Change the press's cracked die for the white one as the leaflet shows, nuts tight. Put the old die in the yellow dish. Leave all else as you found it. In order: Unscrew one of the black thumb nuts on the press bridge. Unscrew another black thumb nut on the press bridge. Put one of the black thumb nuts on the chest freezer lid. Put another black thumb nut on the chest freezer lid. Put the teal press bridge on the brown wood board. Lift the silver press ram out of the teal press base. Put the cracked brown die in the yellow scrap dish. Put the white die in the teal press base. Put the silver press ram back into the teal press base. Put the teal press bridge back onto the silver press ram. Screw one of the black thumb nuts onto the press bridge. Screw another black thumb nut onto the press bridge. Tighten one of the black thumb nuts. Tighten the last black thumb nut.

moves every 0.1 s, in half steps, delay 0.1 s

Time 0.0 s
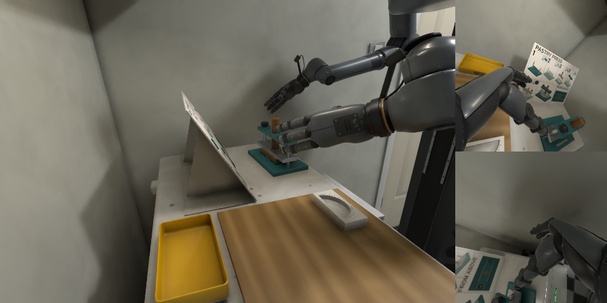C522 R548548506428548450470543585096t517487622i529606624m506607625r482607621e678500508 L541538373485538591597487522096t517513622i529394624m506393625r482393621e657501356

hold
R499500499
R494496495504496498500
R485492489511490497500e486506501
R474488481515484495500e476510497
R466482472520478494500e466512498
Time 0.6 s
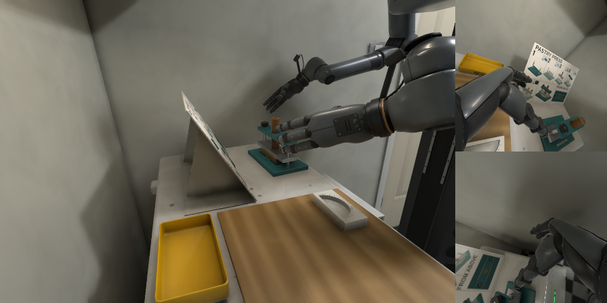C522 R546547504431552449467539586096t517487622i529606624m506607625r482607621e675502508 L541538373485538591597487522096t517513622i529394624m506393625r482393621e657502356

R462476462527472492500e458514502
R459472456532466489500e449514499
R456466448536458487500e441514499
R458460442539452487500e436512498
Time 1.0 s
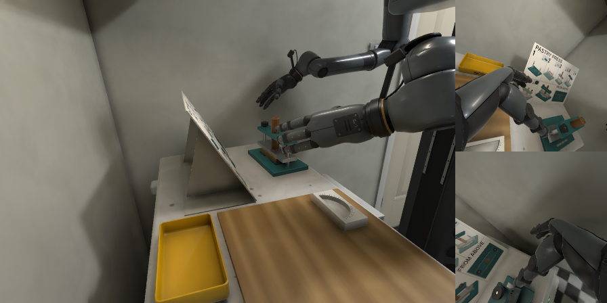C522 R538542495447567448449524583096t517487622i529606623m506607625r482607621e664505507 L541538373485538591597487522096t517513622i529394624m506393625r482393621e657501356

R462454438542448487500e432512497
R467450436543444489500e429508497
R472448436545438490500e428504496
R481446438545436490500e429500494
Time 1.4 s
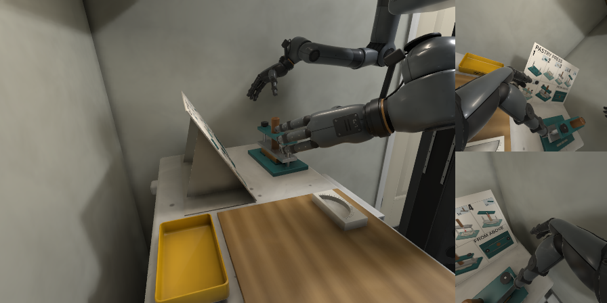C522 R531533482473586456421506561096t517487622i529606623m506607625r482607621e649506506 L540538373485538591597487522096t517513622i529394624m506393625r482393621e657501356

R488444442544438491500e430498493
R492446447539440493500e435494494
R497450456537444493500e440492494
R500452462534448496500e447492492
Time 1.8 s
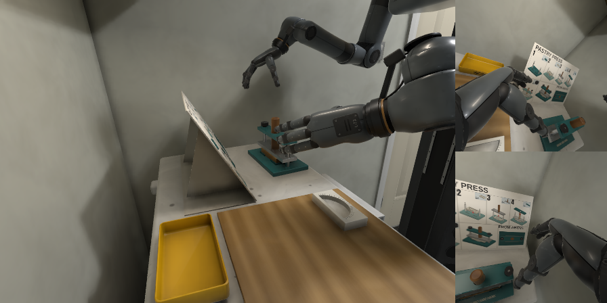C522 R530522470494597478402498519096t517487622i529606623m506607625r482607621e635505504 L540538373485538591597487522096t517513622i529394624m506393625r482393621e657501356

R503458470528454496500e457492493
R503468479521464498500e467492494
R504478484515476498500e477494495
R501486490510486498500e484496496
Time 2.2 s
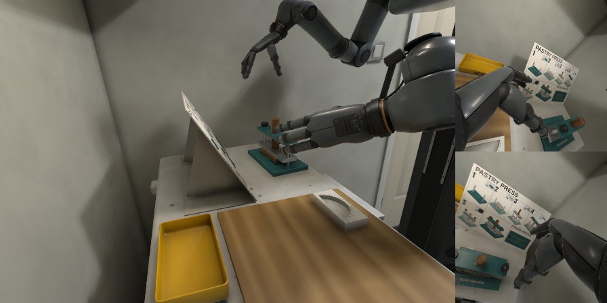C522 R530514465500600497401499488096t517487622i529606623m506607625r482607621e627504503 L540538373485538591597487522096t517513622i529394624m506393625r482393621e657501356

R500494497503494500500
hold
R501500501500500500500
hold
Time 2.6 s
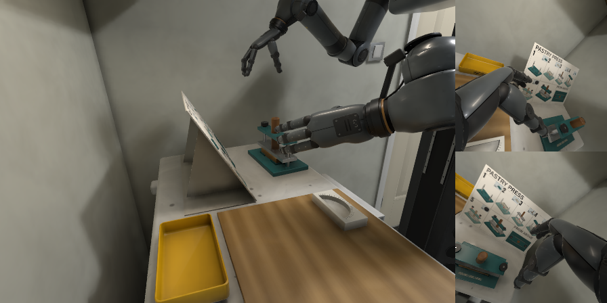C522 R530512464500600500401500484096t517487622i529606623m506607625r482607621e627503503 L540538373485538591597487522096t517513622i529394624m506393625r482393621e657501356

Rt500502501i500498501m500498500r500498500 L501498501t500499500i500501500m500501500r500502500
Rt500507502i499493501m500492500r501492500 L500492511493504502500t500496501i500502501
Rt500511501i499489501m500488500r501488500e495498514 L499486524485510505500t500499500i500501500m500502500
R499500501t500510501i499488500m500488500r501489500 L500480535476516508500t500498501i500502501m500504500r500503500
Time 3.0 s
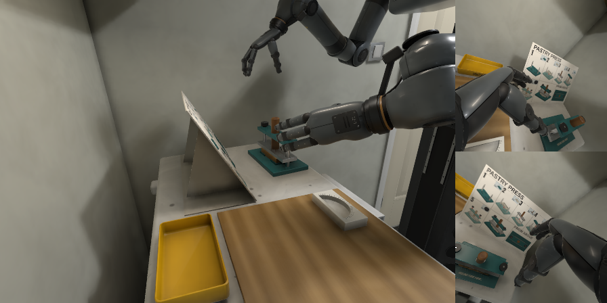C522 R531512464500600500401500484088t517494624i528598625m506599625r483599621e626503504 L541537375487543590598490519096t517510623i529396624m506394625r482395621e658501355

Rt500512500i499489500m500488500r501488500 L502474542471518508500t500497501i500505501m500502500r500502500
Rt500511500i499488500m500488500r501488500 L502472548471518508500t500495501i500503501m500500501r500504500
Rt500511500i499489500m500488500r501488500 L502474548471520508500t500490502i500505501m500501500r501506500
Rt500504500i500495500m500495500r500495500 L502472548469520510500t500498500i500501500r500501500
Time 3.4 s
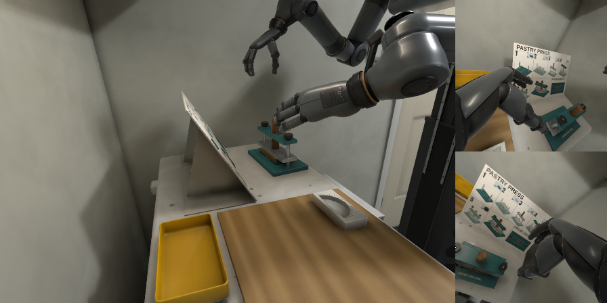C522 R530512464500600500401500484059t517508624i527583625m506584625r484584621e626503505 L541532385496561579600498506090t517505624i528400625m506396625r483400621e657500352

Rt500504500i500497500m500496500r500497500 L502472548469520510500t500497500i500504500m500506500r500505500
Rt500503500 L503474549469520510500
Rt500504500 L502474551469520507500t500497500i500503500m500505500r500505500
Rt500505500i500496500m500498500r500499500 L502472551469520507500t500497500i500503500m500504500r500504500
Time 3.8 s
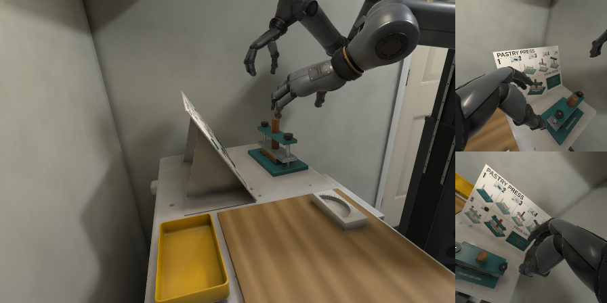C522 R530512464500600500401500484052t517512624i527580625m506580625r484581621e626503505 L542527395503578562600504491081t517501624i528404625m506402625r483405621e653500350

Rt500501500i500499500m500499500 L503474549469520510500t500497500i500503500m500504500r500505500
L503474549469520510500t500497500i500503500m500505500r500505500
Rm500501500 L503474549469520510500t500497500i500503500m500504500r500505500
Ri500501500 L503474549471520508500t500497500m500505500r500504500
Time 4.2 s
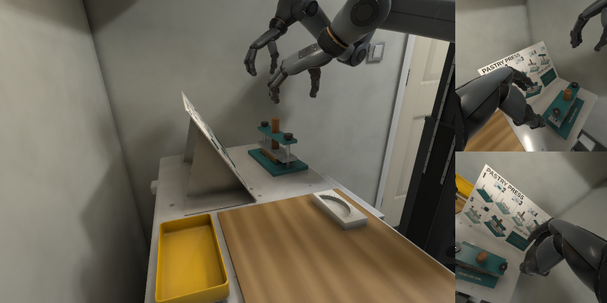C522 R530512464500600500401500484049t517514624i526579625m506580625r484580621e626503505 L542522405505591542597506475073t517498624i528408625m506408625r484411621e646500349

L503474552471520508500t500497500i500505500m500505500r500505500
L503474552469520510500t499497500i500503500m500505500
L505476551469520510500t499495500i500504500m500505500r500505500
L505476548471518508500t500497500m500505500
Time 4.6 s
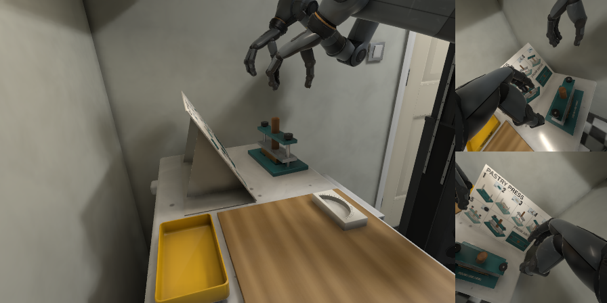C522 R530512464500600500401500484050t517513624i527580625m506580625r484580621e626503505 L543517415503598519592504460064t517494624i527412625m506414625r484416621e634499349

L503478547472518507500t500497500i500505500m500505500r500504500
L503482538478516506500t500497500i500503500m500505500
L504486528485512505500i500503500
L502492515492506503500t500497500i500503500
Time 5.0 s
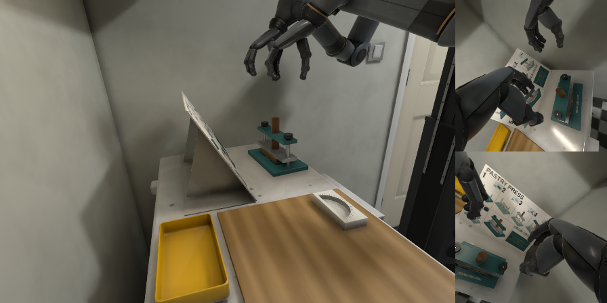C522 R530512464500600500401500484050t517513624i527580625m506580625r484580621e626503505 L543513423500600501586500450055t517490624i527416625m506419625r484420621e623498351

L500498506497502500500t500497500i500503500
Li500501500m500501500
L501500499t501488499i500506499m500504499
Lt500499500i500501500m500500499
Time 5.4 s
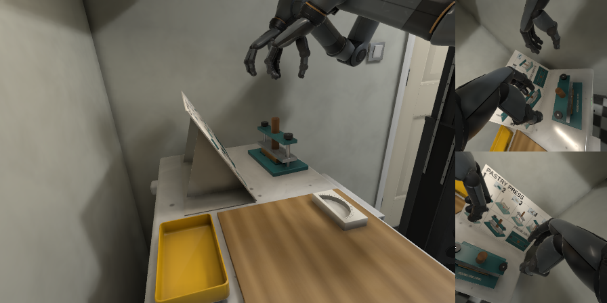C522 R530512464500600500401500484050t517513624i527580625m506580625r484580621e626503505 L543512423500600500586500449048t517485624i527420625m506421625r484420621e622498352

R500506500 L500506500m500499500e504508504
R500518500e501516501 L500518500i500498500e503520506
R500532500e500532503 L500530500e500534503
R500542500e501542501 L500542500e500542500
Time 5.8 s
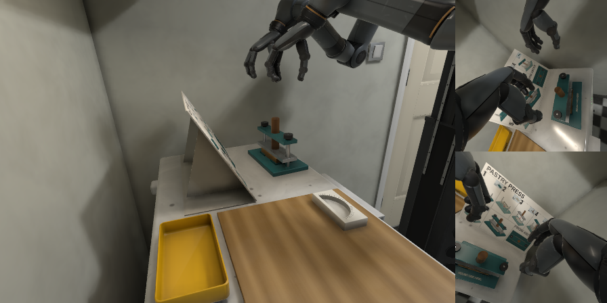C522 R530516464500600500401500484050t517513624i527580625m506580625r484580621e626507505 L543516423500600500586500449049t517486624i527420625m506420625r484420621e623502352

R500552500e504546501 L500552500e503544500
R500554500e506544500 L500554500e506544500
R500546500e503542500 L500546500e503542500
R501540499e500540500 L501540501e500540500
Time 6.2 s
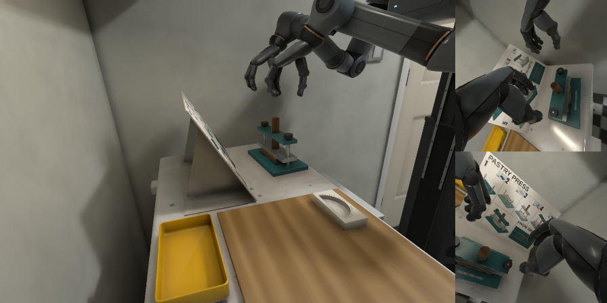C522 R530527464500600500401500484050t517513624i527580625m506580625r484580621e627516505 L543527423500600500586500449049t517486624i527420625m506420625r484420621e624511352

R501536499e500540500 L500536500e497540500
R500536500e500540500 L500536500e497540500
R500540500e500540500 L500540500e500540500
R500540500e500540500 L500540500e500540500
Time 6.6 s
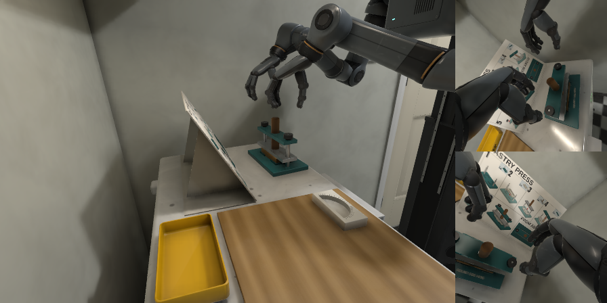C522 R530536464500600500401500484050t517513624i527580625m506580625r484580621e627525505 L543536423500600500586500449049t517486624i527420625m506420625r484420621e623520352

R500540500e500540500 L500540500e500540500
R500538500e500540500 L500538500e500540500
R500538500e500540500 L500540500e500540500
R500532500e497540500 L500534500e497540500
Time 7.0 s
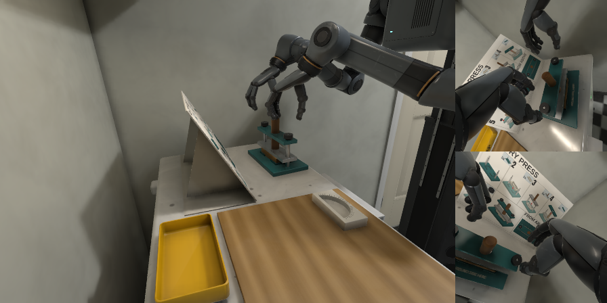C522 R530545464500600500401500484050t517513624i527580625m506580625r484580621e626534505 L543545423500600500586500449049t517486624i527420625m506420625r484420621e623529352

R500522500e494534500 L500522500e494534500
hold
hold
hold
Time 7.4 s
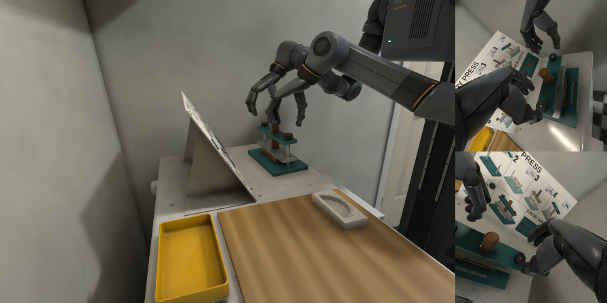C522 R530547464500600500401500484050t517513624i527580625m506580625r484580621e626538505 L543547423500600500586500449049t517486624i527420625m506420625r484420621e622533352

hold
hold
R503516500t500501500r500498500 L501522499t500499500r500502500
R504532501t500506500i500497500m500498500r500497500 L503542497t500493499i500504500m500502500r500504500
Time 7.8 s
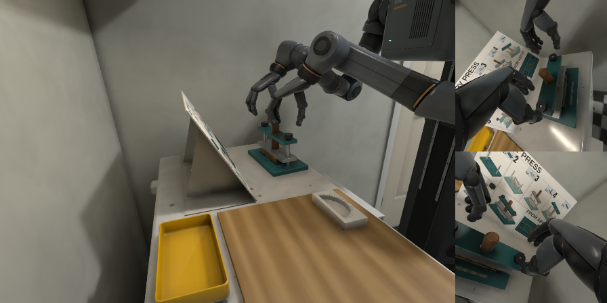C522 R531548464500600500401500484050t517513624i527580625m506580625r484580621e626538505 L543549423500600500586500449049t517486624i527420625m506420625r484420621e623533352

R507538501t500502500i500498500r500498500 L504548496t500497500i500502500r500502500
R506538500t500506499i500496499r500497500 L503542497t501492499i500504500m500503500r500502500
R506534500t501515497i499491499m500494499 L501524499t501481496i499511498m500507498
R504528501t500502500i500499500m500499500 Lt500497500i500502500m500501500
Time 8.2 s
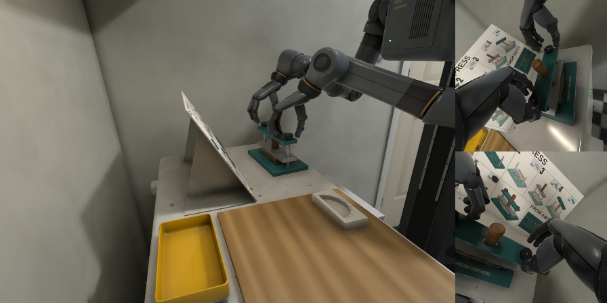C522 R532556464500600500401500484037t517522623i526574624m506577624r485577621e630539506 L544557423500600500586500449034t517476623i526426624m506424624r485423621e627534352

R501518501t499496501m500499500 L500502500t499507501i500498500
Rt499492501 Lt499511502m500498501
Lt500506500
Rt500503500i500498500m500497500r500497500 Lt500497500i500502500m500503500r500503500
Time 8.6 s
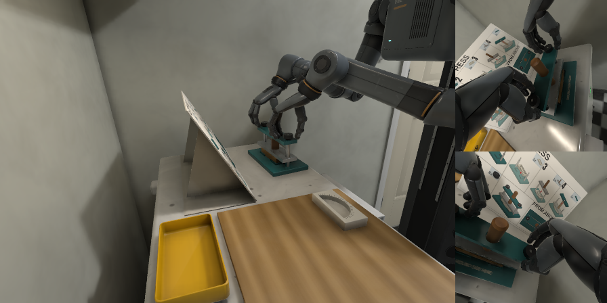C522 R532559465500600500401500484041t517518623i526576624m506576624r485576621e632539506 L543558423500600500586500449042t516483624i526424624m506424625r485423621e627534352

Rt500509500i499492500m500492500r501491500 Lt500489500i499508500m500508500r501508500
Rt500512500i499489500m500488500r501488500 Lt500488500i499511500m500512500r501512500
Rt500511500i499489500m500488500r501489500 Lt500489500i499511500m500512500r501512500
Rt501504499i500498499m500499499r500496500 Lt501496499i500501500m500500499r500504500
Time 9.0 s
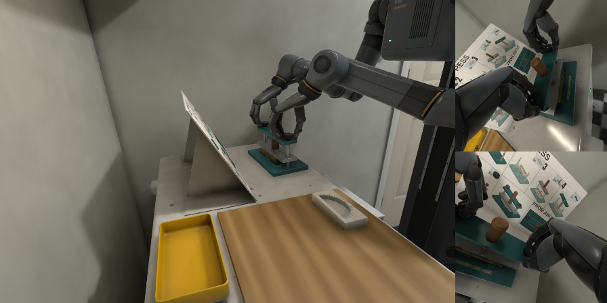C522 R532559464500600500401500484023t517527624i525568625m506567625r486564621e631539506 L544557423500600500586500449023t516474624i525433625m506435625r486435621e627534352

Rt502520493i499490496m500496497 Lt503478492i499509496m500502497
Rt505537483i498480492m500491495 Lt505462482i499518492m500507495
Rt506542478i498475491m500488495 Lt506457478i498523491m500511496
R499498501500494500500t506540479i498475490m500487495 L497498500499494501500t506457478i498526490m500513496r500501500
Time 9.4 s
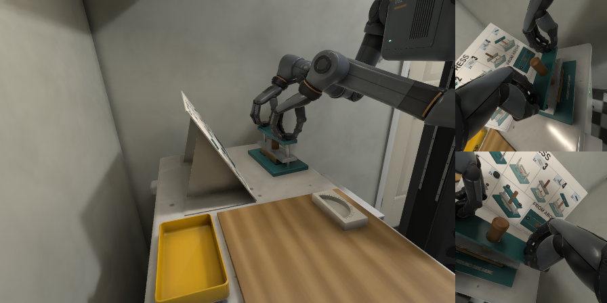C522 R532559464500600500401500484020t516531622i525567624m506568624r486564621e632539506 L544558422500600500586500449020t516470623i525433624m506434623r486435621e628534351

R499498501500468500500t507541478i498472489m500484494r500498500 L496498502499468501500t507458478r500503500
R497498503500442500500 L496498502500442500500m500514495
R497498503500430500500m500483494 L496498502500428500500
R497498503500432500500 L496498502500430500500t509459479i498524491
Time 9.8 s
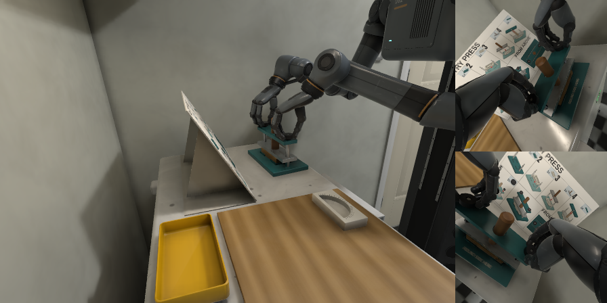C522 R532559465500600500413500450019t515531622i525567624m506568624r486562621e629536514 L544558423500600500598500483019t514470623i525434624m506434624r486438621e631538361

R496498502500456500500t508540479i498474490m500484494 L497498500499456501500t509461480i498523491
Rt508539480 L496498499499484501500t510462481i498522492m500513495
Rt508538480i498475490m500485494 L496498499500496500500t510463482i498521492
R497498500500500500500t508537482i498476491 Lt509464483m500512495
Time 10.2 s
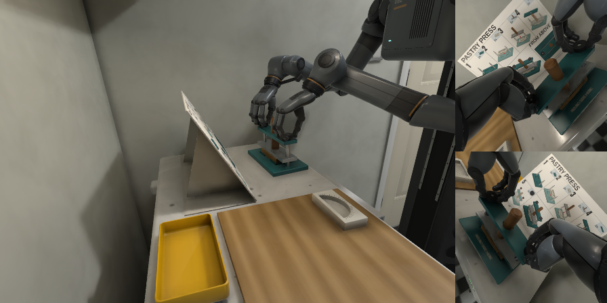C522 R532559465500600500425500434020t515531623i525567624m506568624r486562621e626534518 L544558423500600500600500502019t515470623i525434624m506434624r486438621e631540366

Rt508536482m500486494 Li498521492
Rt507536483i498477492m500486495 L497498500t508465484m500511496
L500500500
hold
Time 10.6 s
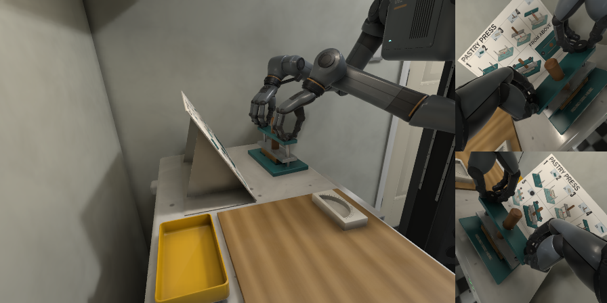C522 R532559465500600500425500434020t516531623i525567625m506567625r486562621e626534518 L544558423500600500600500503020t516470623i525434624m506434624r486438621e631540366

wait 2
Rt506531487i498480493m500488496 Lt506470488i499518494m500510497
Rt503514496i499492498m500495498 Lt503487496i499508498m500504499
Rt500499500i500501500m500501500 Lt500501500i500499500m500499500
Rr500501500 Lt500501500i500499500r500499500
Rt500499500i500502500m500502500r500503500 Lt500501500i500499500m500498500r500497500
Rt500499500i500502500m500502500r500504500 Lt500501500i500498500m500498500r500496500
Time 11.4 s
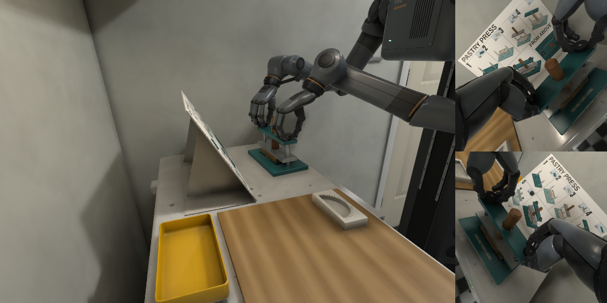C522 R532558465500600500425500434025t516527623i525569625m506569625r486563621e626534518 L544558423500600500600500503024t515473623i525432625m506432624r486437621e631540366

Rt500498499i500504500m500504500r500504500 Lt500502500i500497500m500496500r500496500
Rt500498499m500502500r500503500 Lt501503500i500497500m500497500
R501502501i500501500m500499500 L499500499t501502500i500499500m500499500
R499500521500508500500t500497500i500498500r500504500 L485500484500510500500t501503500i500501500m500502500r500496500
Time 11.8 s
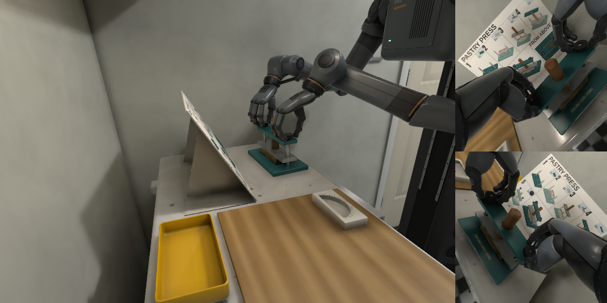C522 R532558465500600500425500434030t515525622i526572625m506571625r486567621e626534518 L544558423500600500600500503030t516476623i526429625m506429624r486433621e631540366

R496498543500520500500t501498501 L472498466500520500500t501501500m500502500r500497500
R516500509500520500500 L479496502500522500500m500501500
R541500456500512500500i499492499 L499498559500518500500
R526500437i499489498 L531498564500510500500
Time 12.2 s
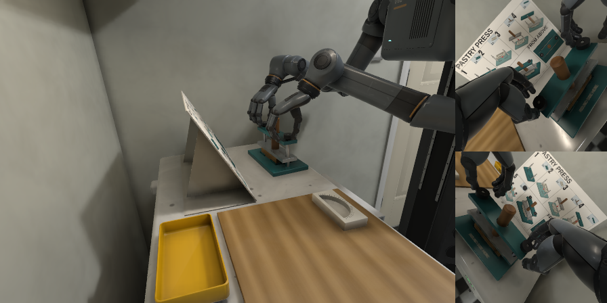C522 R534558465499600500417499444035t516523623i526574625m506575626r485571621e630536517 L540558423500600499599500489039t510486623i526430625m506430624r485430621e628538364

R487502455 L552498532501504501500t508490500
R455500507500500500500i500499500m500496499 L537500472
R447500549i500502501 L501502422t501498500
R477500560 L473504429t499500500
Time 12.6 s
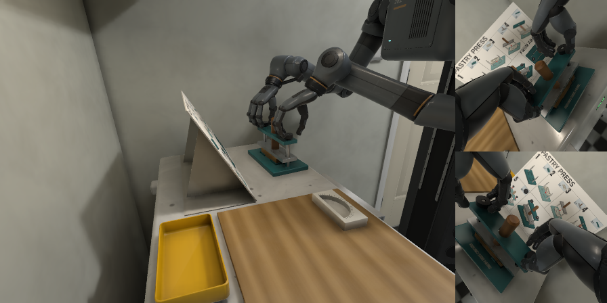C522 R528558465500600500417500444035t519518624i525569624m506570625r485571621e624535516 L546557422499600501599501485035t518476623i526424625m506425625r485429621e634538360

R519500545500500500500t498507499 L455504472i499507499m500507498
R551500495t500502500 L469500531m500502500e457500523
R558498447 L498498575i500501500m500500501e462504541
R530502432m500501500 L531496567
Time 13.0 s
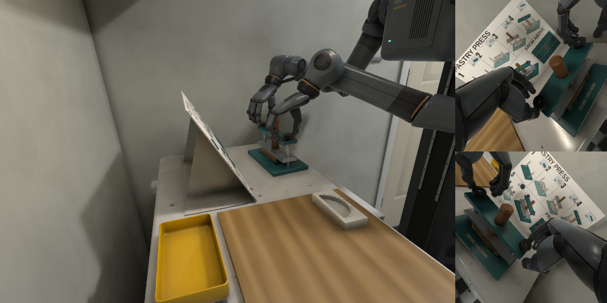C522 R534558465499600500417499445035t517524623i526575626m506576626r485571621e630536517 L540558424501600499599499487038t509485623i526430624m506431625r485430621e627538363

R487502452i499494499m500494499 L551496531t509490500m500499500
R455500504i500499500m500495499 L536500468t504494500
R447500551m500499500 L503502423t501498500
R477500563 L475504430t499500500m500508498
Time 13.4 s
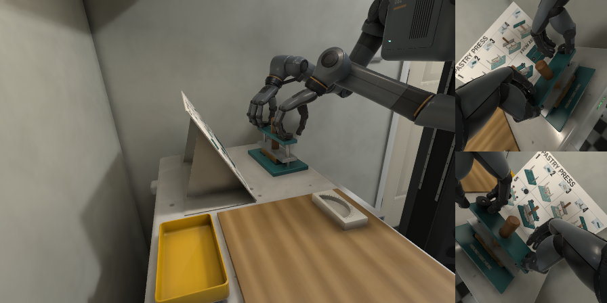C522 R528558465500600500417500444036t520517624i526570625m506569625r485571621e624535516 L546557422499600501599501486035t518476624i526423625m506425626r485429621e633538360

R519500547t496507499 L455504472m500507498
R551500495 L467500532i499506499m500502500
R555498447t500501500 L498498575i500501500
R529500431 L531496567m500499500
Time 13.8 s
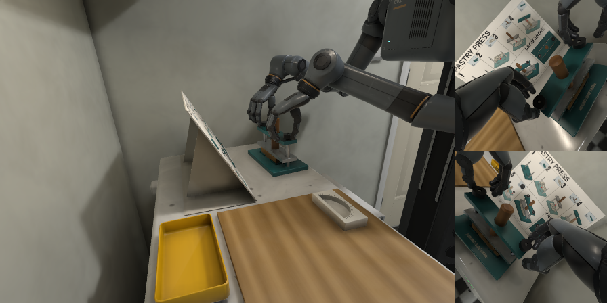C522 R534558465499600500417499445035t516524623i526575626m506575626r485571621e630536517 L540558423501600499599499487037t509485624i526431624m506431625r485430621e628538363

R488502451i499493498m500494498 L551496531t509490500m500499500
R454500506i500499499m500495498 L536500468e536496468
R447500551m500499500 L503502423t501499500e529488445
R477498563 L475504430t499500500m500508498
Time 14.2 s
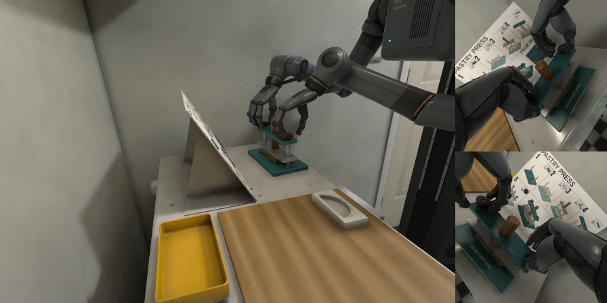C522 R528558465500600500417500444035t519518624i526569624m506569624r485571621e624534516 L546557422499600501599501486035t518476624i526423626m506425626r485429621e633538359

R519500545t497507499 L455506472m500507499
R549500497t499502500e544512500 L467498532i500505499m500502500
R556500448 L499496578i500501500m500499500
R529502431i499492500 L531496567m500499500
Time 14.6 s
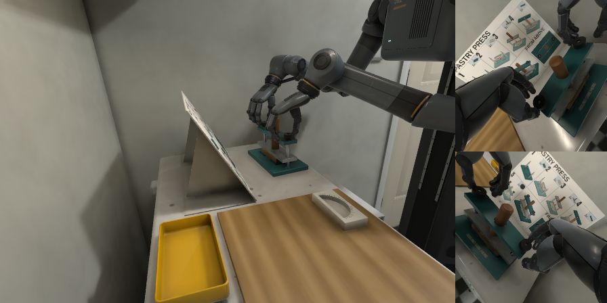C522 R534558465499600500417499445035t516524624i526575625m506576626r485571621e630536517 L540558424501600499599499487038t509486624i526430625m506431625r485430621e627538363

R487502450i499493500 L551496528t509490500
R455498504i500499500m500495498 L536500468
R447500551m500499500 L503502423t501498500
R478500564 L473504432t499500500m500508498
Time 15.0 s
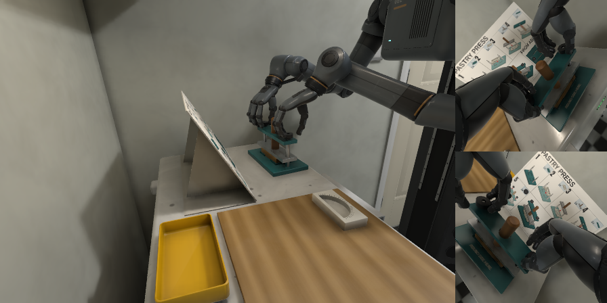C522 R528558465500600500417500444035t519517625i526569625m506569624r485571621e624535515 L546556422499600501599501486035t518476624i526423626m506425626r485429621e633538360

R519500547m500501500 L455506472m500507499
R548500495t500502499 L467500532i500505499m500502500
R555498447 L498498575i500501500m500499500
R530500432i499492499 L531496567m500499500
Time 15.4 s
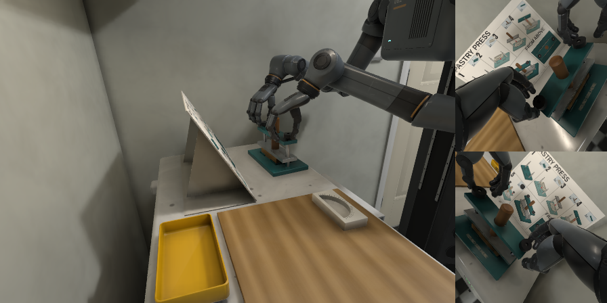C522 R534558465499600500417499445035t517524623i526574625m506576626r485571621e630536517 L540558424501600499599499487038t509486624i526431625m506431625r485430621e627538363

R487502452i499494499m500494499 L552496529t509490500e521506501
R454500506i500499500m500495499r500499499 L536500468e533498465
R445500550m500499500 L501502422t501498500
R477498563 L473504432t499500500m500508499
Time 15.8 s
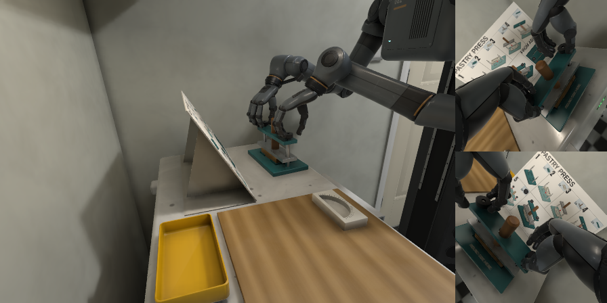C522 R528558465500600500417500444036t519517624i526570625m506570624r485570621e624535515 L546556421499600501599501486035t518476624i526423626m506425626r485429621e632538359

R520500546t497507499 L457504473m500506499
R549500497 L469498534i500505499m500501500
R555498447t500501500 L497498577i500501500
R529502431i499492499 L531496567
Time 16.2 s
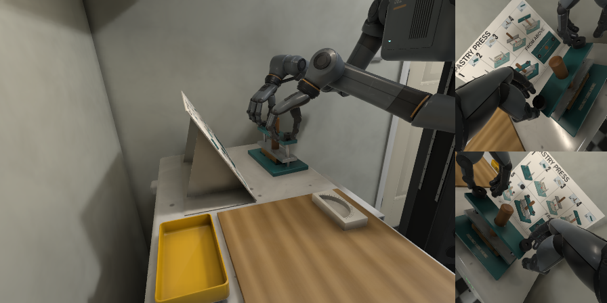C522 R534558465499600500417499445035t517524623i526575625m506576626r485570620e630536517 L540557424501600499599499487039t510486624i526431625m506430625r485430621e627538363

R488502451i499493499 L551496528t508489500
R455500504i500499500m500495499 L536500468t503494499
R447500551m500499500 L501502422t501498500
R477498563t498501500 L475504430m500508498e504486460
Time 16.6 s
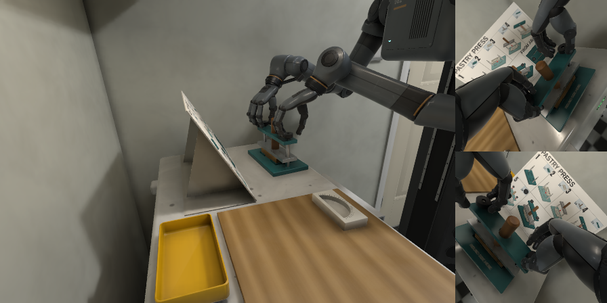C522 R529558465500600500417500444035t520518624i526569625m506570625r485570621e624535516 L546556422499600501599501486034t517475624i526423626m506425626r485429621e633538359

R517498546t496507499 L455504472t499501500i499507499m500507498
R548500495t499502500 L467500532i500505499m500501500
R555500447 L498498575i500501500
R529502434i499492499 L531496567m500499500
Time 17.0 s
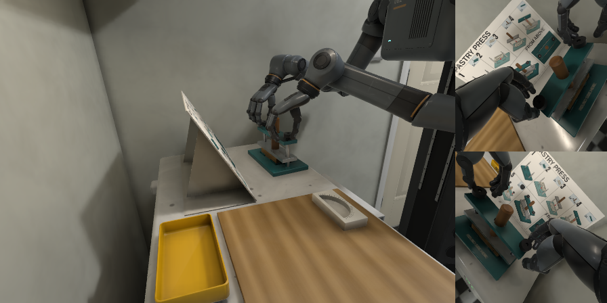C522 R534558465499600500417499445035t516524623i526575626m506575626r485570620e630536517 L540557423501600499599499487038t509485624i526431625m506430625r485430621e627538362

R488502451 L552496532t509490500
R455500504i500499500m500495499e463494487 L534500469
R447500551m500499499 L501502422t501498500
R477498563 L473504429m500508499
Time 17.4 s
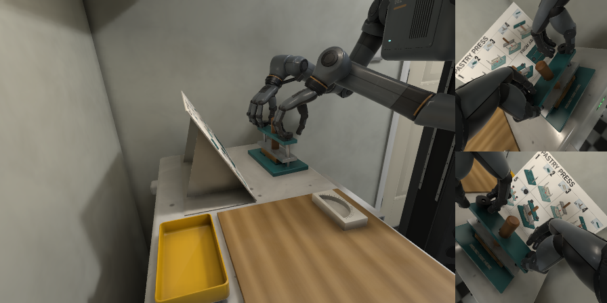C522 R528558465500600500417500444035t519518624i526570625m506569625r485570620e624535515 L546556422499600501599501486035t518476624i526423626m506425626r485429621e632538359

R516498548t497507499m500501500 L455504469t499501500i499507499m500506499
R531500526t500502500 L463498499i500505499m500501500
R516500512 L486498506i500501499
hold
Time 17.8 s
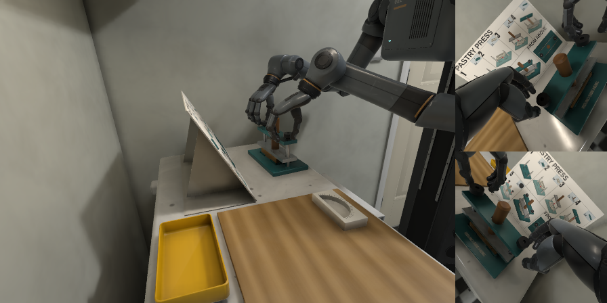C522 R531558471500600500417500444032t517524624i526575626m506570624r485570620e628535519 L539557418500600500599500487029t517477624i526431625m506430625r485430621e629537359

Ri499494499 Li500499500
Ri499493498
hold
R512500487i499492498 L503498517
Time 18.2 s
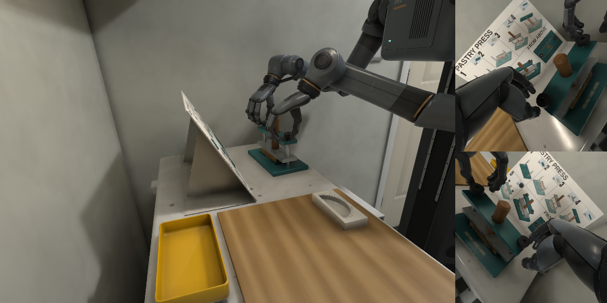C522 R531558471500600500417500444031t517524624i526573625m506570625r485570620e628535519 L539557417500600500599500487030t517477624i526430625m506430625r485430621e629537359

R536500452 L509498555
R541500426i499491499 L524498571
R509500437i499486498 L549496551t508494500e508506515
R470500480i500497500m500494499 L547496503t508489499
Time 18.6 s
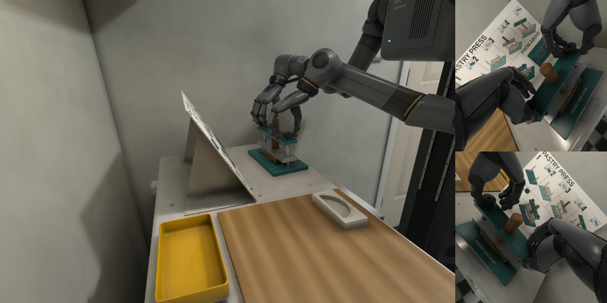C522 R535558460500600500417500444028t517524624i525566624m506572625r485571621e629537514 L544557428500600500599500487032t515479624i526430625m506430625r485430621e628538363

R446500532i500503501 L518502446t502496500
R458500560i500505501m500499500 L486504421t500499500
R496498557t496505499 L461504448t499501500m500510498
R539498520 L459502500i499507499m500504499
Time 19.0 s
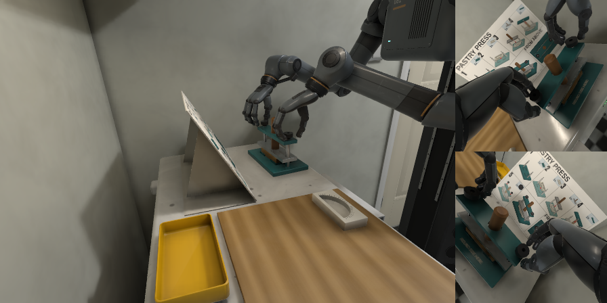C522 R528558469500600500417500444030t517523624i526569625m506570625r485570621e626535518 L543557418500600500599500486030t517476624i526428625m506430625r485430621e631537357

R557498468 L484498556i500502500m500501500
R546500436 L515498574m500499500
R506500443i499491499 L543496551
R467502477i500497500 L545498498t506490500
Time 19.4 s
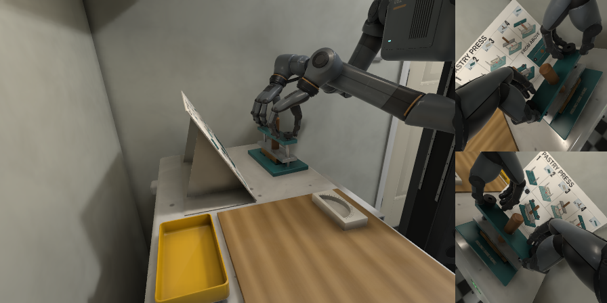C522 R535558460500600500417500444030t516524624i526570625m506571625r485571621e629537514 L544557428500600500599500487032t516479624i526430625m506430625r485430621e627538364

R446500529i500499500 L519502441t502497500
R458500560i500501500 L487504420t500499500e521486448
R498498558 L463504449t499501500m500509498
R539500523 L459502503i499507499m500503499
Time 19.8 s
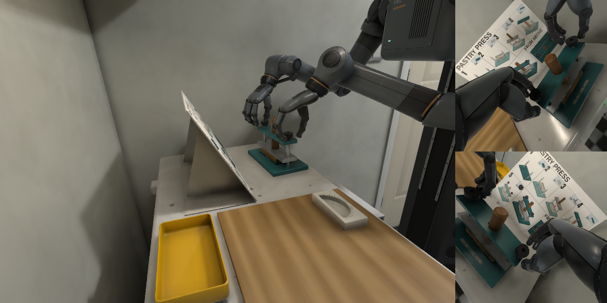C522 R528558469500600500417500444031t516523624i526570625m506570625r485570621e625534518 L543557417500600500599500486030t517476624i526429625m506430625r485430621e631537356

R557498468 L484498559
R544500438 L515496574i500500499m500499500
R504502443t501500500i499491499 L543496551t506494500i500499500
R465502481i500497500 L544498500t506491499i500499500
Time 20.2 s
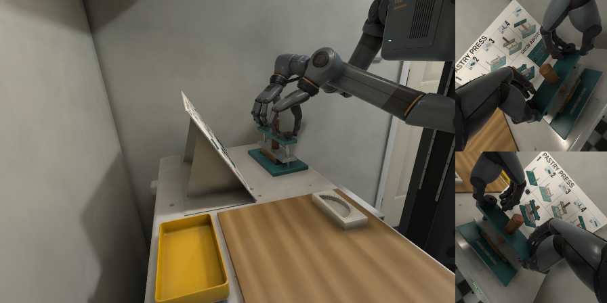C522 R535558460500600500417500444031t516523624i526570625m506571625r485571621e628536515 L544556428500600500599500487031t516479624i526430624m506430624r485430621e627538363

R447500530i500499500 L519502441t501497500
R461498559i500501500e485490516 L487504420t500499500
R498498555t498506499 L464504450t499501500m500509499
R538500521 L461502504i499507499m500503500
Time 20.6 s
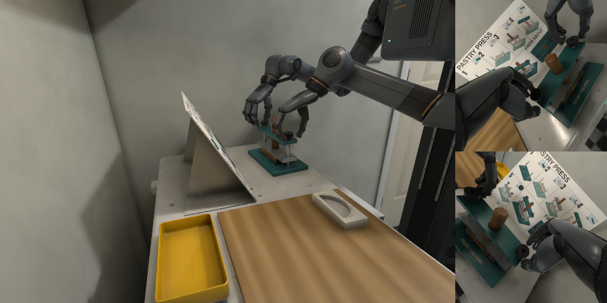C522 R528558469500600500417500444031t517522624i526570625m506570625r485570621e626535517 L543557417500600500599500486030t517476624i526428625m506430624r485430621e631537357

R556500470 L481498559i500502500m500501500
R543500439 L514498576m500499500
R504500443i499491499 L543496548t505493500e506506514
R465502479i500497499m500493498 L544498494t503492500
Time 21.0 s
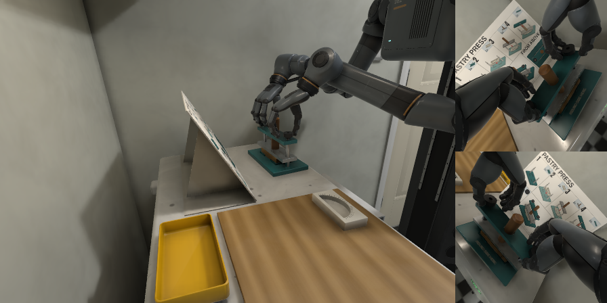C522 R535557461500600500417500444031t517524623i526570625m506571625r485571621e629537514 L544556428500600500599500487031t516478624i526430625m506430625r485430621e627538363

R447500527 L519502438t501498500
R461500559i500501500m500500499 L487504420
R498498561m500501501 L464504453m500508498
R538500524t499504500m500501501 L459502509i499507499
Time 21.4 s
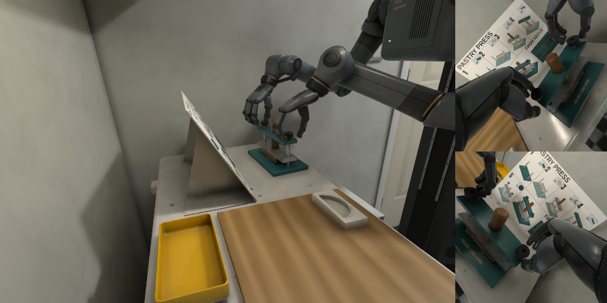C522 R528558469500600500417500444030t517523623i526570624m506570624r485570621e625535517 L543557417500600500599500486030t517476624i526429625m506430625r485430621e631537356

R556500470 L481498562i500502500m500501500
R543500436 L514498573m500499500
R505502442i499491499 L541498547i500499500
R465502479i500497500m500493498 L544500494t503492499
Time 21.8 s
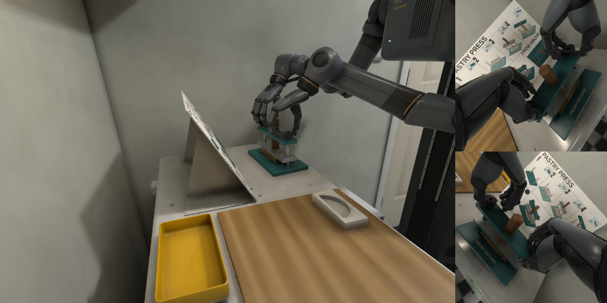C522 R535557460500600500417500444030t517524624i526570624m506572625r485571621e628537514 L544556428500600500599500487031t517478624i526431625m506430624r485430621e627538363

R447500530i500499500 L519500441t500498500
R461498551i500501500m500499500 L495504429m500504500e522486452
R501498525 L486506476m500508499
R531502493t500505499m500501500 L488504522i499509499m500503500
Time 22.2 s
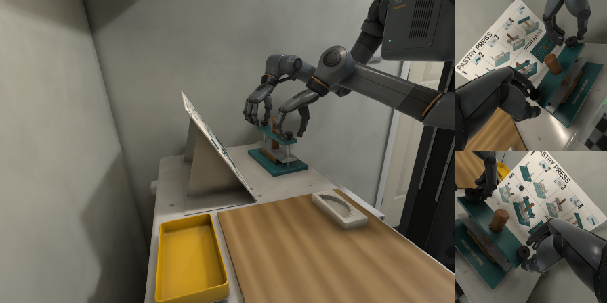C522 R528557466500600500417500444030t516523624i526570625m506570625r485570621e625535516 L545557420500600500599500486031t517476624i526426625m506430625r485430621e631537357

R527500492t500502500 L495500526i499506499
Lm500499500
Rt500499500 Li500501500
Rt500504500m500496500r500496500 Lt500495500i500499500m500505500r500505500
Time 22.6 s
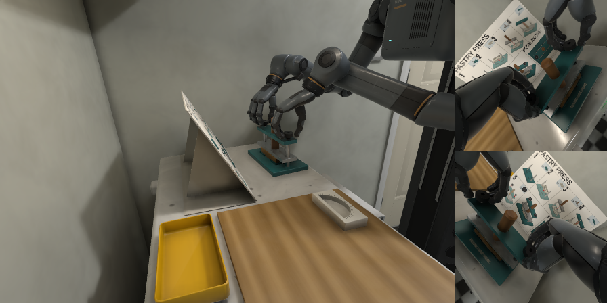C522 R532558465500600500417500444030t517524624i526571625m506570624r485570621e627535516 L544557423500600500599500487029t517476624i526431624m506430625r485430621e629537359

Rt500505500r501491500 Lt500494500
Rt500505500m500495500r500496500 Lm500505500r500506500
Rt500501500m500499500r500497500 Lt500497499i500501500m500501499
Rt501508498i500496499m500498499 Lt501487496i499507499m500504498
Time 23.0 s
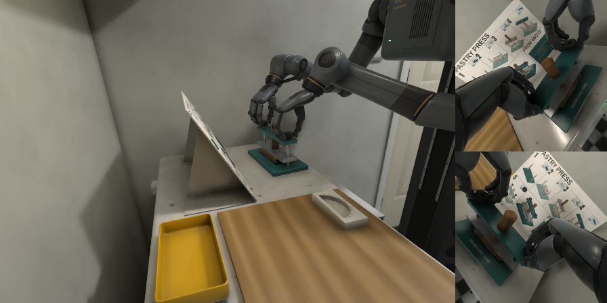C522 R532557465500600500417500444025t517527624i526571625m506567625r486564621e627535516 L544557423500600500599500487024t517473624i526430624m506433625r486436621e629537359

Rt501513496i499493498m500497498 Lt502478492i499512497m500507497
Rt501515495i499492498m500495498 L499498499t502477492i499513497m500508497
R501496499t501516495i499491498m500494498 L499494499t501483495i499510498m500507498
R500492500 L497492500t502482494i499511497m500508497
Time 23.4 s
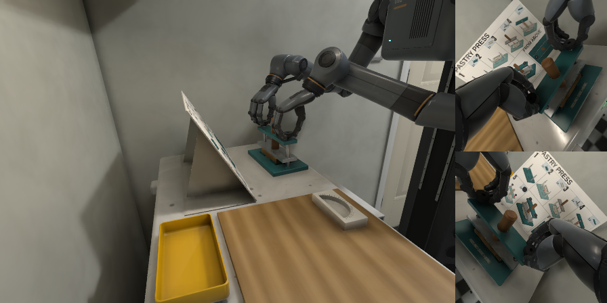C522 R532557465500600500417500444022t516530623i526569624m506568624r486564621e627535516 L544556423500600500599500487021t517470623i525431625m506433625r486437621e629537359

Ri499490498m500493498
R500498500 L500496500t502484495i499510497m500507497
R501494499 L500492500t502481494i499510497m500507497
R500486500 L500486500
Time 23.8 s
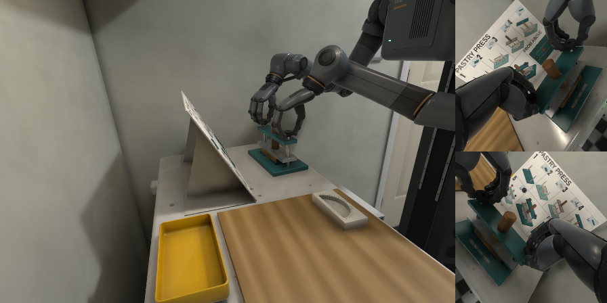C522 R532556465500600500417500444021t516530623i526569624m506567624r486564621e627535516 L544555423500600500599500487021t517471623i525432624m506433624r486437621e628537359

R500476500 L500476500t502485495i499508498m500506498
R500476500 L500474500
R500486500
L500496500
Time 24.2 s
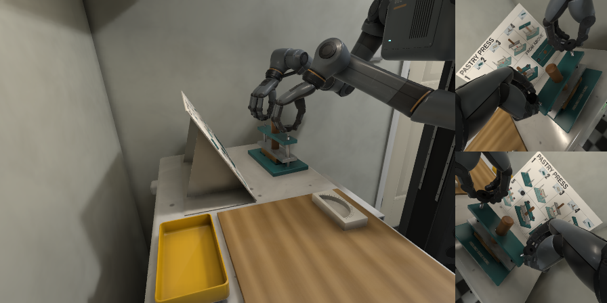C522 R532552465500600500417500444021t516530623i526569624m506567624r486564621e625535516 L544551423500600500599500487021t517471623i525432624m506433624r486437621e627537360

hold
hold
R489500520500506500500 L506500476
R479500543500512500500 L515500449
R470506562500518500500 L524504427
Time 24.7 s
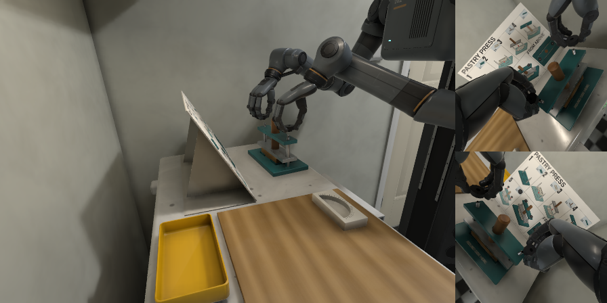C522 R529552470500600500415500448021t516530623i526569624m506567624r486564621e625534517 L545551418500600500599500487021t517471623i525432624m506433624r486437621e630536356

R466516569500522500500 L528510417
R471544558500526500500 L523536428t501484496i499510498m500507498
R482572537501526501500e522514482 L516566447499502499500
R492588517501526501500t503518494i499489497 L507586471t502481494i499511497m500508497
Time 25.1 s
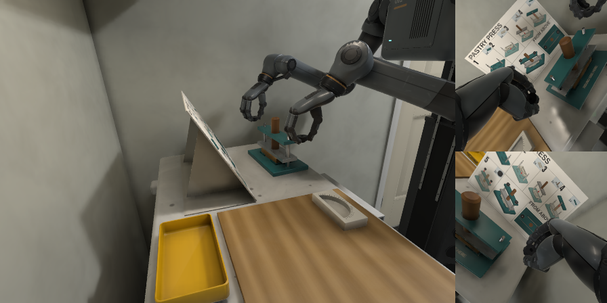C522 R523561482500600500407500464021t516530623i526569624m506567624r486563621e627535517 L551559403500600500599500486021t517471623i525432625m506433625r486437621e644533347

R497592503500524500500t503520493i499488497m500492497 L501594490t502479493i499512496
R500588497500520500500t503522492i499487496m500491497 L500592500t503478492i499513496m500509497
R501576499501516501500 L501580501
R501556499500512503500 L501560501
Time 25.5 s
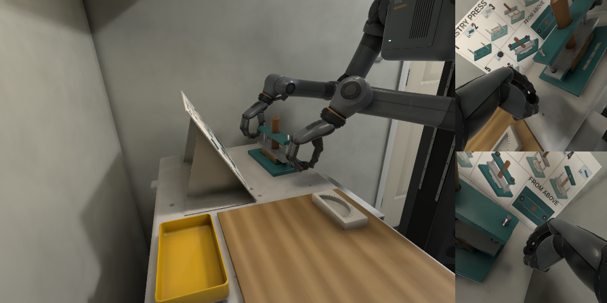C522 R523579482500600500402500479021t517531623i526569624m506567624r486563621e631538511 L551578401501600499599499485020t517470623i525432624m506433625r486437621e649534348

R501538499 L501540501
R503526497500502500500t503518494i499488497m500492497 L501528501501500501500t502481494i499511497m500508497
R501522499t502511497i499493498m500495498 L500524500t501489497i499507498m500506498
R500514500t500504499i500498499m500498499 L500514500t500496499i500502499m500502499
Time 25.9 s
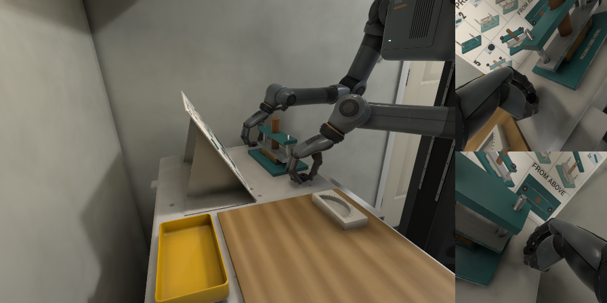C522 R523586482500600500402500482021t517530623i526569624m506567624r486563621e633539509 L551585401500600500599500485021t516470623i525432624m506433625r486437621e650534349

Rt499500500i500501500m500501500r500501500 L500504500t500501500i500499500m500499500r500499500
Rt500499500i500501500m500501500r500502500 Li500499500r500498500
Rt500499500i500501500m500502500r500503500 Lt500501500i500498500m500498500r500497500
Rt500498500i500502500m500502500r500503500 Lt500502500i500498500m500498500r500497500
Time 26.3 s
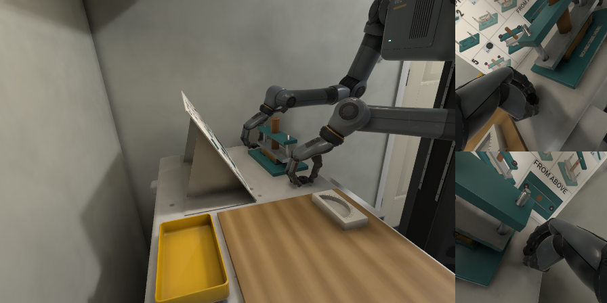C522 R523587482500600500402500482025t517528623i526571624m506569624r486565621e633539509 L551586401500600500599500485025t516472623i526430624m506431625r486435621e651535349

Rt500493500i501506500m500506500r499507500 Lt500507500i501494500m500494500r499493500
Rt500490500i501508500m500506500r499510500 Lt500509500i501493500m500493499r499490500
Ri500505500 Li500495500
Ri500500501 Li500500501m500498500
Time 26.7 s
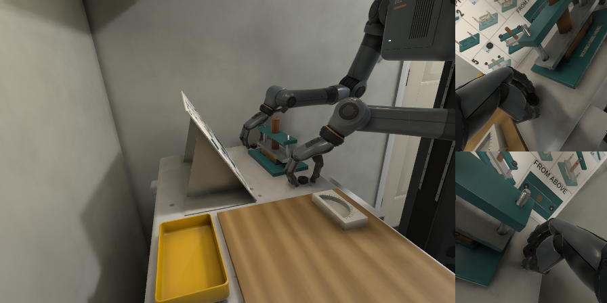C522 R523587482500600500402500482041t517519623i526578624m506575624r485575621e633539509 L551586401500600500599500485040t516480623i526423624m506424624r485425621e651535349

Lt501502500
Ri500498500 Li500501500
hold
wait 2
R500478500 L500476500t500501500i500499500m500499500r500499500e494496489
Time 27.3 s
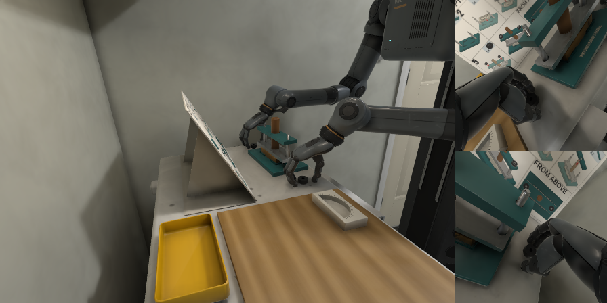C522 R523587482500600500402500482041t516518623i526576624m506576624r485576621e633539509 L551586401500600500599500485041t517482623i526424625m506424625r485424621e651535349

R500458500 L500448500500498500500t500503500i500498500m500497500r500497500
R503458500499502501500 L500424500500492500500
R507472501496504502500 L500410500501486501500t500503500i500498500
R516478504490510502500 L500404503503484500500t500503500i500497500m500498500r500498500
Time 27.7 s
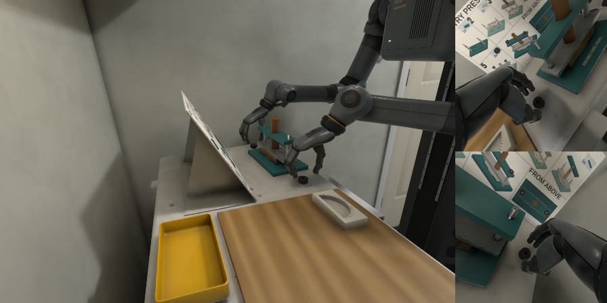C522 R523580482499600499401499483041t516518623i526576624m506576624r485576621e633539510 L551574401500600500599500489046t517484623i526422625m506421625r485421621e649534348

R524478503486516503500t500499500m500501500 L496406510503482500500m500498500r500498500
R531474505482520505500 L487418532501480499500t500503500i500497500m500497500r500496500
R537472504476522505500 L481436556501478499500r500498500
R538470506475524507500 L475464577503478500500t500504500i500497500m500496500r500496500
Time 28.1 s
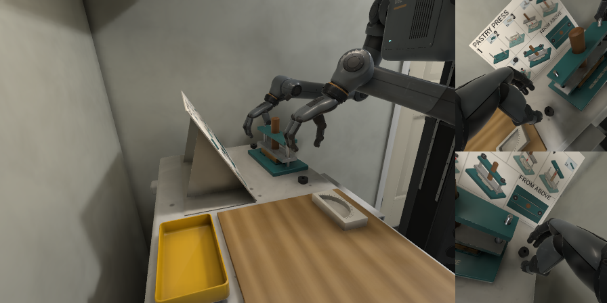C522 R529574482496599488400495495042t516517623i526576624m506577625r485576621e643541508 L549555406499600503600500504052t517488623i527419625m506419625r484418621e640538357

R540470507475526507500i500501500r500501500e559502489 L471490590503480500500t500502500m500498500r500498500e433512572
R540470507475526507500e558498505 L469502595503482500500t500504500i500496500m500497500r500496500
R540470504476524505500e555496508 L471506593501484501500t500502500i500498500r500498500e434498562
R541470503476524505500e558496494 L471506590501484501500t500503500i500497500m500497500r500497500e419484540
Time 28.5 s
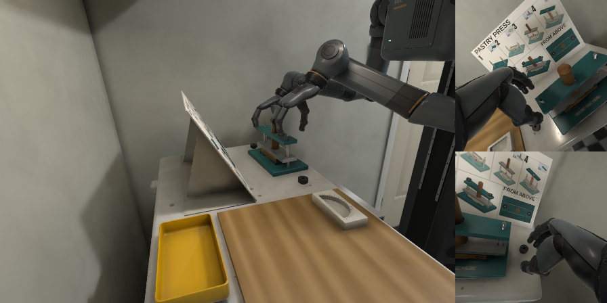C522 R537567483487595471402491516043t516517623i526577624m506577625r485577621e656541507 L542553425499600505598500519059t517491623i527415625m506416625r484415621e626540372

R540470504476524505500e559492489 L473506582503486500500r500499500e413474523
R538470503476524505500e558490496 L480504563503490500500t500503500i500497500m500497500r500498500e430474517
R535472503478522506500e554488501 L485502543501492501500e451480515
R531478502482518505500e544490491 L492500523i500499500m500499500e473488508
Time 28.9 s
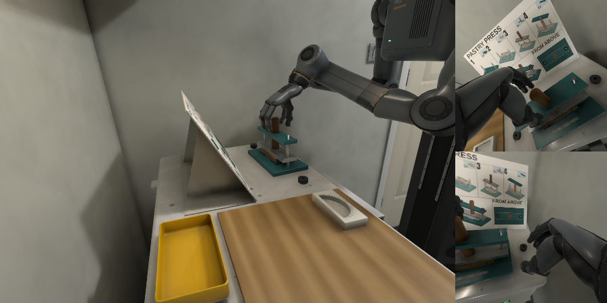C522 R545560484476587458407492535043t516517623i526577624m506577625r485577621e668539506 L537554441498600505596500529064t517494623i527413625m506412625r484413621e610534376

R521484501486512503500
R511492500493506502500 L501500499501500499500
hold
hold
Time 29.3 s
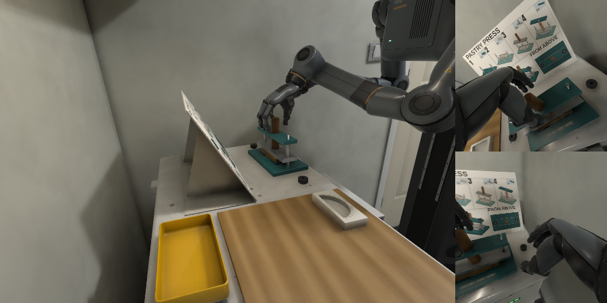C522 R549557484471583453410493543043t516517623i526577624m506577625r485577621e673538504 L536554443498600506595500530066t517495623i527412625m506412625r484412621e609534376

hold
L500518500t500498500i500501500r500501500
R500500500 L499534499t500494500i500503500m500502500r500503500
L499536499t500497500r500502500
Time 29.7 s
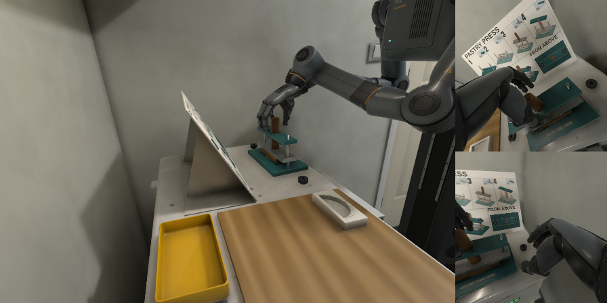C522 R549557484471583453410493543043t516517623i526577624m506577625r485577621e673538504 L536557443499600506595500530065t517494623i527413625m506412625r484413621e610534376

L500530500t500492500i500504500m500503500
L501518499t500501500i500501500
Lm500501500
L500500500
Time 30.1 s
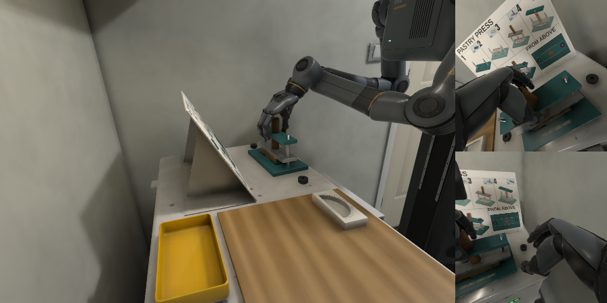C522 R549557484471583453410493543043t516517623i526577624m506577625r485577621e673538504 L536562442498600506595500530057t517490623i527416625m506415625r484414621e612535375

Lt500497500i500503500m500503500r500502500
Lt500490500i499509500m500508500r501508500
L500500500t500488500i499512500m500512500r501512500
Lt500501500i499511500m500512500r501512500
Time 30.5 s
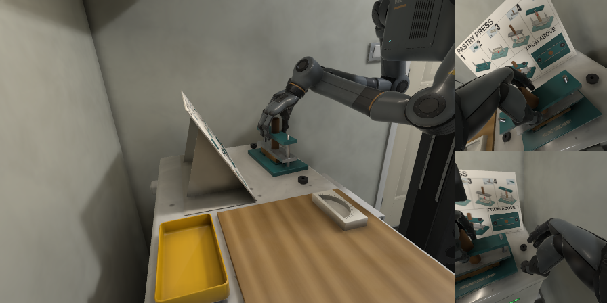C522 R549557484471583453410493543043t516517623i526577624m506577625r485577621e673538504 L536562442498600506596500530046t516486624i526424625m506422625r485422621e612535375

Lt501495500i500499500m500498500r500503500
Lt501483498i500504499m500498499
Lt502470494i499508498m500501498
Li499511497m500504498r500502499
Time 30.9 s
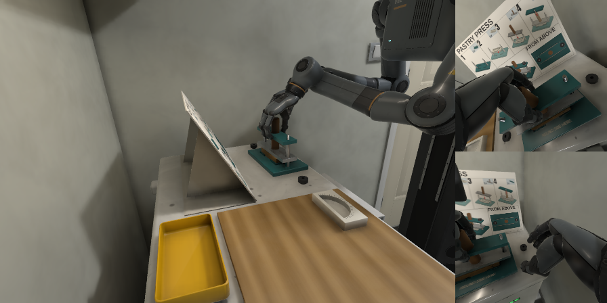C522 R549557484471583453410493543043t516517623i526577624m506577625r485577621e673538504 L536562443499600506596500530043t516484624i526425625m506424624r485424621e612535375

L496498499t503470493i499517496m500509498r500506499
L496484499
L496466499
L497454500r500506499
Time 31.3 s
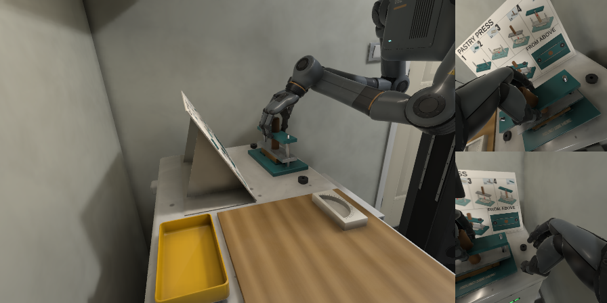C522 R549557484471583453410493543043t516517623i526577624m506577625r485577621e673538504 L536559443499600506596499530042t516484624i526426624m506425624r485425621e611535376

L499448499m500507499
L499444499e479490505
L499440499e470484500
L499446499e472484498
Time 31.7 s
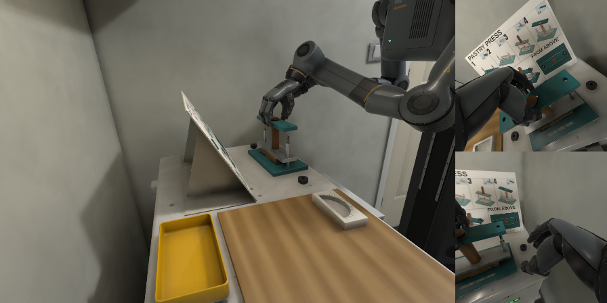C522 R549557484471583453410493543043t516517623i526577624m506577625r485577621e673538504 L536548442498600506595500530042t516484624i526426624m506425624r485425621e607533376

L500458500e473484497
L501476501e483488495
Le494496497
L500498500
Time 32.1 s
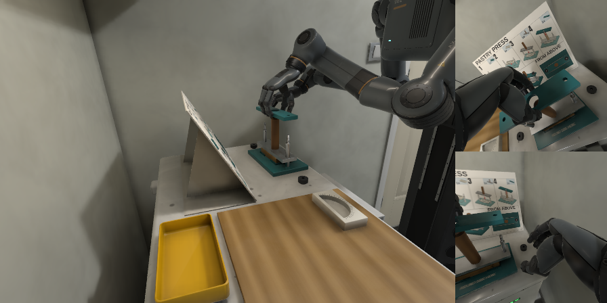C522 R549558484471583453410493543043t516517623i526577624m506577625r485577621e673538504 L536542442498600506595500530042t516484624i526426624m506425624r485425621e603530376

hold
L500498494
L498498473500498500500
L494498445500496500500
L490498417500494500500
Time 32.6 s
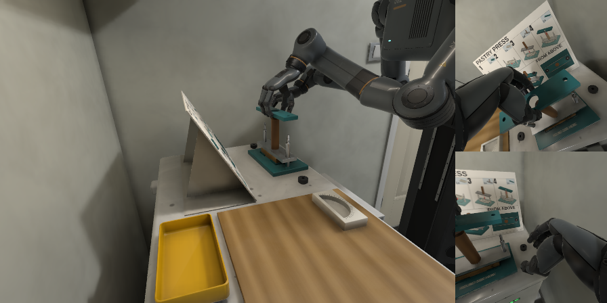C522 R549558484471583453410493543043t516517623i526577624m506577625r485577621e673538504 L536542439498600506595500531042t516484624i526426624m506425624r485425621e605531372

L489498400500492500500e529502434
L489500391500492500500e530498430
L488500393500492500500e534496434
L489498394499492501500e537494439
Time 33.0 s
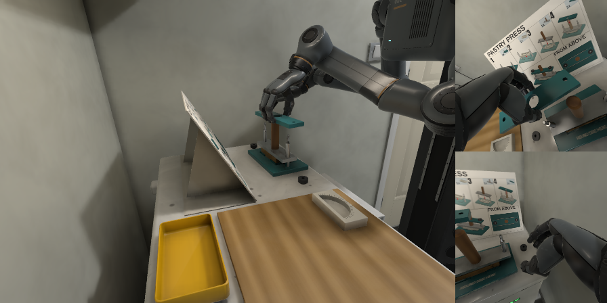C522 R549558484471583453410493543043t516517623i526577624m506577625r485577621e673538504 L533543417498600506593500536042t516484624i526426624m506425624r485425621e612531358

L489500394499492501500e539492443
L488510396500492500500e542492446
R500500497 L488522399500492500500e543492450
R498498482497504500500e497502500 L489534400497490500500e547492456
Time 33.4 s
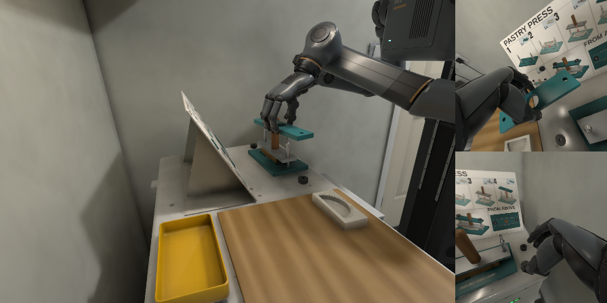C522 R549558484471583453410493543043t516517623i526577624m506577625r485577621e673538504 L531544394497600506591500541042t516484624i526426624m506425624r485425621e622529346

R497496465493506502500e497500500 L491544404497490500500e547490462
R497494456493508502500e496500499 L490552408500492500500
R497494453493508502500e494502497 L491556410500492500500
R495496452492508503500e493504496 L491556410500492500500
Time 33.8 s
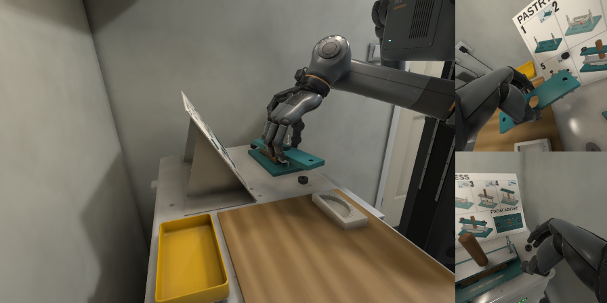C522 R548557476468581451412494548043t516517623i526577624m506577625r485577621e672538504 L529555373497600505589500547042t516484624i526426624m506425624r485425621e631527339

R497496453492508503500e493504496 L491556410500492500500
R497496453492506503500e491504497 L491556413499492501500
R497496453493506502500e489504498 L493556417499492501500
R497498453493508502500e486504495 L494556439
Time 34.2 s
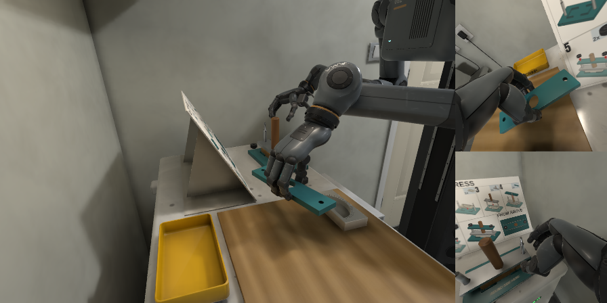C522 R547556466464577448415496553043t516517623i526577624m506577625r485577621e670539503 L527567354497600505586500552042t516484624i526426624m506425624r485425621e637526336

R494500454490508502500e484504496 L497558462500496500500
R490508455490508502500e481504496 L499554483
R487514458492508503500e480506495 L500546497
R486520465492508503500e479506499 L500534503
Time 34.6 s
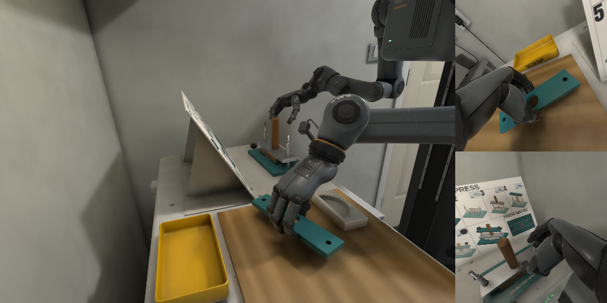C522 R546556455460574446419498558043t516517623i526577624m506577625r485577621e666540501 L527580346497600505584499554042t516484624i526426624m506425624r485425621e638527337

R488520472492506503500e479504505 L501524501t502477495i499512498m500506498r500504499
R492514485496504502500e486500506 L501512501t501492499i500504499m500502499r500501500
Lt500501500i500499500m500499501r500499500
Li500499500m500498501r500498500
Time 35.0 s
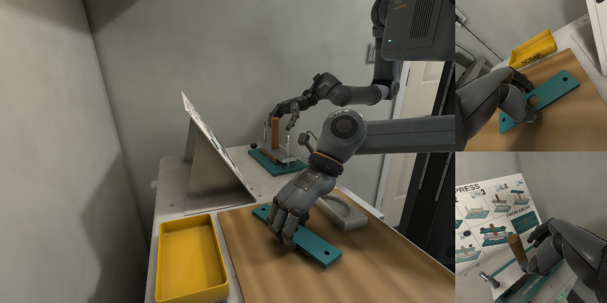C522 R543560450456571445421499562043t516517623i526577624m506577625r485577621e663541502 L527583346496600505584501554043t517485624i526425624m506425624r485425621e638527338

Lt500501500i500498500m500497501r500498500
Lt500501500i500498500m500496501r500497500
Lt500505500i501495500m500492501r499494500
Lt500507500i501494500m500488501r499492500
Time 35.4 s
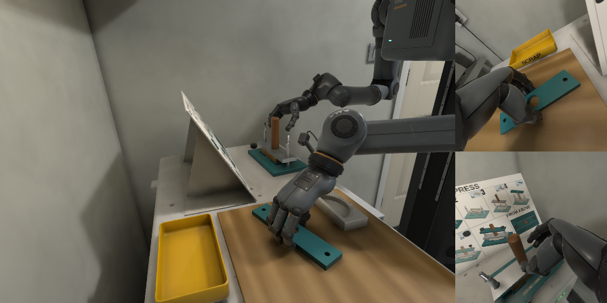C522 R543560451456571445421499562043t516517623i526577624m506577625r485577621e663541502 L527583346496600505584501554047t517487624i526423624m506425624r485422621e638527338

Lm500487501
Lt500502500i500497500m500487501r500497500
Lt500499500m500489501
Lt500498500
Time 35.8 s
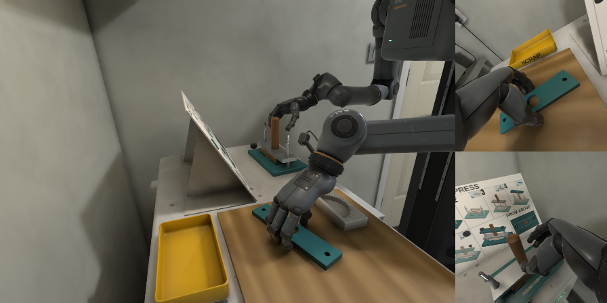C522 R543560451456571445421499562043t516517623i526577624m506577625r485577621e663541502 L527583347496600505584501554059t517493624i527417624m506416624r484416621e638527338

Lt500498500
Lm500493502
hold
Lm500494502
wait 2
R496502499
Lm500495501
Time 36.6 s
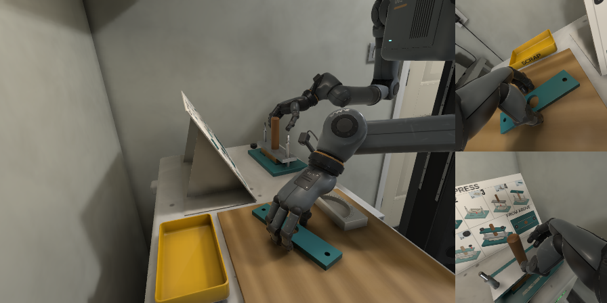C522 R543560451456571445421499562043t516517623i526577624m506577625r485577621e663541502 L527583347496600504584501554058t517491624i527417624m506415625r484416621e638527338

hold
hold
R491512489e486502509 L499482499
R485522481499500499500r500499500e471504517 L500456500501502499500t500501500i500499500m500494501r500499500
R482526478i500499500e471504508 L503430508500506500500m500501500
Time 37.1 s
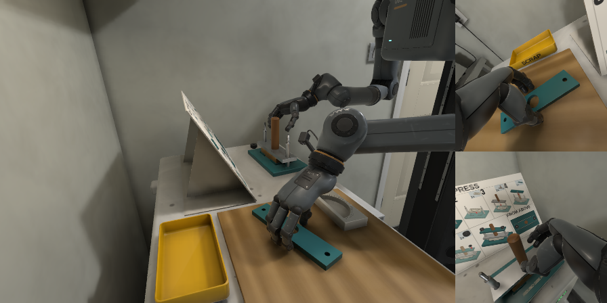C522 R542562449456571445421499562043t516517623i526577624m506577625r485577621e659541504 L527580346496600505584501554061t517491624i527416624m506410625r484416621e638526337

R484526479e472502504 L512418522499510499500t500502500i500498500m500503499r500498500
R487522482e476502499 L523428546497512497500m500504499
R490518485 L531446567497512497500t500502500i500498501m500501500r500498500
R493512490 L537464581499512499500i500498500
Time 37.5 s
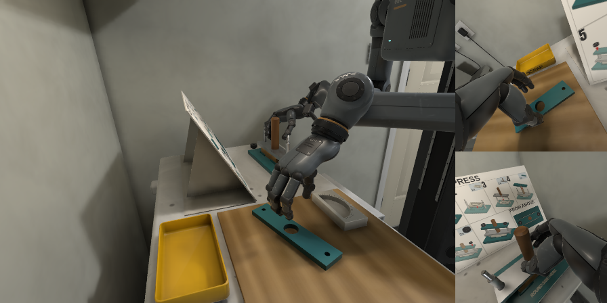C522 R539567445456571444421500562043t516517623i526576624m506577625r485576621e654542503 L530565354497600503588501547062t517492624i527415624m506413625r484414621e639524334

L540478586499510499500t500502500i500498500m500499500r500498500
L540484589497510497500r500499500
L541482590497510497500t500502500i500498500m500499500r500499500e493512516
L540482589499510499500i500499500m500499500r500499500e491510516
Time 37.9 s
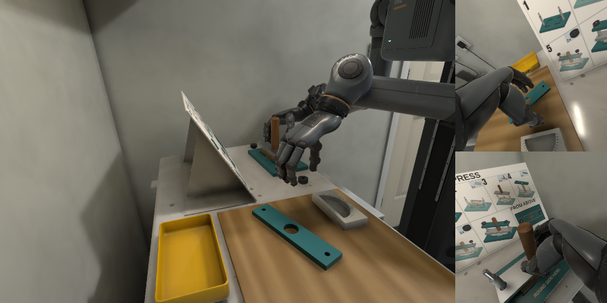C522 R538568444456571444421500562043t516517623i526576624m506577625r485576621e654542503 L538560373498600502592501540065t517494624i527412625m506412625r484412621e639527337

L540484586499510499500t500502500i500498500m500498500r500498500
L537484584500510497500i500499500
L535486579500510497500i500499500
L529488563499508499500
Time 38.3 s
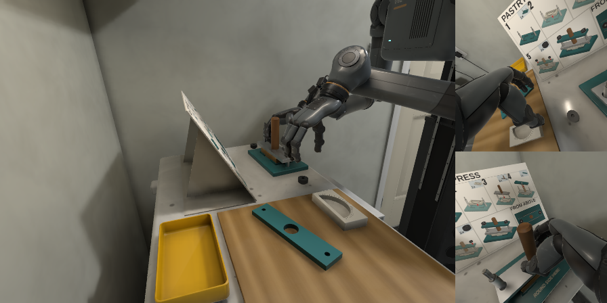C522 R538568444456571444421500562043t516517623i526576624m506577625r485576621e654542503 L547556391499600501594501534068t517496624i527411625m506411625r484410621e637530343

L520492543499506499500
L511496524
hold
hold
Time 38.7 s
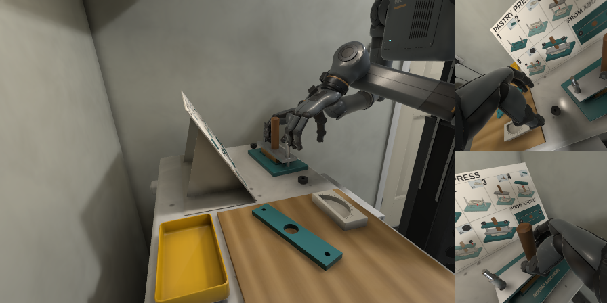C522 R538568444456571444421500562043t516517623i526576624m506577625r485576621e654542503 L550555399500600500595500530069t517496624i527411625m506410625r484410621e635532345

Rt500502500i500498500m500497500r500498500
Rt500505500i500496500m500495500r500496500
Ri500496500m500495500r500496500
Rt500504500i500496500m500495500r500496500
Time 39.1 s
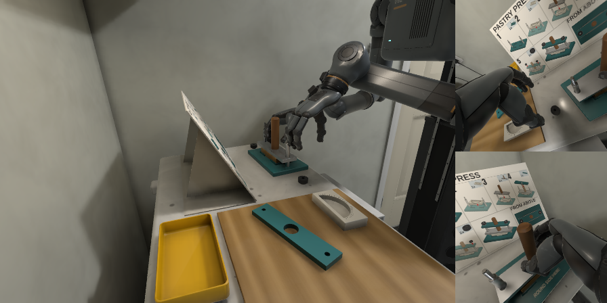C522 R538568444456571444421500562037t516520623i526573624m506573625r485574621e654542503 L550555399500600500595500530069t517496624i527411625m506410625r484410621e635532345

Rt500503500i500496500m500495500r500496500
Rt500503500i500496500m500495500r500496500
Rt500503500i500496500m500499500r500496500
Rt500503500i500496500m500501500r500496500
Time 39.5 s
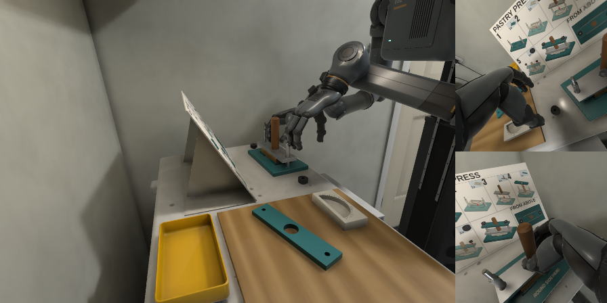C522 R538568444456571444421500562028t516524623i525568624m506569625r485569621e654542503 L550555399500600500595500530069t517496624i527411625m506410625r484410621e635532345

Rt500504500i500496500r500496500
Ri500498500r500496500
Rt500504500i500501500r500496500
Rt501500500i500499500m500499500
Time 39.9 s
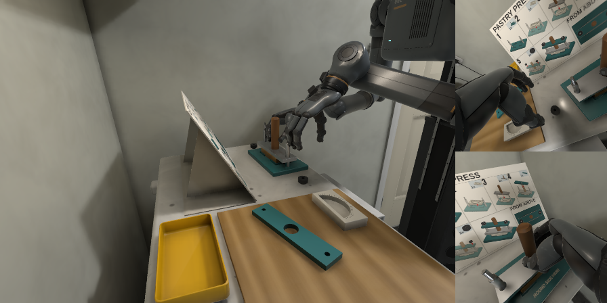C522 R538568444456571444421500562024t516527623i525566625m506570625r486564621e654542503 L550555399500600500595500530069t517496624i527411625m506410625r484410621e635532345

Rt502515496i499489497m500494498
Rt503526491i499482495m500491497
Rt503530488i498481493m500490496
Rt504531487i498481493
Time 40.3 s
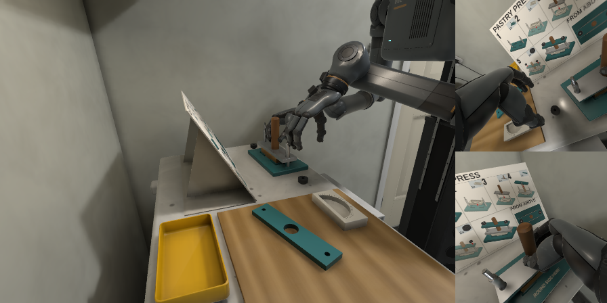C522 R538568444457571444421500562019t516530623i525564624m506568624r486562621e654542503 L550555399500600500595500530069t517496624i527411625m506410625r484410621e635532345

Rt505532486i498479492m500488496r500499500
Rt505532486
Rt505533485i498478491m500487496
hold
Rt505534484r500495498
R501498501t505535484i498477491
R503498503
Rt506536482i498476490m500486495
Rt506537482
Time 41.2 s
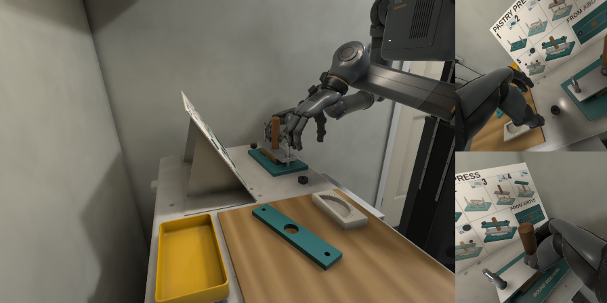C522 R538568444457571444421500562019t516531623i525564624m506568624r486560620e654542503 L550555399500600500595500530069t517496624i527411625m506410625r484410621e635532345

Rt507541478i498474488m500485494
Rt507542477i498473488m500484494
R500496503
R500490503
R500478503
R500464503
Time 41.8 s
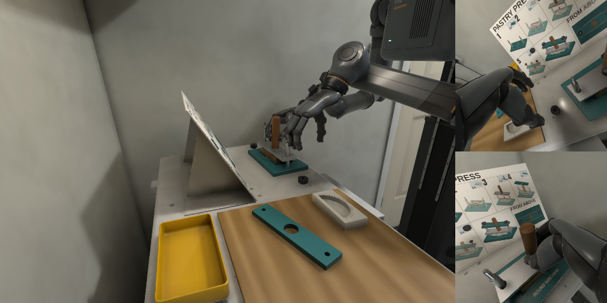C522 R538566444457571444421500562018t515531622i525563624m506569624r486560620e654542503 L550555399500600500595500530069t517496624i527411625m506410625r484410621e635532345

R500452500
R500448500
R500446500e487500505
R500448500
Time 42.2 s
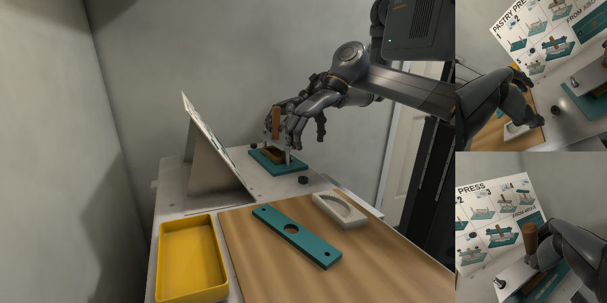C522 R538556444457571444421500562018t515531622i525563624m506569625r486560620e653542503 L550555399500600500595500530069t517496624i527411625m506410625r484410621e635532345

R501442501
R501436501e474500511
R500440500e469498512
R500452500t509541478e471498511
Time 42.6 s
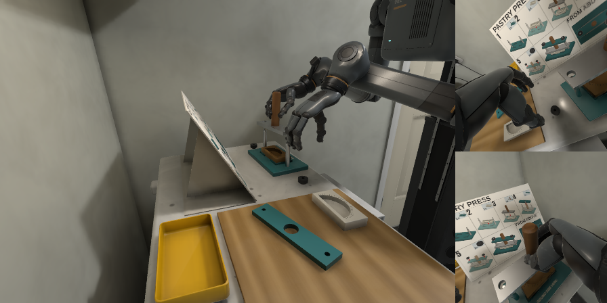C522 R538544444456571444421500562018t515532622i525563624m506569625r486560620e648542504 L550555399500600500595500530069t517496624i527411625m506410625r484410621e635532345

R500468500e478498512
hold
R501496501
hold
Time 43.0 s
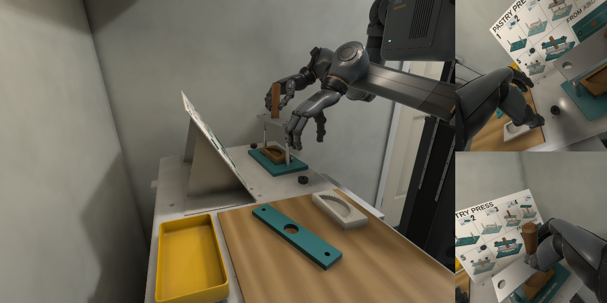C522 R538540445457571444421500562018t516531622i525563624m506569625r486560620e645541506 L550555399500600500595500530069t517496624i527411625m506410625r484410621e635532345

hold
hold
R501498499
hold
R501496499
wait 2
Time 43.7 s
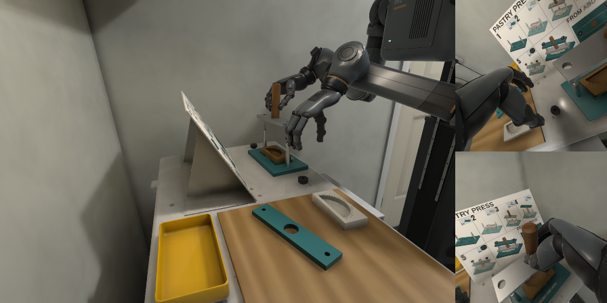C522 R538540444456571444421500562018t516531622i525563624m506569625r486560620e645541505 L550555399500600500595500530069t517496624i527411625m506410625r484410621e635532345

hold
R488498519501498499500
R473498538501496499500
R461500557503494497500
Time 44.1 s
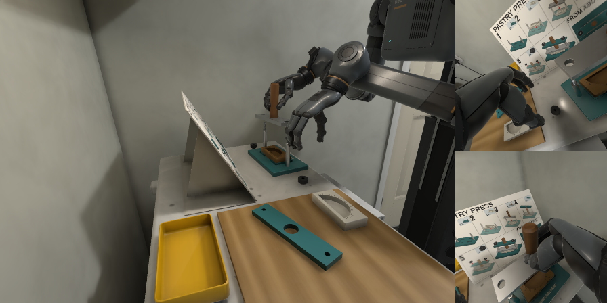C522 R535540448458571444420500560018t516531622i525563624m506569625r486559620e643541507 L550555399500600500595500530069t517496624i527411625m506410625r484410621e635532345

R452500570504492498500e471486546 L499500504m500499500r500499500
R446498576504490498500e467480554 L494496524
R448498577506492497500e468478549 L486492550t500501500i500499500
R448498577506492497500e468478546 L479488573
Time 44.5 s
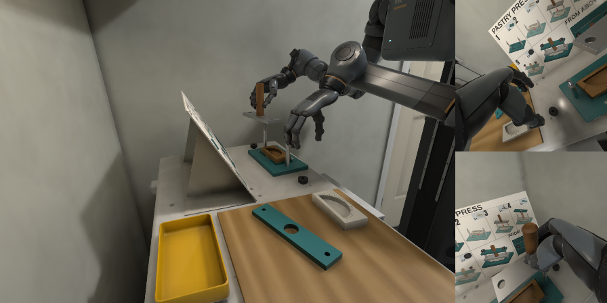C522 R524540463463574444416500555018t516531622i525563624m506569625r486559620e637537517 L548554404500600500595500530069t517496624i527410625m506410625r484410621e631533349

R446498576504492498500e468476544 L476488587t500501500i500499500m500499500r500499500
R449498573504492498500e469474542 L475490594t500501500i500499500
R456498565504494498500e472474536 L474492596t500501500i500499500m500499500r500499500
R466498551504496498500 L474498596i500499500m500499500
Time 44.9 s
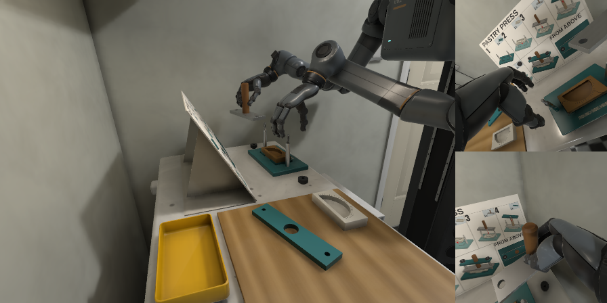C522 R513541478468576444413500550018t516531622i525563624m506569625r486559620e630532526 L542552424500600500595500531072t516497624i528409625m506409625r483409621e617535364

R476496535501496499500 L475506591t500501500i500499500m500499500r500499500
R488496519 L477522580i500499500m500499500e464492557
L483540566t500501500i500499500m500499500r500499500e475492539
L490556540e481490509
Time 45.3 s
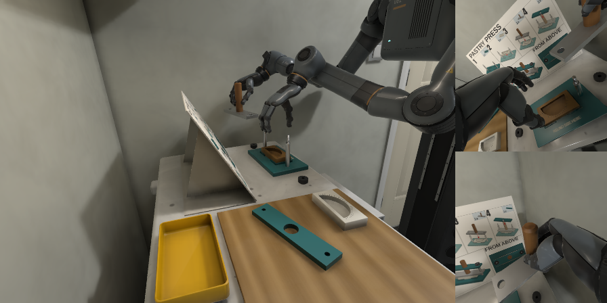C522 R509541483470577443412501548018t516531622i525563624m506569625r486559620e627530529 L537557442500600499595500531073t516498624i528408625m506408625r483408621e609534377

L496566516e490494488
L500560500
L503546497
Rt509541477m500483493 L501524499
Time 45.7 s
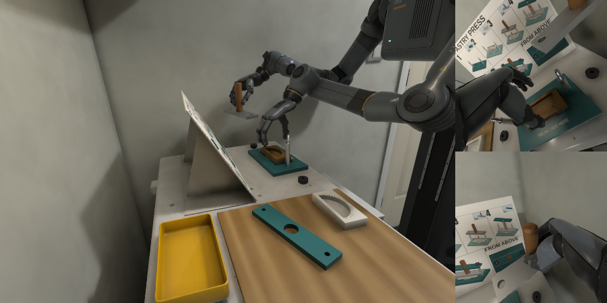C522 R509541483470577444412501548018t516531622i525563624m506569625r486559620e627530529 L536570444500600500595500530074t516499624i528408625m506408625r483408621e608533376

L501508499
hold
hold
R501498499
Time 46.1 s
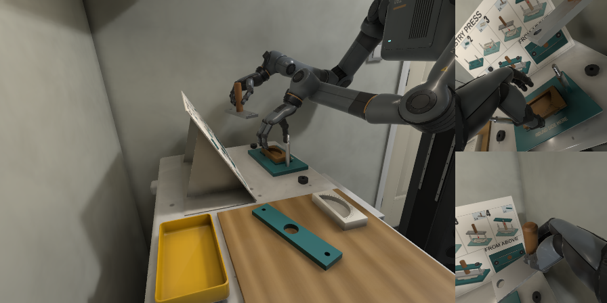C522 R509541483470577444412501548018t517532622i525564624m506568624r486559620e627530529 L536571444500600500595500530074t516499624i528408625m506408625r483408621e608533376

hold
L500502500t500499500i500501500m500502500r500501500
L501518501t501496500i500503500
L501534501t500499500i500502500r500502500
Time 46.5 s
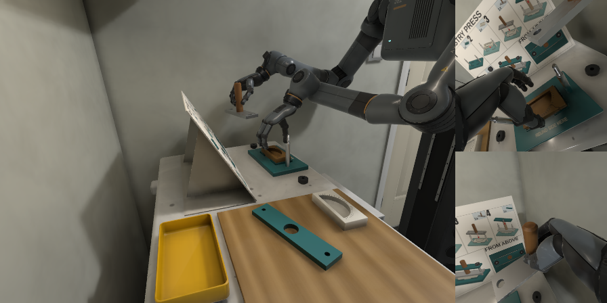C522 R509541483470577444412501548018t517532622i525564624m506568624r486559620e627530529 L536572444500600500595500530072t516498624i528409625m506409625r483408621e609534376

L501540499500502500500t500497500i500502500m500501500r500503500
L501536499t501487500i499508500m500505499
L501522499t500497500i500502500m500501500
Lt500502500i500499500
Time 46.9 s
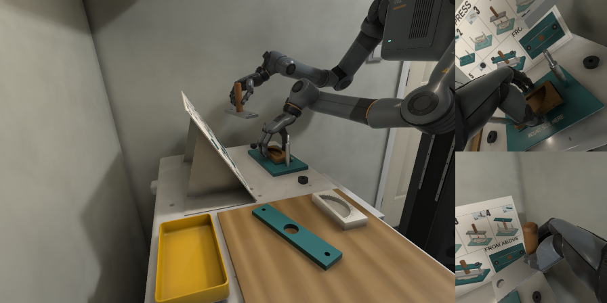C522 R509541483470577444412501548018t517532622i525564624m506568624r486559620e627530529 L536580444500600500596500530060t517490624i527415625m506412624r484411621e610534376

Lt500506500
Lt500499500i500503500m500503500r500502500
Lt500491500i499510500m500509500r501508500
Lt500490500i499512500m500512500r501512500
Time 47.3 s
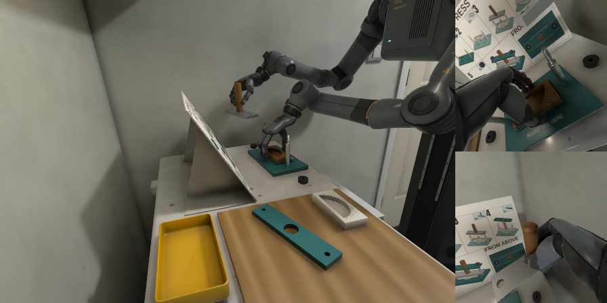C522 R509541483470577444412501548018t517532622i525564624m506568624r486559620e627530529 L536580444500600500596500530059t517491624i527416625m506414625r484414621e610534376

Lt500490500i500505500m500510500r501511500
Lt500503500i500500499r500505500
Lt501491499i500506499m500502499r500501500
Lt501477496i499513498m500504498r500502499
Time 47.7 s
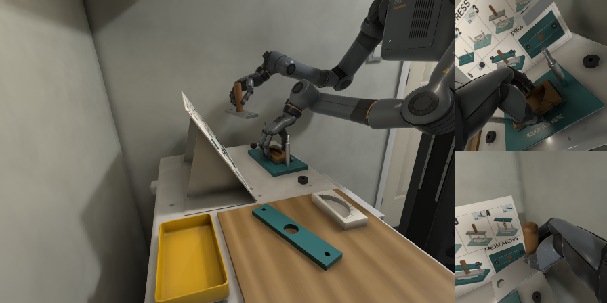C522 R509541483470577444412501548018t517532622i525564624m506568624r486559620e627530529 L536580444500600500596500530053t517491624i526421624m506422625r485422621e610534376

Lt502466493i499517497m500507498r500504499
Rt507540478i498472487r500498500
Lt503467493i498520497m500511498
hold
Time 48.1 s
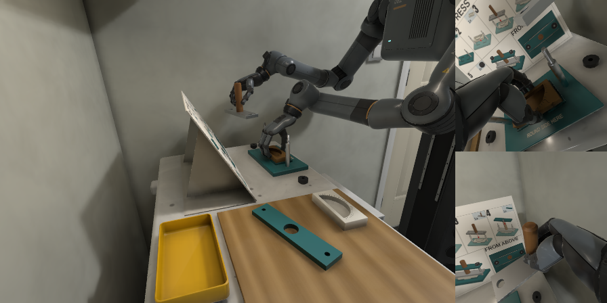C522 R509541483470577444412501548018t517532622i525564624m506569624r486559620e627530529 L536580444500600500596500530050t516488624i526422624m506421624r485421621e610534376

hold
hold
hold
Ri498473487r500497499
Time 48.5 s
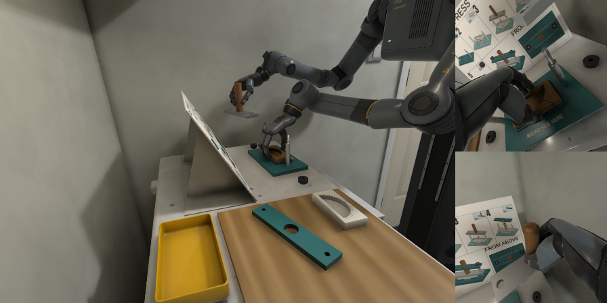C522 R509541483470577443412501548006t520537621i524552621m506567624r486561621e627530529 L536580444500600500596500530050t516488624i526422625m506422625r485421621e610534376

Rt504536480i499485493m500479491r500492497 L503492500
Rt504530484i499485494m500490497r501489496 L503476500
R501502501t505529482i498481491m500498501r500497499 L500456500e489494498
Rt505529482i498478490m500497501r500499500 L500436500e484492499
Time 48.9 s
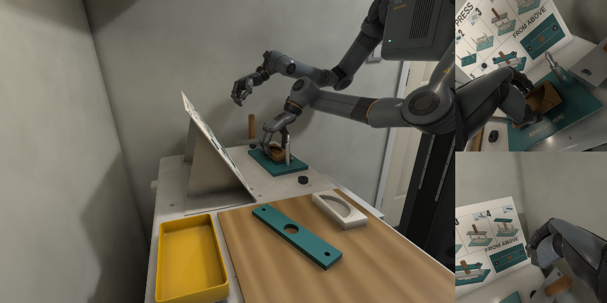C522 R509540483469577443412500548000t517547618i524554622m506552619r487552618e627530529 L536575444500600500596500530050t516488624i526422625m506422625r485421621e609534375

R500502500t499493505i500502502m500504505r500502503 L500438500e487492502
Rt500493505i500501502m500503504r500501503 L500466500
Rt500495504i500499501m500501503r500499502
Ri500496500m500497501r500497500
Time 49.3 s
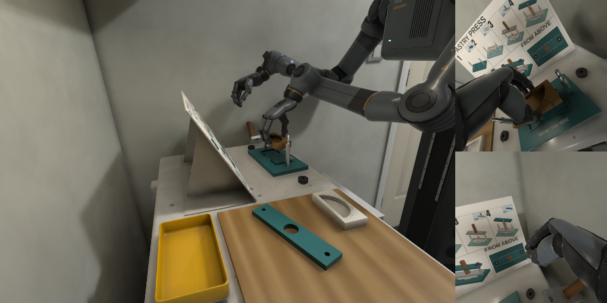C522 R509540483469577444412501548000t516542623i524556625m506555624r487554621e627530529 L536567444500600500596500530050t516488624i526422625m506422625r485421621e608533375

Ri500496500 L500490500
Rt503518493i499490496m500496498r500499500 L500466500
Rt506535481i498480490m500491494 L501438499
Rt506535480i498480489m500490494 L500412497
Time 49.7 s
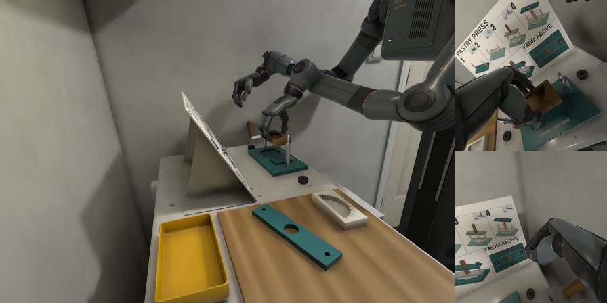C522 R509541483470577444412501548000t516546622i524553624m506552624r487552621e627530529 L536560444500600500596500530050t516488624i526422625m506422625r485421621e606532376

Rt505525487i499484493m500493497 L498408485
Rt504516492i499489495m500495498 L491434451e488490472
Rt502509495i499494497m500498499 L484466417e502494442
Rt501501499i500498499m500501500 L479488399
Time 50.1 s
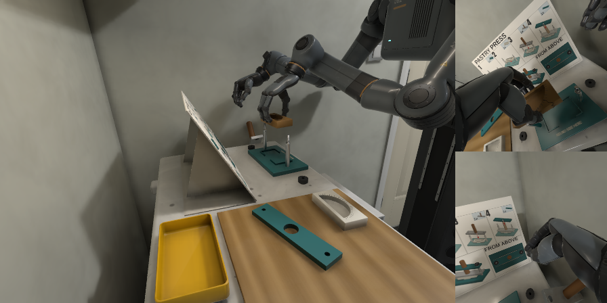C522 R509541483469577443412501548000t515546622i524553624m506553624r487552621e627530529 L535546434500600500596500530050t516488624i526422625m506422625r485421621e605530371

Rt500497500i500501500m500501501 L479496393500502500500t504468493i499519496m500510498
L479500393
L481500395
Ri500499500 L481500395e531486431
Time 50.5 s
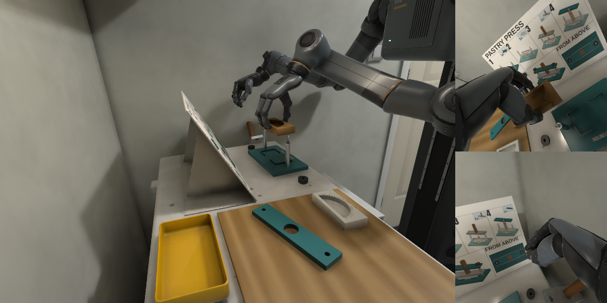C522 R509540483470577443412501548000t515543622i524555624m506554625r487552621e627530529 L530545411500600500596500528050t517488624i526422625m506422625r485422621e612530356

L481500395
Rt501501500 L479500393500502500500
Ri500499500 L479500396
Rm500499499 L476500396
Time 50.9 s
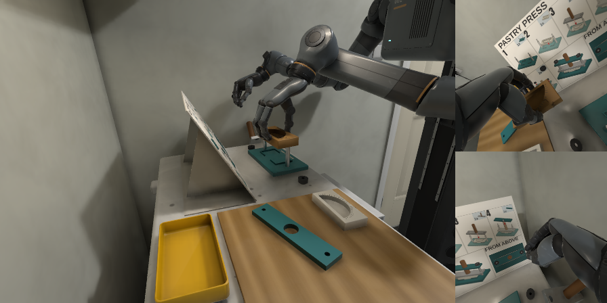C522 R509540483470577444412501548000t516543622i524554625m506554625r487552621e627530529 L526545388500600501596500527050t517488624i526422625m506422625r485422621e619526343

Rt501502500 L468502399
Ri500498500 L455508404e507474466
L447514410499502501500t502469494m500509498
L436516419
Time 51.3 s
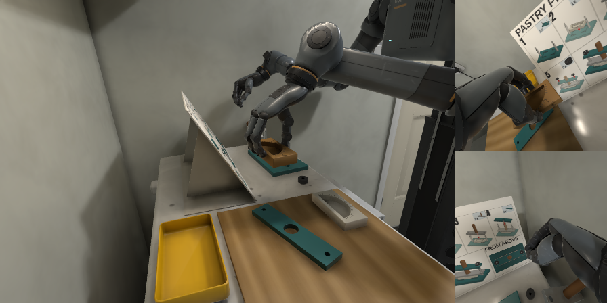C522 R509540483469577444412501548000t516543622i524554625m506554625r487552621e627529529 L518547367500600500596500527050t517488624i526422625m506422625r485422621e621521336

Ri500498499m500499500 L425520428
L416522441500500500500i499518497r500503500
L412524448
L411526452499502501500
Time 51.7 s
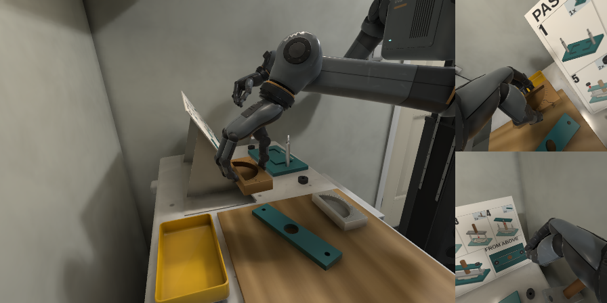C522 R509540483469577444412501548000t516543622i524554625m506553625r487552621e627529529 L501552352501600500597499526050t517488624i526422625m506422625r485421621e611517337

L409528454t502470494
L409530457499502501500
L416534461
L437546471i499517496
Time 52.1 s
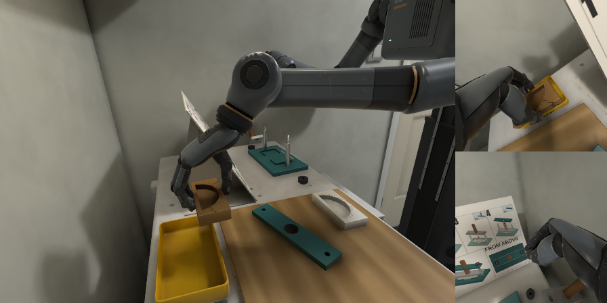C522 R509540483469577444412501548000t516543622i524554625m506553625r487552621e627529529 L482559341501600500597499525050t517488624i526422625m506422625r485421621e595511345

L458554483t503471494
L480552492
L494540500t503469494i499518497
Rt501503500i500498499m500499499 L500522503
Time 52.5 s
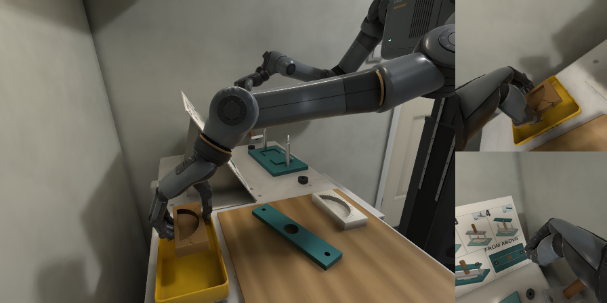C522 R509541483469577444412501548000t516543622i524554625m506553625r487552621e627529529 L476570338500600500597499525050t517488624i526422624m506422625r485421621e588508353

Lt503468494r500504499
L500500503
hold
hold
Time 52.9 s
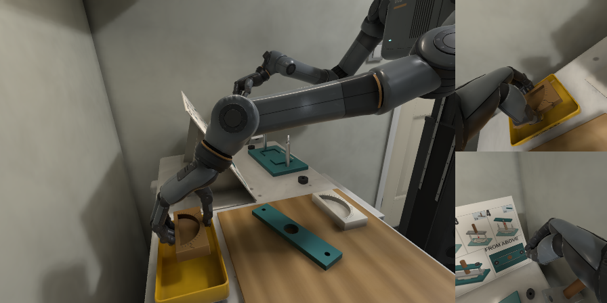C522 R509541483470577444412501548000t516544623i524554625m506554625r487552621e627529529 L476571338500600500597500525050t517488624i526422625m506422625r485422621e588509353

hold
L497518500500502500500
L493538502501504501500
L493540502501504501500
L494534503
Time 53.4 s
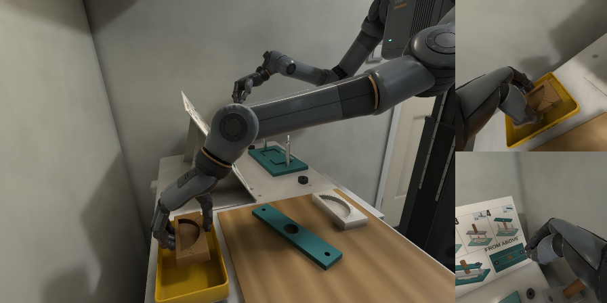C522 R509540483469577444412501548000t516544623i524554625m506554625r487552621e627529529 L475576338500600501597500523050t517488624i526422625m506422625r485422621e584507358

L496524502500502500500
Rt501502499 L500518500t502476496i499514497m500507498r500502500
L501508501t501492500i500505500m500502500r500501500
Lt500501500i500499500m500499500r500499500
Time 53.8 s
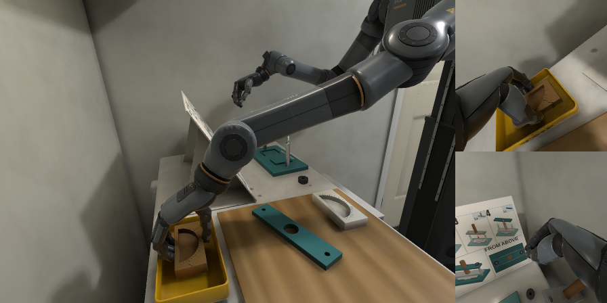C522 R509541483469577444412501548000t516544623i524554625m506554625r487552621e627529529 L474582339500600501598500522050t517489624i526422625m506422625r485421621e580504364

L500498500t500501500m500499500r500499500e497500500
Lt500501500i500498500m500498500r500498500e497500500
Lt500501500i500498500m500497500r500497500
Lt500504500i501494500m500494500r499494500
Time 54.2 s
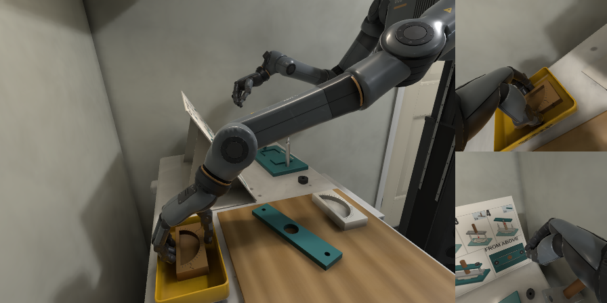C522 R509541483470577444412501548000t516543623i524554625m506554624r487552621e627529529 L474582339500600501598500522055t517491624i527420625m506420625r484420621e580504364

Li501494500m500492500r499494500
Lt500502500m500493500
Lm500494499
Lt500500499
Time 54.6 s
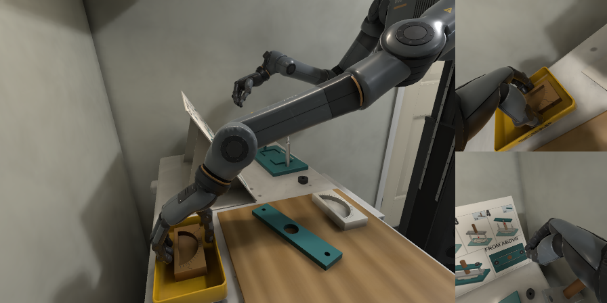C522 R509540483469577444412501548000t516543623i524554625m506554624r487552621e627529529 L474581339500600501598500522062t517492624i527414625m506414624r484413621e580504364

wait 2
Lt500503500m500496500
hold
L500498500t500506500i500499500m500495500r500498500
L500480500t501507500i500498500m500494500
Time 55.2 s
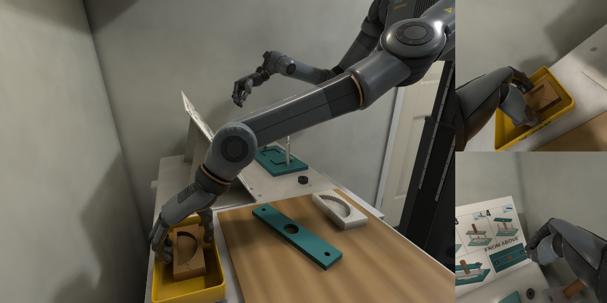C522 R509540483469577444412501548000t516543623i524554625m506554624r487552621e627529529 L474581339500600501598500522061t517491623i527413625m506413624r484413621e581504363

L500456500
L507438498t500505500i500498500m500498500r500498500
L518430501t500501500i500498500m500501500
L547446511m500502500
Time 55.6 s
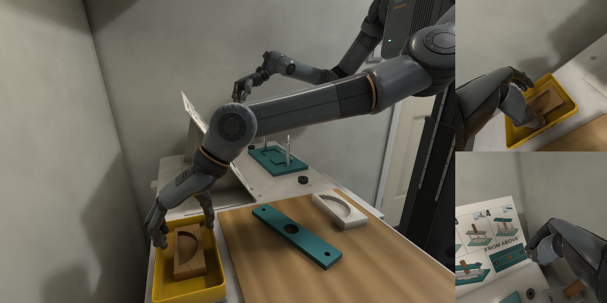C522 R509541483470577444412501548000t516543623i524554625m506554624r487552621e627529529 L476569339499600501598500522072t517498623i527411625m506408624r484411621e589509353

L577466520r500499500e585540429
L596484523i500499500
L598494523501500499500r500499500
L599500526r500499500
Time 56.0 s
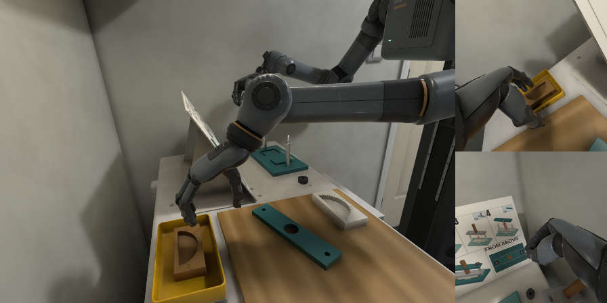C522 R509540483470577443412501548000t516543623i524554625m506554624r487552621e627529529 L494564344499600500598501522071t517498623i528410625m506409624r484410621e609518340

L597498525t500501500i500499500m500499500r500499500
L597498525r500499500
L599498526i500499500r500499500
L599498526501498499500i500499500r500499500
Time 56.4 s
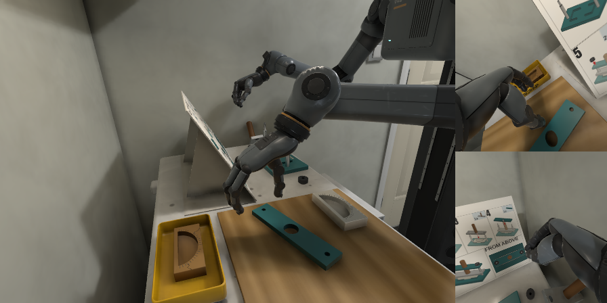C522 R509541483470577443412501548000t516543623i524554625m506554624r487552621e627529529 L515563350499600500598501522073t517498623i528409625m506409624r483409621e628522334

L599500526t500501500i500499500m500499500r500499500
L596500526500500497500r500499500e580498484
L597500525i500499500m500498500r500499500
L597498525r500499500
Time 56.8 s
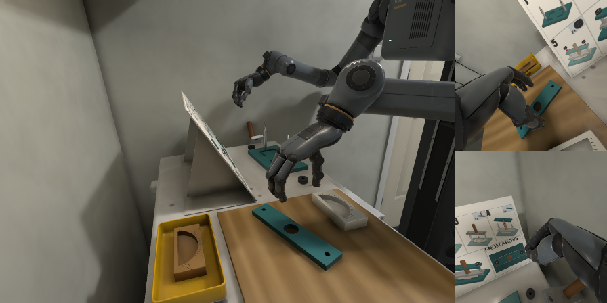C522 R509541483470577443412501548000t516543623i524554625m506554624r487552621e627529529 L536563356499600500597501523074t517499623i528408625m506408624r483408621e646522332

L596502526t500501500i500499499r500499500
L587516524i500499499r500499500
L574530520t500501500i500499500r500499500
L546540512
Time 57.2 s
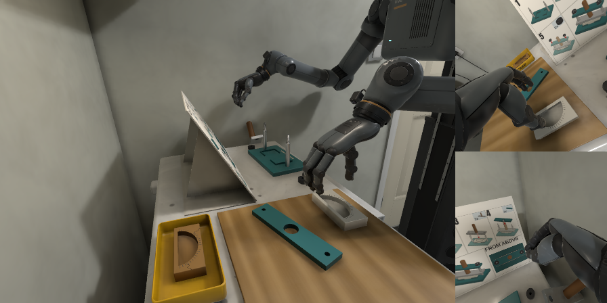C522 R509540483469577443412501548000t516543623i524554625m506554624r487552621e627529529 L555565362499600500597500522076t517500623i528407624m506407624r483407621e663521333

L519540506
L504528501
hold
hold
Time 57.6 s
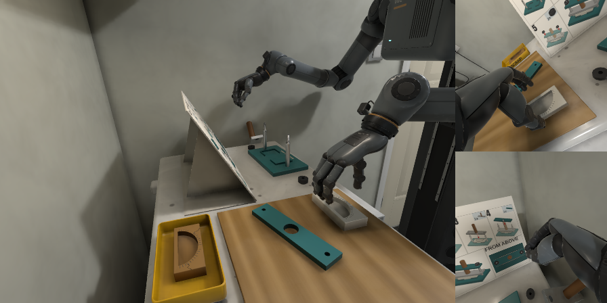C522 R509541483470577444412501548000t516543623i524554625m506554624r487552621e627529529 L557571363500600500597500522077t517500623i528406625m506407624r483406621e666521335

hold
L499514501t500499500m500501500r500501500
L497532503500498500500t500497500i500503500m500503500r500502500
L499540504t500495500m500502500r500503500e497508509
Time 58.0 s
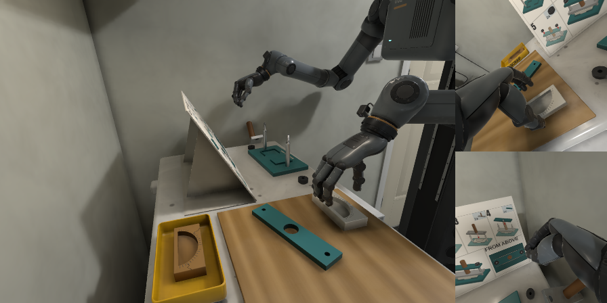C522 R509540483469577444412501548000t516543623i524554625m506554624r487552621e627529529 L557574363500600500597500523075t517499623i528407625m506408624r483407621e666522336

L499538504t500487501i500507501m500504501r500504500
L499536501499500501500t500498500i500501500m500501500
L499530501t500492500i500505500m500504500
L500516503t500504500i500499500m500501500
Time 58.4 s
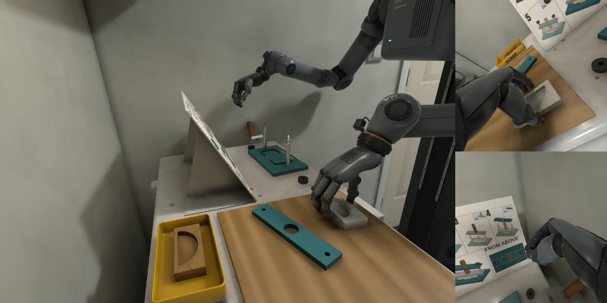C522 R509540483469577444412501548000t516543623i524554625m506554624r487552621e627529529 L557582363500600500597500523064t517492624i527412625m506411624r484411621e665524338

Li500499500
L500500500t500505500m500499500
Rt501501499 Lt500498500i500501500m500503500r500503500
Lt500491500i499507500m500509500r501508500
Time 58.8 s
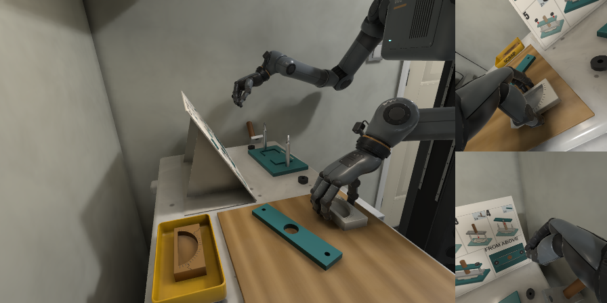C522 R509540483469577444412501548000t516543623i524554625m506554624r487552621e627529529 L557583364500600500597500523066t517495624i527411625m506412625r484412621e665524339

Lt500490500i499510500m500512500r501512500
Lt500490500i499510500m500507500r501510500
Lt500504500i500504500m500500499r500505500
Lt500496499m500502499r500501500
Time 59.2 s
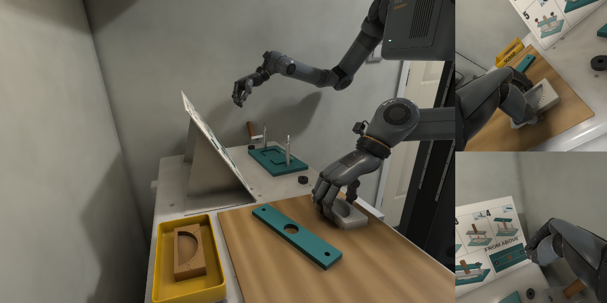C522 R509541483469577444412501548000t516543622i524554625m506553624r487552621e627529529 L557583364500600500597500523054t517491624i527420625m506420624r485421621e665524339

Rt501502500 Lt501482498i499507499m500505499r500502499
Lt502469495i499514498m500509499r500503499
Lt502468493i499516497m500509498r500504499
Lt502467493i499518497m500512498
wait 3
L500480500
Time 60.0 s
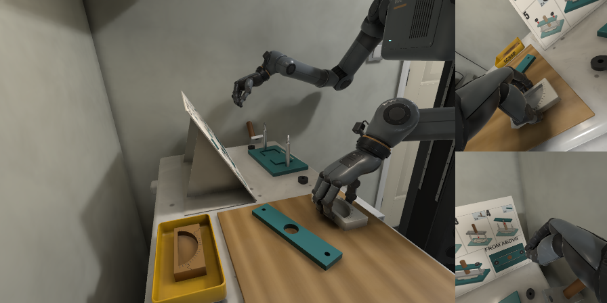C522 R509540483469577444412501548000t516543623i524554625m506553624r487552621e627529529 L557583364500600500597500523050t517487624i526421625m506421624r485421621e665524339

L499456501
L496432513
L494420527
L488418549
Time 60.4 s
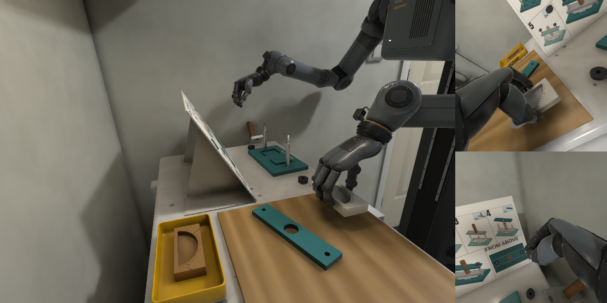C522 R509540483469577444412501548000t516543623i524554625m506553624r487552621e627529529 L556570366499600500597501523050t517487624i526421625m506421625r485421621e664523337

L483426569500498500500e442522509
L480434583
L478440589
L479444593
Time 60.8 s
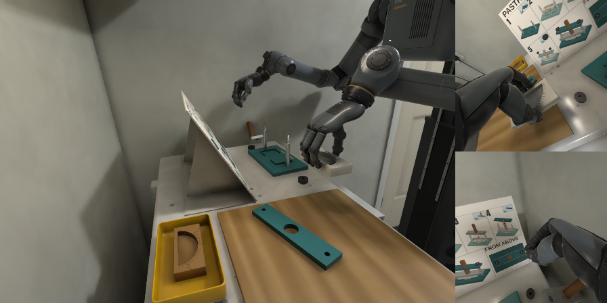C522 R509540483469577444412501548000t516543623i524554625m506553624r487552621e627530529 L552555383499600500597501524050t517487624i526421625m506421625r485421621e650530341

L479452596500500497500
L477464598
L477476601500498500500
L477488604
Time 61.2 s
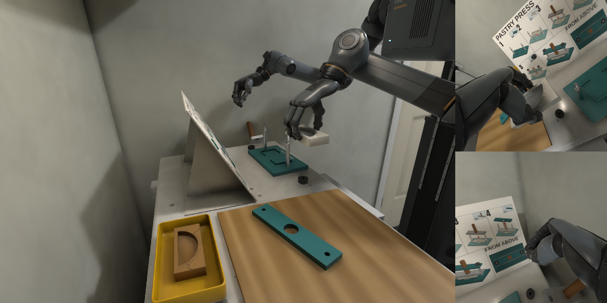C522 R509540483469577444412501548000t516543623i524554625m506553624r487552621e627530529 L547547404500600499597500526050t517487624i526421625m506421625r485421621e631535354

L477494604e432506568
L476498606e433500569
Rt501503500 L477498604e440496573
L477498604e445490574
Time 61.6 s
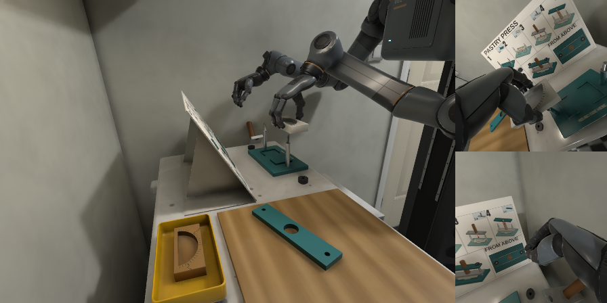C522 R509541483469577444412501548000t516543623i524554625m506553624r487552621e627530529 L541547427500600499597500526050t517487624i526421625m506421625r485421621e616536369

L478502600e440480556
Rt501502499 L484522578e449478532
L490544548503498500500e475488512
L495560520503498500500
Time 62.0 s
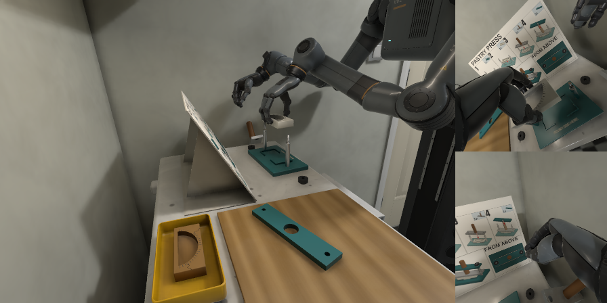C522 R509541483469577444412501548000t516543623i524554625m506554624r487552621e627530529 L537552444500600500596500527050t517487624i526421625m506421625r485421621e606532377

L499568504
L501572499
L501570499
L501560499
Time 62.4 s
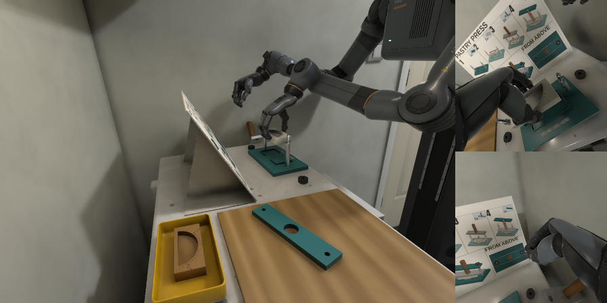C522 R509540483469577444412501548000t516543623i524554625m506554624r487552621e627530529 L536567444500600500596500527050t517487624i526421625m506421625r485421621e609534377

L501548499500498500500
L501526499
L500506500
hold
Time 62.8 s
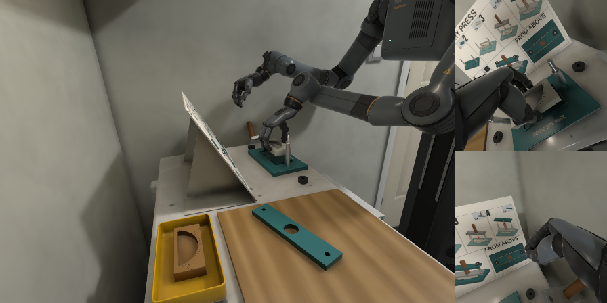C522 R509540483469577444412501548000t516543623i524554625m506554624r487552621e627530529 L536574444500600500596500528050t517487624i526421625m506421625r485421621e611535377

hold
hold
L500514500e496498496
L500528500
L500528500499498501500
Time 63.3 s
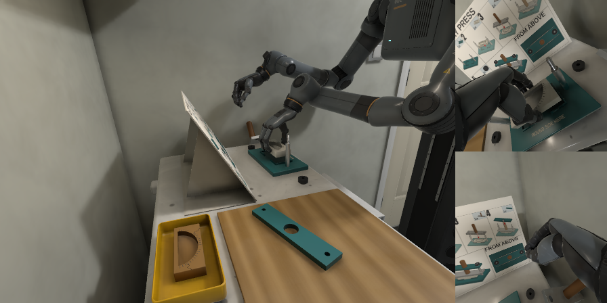C522 R509541483469577444412501548000t516543623i524554625m506554624r487552621e627530529 L536577444500600500596500528050t517487624i526421625m506421625r485421621e611534376

L500520500
L501516501
L501514501
hold
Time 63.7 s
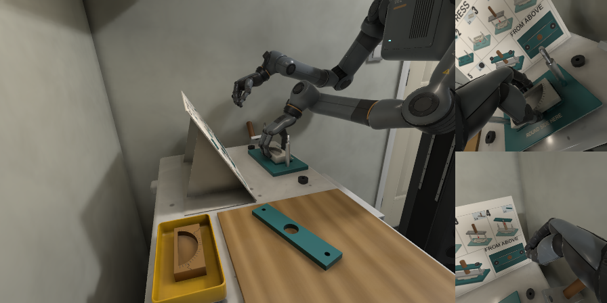C522 R509540483469577444412501548000t516543623i524554625m506554624r487552621e627530529 L536581444499600499596501529050t517487624i526421625m506421625r485421621e611535377

hold
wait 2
R501500501503498500500
R503504506508496500500e501502496
R506512511516490501500e505508488
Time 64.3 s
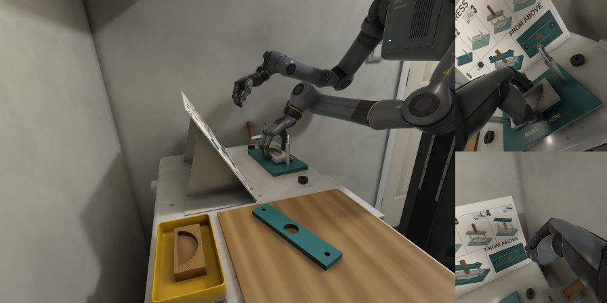C522 R509541483470578445412500547000t516543623i524554625m506554624r487552621e627530529 L536581444499600499596501529050t517487624i526421625m506421625r485421621e611535377

R509520517524484501500e508512486
R512524522534480499500e508512483
R517528526538476497500e509514478
R520532532542472496500e512516476
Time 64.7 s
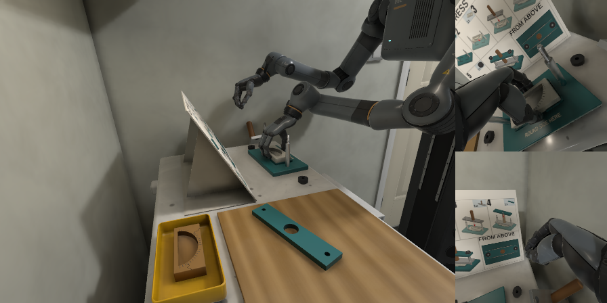C522 R512545488476588458407491535000t516543623i524554625m506554624r487552621e629532525 L536581444499600499596501529050t517487624i526421625m506421625r485421621e611535377

R524536536544470494500e512516473
R525538537545466493500e513516471
R528540537544464491500e515514473 Lm500512497r500504500
R528536537541466491500t501503500i500497499e513512474
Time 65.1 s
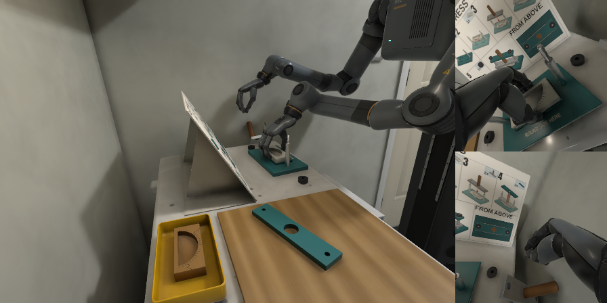C522 R517554497487598484401488508000t516543623i524554625m506554624r487552621e632536519 L536581444499600499596501529050t517487624i526421625m506421624r485421621e611535377

R528534534537468493500e513512474
R527530530531472490500e510510477
R522524523524476492500t501502499e508508483
R516516518517482494500e505506488
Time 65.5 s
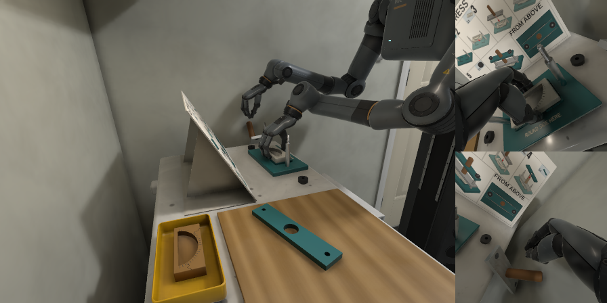C522 R523561505494600507402495483000t516544623i524554625m506554624r487552621e635538514 L536581444499600499596501529050t517488624i526421625m506421624r485421621e611535377

R510510510511490497500m500498500e503504491 L500500500
R504504504e501500496
R501502501501498499500e500498500
hold
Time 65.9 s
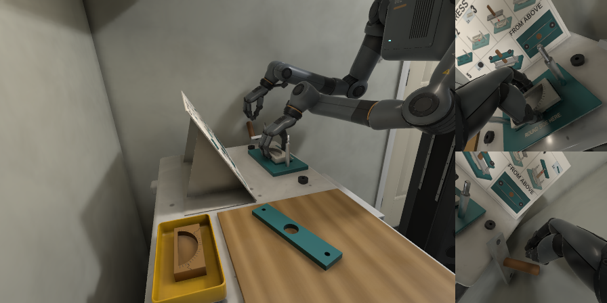C522 R525563507495599514403498476000t516543623i524554625m506553625r487552621e636538513 L536581444499600499596501529050t517488624i526421625m506421624r485421621e611535377

Rm500499499
Lt502472494i499515497m500511497
Rt500499500i500501500m500502500r500502500 Lt501488499i500506499m500505499r500502500
Rt500492500i501507500m500507500r499509500 Lt500501500i500499500m500499500r500499500
Rt500485500i501511500m500511500r499512500
Rt501486501i501510500m500511500r499512500 Lt500501500i500498500m500498500r500498500
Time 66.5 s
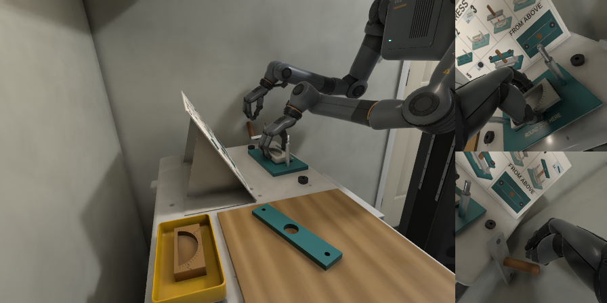C522 R525563507495599513403499475002t516539623i524558625m506557625r487557621e635538513 L536581444500600499596501529053t517490624i527420625m506420624r484420621e611535377

Lt500501500i500498500m500498500r500497500
Lt500504500i500496500m500495500r500495500
Rt500499500i500501500 Lt500509499i501491500m500491500r499491500
Lt500506500
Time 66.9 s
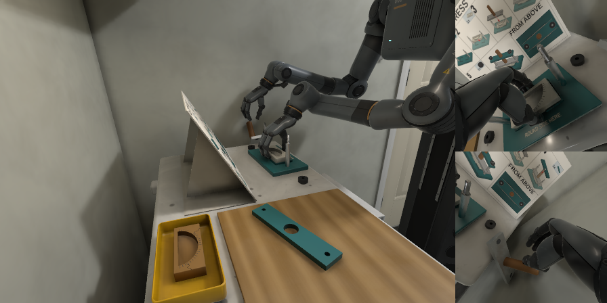C522 R525563507495599513403499475022t517528624i525566625m506566625r486566621e635538513 L536581444499600499596501529059t517492624i527416625m506416624r484416621e611535377

hold
Rt500499500i500501500m500501500r500501500 Li500499500
R500502500t500498500i500502500m500502500r500502500 L501478499t500499500
R499508501i500501500m500501500r500501500 L501450499
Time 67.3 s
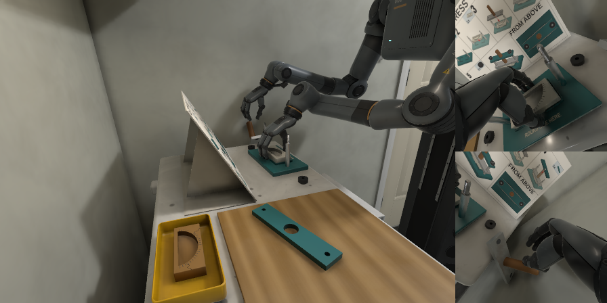C522 R525563507495599513403499475023t517527624i525566625m506567625r486567621e635538513 L536581444500600499596501529071t517497624i528410625m506410624r484410621e611535377

R500512503t500496500i500503500m500503500r500503500 L500424497501498501500
R500512503t500499500i500501500m500501500r500501500 L501410490501496501500e486494498
R499510504t500496500i500504500m500504500r500504500 L511418464500494500500e496498477
R499510504t500499500i500501500m500501500r500501500 L519438433501492499500e517502456
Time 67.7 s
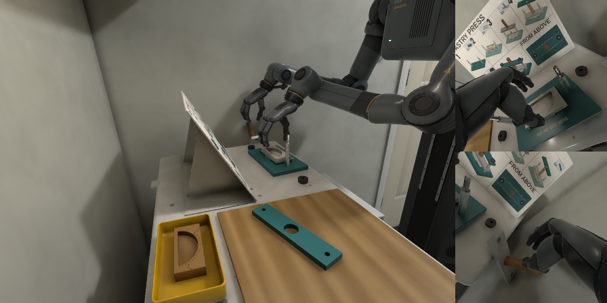C522 R525565508495599513403499475028t517525624i525569625m506569625r485569621e636538513 L537564443498600500595501531070t517497624i528410625m506410624r484410621e610534374

R500510503t500495500i500505500m500504500r500505500 L525464409501492499500e536506438
R501510501t500499500i500501500m500501500r500501500 L526482396500492500500e547504426
R500510503t500495500i500505500m500505500r500505500 L522494392500492500500e552500423
R497510503t500499500i500501500m500501500r500501500 L510498392501492499500m500501500e551492425
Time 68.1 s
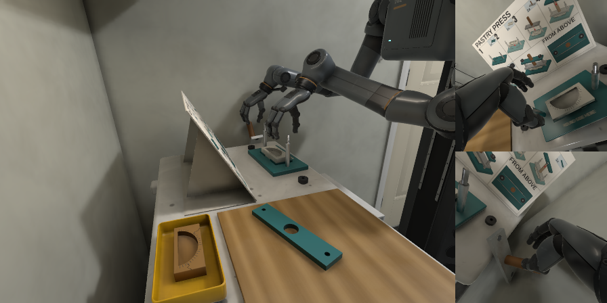C522 R525568508495599513403499475034t517521624i526572625m506572625r485573621e636538513 L542557423498600501593501536070t517497624i528410625m506410624r484410621e620535360

R499512504t500495500i500505500m500505500r500505500 L496504393500494500500t500497500i500501500
R499512504t500499500i500501500m500501500r500501500 L485506393500494500500t500499500i500500499
R499512504t500494500i500505500m500505500r500505500 L476508393501492501500i500501500
R500510503 L472508395501492501500t500501500e529478448
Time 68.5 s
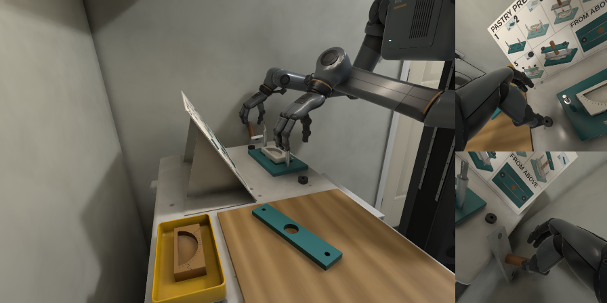C522 R524570509495599513403499475042t517518624i526576625m506576625r485577621e636538513 L542557399498600503591500541068t517495624i527411624m506411624r484410621e630531346

R500508503 L469510395500492500500e524474451
L469510395500492500500r500501500e523476458
L471510396501494501500e523478464
L469510395501494501500e520478467
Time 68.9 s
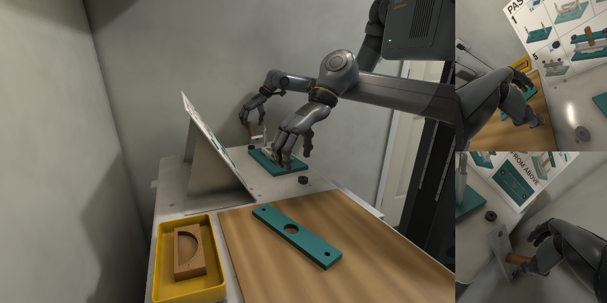C522 R524572510495599513403499475049t517513624i527579625m506580625r484580621e637538513 L535559377498600504589500546068t517496624i527411625m506411624r484410621e635526337

L469510395501492501500e513478471
L471514396500492500500e509480476
L476528412500492503500e508486486
L480546430500492503500
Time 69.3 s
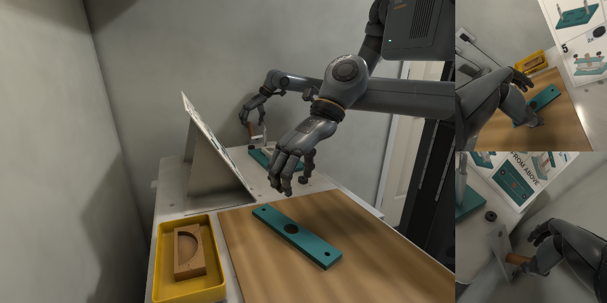C522 R524571510495599513403499475049t517513624i527579625m506580625r484580621e637538513 L529562354497600505587500550068t517496624i527411625m506411624r484411621e637522332

R500500500 L490554458500494500500
L495550482500496500500
L499532499
hold
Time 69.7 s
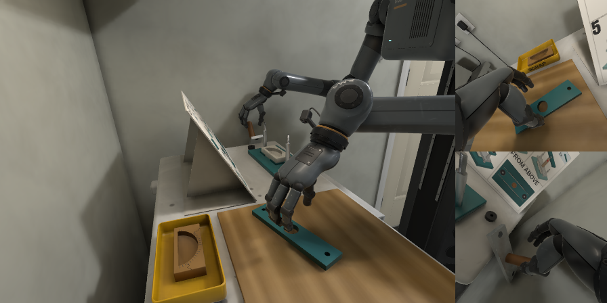C522 R524572510495599514403499475049t517513624i527579625m506580625r484580621e636538513 L527573346497600505585500553068t517496624i527411625m506411624r484411621e637523333

hold
hold
hold
R500520506t500501500i500499500m500499500r500499500
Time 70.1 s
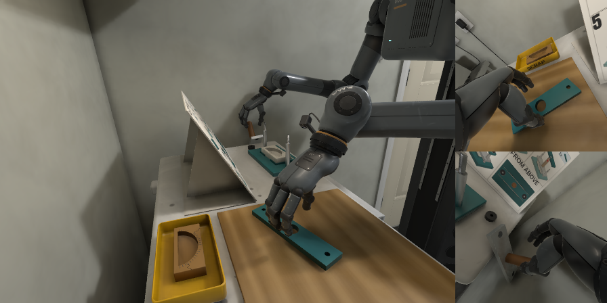C522 R524571510495599513403499475049t517513624i527579625m506580625r484580621e636538513 L527573346497600505585500553068t517496624i527411625m506411624r484411621e638523333

R498540511501502501500t500502500r500498500 L500500500
R498548514m500498500
R498546514m500499500
R499540513t500505500i500497500m500498500
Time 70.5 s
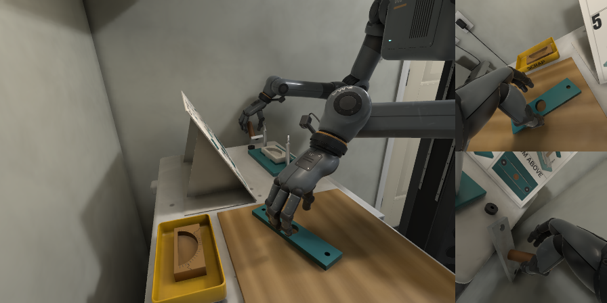C522 R524581513495599514403499476047t517515624i526579625m506578625r485578621e637538513 L527573346497600505585500553068t517496624i527411625m506411624r484411621e638523333

R499532507t500501500i500499500m500499500r500499500
R499528504t500504500i500497500m500498500
R500522503t500499500i500499500m500500499
R500512503i500500499
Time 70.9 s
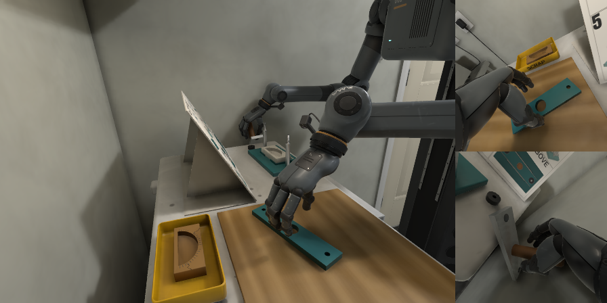C522 R523587514495599514403498476041t517518624i526576625m506577625r485578621e637538513 L527573346497600505585500553068t517496624i527411625m506411624r484411621e638523333

R501506501i500501500m500501500
hold
hold
Rt500503500i500497500m500497500r500497500
Rt500505500i500495500m500495500r500495500
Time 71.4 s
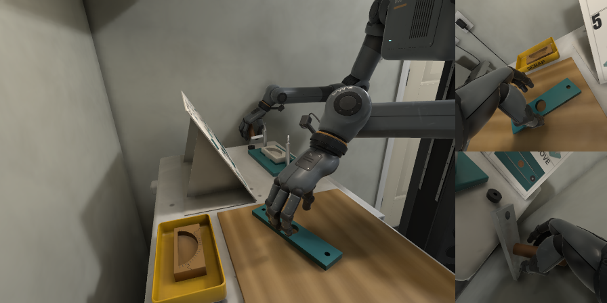C522 R524588514495599514403498476043t517517624i526577625m506577625r485577621e637538513 L527573346497600505585500553068t517496624i527411625m506411624r484411621e638523333

Rt500505500i500495500m500495500r500495500
Rt500505500i500495500m500495500r500495500
Rt500504500i500495500m500495500r500495500
Rt500505500i500495500m500495500r500495500
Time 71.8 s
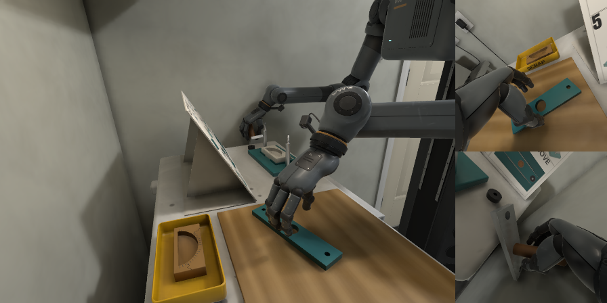C522 R524588514495599514403498476030t517523624i526570625m506570625r485570621e637538513 L527573346497600505585500553068t517496624i527411625m506411624r484411621e638523333

Rt500505500i500495500m500495500r500495500
Rt500505500i499495500m500495500r500495500
Rt500500499i500499500m500495500r500495500
R500500500501500499500m500495500r500495500
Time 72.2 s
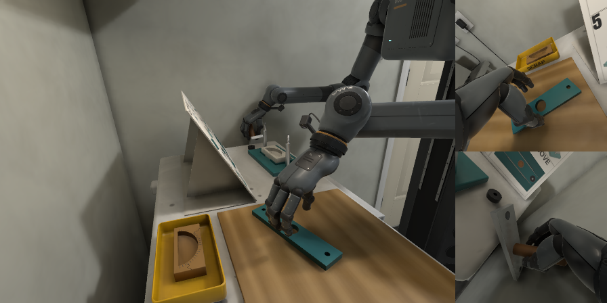C522 R524588514495599514403498476023t517526624i525567625m506564625r486564621e637538513 L527573346497600505585500553068t517496624i527411625m506411624r484411621e638523333

Rt500502500i500497500m500500499r500495500
Rt502521495i499488497m500496498
Rt504538485i498478492m500491496
Rt507548475i498471487m500487494
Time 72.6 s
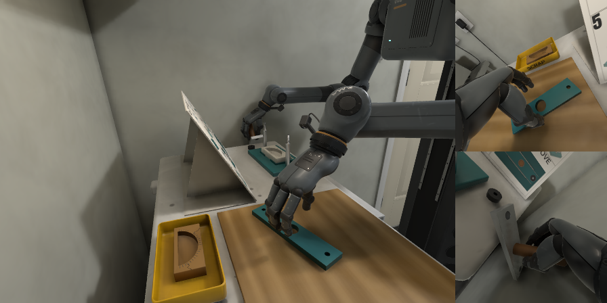C522 R524588514496599515403499476019t516528623i525566625m506563624r486559621e637538513 L527573346497600505585500553068t517496624i527411625m506411624r484411621e638523333

Rt507546475m500487494
Ri497469486m500486494r500498500
hold
Rt509544476
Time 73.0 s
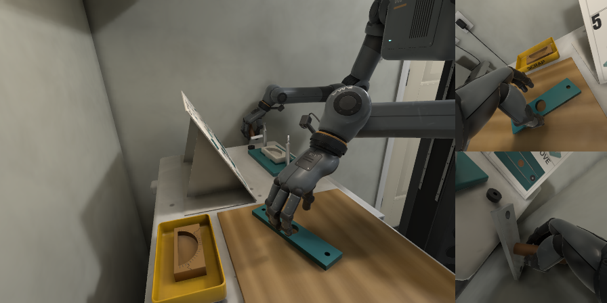C522 R524588514495599515403499477017t515530623i525566625m506563624r486557621e637538513 L527573346497600505585500553068t517496624i527411625m506411624r484411621e638523333

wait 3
R499500499
hold
hold
R500484492
R502468486
R502458483
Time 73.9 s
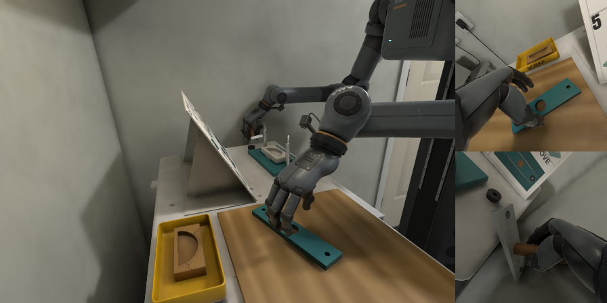C522 R524586513495599514403499477017t514531623i525566625m506563624r487557621e637539513 L527573347497600505585500553068t517496624i527411625m506411624r484411621e638523333

R504456484t511543476m500485493
R505448483504498501500
R505442480509498505500
R505434477513496507500
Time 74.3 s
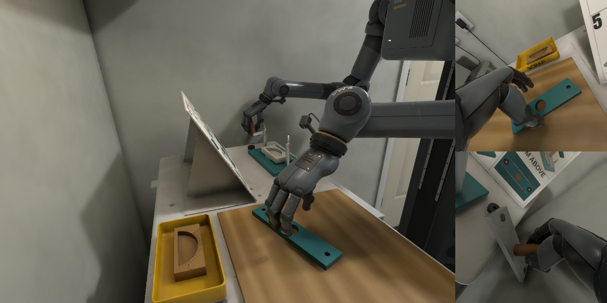C522 R524576509494598517403499476016t514531622i525566625m506563624r487557621e638539512 L527573346497600505585500553068t517496624i527411625m506411624r484411621e638523333

R507428471516494507500t512542477i497468485
R507422469519494506500
R509424464519496506500
R511428459519496506500
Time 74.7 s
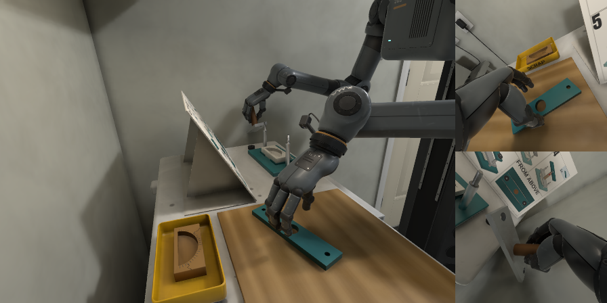C522 R526561504488595529404497472016t516531623i525567625m506562624r487557621e637539512 L527573346497600505585500553068t517496624i527411625m506411624r484411621e638523333

R514434450519494506500
R513440441520494508500
R513446436517494508500
R515452434516494507500
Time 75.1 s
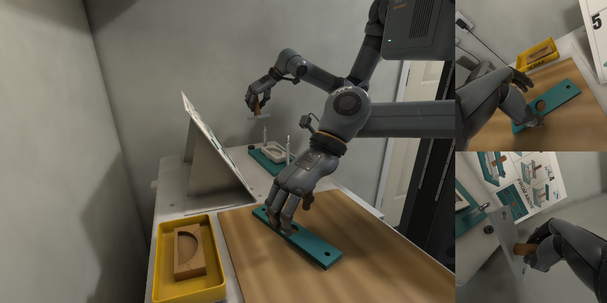C522 R528547493481589542406495467016t516531623i525567625m506561624r487557621e635539509 L527573346497600505585500553068t517496624i527411625m506411624r484411621e638523333

R515458437516494507500
R512466449514496505500
R510474463510498504500
R505486480
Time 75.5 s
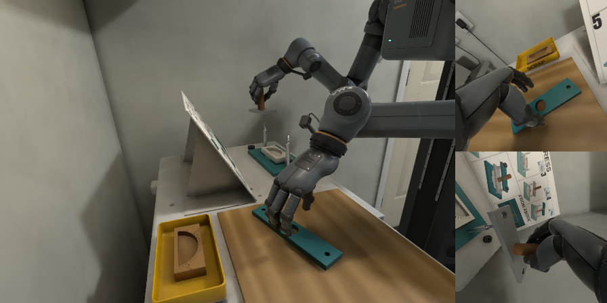C522 R531539481476583550407495464016t516531623i525567625m506561624r487557621e632539506 L527573346497600505585500553068t517496624i527411625m506411624r484411621e638523333

R501494493
hold
hold
hold
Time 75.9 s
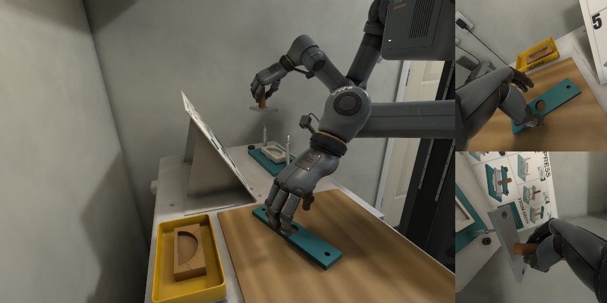C522 R531538479475582551407495463016t517531623i525567625m506561624r487557621e631539506 L527573346497600505585500553068t517496624i527411625m506411624r484411621e638523333

hold
R503498500
hold
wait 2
R505498480501498501500
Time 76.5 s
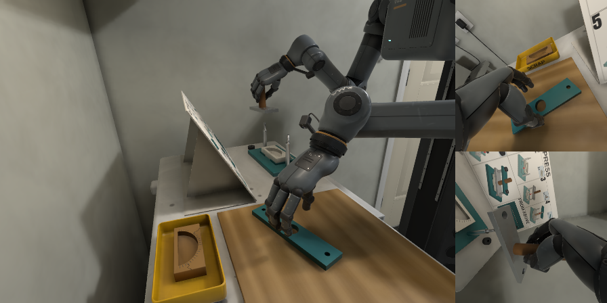C522 R531538479475582551407495463016t517531623i525567625m506561624r487557621e631539506 L527573346497600505585500553068t517496624i527411625m506411624r484411621e638523333

R510500457504496501500
R513502439506494503500e486498501
R514502432506494503500e479494505
R514502432506494503500e481496491
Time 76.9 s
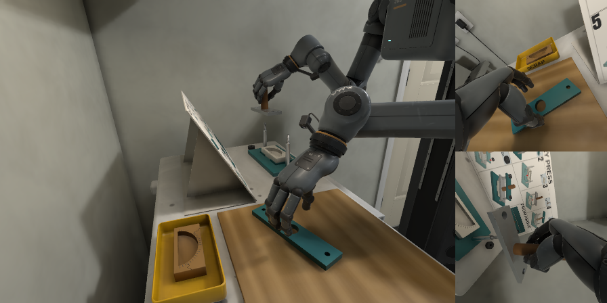C522 R533538470472580553409494460016t517531623i525567625m506561624r487557621e629538505 L527573346497600505585500553068t517496624i527411625m506411624r484411621e638523333

R514502429506492503500i497466484m500487494e476496491
R516502427504492504500e467492497
R514502432506494503500e470492488
R512506437504494501500e471492487
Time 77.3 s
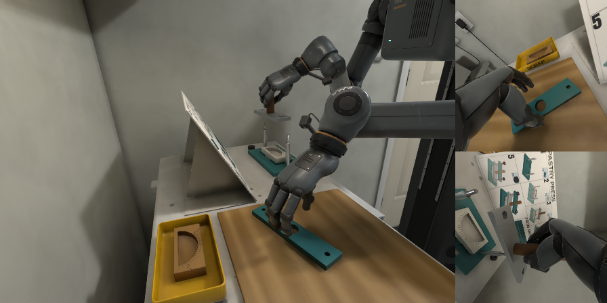C522 R537539455467577555411494455016t517531623i525567625m506561624r487557621e623537503 L527573346497600505585500553068t517496624i527411625m506411624r484411621e638523333

R511510447503494503500e472490495
R507516469e485494502
R504522487
R503516497
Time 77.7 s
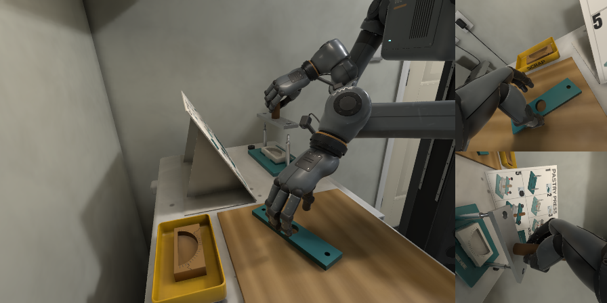C522 R538542445465575556412494452016t517531623i525567625m506561624r487557621e619536502 L527574346497600505585500553068t517496624i527411625m506411624r484411621e638523333

hold
hold
hold
hold
R500514500 L499520499500498500500t500499500r500502500
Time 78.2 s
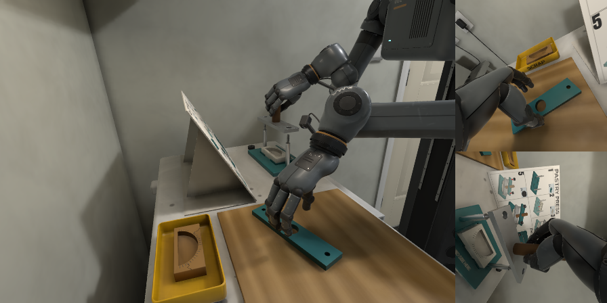C522 R538544445465575555412494452016t517531623i525567625m506561624r487557621e620536502 L527573346497600505585500553068t517496624i527411625m506411624r484411621e638523333

R500530500 L497540500501496501500t500493500i500504500m500502500r500504500
R500540500 L496546502501496501500t500499500i500501500r500501500
R500538500 L499540501t500496500i500502500r500502500
R500530500 L500524500500498500500t501485499i499508500m500506500
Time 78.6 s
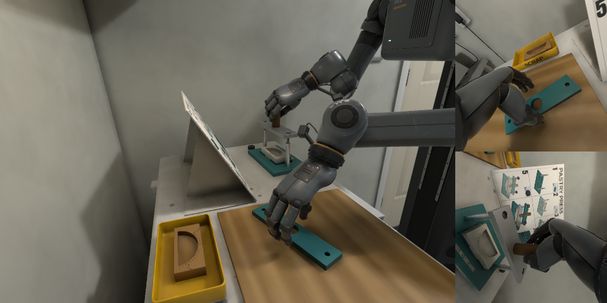C522 R538551445465575555412494452016t517531623i525567625m506561624r487557621e622537504 L526581346496600505583500555063t517492624i527413625m506412624r484413621e637526336

R500518500 Lt500498500i500501500m500501500
R503508500500500500500 Lt501489499i500506500m500505500r500505500
Lt500506500i500497500m500501500r500501500
Rt509542478
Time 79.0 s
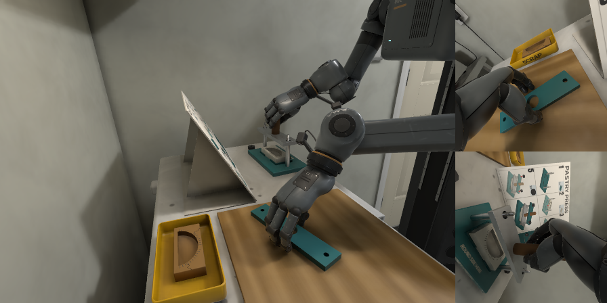C522 R538555445465575555412494452016t517531623i525567625m506561624r487557621e623537504 L526583346496600505583500556052t517485624i527418625m506414624r484417621e637526337

Lt499508500m500501500
Lt500503500
Lr500499500
hold
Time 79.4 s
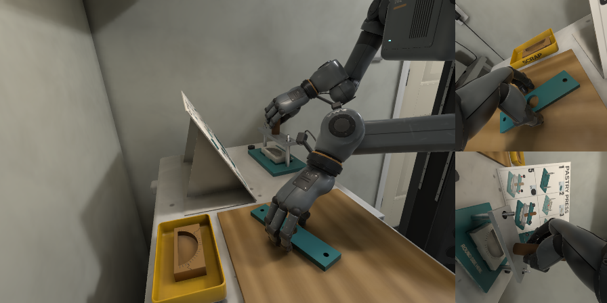C522 R538555445465575555412494452016t517531623i525567625m506561624r487557621e623537504 L526583346496600505583500556060t517492624i527415625m506414624r484415621e637526337

Lt500499500
R500500500t508540480i497469486m500489495 Lm500502501
R500518500501500499500t508535484i498471488m500490496
R500538500501500496500t507532486i498473489m500491496
R500550500501500496500t507530488i498474490m500492496
R500548500501500496500t506529489i498475490
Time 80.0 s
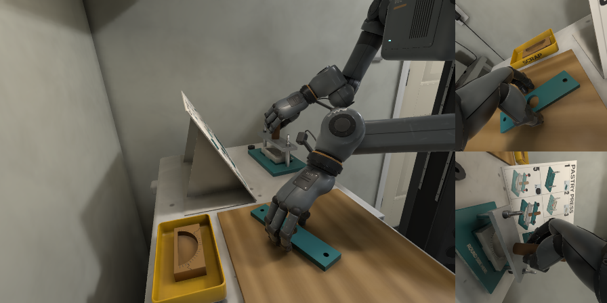C522 R538562445466575556412496452017t518530623i525567625m506560624r487557621e624537504 L526583346496600505583501556060t517492624i527415625m506415625r484415621e637526337

R500538500t505528490m500494497
R501526501t505527490
R501512501 Lm500501500
Rt504527490i498476491m500495498
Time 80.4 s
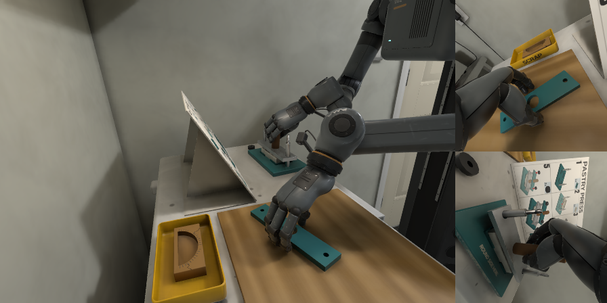C522 R538568445467576556412497452017t518530623i525566625m506560624r487557621e624537504 L526583346496600505583501556060t517492624i527415625m506415625r484415621e637526337

Lm500502499
R501502501t502514496i499488496m500497499 Lt500495500i500505500m500507500r500505500
Rt501500500i500499500m500499500 Lt500489500i499510500m500512500r501511500
Rt501499500i500501500m500501500r500501500 Lt500488500i499511500m500512500r501512500
Rt501498500i500501500m500501499r500502500 Lt500490500i499510500m500511500r501507500
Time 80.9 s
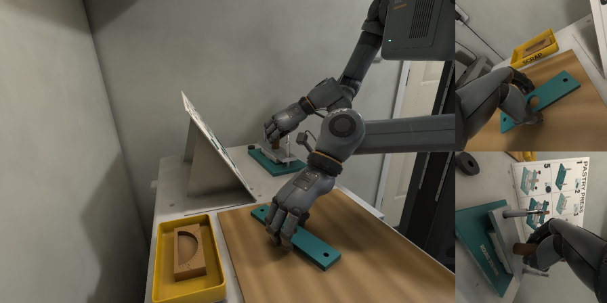C522 R538568445467576556412497452019t518529624i525568625m506561624r487557621e624537504 L526583346496600505583501556047t517486624i526422625m506421625r485422621e637526337

Rt500498500i500501500m500502499r500503500 Lt500495499i500502499m500499499r500502499
Rt500497500i500501500m500502500r500504500 Lt501484497i500507498m500502498r500504499
Rt500492500i501506499m500509500r499511500 Lt502473494i499513497m500505498r500505499
Rt499489500i501511499m500516500r499516500 Lt502473493i499514497r500504499
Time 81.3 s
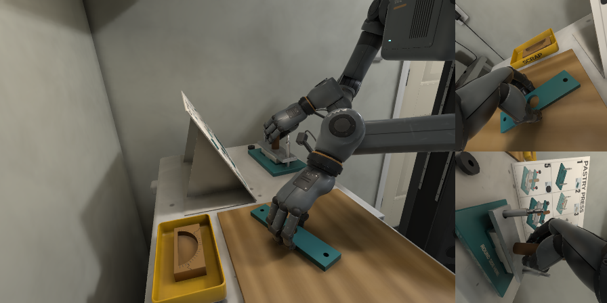C522 R538568446467576556412497452025t518526623i526571626m506564624r486561621e624538504 L526583346496600505583500556043t517483624i526424625m506423624r485424621e637526337

Ri501509499m500513500r499514500 Lt502471493i499517497m500510499r500505499
Ri500502500m500506500 Lm500510498
Rt500499500i500498500 Lr500505499
Ri500497500m500499500 Lm500509498
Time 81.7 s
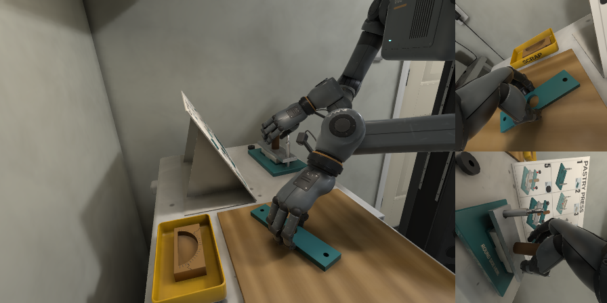C522 R538568446467576556412497452046t517516623i526579625m506578624r485577621e624538504 L526583346496600505583500556042t517483624i526424625m506424624r485424621e637526337

hold
hold
R500474500t500498500i500501500m500501500r500502500e492496503
R500446500t500497500i500503500m500503500r500503500e486494501 L500498500
R500428497496500499500e486496495 L500480500
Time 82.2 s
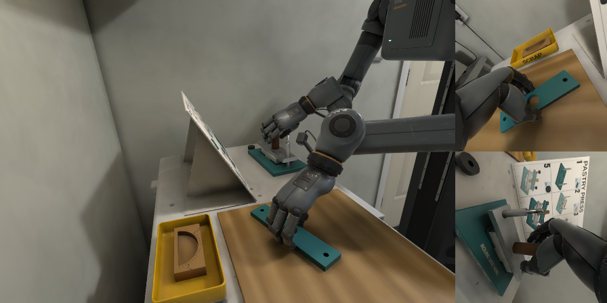C522 R538565446467576556412497452045t517516624i526578625m506578624r485578621e623537504 L526583346496600505583500556042t516483624i526424625m506424624r485424621e637526337

R499420499493500496500 L500456503500502500500
R495410506486502492500 L500428511500504500500
R487410520478502488500e474490498 L504412528500506500500e494480480
R474438552477502487500e482488522 L506416555500508500500e487486488
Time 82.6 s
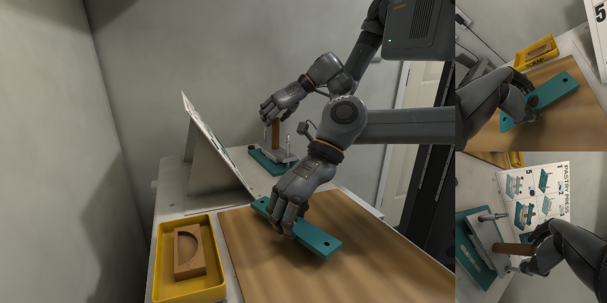C522 R537547446471582550412497453049t517514623i527580625m506580624r484580621e619536503 L527573348496600505584500554042t516483624i526425625m506424624r485424621e637524334

R462472582477502487500e500492538 L507428578500510500500
R455496598476502488500 L508436592500508500500
R456504601476502488500 L509440599500508500500
R457508599478502488500 L511442597500508500500
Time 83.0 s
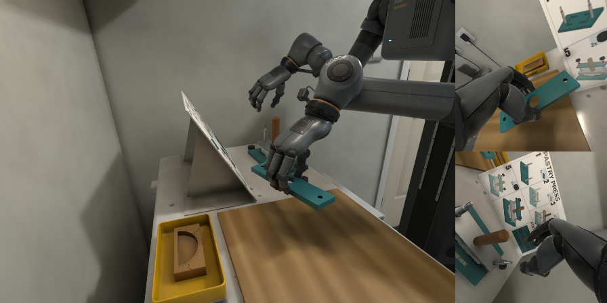C522 R529542463480592534411498454050t517514623i527580625m506580624r484580621e620534511 L528558365496600505587500549042t516483624i526425625m506424624r485424621e632525336

R458516595477502487500 L512444596500508500500t504471492
R463538583474504487500 L512446596501508499500e450508530
R470564568473504485500 L512452599501508499500e446506535
R480584545474502487500 L511462603500508500500
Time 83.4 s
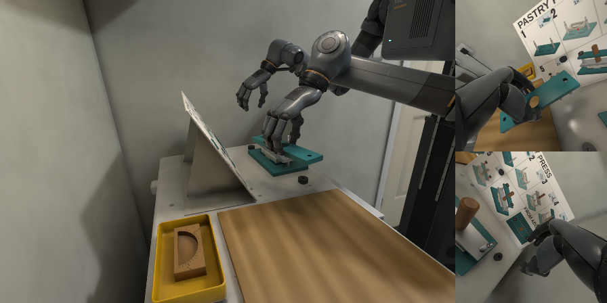C522 R520548481491598517410500456050t517514623i527580625m506580624r484580621e622533516 L530546385497600506590500544042t518483623i526424625m506424624r485424621e622527342

R491590522477502490500 L512474607500510500500
R499574507484502493500 L512486607500510500500
R501552501490502496500 L514494608501508499500
R501526499494500497500 L514498608501508499500e458504562
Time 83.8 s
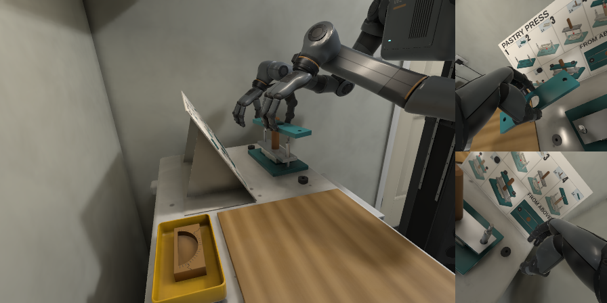C522 R519565485499600502409500457050t517514623i527580625m506580624r484580621e625535516 L532542409497600506592501538042t518483623i526424625m506424624r485424621e611529355

L514498608500508500500e460502561
L514498606500508500500e464500565
L512498601503508500500t501471493i499517496e470500565
L511498582503506500500e478498553
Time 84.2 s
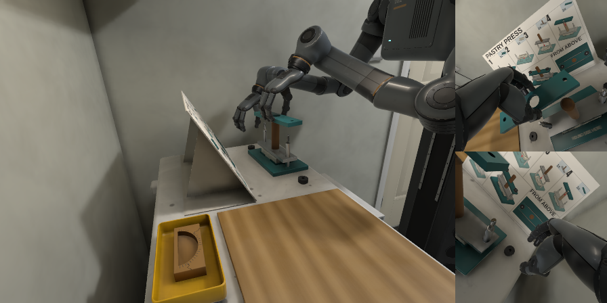C522 R519567485500600501410501457050t517514623i527580625m506580624r484580621e624535516 L535542432498600506594500533042t518483623i526424625m506424624r485424621e603529369

L509498555500504500500
L505498527
R501500499 L502498507
hold
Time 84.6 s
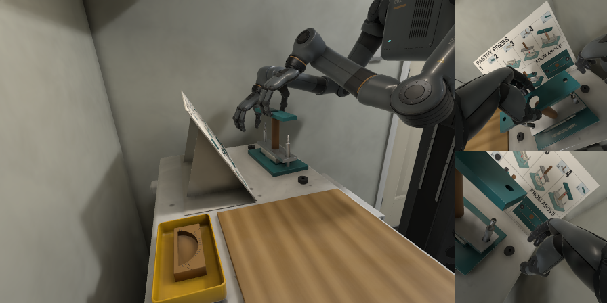C522 R519567485500600501410501457050t517514623i527580625m506580624r484580621e625535516 L536542442498600506595500531042t516483624i526425625m506424624r485424621e601529374

hold
hold
hold
L504506501500502500500
L507516504
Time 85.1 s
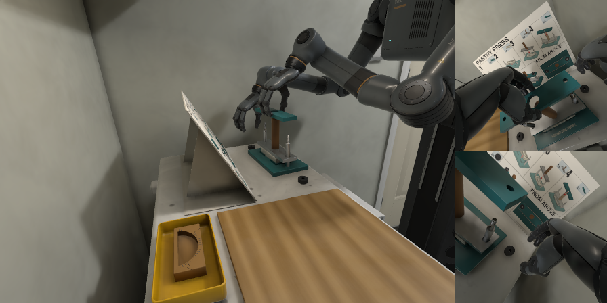C522 R519568485500600501410501457050t517514623i527580625m506580624r484580621e625535516 L536543442498600506595500531042t516483624i526425625m506424624r485424621e601529374

L506530503
L503540500
L501542499
L500534500
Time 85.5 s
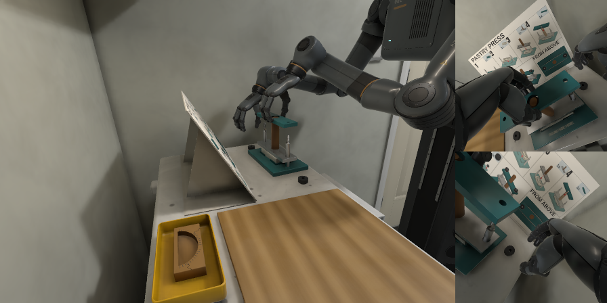C522 R519568485500600501410501457050t517514623i527580625m506580624r484580621e625535516 L537550443498600506595500530042t516483624i526425625m506424624r485424621e604531373

L500524500
L500516500
L500508500t504470492m500508498r500504500
hold
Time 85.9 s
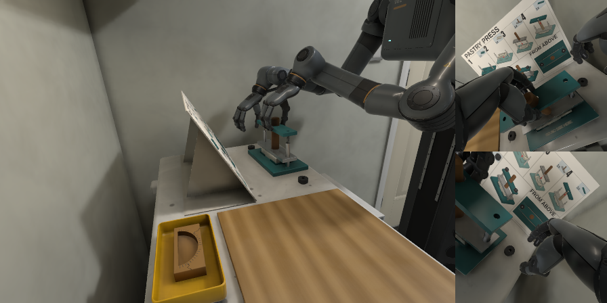C522 R519567485500600501410501457050t517514623i527580625m506580624r484580621e625535516 L536555443498600506595500530042t516483624i526425625m506424624r485424621e606531372

hold
hold
hold
L500508500
L500520500
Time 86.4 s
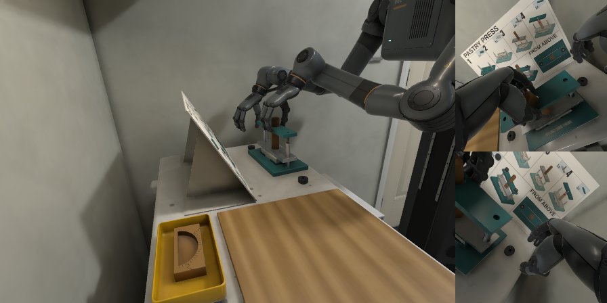C522 R519567485500600501410501457050t517514623i527580625m506580624r484580621e625535516 L536556443498600506595500530042t517483624i526425625m506424624r485424621e606531372

L500526500
L500524500t503477495i499512498m500506499e503500491
L500514500t501492499i500504499m500502499r500501500
Lt500501500i500499500m500499500r500499500
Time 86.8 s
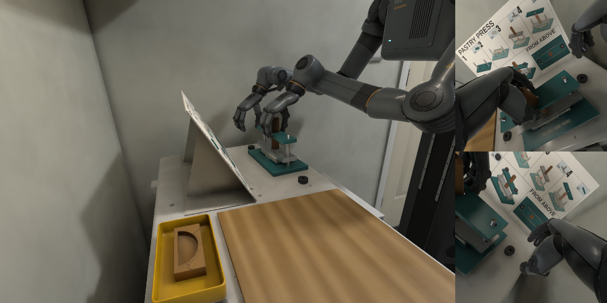C522 R519567485500600501410501457050t517514623i527580625m506580624r484580621e625535516 L536561443498600506596500530043t517484624i526425625m506424625r485424621e606532371

Lt500501500i500499500r500498500
Lt500501500i500498500m500498500r500498500
Lt500501500i500498500m500497500r500497500
Lt500505500i501495500m500494500r500495500
Lt500506500i500495500r500495500
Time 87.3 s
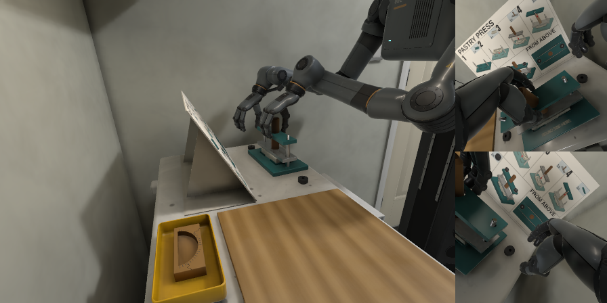C522 R519567485500600501410501457050t517514623i527580625m506580624r484580621e625535516 L536561443498600506595500530050t516487624i526421625m506420625r484420621e606532371

Lt500503500m500497500
hold
L501496499
L501476499t500499500
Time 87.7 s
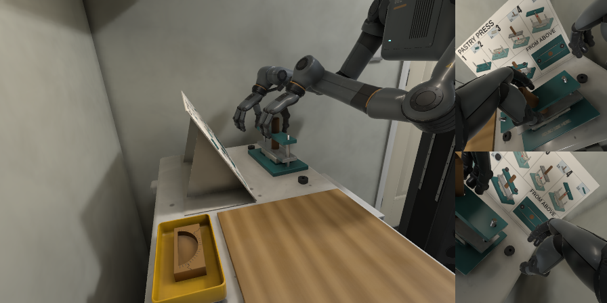C522 R519568485500600501410501457050t517514623i527580625m506580624r484580621e625535516 L536561443498600506595500530056t516491624i527417625m506417625r484417621e606532371

R500502497 L501456496t500498500
R502518483 L506450481500504500500
R505536469 L514460458499506501500r500501500
R506540464 L522478430497508500500i500501500m500501500
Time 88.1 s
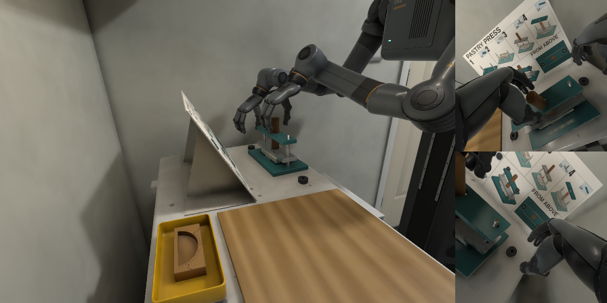C522 R519572482501600500410501457050t517514623i527580625m506580624r484580621e625536514 L538551439498600506596501528055t516489624i527417625m506417625r484417621e607531368

R503534467 L526492410499510499500m500501500e539496416
R502518480 L529500404499510499500t501496500i500502500e549490409
R503506494 L531502405497512500500t500499500i500501500m500501500r500501500e558484409
L531506408496512499500t500496500i500503500m500502500e563478411
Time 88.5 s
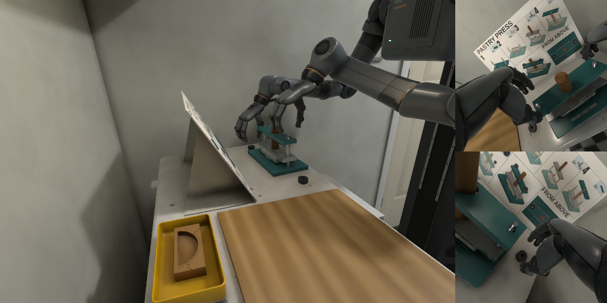C522 R520576477500600501410501457050t517514623i527580625m506580624r484580621e626536511 L545551419498600505598501520052t517487624i527419625m506418625r484418621e618529349

L531516411496512499500t500501500i500501500m500501500e568470415
L523542426496512499500t500501500m500501500
L516570447497514500500t500501500r500501500
L509586473497514500500
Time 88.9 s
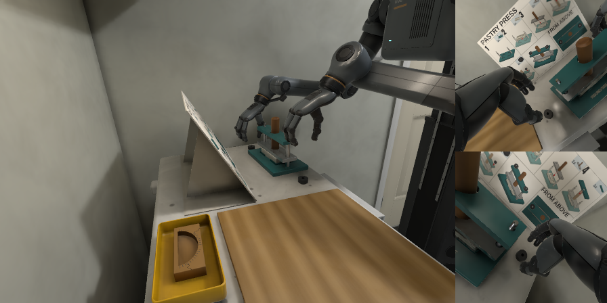C522 R520576477500600501410501457050t517514623i527580625m506580624r484580621e626536511 L550559403499600502600501509051t517487624i527420625m506419625r484419621e632523334

L503588491497510500500
L500572500497508500500
L501550501
L501524501500502500500
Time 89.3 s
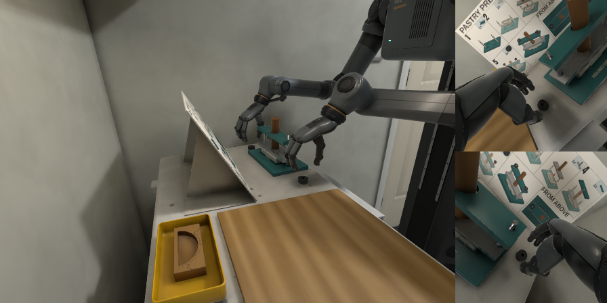C522 R520576477500600501410501457050t517514623i527580625m506580624r484580621e626536511 L551575402500600500600500503051t517487624i527420625m506419625r484419621e636524334

hold
L500500500
hold
hold
R499522499t500502500i500499500r500498500 L497520500t500498500i500501500r500503500
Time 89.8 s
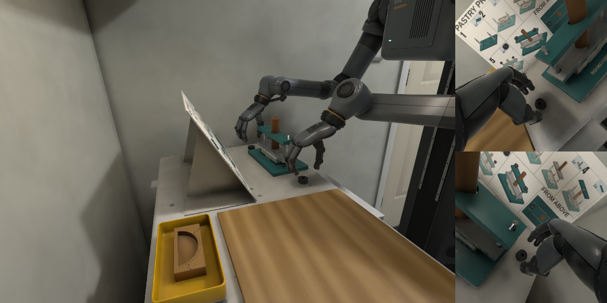C522 R520576477500600501410501457050t517514623i527580625m506580624r484580621e626536511 L551576402500600500600500503051t517487624i527420625m506419625r484419621e636524335

R499542499t500508500i500496500m500499500r500496500 L496540499t500493500i500504500m500502500r500504500e497504506
R499548499499500501500t500503500m500496500 L496546499t500496500m500505500
R497542497t500505500m500498500r500498500 L496538499t500495500i500503500m500502500
R500526497t500499500 L499524499t500500499m500502500
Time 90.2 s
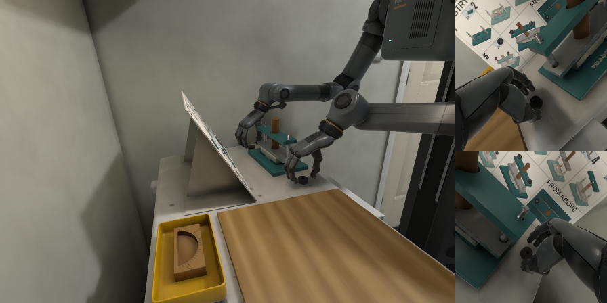C522 R519586477500600500410500457042t517519624i526576625m506578624r485576621e626537510 L550585401500600500600500503042t517482624i526424625m506423625r485423621e636526336

Rm500498500 Lt500501500m500501500
L501500501t500501500
Rt500502500i500497500r500497500 Lt500498500i500503500m500503500r500503500
Rt500508500i499492500m500494500r501492500 Lt500492500i499508500m500508500r501509500
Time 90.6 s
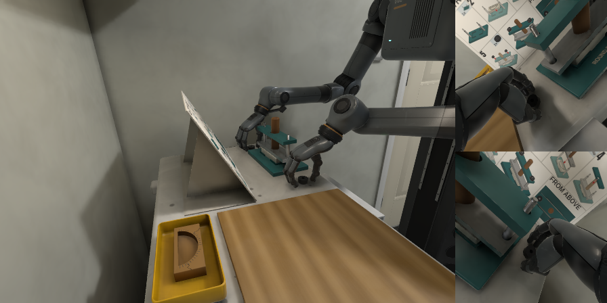C522 R519586477500600500410500457041t517518624i526575625m506576624r485576621e626537510 L550586401500600500600500503041t517482623i526425625m506424625r485424621e636526337

Rt500512500i499488500m500489500r501488500 Lt500488500i499512500m500512500r501513500
Rt500511500i499488500m500489500r501488500 Lt500489500i499512500m500512500r501512499
Rt500504500i499495500m500490500r500495500 Lt500492500i499506500m500505500r501506499
Rt500500499i500498499m500501500r500496500 Lt501498499i500503499m500500499r500504500
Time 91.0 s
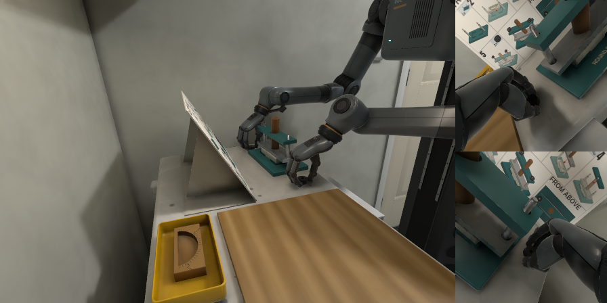C522 R519586477500600500410500457023t517526624i525566625m506566625r486563621e626537510 L550585402500600500600500503023t516475624i525434626m506435625r486437621e636526337

Rt501508497i500496498m500500499 Lt502490497i500505498m500501498
Rt502516496i499492498m500499499 Lt502483495i499509497m500504498r500502500
Rt502519494i499490497m500496498 Lt502484496
Rt502517495i499489497m500495498 Lt501489497i499508498m500504499
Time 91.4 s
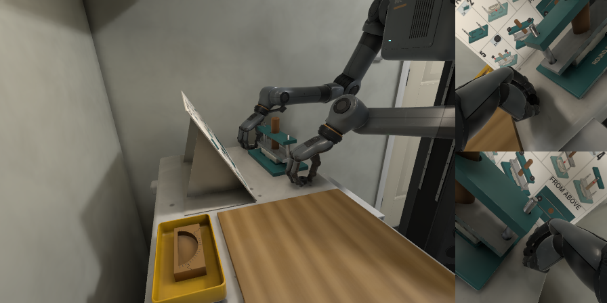C522 R519587477500600500410500457021t517528623i525566625m506567625r486561621e626537510 L550586402500600500600500503022t516473623i525434625m506434624r486440621e636526337

Ri499488497m500494498r500499500
Rt502516496
hold
R500496500i499488496 L500496500
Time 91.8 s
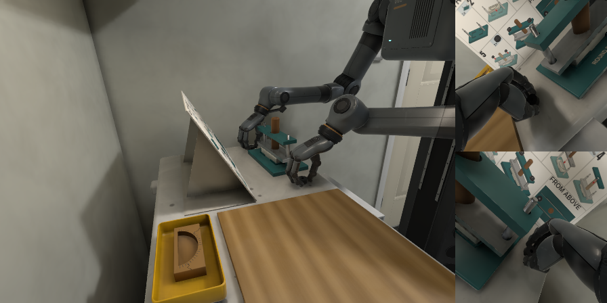C522 R519587477500600500410500457021t517528623i525566625m506567624r486560621e626537510 L550586402500600500600500503022t516473623i525434625m506434624r486440621e636526337

R500476500500496500500 L500472500
R500452500500490500500 L500444500500498500500
R500428500500484500500 L500418500500496500500
R501412501500480500500 L500404500500494500500e481486488
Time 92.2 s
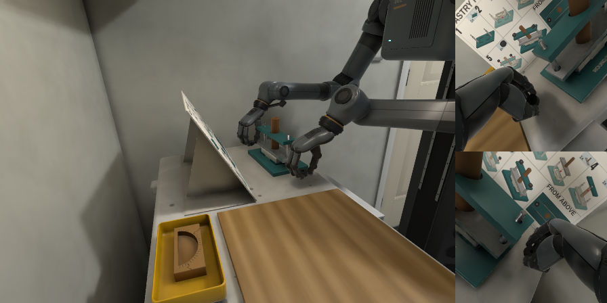C522 R519577477500600500413500451021t516528623i525565625m506567624r486560621e625536513 L550575402500600500600500504022t516473623i525434625m506434624r486440621e635524335

R499404501500478500500 L500396500499494499500t503488497e474486490
R501406499499478499500 L499400504499494499500t503486496i499509497e469492498
R511414488499476499500 L490418529500494500500t503485496i499511497m500505498
R525428476500474500500 L484444556500494500500t503484495
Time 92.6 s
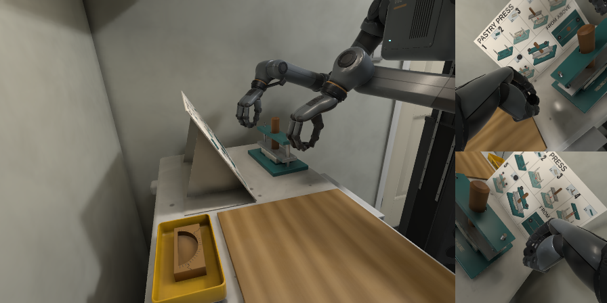C522 R520557476499600500422499437021t516528623i525565625m506567624r486560621e620532518 L549554404499600500600501509022t516473623i525434625m506434624r486440621e628523335

R538458462501476499500 L477474574499496499500t503487497i499510498
R548486452500480497500 L476494579499496499500t502489498i499509498m500504499
R542502455499486499500 L480502569t502487497i499510497
R531502466500490500500 L486500550500498500500t502485496i499511497m500505499
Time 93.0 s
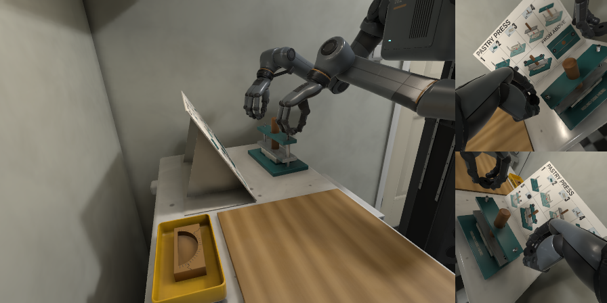C522 R529552467500600500432500426021t516528623i525565625m506567624r486560621e621532519 L544551419500600500599500512022t517473623i525434625m506434624r486440621e616528349

R518500481500494500500 L492500526t502483495i499511496
Lt502489498i499508498m500503499
L500500500
hold
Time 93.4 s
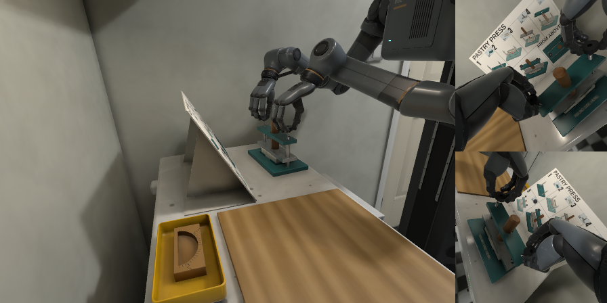C522 R532552465500600500434500425021t516528623i525565625m506567624r486560621e622533519 L543551423500600500599500513022t516473623i525434625m506434625r486440621e613529352

Lt502489497
hold
hold
R503506500 L501506501
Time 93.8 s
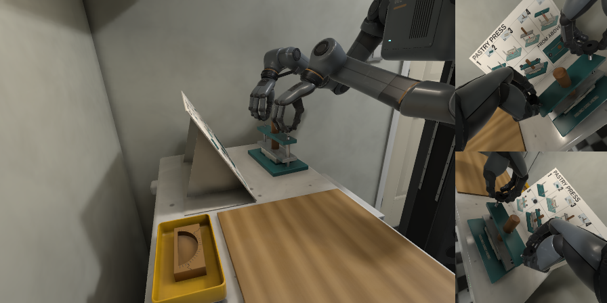C522 R531552465500600500434500425021t516528623i525565625m506567624r486560621e622533519 L543551423500600500599500513022t517473623i525434625m506434625r486440621e613529352

R504510498 L503512503
R503516500 L503516503
R500516500 L501516501
R500510500 L500510500
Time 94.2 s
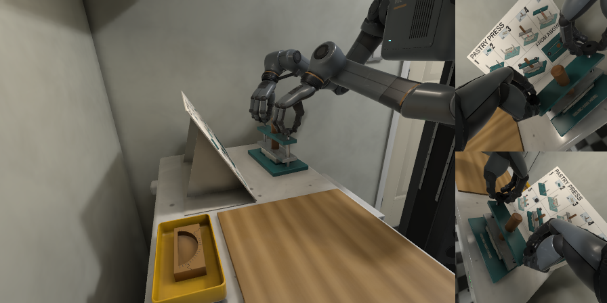C522 R532555465500600500434500425021t516528623i525565625m506567624r486560621e623533519 L543554423500600500599500513022t517473623i525434625m506435625r486440621e614529352

hold
Rt504517495m500494498 Lt502487497i499509497
Lt502485496i499510497m500504499
Lt503483495
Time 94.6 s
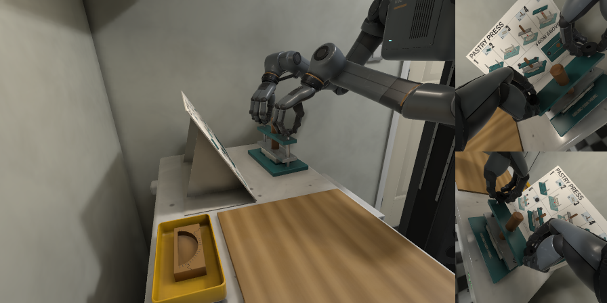C522 R532556465500600500434500425021t517528623i525565625m506566624r486560621e623533519 L543554423500600500599500513022t516473623i525435625m506435624r486440621e614529352

Li499510497
hold
L497502500t503484496m500505498
L494500500
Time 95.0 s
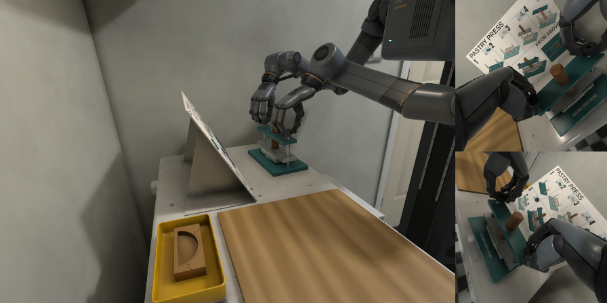C522 R532556465500600500434500425021t518528623i525565625m506566624r486560621e623533519 L543554423500600500599500513021t517473623i525435625m506435625r486440621e614529352

L497500497e497494494
L500502494e500494492
L501502496
L504502498
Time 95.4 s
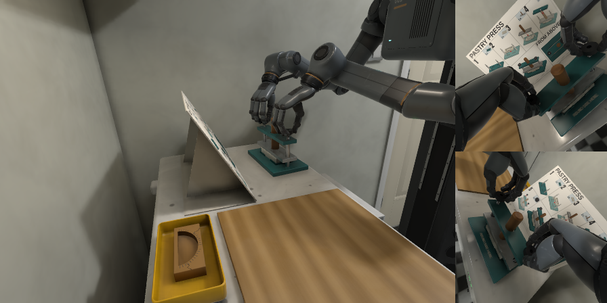C522 R532556465500600500434500425021t518528623i525566625m506566624r486560621e623533519 L543554423500600500599500513021t517473623i525435625m506435624r486440621e614529351

L506502503
Rt501516495 L503500506t501489497i499507497m500502499
L500498506
L497498506t502489497i499509497m500504499
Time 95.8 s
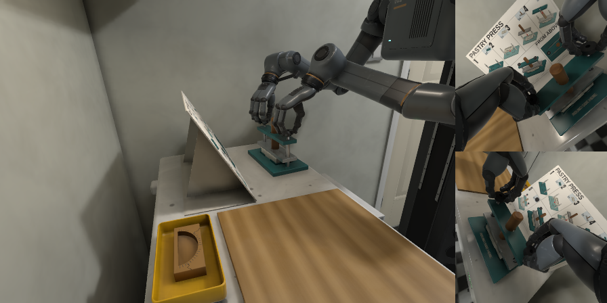C522 R532556465500600500434500425021t517528623i525565625m506566624r486560621e623533519 L544555423500600500599500513022t516473623i525434624m506434624r486440621e614529352

L494498503t503488497
L494500500t503486497i499510498
L499500499t503483496m500504499
L501502499
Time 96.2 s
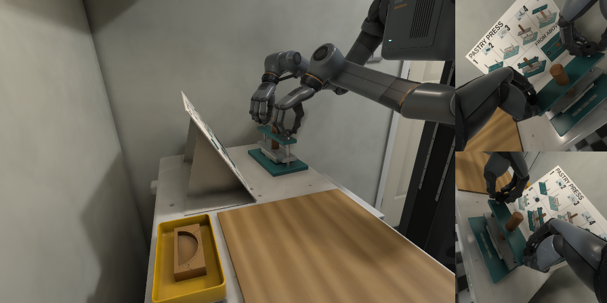C522 R532556465500600500434500425021t516528623i525565625m506566624r486560621e623533519 L543555423500600500599500513021t516473623i525435625m506435624r486440621e614529352

Li499510497
hold
hold
R500506500 L500506500
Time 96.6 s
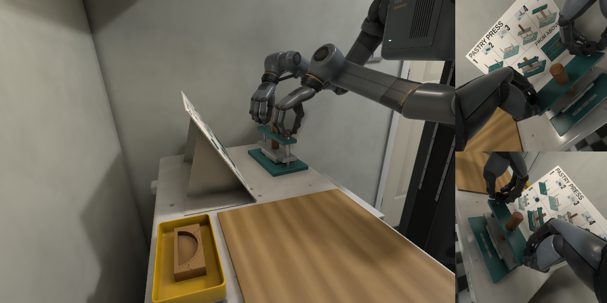C522 R532556465500600500434500425021t516528623i525565625m506566624r486560621e623533519 L543555423500600500599500513021t516473623i525435625m506435625r486440621e614529352

R500510500500504500500 L500510500500504500500
R501506499500528500500 L500506500500528500500
R501502499500550500500t502512497i499491498m500495498 L500502500501550501500t502488497i499508498
R501500499500540500500t501504499i500497499m500498499 L500498500501538501500t501495499i500502500m500501500
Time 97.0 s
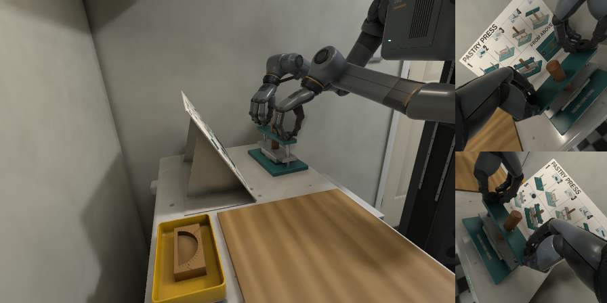C522 R532557464500600500421500439021t517528623i525566625m506567624r486560621e627535516 L543556423500600500600500494022t516474623i525435625m506435624r486440621e615526346

Rt500499500i500501500m500501500r500501500 Lt500500499i500499500m500499500r500499500
Rt500499500i500501500m500501500r500502500 L499498501500504500500t499501500i500499500m500498500r500498500
R501498501t501498500i500502500m500502500r500503500 Lt499501500i500498500m500497500r500497500
Rt501498500i500502500m500502500r500503500 Lt500501500i500497500m500497500r500497500
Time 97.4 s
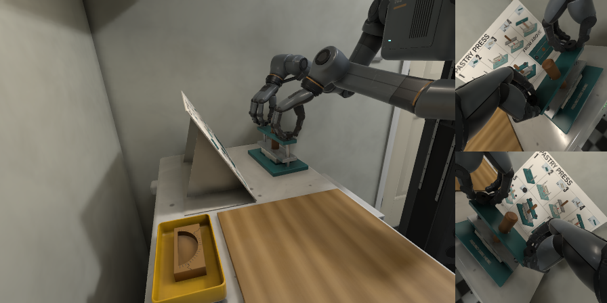C522 R532557464500600500417500444026t516526623i525568625m506569625r486562621e628536514 L543556423500600500599500486026t516476624i525433625m506433625r486438621e616525344

Lt500501500
Rt500499500
R496500502 L501500496m500499500r500499500
R476500511t500499500i500501500r500505500 L509500476
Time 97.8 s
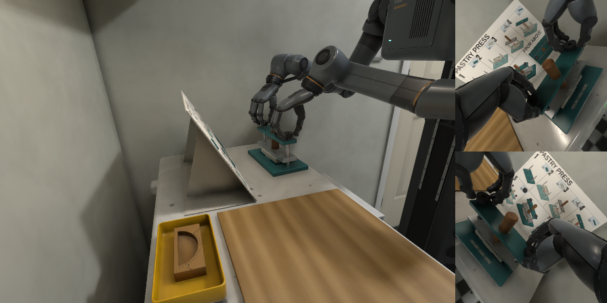C522 R532557465500600500417500444028t517525623i526569625m506570625r486564621e628536514 L543556423500600500599500486029t516477624i526431625m506431625r486436621e616525344

R461498513r499507500 L517498464500498500500i500499500r500496500e524488465
R491498478 L522500509r499494500
R533498444e515514473 L516502562500500500500t500499500
R557498460 L491500563i499508499
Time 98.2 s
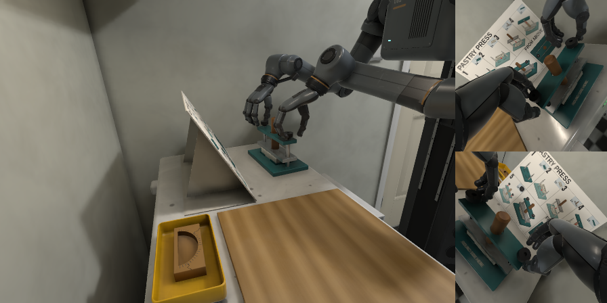C522 R530557461500600500417501444038t512516624i526570625m506570625r485570621e626536512 L546556425499600500599501488034t516477624i526427625m506426626r485430621e616526345

R553498505t505510500 L466500525
R510502553t502503500 L462500467i500501500
R466504572t500501500r500497499 L479502429t501500500i500499500
R448504544t500499500m500491498 L510502433t497497499
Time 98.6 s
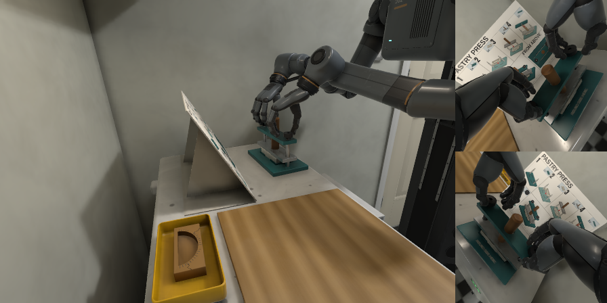C522 R533557467499600499418499443035t517524624i526578626m506575625r485571621e629536515 L541556421500600500599500487036t519483624i526431625m506430625r485429621e615525344

R453504495i499492499m500493499 L536502473t497492499e534492466
R492500449i500495499m500498500 L540500537t499498500e502510513
R536498435i500499500m500501500 L523498578e472524553
R557498460m500501500 L493500570i500506499e461516554
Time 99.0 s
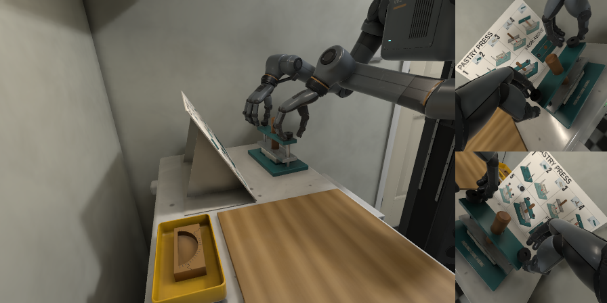C522 R531557461500600500417501444036t513516624i526569625m506569625r485570621e626536512 L545556425499600500599501488033t516476624i526428625m506426626r485429621e616526345

R550498505t505509499m500501500 L466500525
R508500551t501503500 L462500465i500501500
R464504571 L479500426
R448504544m500491498 L512502432
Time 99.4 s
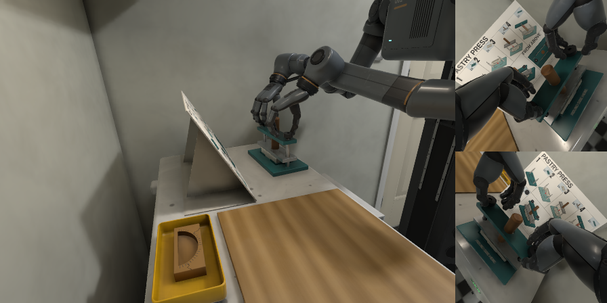C522 R533557467499600499418499443035t517524624i526577626m506574625r485571621e629536516 L541556421500600500599500487037t520484625i526430625m506430625r485429621e615525344

R455504496t499499500i499492499m500494499 L537502475t496491499
R492500449m500499500 L541500535t499497500
R534498434500500500500 L523498576t500499500
R557498460t504504500i500500499 L493500570e458512551
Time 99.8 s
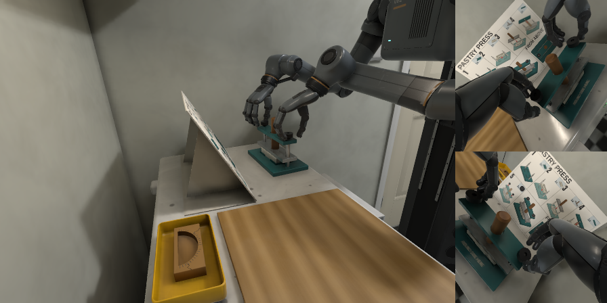C522 R530558461501600500417501444037t512515624i526569625m506569624r485570621e626536512 L546556424499600500599501488032t516476624i526428625m506426626r485429621e617527346

R551498507t506510500i500501500 L466500528t501501500
R512500552t502504500i500501500 L461500466
R466502572t500501499 L479502426
R446504546t499499500m500491498 L512502432
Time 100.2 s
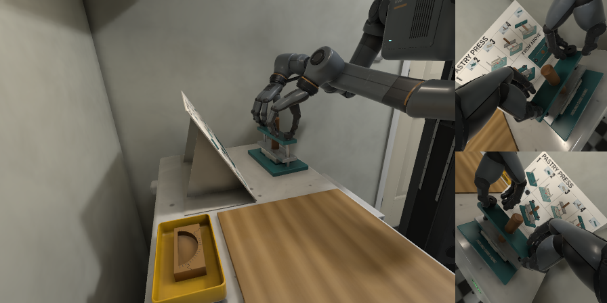C522 R533557467500600499418499443035t517524624i526577625m506575626r485571621e629536516 L541556421500600500599500487037t521484625i526430625m506430625r485429621e615525344

R453504497i499492499m500493498 L537500472t495491499
R492500449m500499499 L540500537t499497499
R533498435m500501500 L521500577
R557498460t504504500 L493500570e458514551
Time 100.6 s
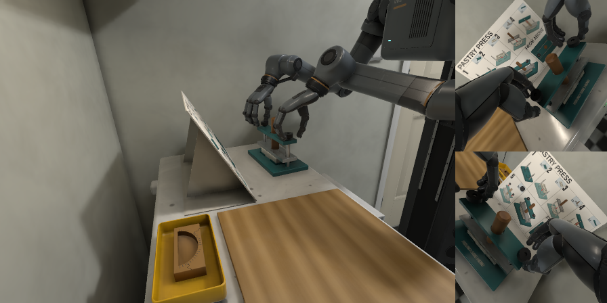C522 R530558461501600500417501444037t512516624i526570624m506569624r485570621e626536513 L546556425499600500599501488032t517476623i526428625m506426626r485429621e617527346

R551498507t506510499 L467500527e461496524
R510500551t502503499 L461498466
R464502571t500501500 L478500427
R446504546t499499500m500490498 L512502432t496498500
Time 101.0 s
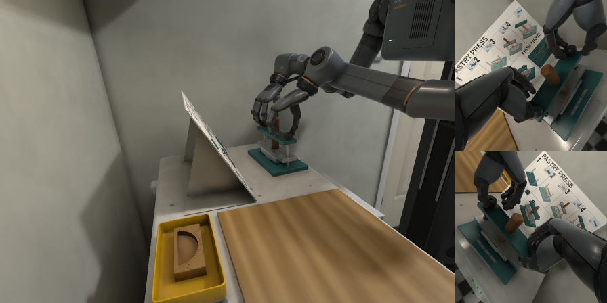C522 R533557467500600499418499443035t518524623i526577625m506575625r485571621e629536516 L541556421500600500599500487037t521484624i526430625m506430625r485429621e615525344

R452504499m500493499 L537500472t495491499
R492500449m500499500e483504468 L539500534t499497500
R534498434e514514467 L523500576
R557498460 L493500570
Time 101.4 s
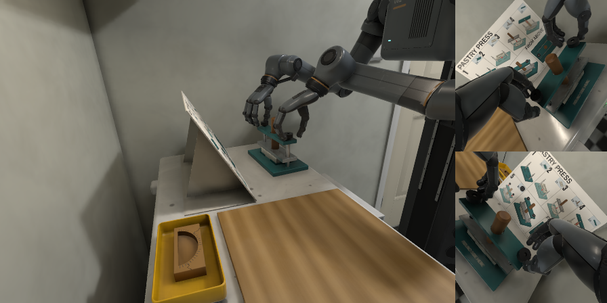C522 R530558461501600500417501444037t512516624i526570624m506569624r485570621e626536512 L546556425499600500599501488032t516476624i526428625m506426626r485429621e617527345

R551498507t506510499 L466500528t500501500
R509500552t502503500 L461500466
R466504572t500501500 L478500427
R446504546m500491498 L512502432e536480443
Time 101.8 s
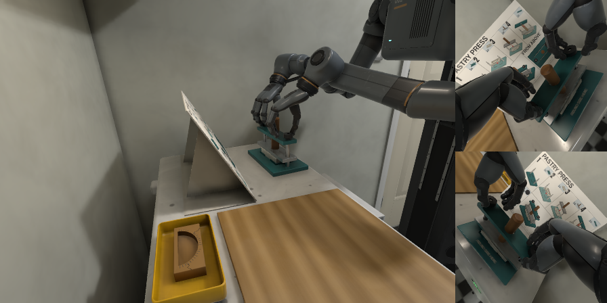C522 R533557467500600499418499443035t518524623i526577625m506574625r485571621e629536516 L541556421500600500599500487037t520484624i526430625m506430625r485429621e616525344

R453504497m500494499 L537502472t496491499
R491500451i500495499m500499500 L541502535t499497500
R534498434i500499500 L523498576t500499500
R557498460 L493500570
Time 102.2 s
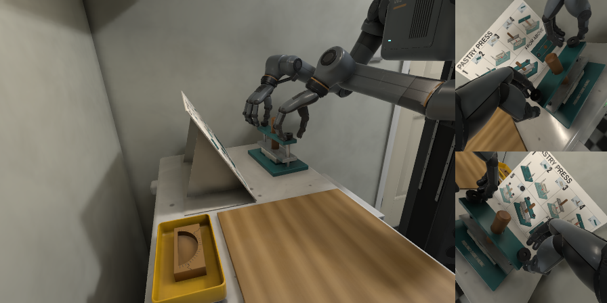C522 R530558461501600500417501444037t512516624i526569624m506569624r485570621e626536513 L546557425499600500599501488033t516476624i526428625m506426626r485429621e617527346

R551498507t506509499i500501500 L466500528
R510500551t502503500 L462498465
R466502569 L479500426
R448504544t499499500m500491498 L512502432e536482443
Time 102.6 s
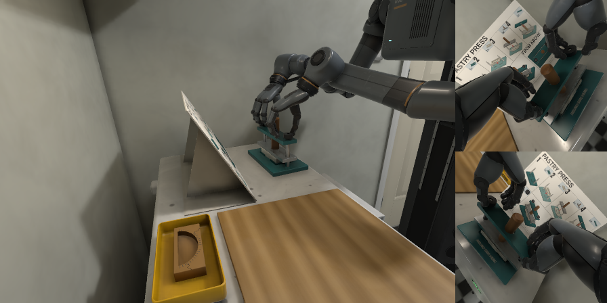C522 R533557467500600499418499443035t518524623i526577625m506575626r485571621e629536516 L541557421500600500599500487037t520484624i526430625m506430625r485429621e616525344

R452504499m500494498 L537500472t496492499e533492465
R491500451i500495500m500499500 L540500537e505512515
R533498435i500499500 L521500577t500499500e474524555
R558498458t504505500 L493500570e461516554
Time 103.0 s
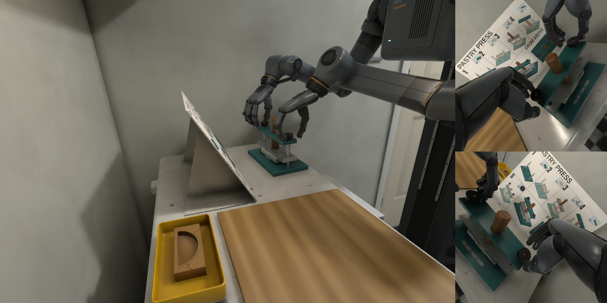C522 R530558461501600500417501444037t512515624i526569625m506570625r485570621e626536513 L545557425499600500599501488032t516476624i526428625m506426626r485429621e617527346

R555498499t506510500 L469500534
R534500513t502504500 L468498508
R512502508t500501500 L485500502
Rt499499500r501492499
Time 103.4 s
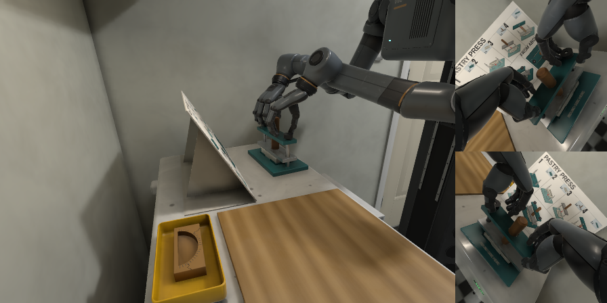C522 R537557461500600500418499443030t517524623i526570624m506573625r485576622e632537514 L540557429500600500599500487030t517476624i526430625m506430625r485429621e612527350

Rm500496499r501491499
Rm500495498r501490499
Rm500494498r501489498
Rr501488498
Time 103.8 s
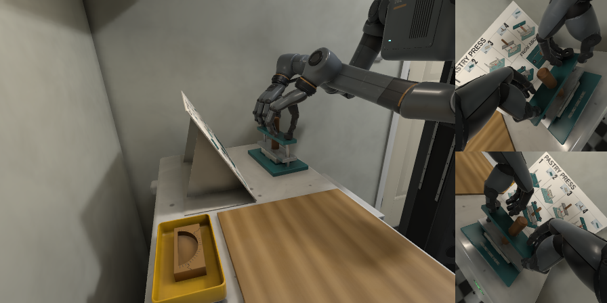C522 R537557461500600500418499443031t517524623i526570624m506573625r485576622e631537514 L540557428500600500599500487030t517477624i526430625m506430625r485429621e612527350

Rm500494498r501487497 L504498501
R509502505m500494498r501487497
Rm500493498r501486497
Rr501485497
hold
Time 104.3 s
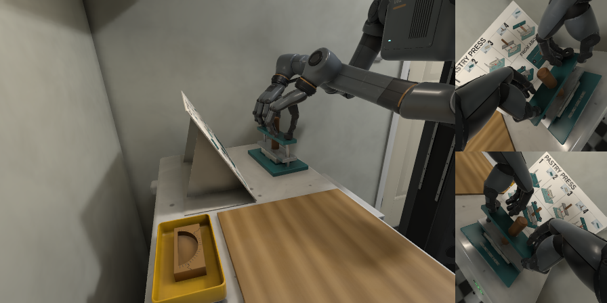C522 R537557461500600500418499443030t517524623i526570624m506572625r485574622e631537514 L540557428500600500599500487029t517476624i526430625m506430625r485429621e612527350

R495502526m500493498r501484496 L501498479
R473502562 L494498439
R456502565m500491498r501486496 L506500426t497500499
R450504522m500487497r500502501 L528500441t493495499
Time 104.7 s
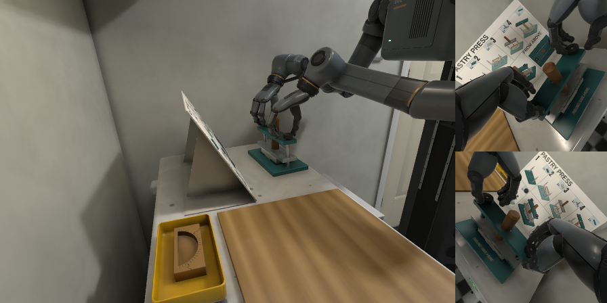C522 R531557469500600499418500443032t517524623i526577625m506568624r486559618e628535517 L541557419500600500599500487034t519481624i526430625m506430625r485429621e617525343

R471504467i499491499m500499500r499509503 L540502501t496494499
R513500433i500497500m500504501r499510503 L532502563t499498500e484518537
R548498446t501501500m500506502r499507501 L509500582
R560498482t507509500i500501500m500504501 L476498552t501501500i499507498
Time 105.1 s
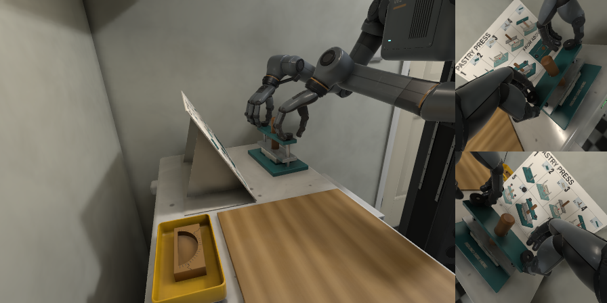C522 R532558460501600500417500444033t514518624i526569625m506568624r485569621e627536513 L545557427499600500599501487031t516476623i526429625m506426626r485429621e616527347

R532500533t503507499 L462498494i500501500m500505499
R483502566t501502500 L468500440m500501499
R453504563m500494499r500495499 L496502428
R446504523m500490498r500498500e460490493 L526502448t495493499
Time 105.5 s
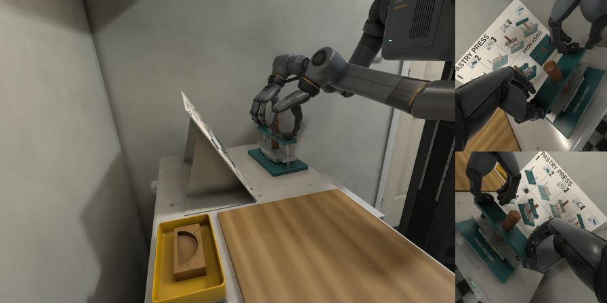C522 R531558468500600500418500443033t517524624i526576625m506572625r485571621e628535517 L541557418500600500599500487033t518480624i526430625m506430624r485429621e617525343

R471502473i499493499m500497499 L541500508m500500501
R515498437 L533500564t499499500
R547498443i500499500m500501500 L509500579e461518557
R560498479 L476498552i499507498m500502499e456504541
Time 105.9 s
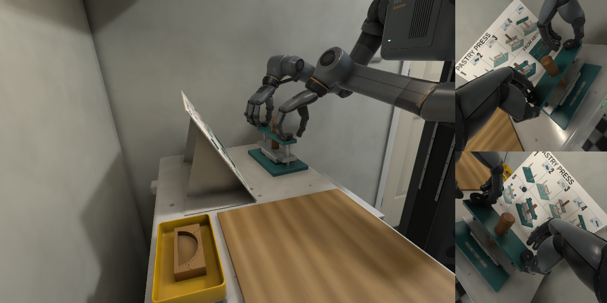C522 R532558460500600500417500444033t515519624i526569624m506569624r485570621e627536512 L546557427499600500599501487033t516476623i526429625m506425626r485429621e616528347

R532498533t503506499i500501500 L460498496i500502499m500506498
R483500569t500501499 L467500442m500501499
R453504563 L496502428t500499500
R447504522t499499500m500490498 L525502447t494493499
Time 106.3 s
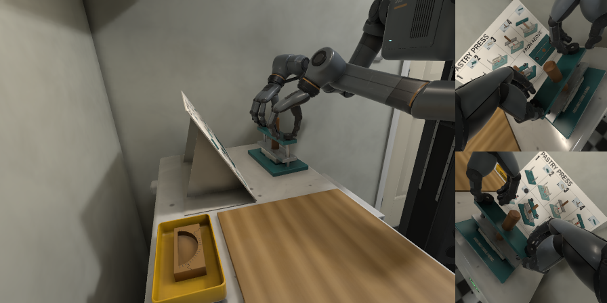C522 R531558468500600500418500443034t517524623i526577625m506572625r485570621e628535516 L541557419500600500599500487033t518480624i526431624m506430624r485429621e617525343

R469502471i499492500m500497500 L541500506
R515498434i500497500m500500501 L533500564t500499500
R549498444i500499500m500501500 L510498580e462520555
R560498482t507509500m500501500 L477498555m500501500e456504541
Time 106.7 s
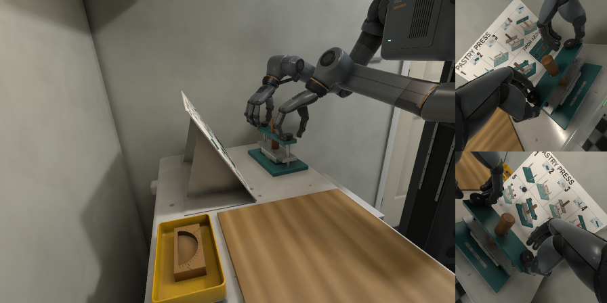C522 R532558460500600500417500444034t514519624i526569625m506570625r485570621e627536513 L546557426499600500599501487032t517476624i526429624m506426625r485429621e617528348

R531500534i500501500 L462498497m500505499
R484502567t501502500 L467500442
R451504564m500495499 L495502427
R443504523m500489498 L525502444t494495499
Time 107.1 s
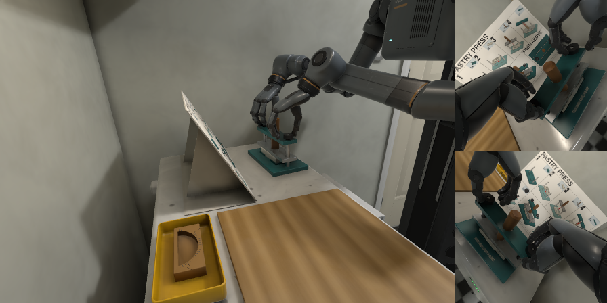C522 R532558468500600500418500443034t517524623i526577625m506573625r485570621e628535517 L541557419500600500599500487033t519480624i526430624m506430624r485429621e617525343

R469502474i499492499m500496499 L540502507t497496499
R515498437i500498500m500499500 L534500567t499499500
R548498446500492500500t501501500m500501500 L509498579501492499500
R563498482497476500500t509507500 L475498550501478499500m500501500e456516562
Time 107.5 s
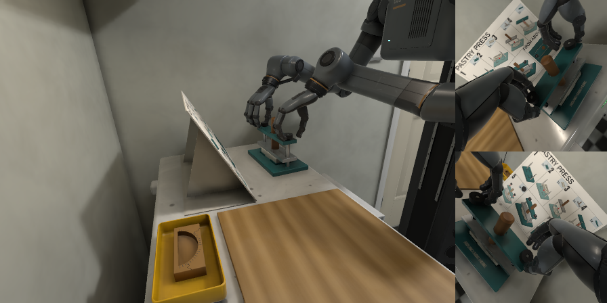C522 R532558460501600500419501442034t513518624i526570625m506569625r485570621e626536514 L545557427500600500599500490032t516477624i526429624m506426625r485429621e617529349

R531498534501468501500t505507500 L463498493500468500500t501500500i500501500m500505499
R473502565500464500500t501502500 L476500437500464500500m500501500
R452504554501464499500 L501504441500464500500
R479502508500464500500t499499500m500491498e465482508 L514504491497462500500t496495499
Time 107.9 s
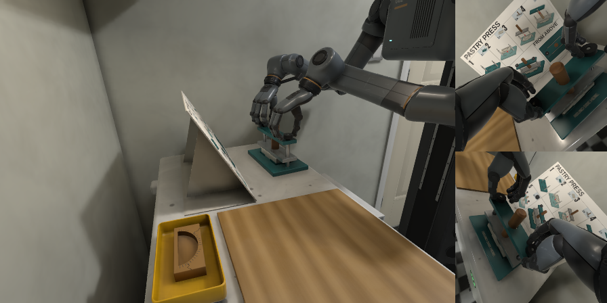C522 R531558467500600500437500422033t518524624i526576626m506572625r485570621e623532522 L542557419500600501599500516033t518480624i526430624m506430625r485429621e618530351

R502502480500472500500i499493499m500497499 L517502532499472499500t498495499
Ri499494499m500499500 L511498526t499498500
R504498498i500499500m500501501 L506498508499496501500t500499500
R503498497m500501500
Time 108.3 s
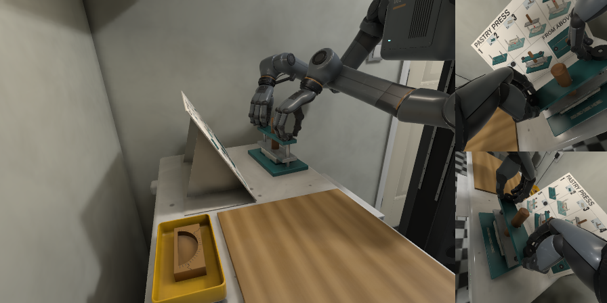C522 R532559465500600500447500415030t517524624i526570625m506570625r485570621e621531521 L544557423500600500596500529029t516476624i526430624m506430625r485429621e617532357

hold
Lt501501500
hold
hold
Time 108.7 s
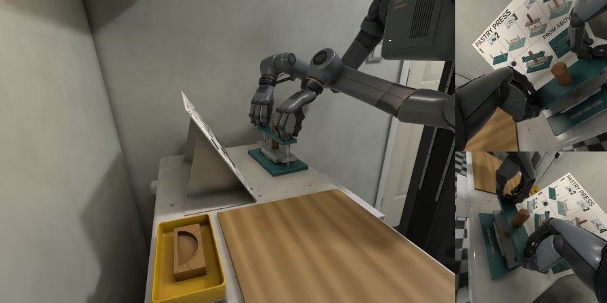C522 R532558465500600500447500415030t517523624i526570625m506570624r485570621e621531521 L544557423499600500596501529030t517477624i526430624m506430625r485429621e617533357

hold
L498500496
hold
R500500500
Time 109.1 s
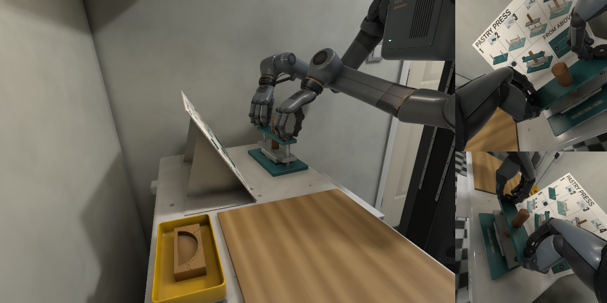C522 R532558465500600500447500415030t517523624i526570625m506570624r485570621e621531521 L544557423499600500596501529030t517477624i526430624m506430625r485429621e617532357

hold
hold
L497500500
Rt500503500i500496500m500498500r500497500 L494500497t500497500i500502500m500503500r500503500
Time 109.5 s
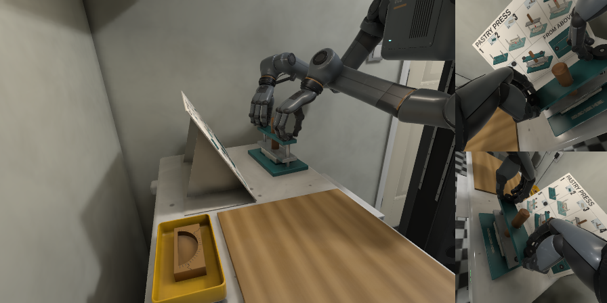C522 R532558465500600500447500415030t517523624i526570625m506570624r485570621e621531521 L543557423500600500596500529030t517477624i526430624m506430625r485429621e617532357

Rt500509500i499494500m500492500r501492500 Lt500492500i499507500m500509500r501508500
Rt500511500i499494500m500489500 Lt500494500i499506500m500505500r501506500
Rt500504499i500496499m500500499r500496500 L500500500t501488497i500504499m500501499
Rt502521492i499487495m500496497 Lt503472490i499511496m500503497
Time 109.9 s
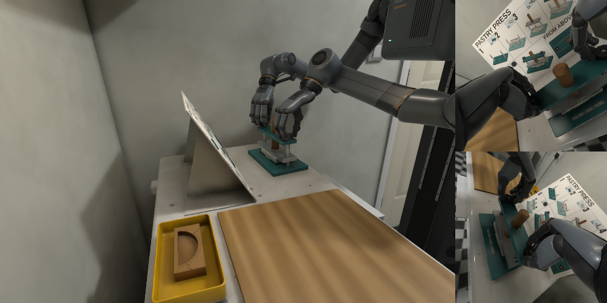C522 R532558465500600500447500415023t517527625i525567625m506567626r486562621e621531521 L543557423500600500596500529023t517475624i525434625m506435625r486436621e616532357

Rt505537482i498478491m500490495 Lt505457479i498520491m500509495
R500500500500504500500t505541479i498475490m500487495 L497500497500504500500t506456477i498523490m500511495
R499498499500526500500t504532486i498479492m500489496 L494498497500528500500t506456477i498526489m500514495r500502500
R496498499500552500500t504530486 L494498495500552500500r500503500
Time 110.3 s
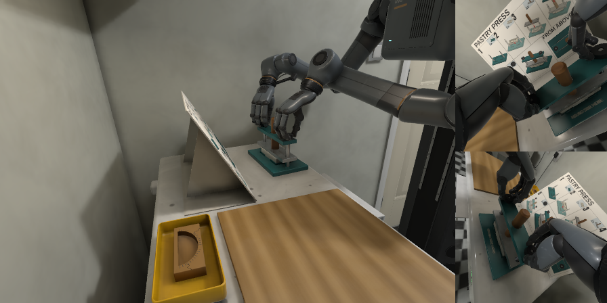C522 R533559465500600500441500419020t515531623i525566625m506569625r486563621e623532520 L544558423500600500598500521019t517471623i525434624m506435624r486436621e617532355

R496498499500564500500t506529487 L494498495501564501500e500466432
R497498500500566500500t508531486 L494500495501566501500e495460432
R496498502501566501500t511535484i498478492m500486495 L493500496500566500500e492456438
R496498502503562500500t512539480i498476490m500485494 L494498497500562500500
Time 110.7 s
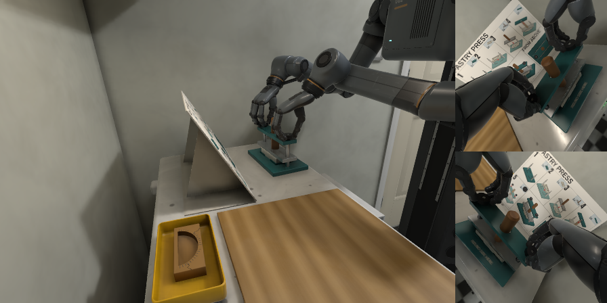C522 R533559464500600499410500456019t511531622i525565624m506569625r486563621e630537512 L544558422500600500597500474019t521471623i525434624m506437624r486439621e617524342

R496498504501540499500t513541478i498475489m500484493 L494498497501540501500
Rt515541478
R496498507501504501500i498477490 Lt498457477i498528488m500511495
hold
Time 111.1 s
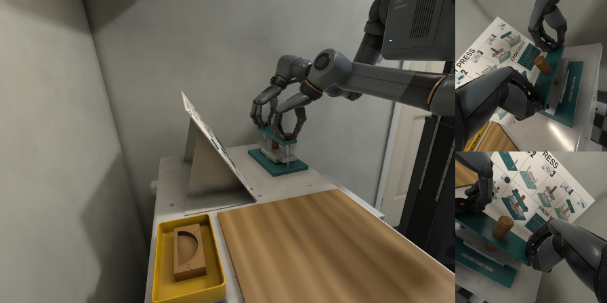C522 R533559464500600499404500471019t510531622i525564624m506569624r486563621e631539508 L543558422500600501591500458019t524471623i525433624m506437624r486439621e616521338

Rt517541478
R499500501500500500500 L499500501500500500500
Lt496457477
Rt518541477
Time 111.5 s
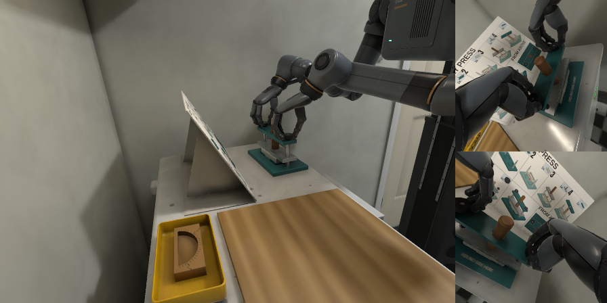C522 R533559464500600499404500471019t510531622i525564624m506569624r486563621e632539508 L544558422500600501591500459019t522471623i525433624m506437624r486439621e617521338

hold
hold
R499500501500500500500 L499500501500500500500
hold
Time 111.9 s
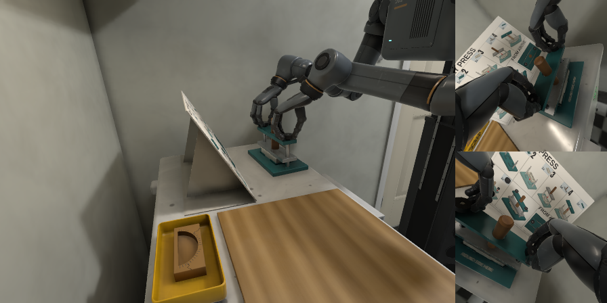C522 R533559464500600499405499470019t512531622i525564624m506569624r486563621e632539509 L544558422500600501592500460019t520471623i525433624m506436624r486439621e617521338

hold
Rt517541477i498475489
Lt499457478
Rt511525491i499486495m500491497 Lt498474491i499516495m500507498
Rt494501500i500499500m500499500 Lt505499500i500502500m500501500
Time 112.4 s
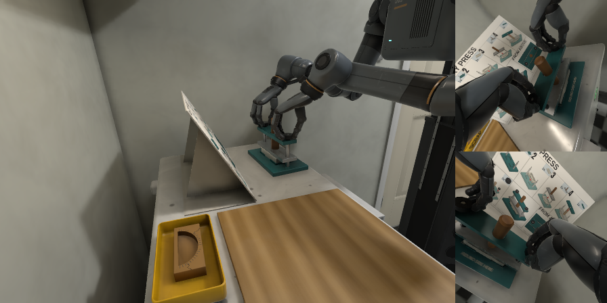C522 R533559463500600499405499470013t525536621i525563624m506569624r486563621e632539509 L544558422500600501592501461018t512469622i525433624m506437624r486439621e617521338

R500500506t485490502i500504500m500501500r500501500 Lt507502501i500499500m500499500r500499500
Rt487491501i500504500m500502500r500502500 Lt506502500i500499500m500498500r500498500
Rt490493500i500504501m500502500r500503500 Lt503502500i500499500m500497500r500497500
Rt495497500i500504501m500502500r500503500 Lt502502500i500498500m500497500r500497500
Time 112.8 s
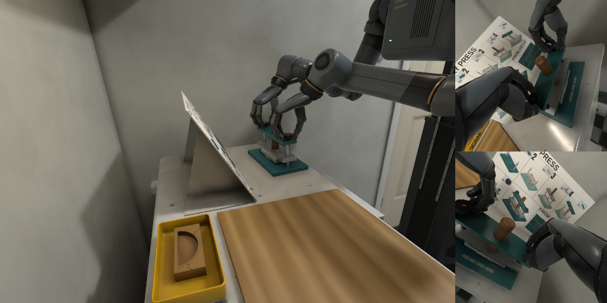C522 R533559463500600499404499471023t516529623i525565624m506571624r486564621e632539508 L544558422500600501592501460024t518473623i526431625m506435624r486437621e617521338

Rt499490500i501509501m500507500r499510500 Lt500509500i501492500m500491500r499489500
Rt502485500i501514500m500510500r499512500 Lt500513500i501489500m500487500r499488500
Rt503489501i501511500m500507500r499510500 Lt499510500i501493500m500491500r499489500
Rt502495501i500503500m500502500 Lt499504500i500498500
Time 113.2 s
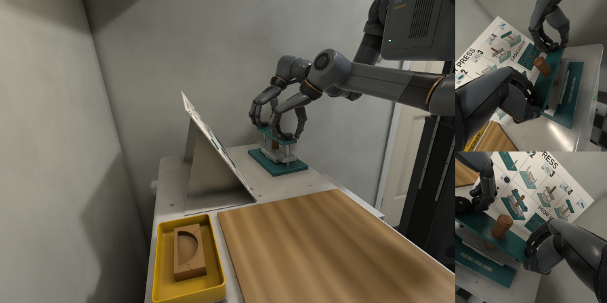C522 R532559464500600499404500471045t515517623i526578625m506580625r485575621e632539509 L544558423500600501591500459044t518484623i526422625m506424624r485426621e616521338

Rm500498500r500502500 Lt499500500i500501500
Rt501501500m500497500 L500500500t499499500r500499500
R500488500t501501500m500498500 L499488499500504500500
R499466504501502499500 L497464497499506501500
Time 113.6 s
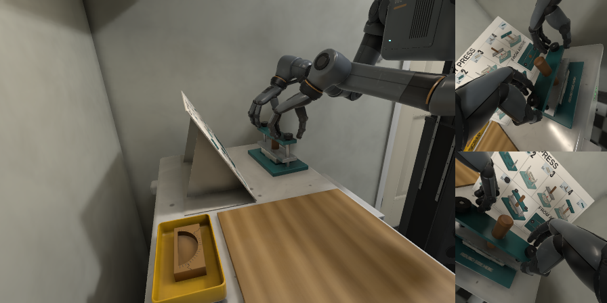C522 R532559464500600499404500471047t516515623i526578625m506578625r485578621e631539508 L544558423500600501591500459047t517485623i526422625m506422624r485422621e616521338

R499446507501500501500t500497500i500503500m500503500r500504500 L498440496500498503500t500503500i500497500m500496500r500496500
R500432508497494509500t500497500 L503426494503486508500
R499420513495488514500t500495500i500505500m500505500r500505500 L504422490503476514500t500504500i500495500m500495500r500495500
R493414516492484520500t500494500i501506500m500506500r499506500 L501420487503472517500t500506500i501494500m500494500r499494500
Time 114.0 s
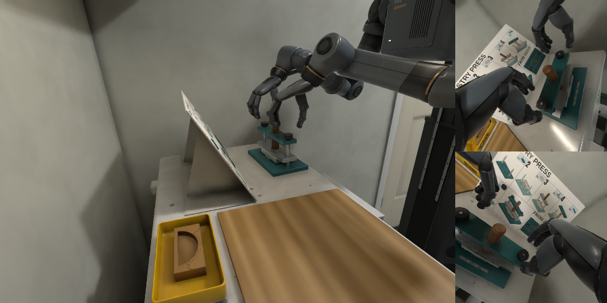C522 R532546465496600498405495468051t517513623i527580625m506581625r484581621e628537510 L543544421495600502593505464052t517487623i527419625m506419624r484419621e615519337

R482418513491484522500t500496500i500504500m500504500r500503500 L490424485505470518500t500504500i500496500m500497500r500496500
R468428508491484519500t500492500i501507500m500507500r499507500 L474430481503470517500t500508500i501493500m500493500r499493500
R462442506493486516500t500497500i500503500m500503500r500503500 L467442480502474515500t500503500i500497500m500497500r500497500e478494509
R468458503496488513500t500494500i501506500m500506500r499506500 L470458486502482513500t500506500i501494500m500494500r499494500e480492506
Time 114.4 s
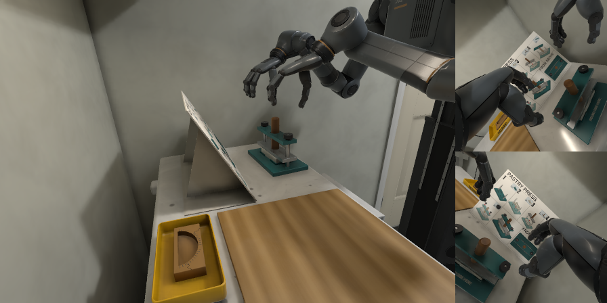C522 R527529467482598491412480458065t516506624i527588625m506588625r484588621e623535513 L540528417481598502597519485065t517494623i527412625m506412624r484412621e612520339

R479474502497494509500 L481474491502488507500
hold
R500496500499500501500
L501500499
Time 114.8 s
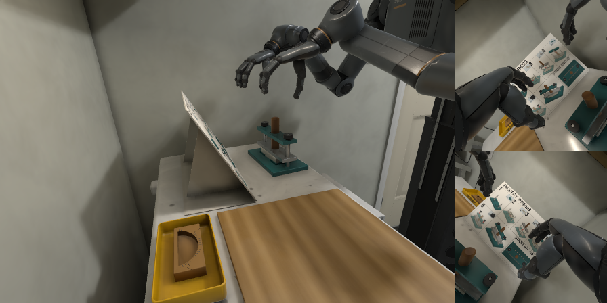C522 R522524468477597488415474455073t516502624i528592625m506592625r483592621e621534514 L536523416477597502597523493074t517498623i528408625m506408624r483408621e610519340

L499500499
hold
hold
hold
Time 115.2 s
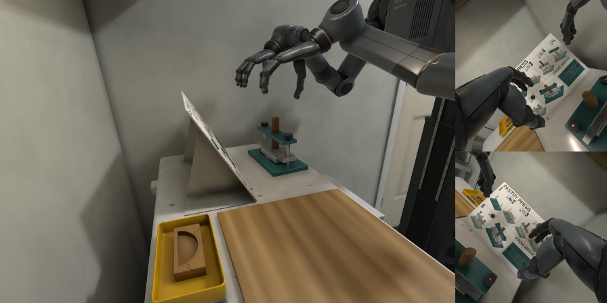C522 R522524467477597488415474455074t516502624i528592625m506592625r483592621e621534514 L536523415477597501597523493074t517498623i528408625m506408624r483407621e610519340

hold
hold
hold
hold
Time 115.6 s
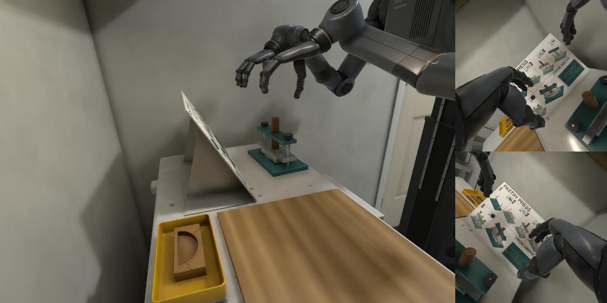C522 R523524468477597488415474455074t516502624i528592625m506592625r483592621e621534514 L536523416477597501597523493074t517498623i528408625m506408624r483407621e610519340

hold
hold
hold
hold
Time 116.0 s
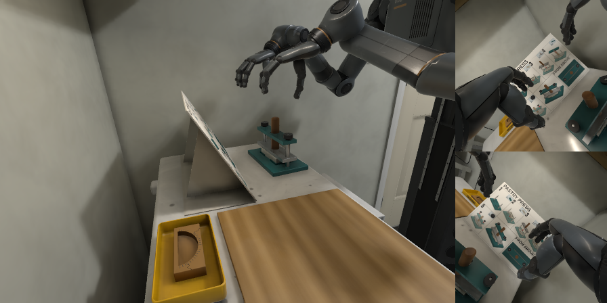C522 R522524467477597488415474455074t516502624i528592625m506592625r483592621e621534514 L536523416477597501597523493074t517498623i528408625m506408624r483407621e610519340

done
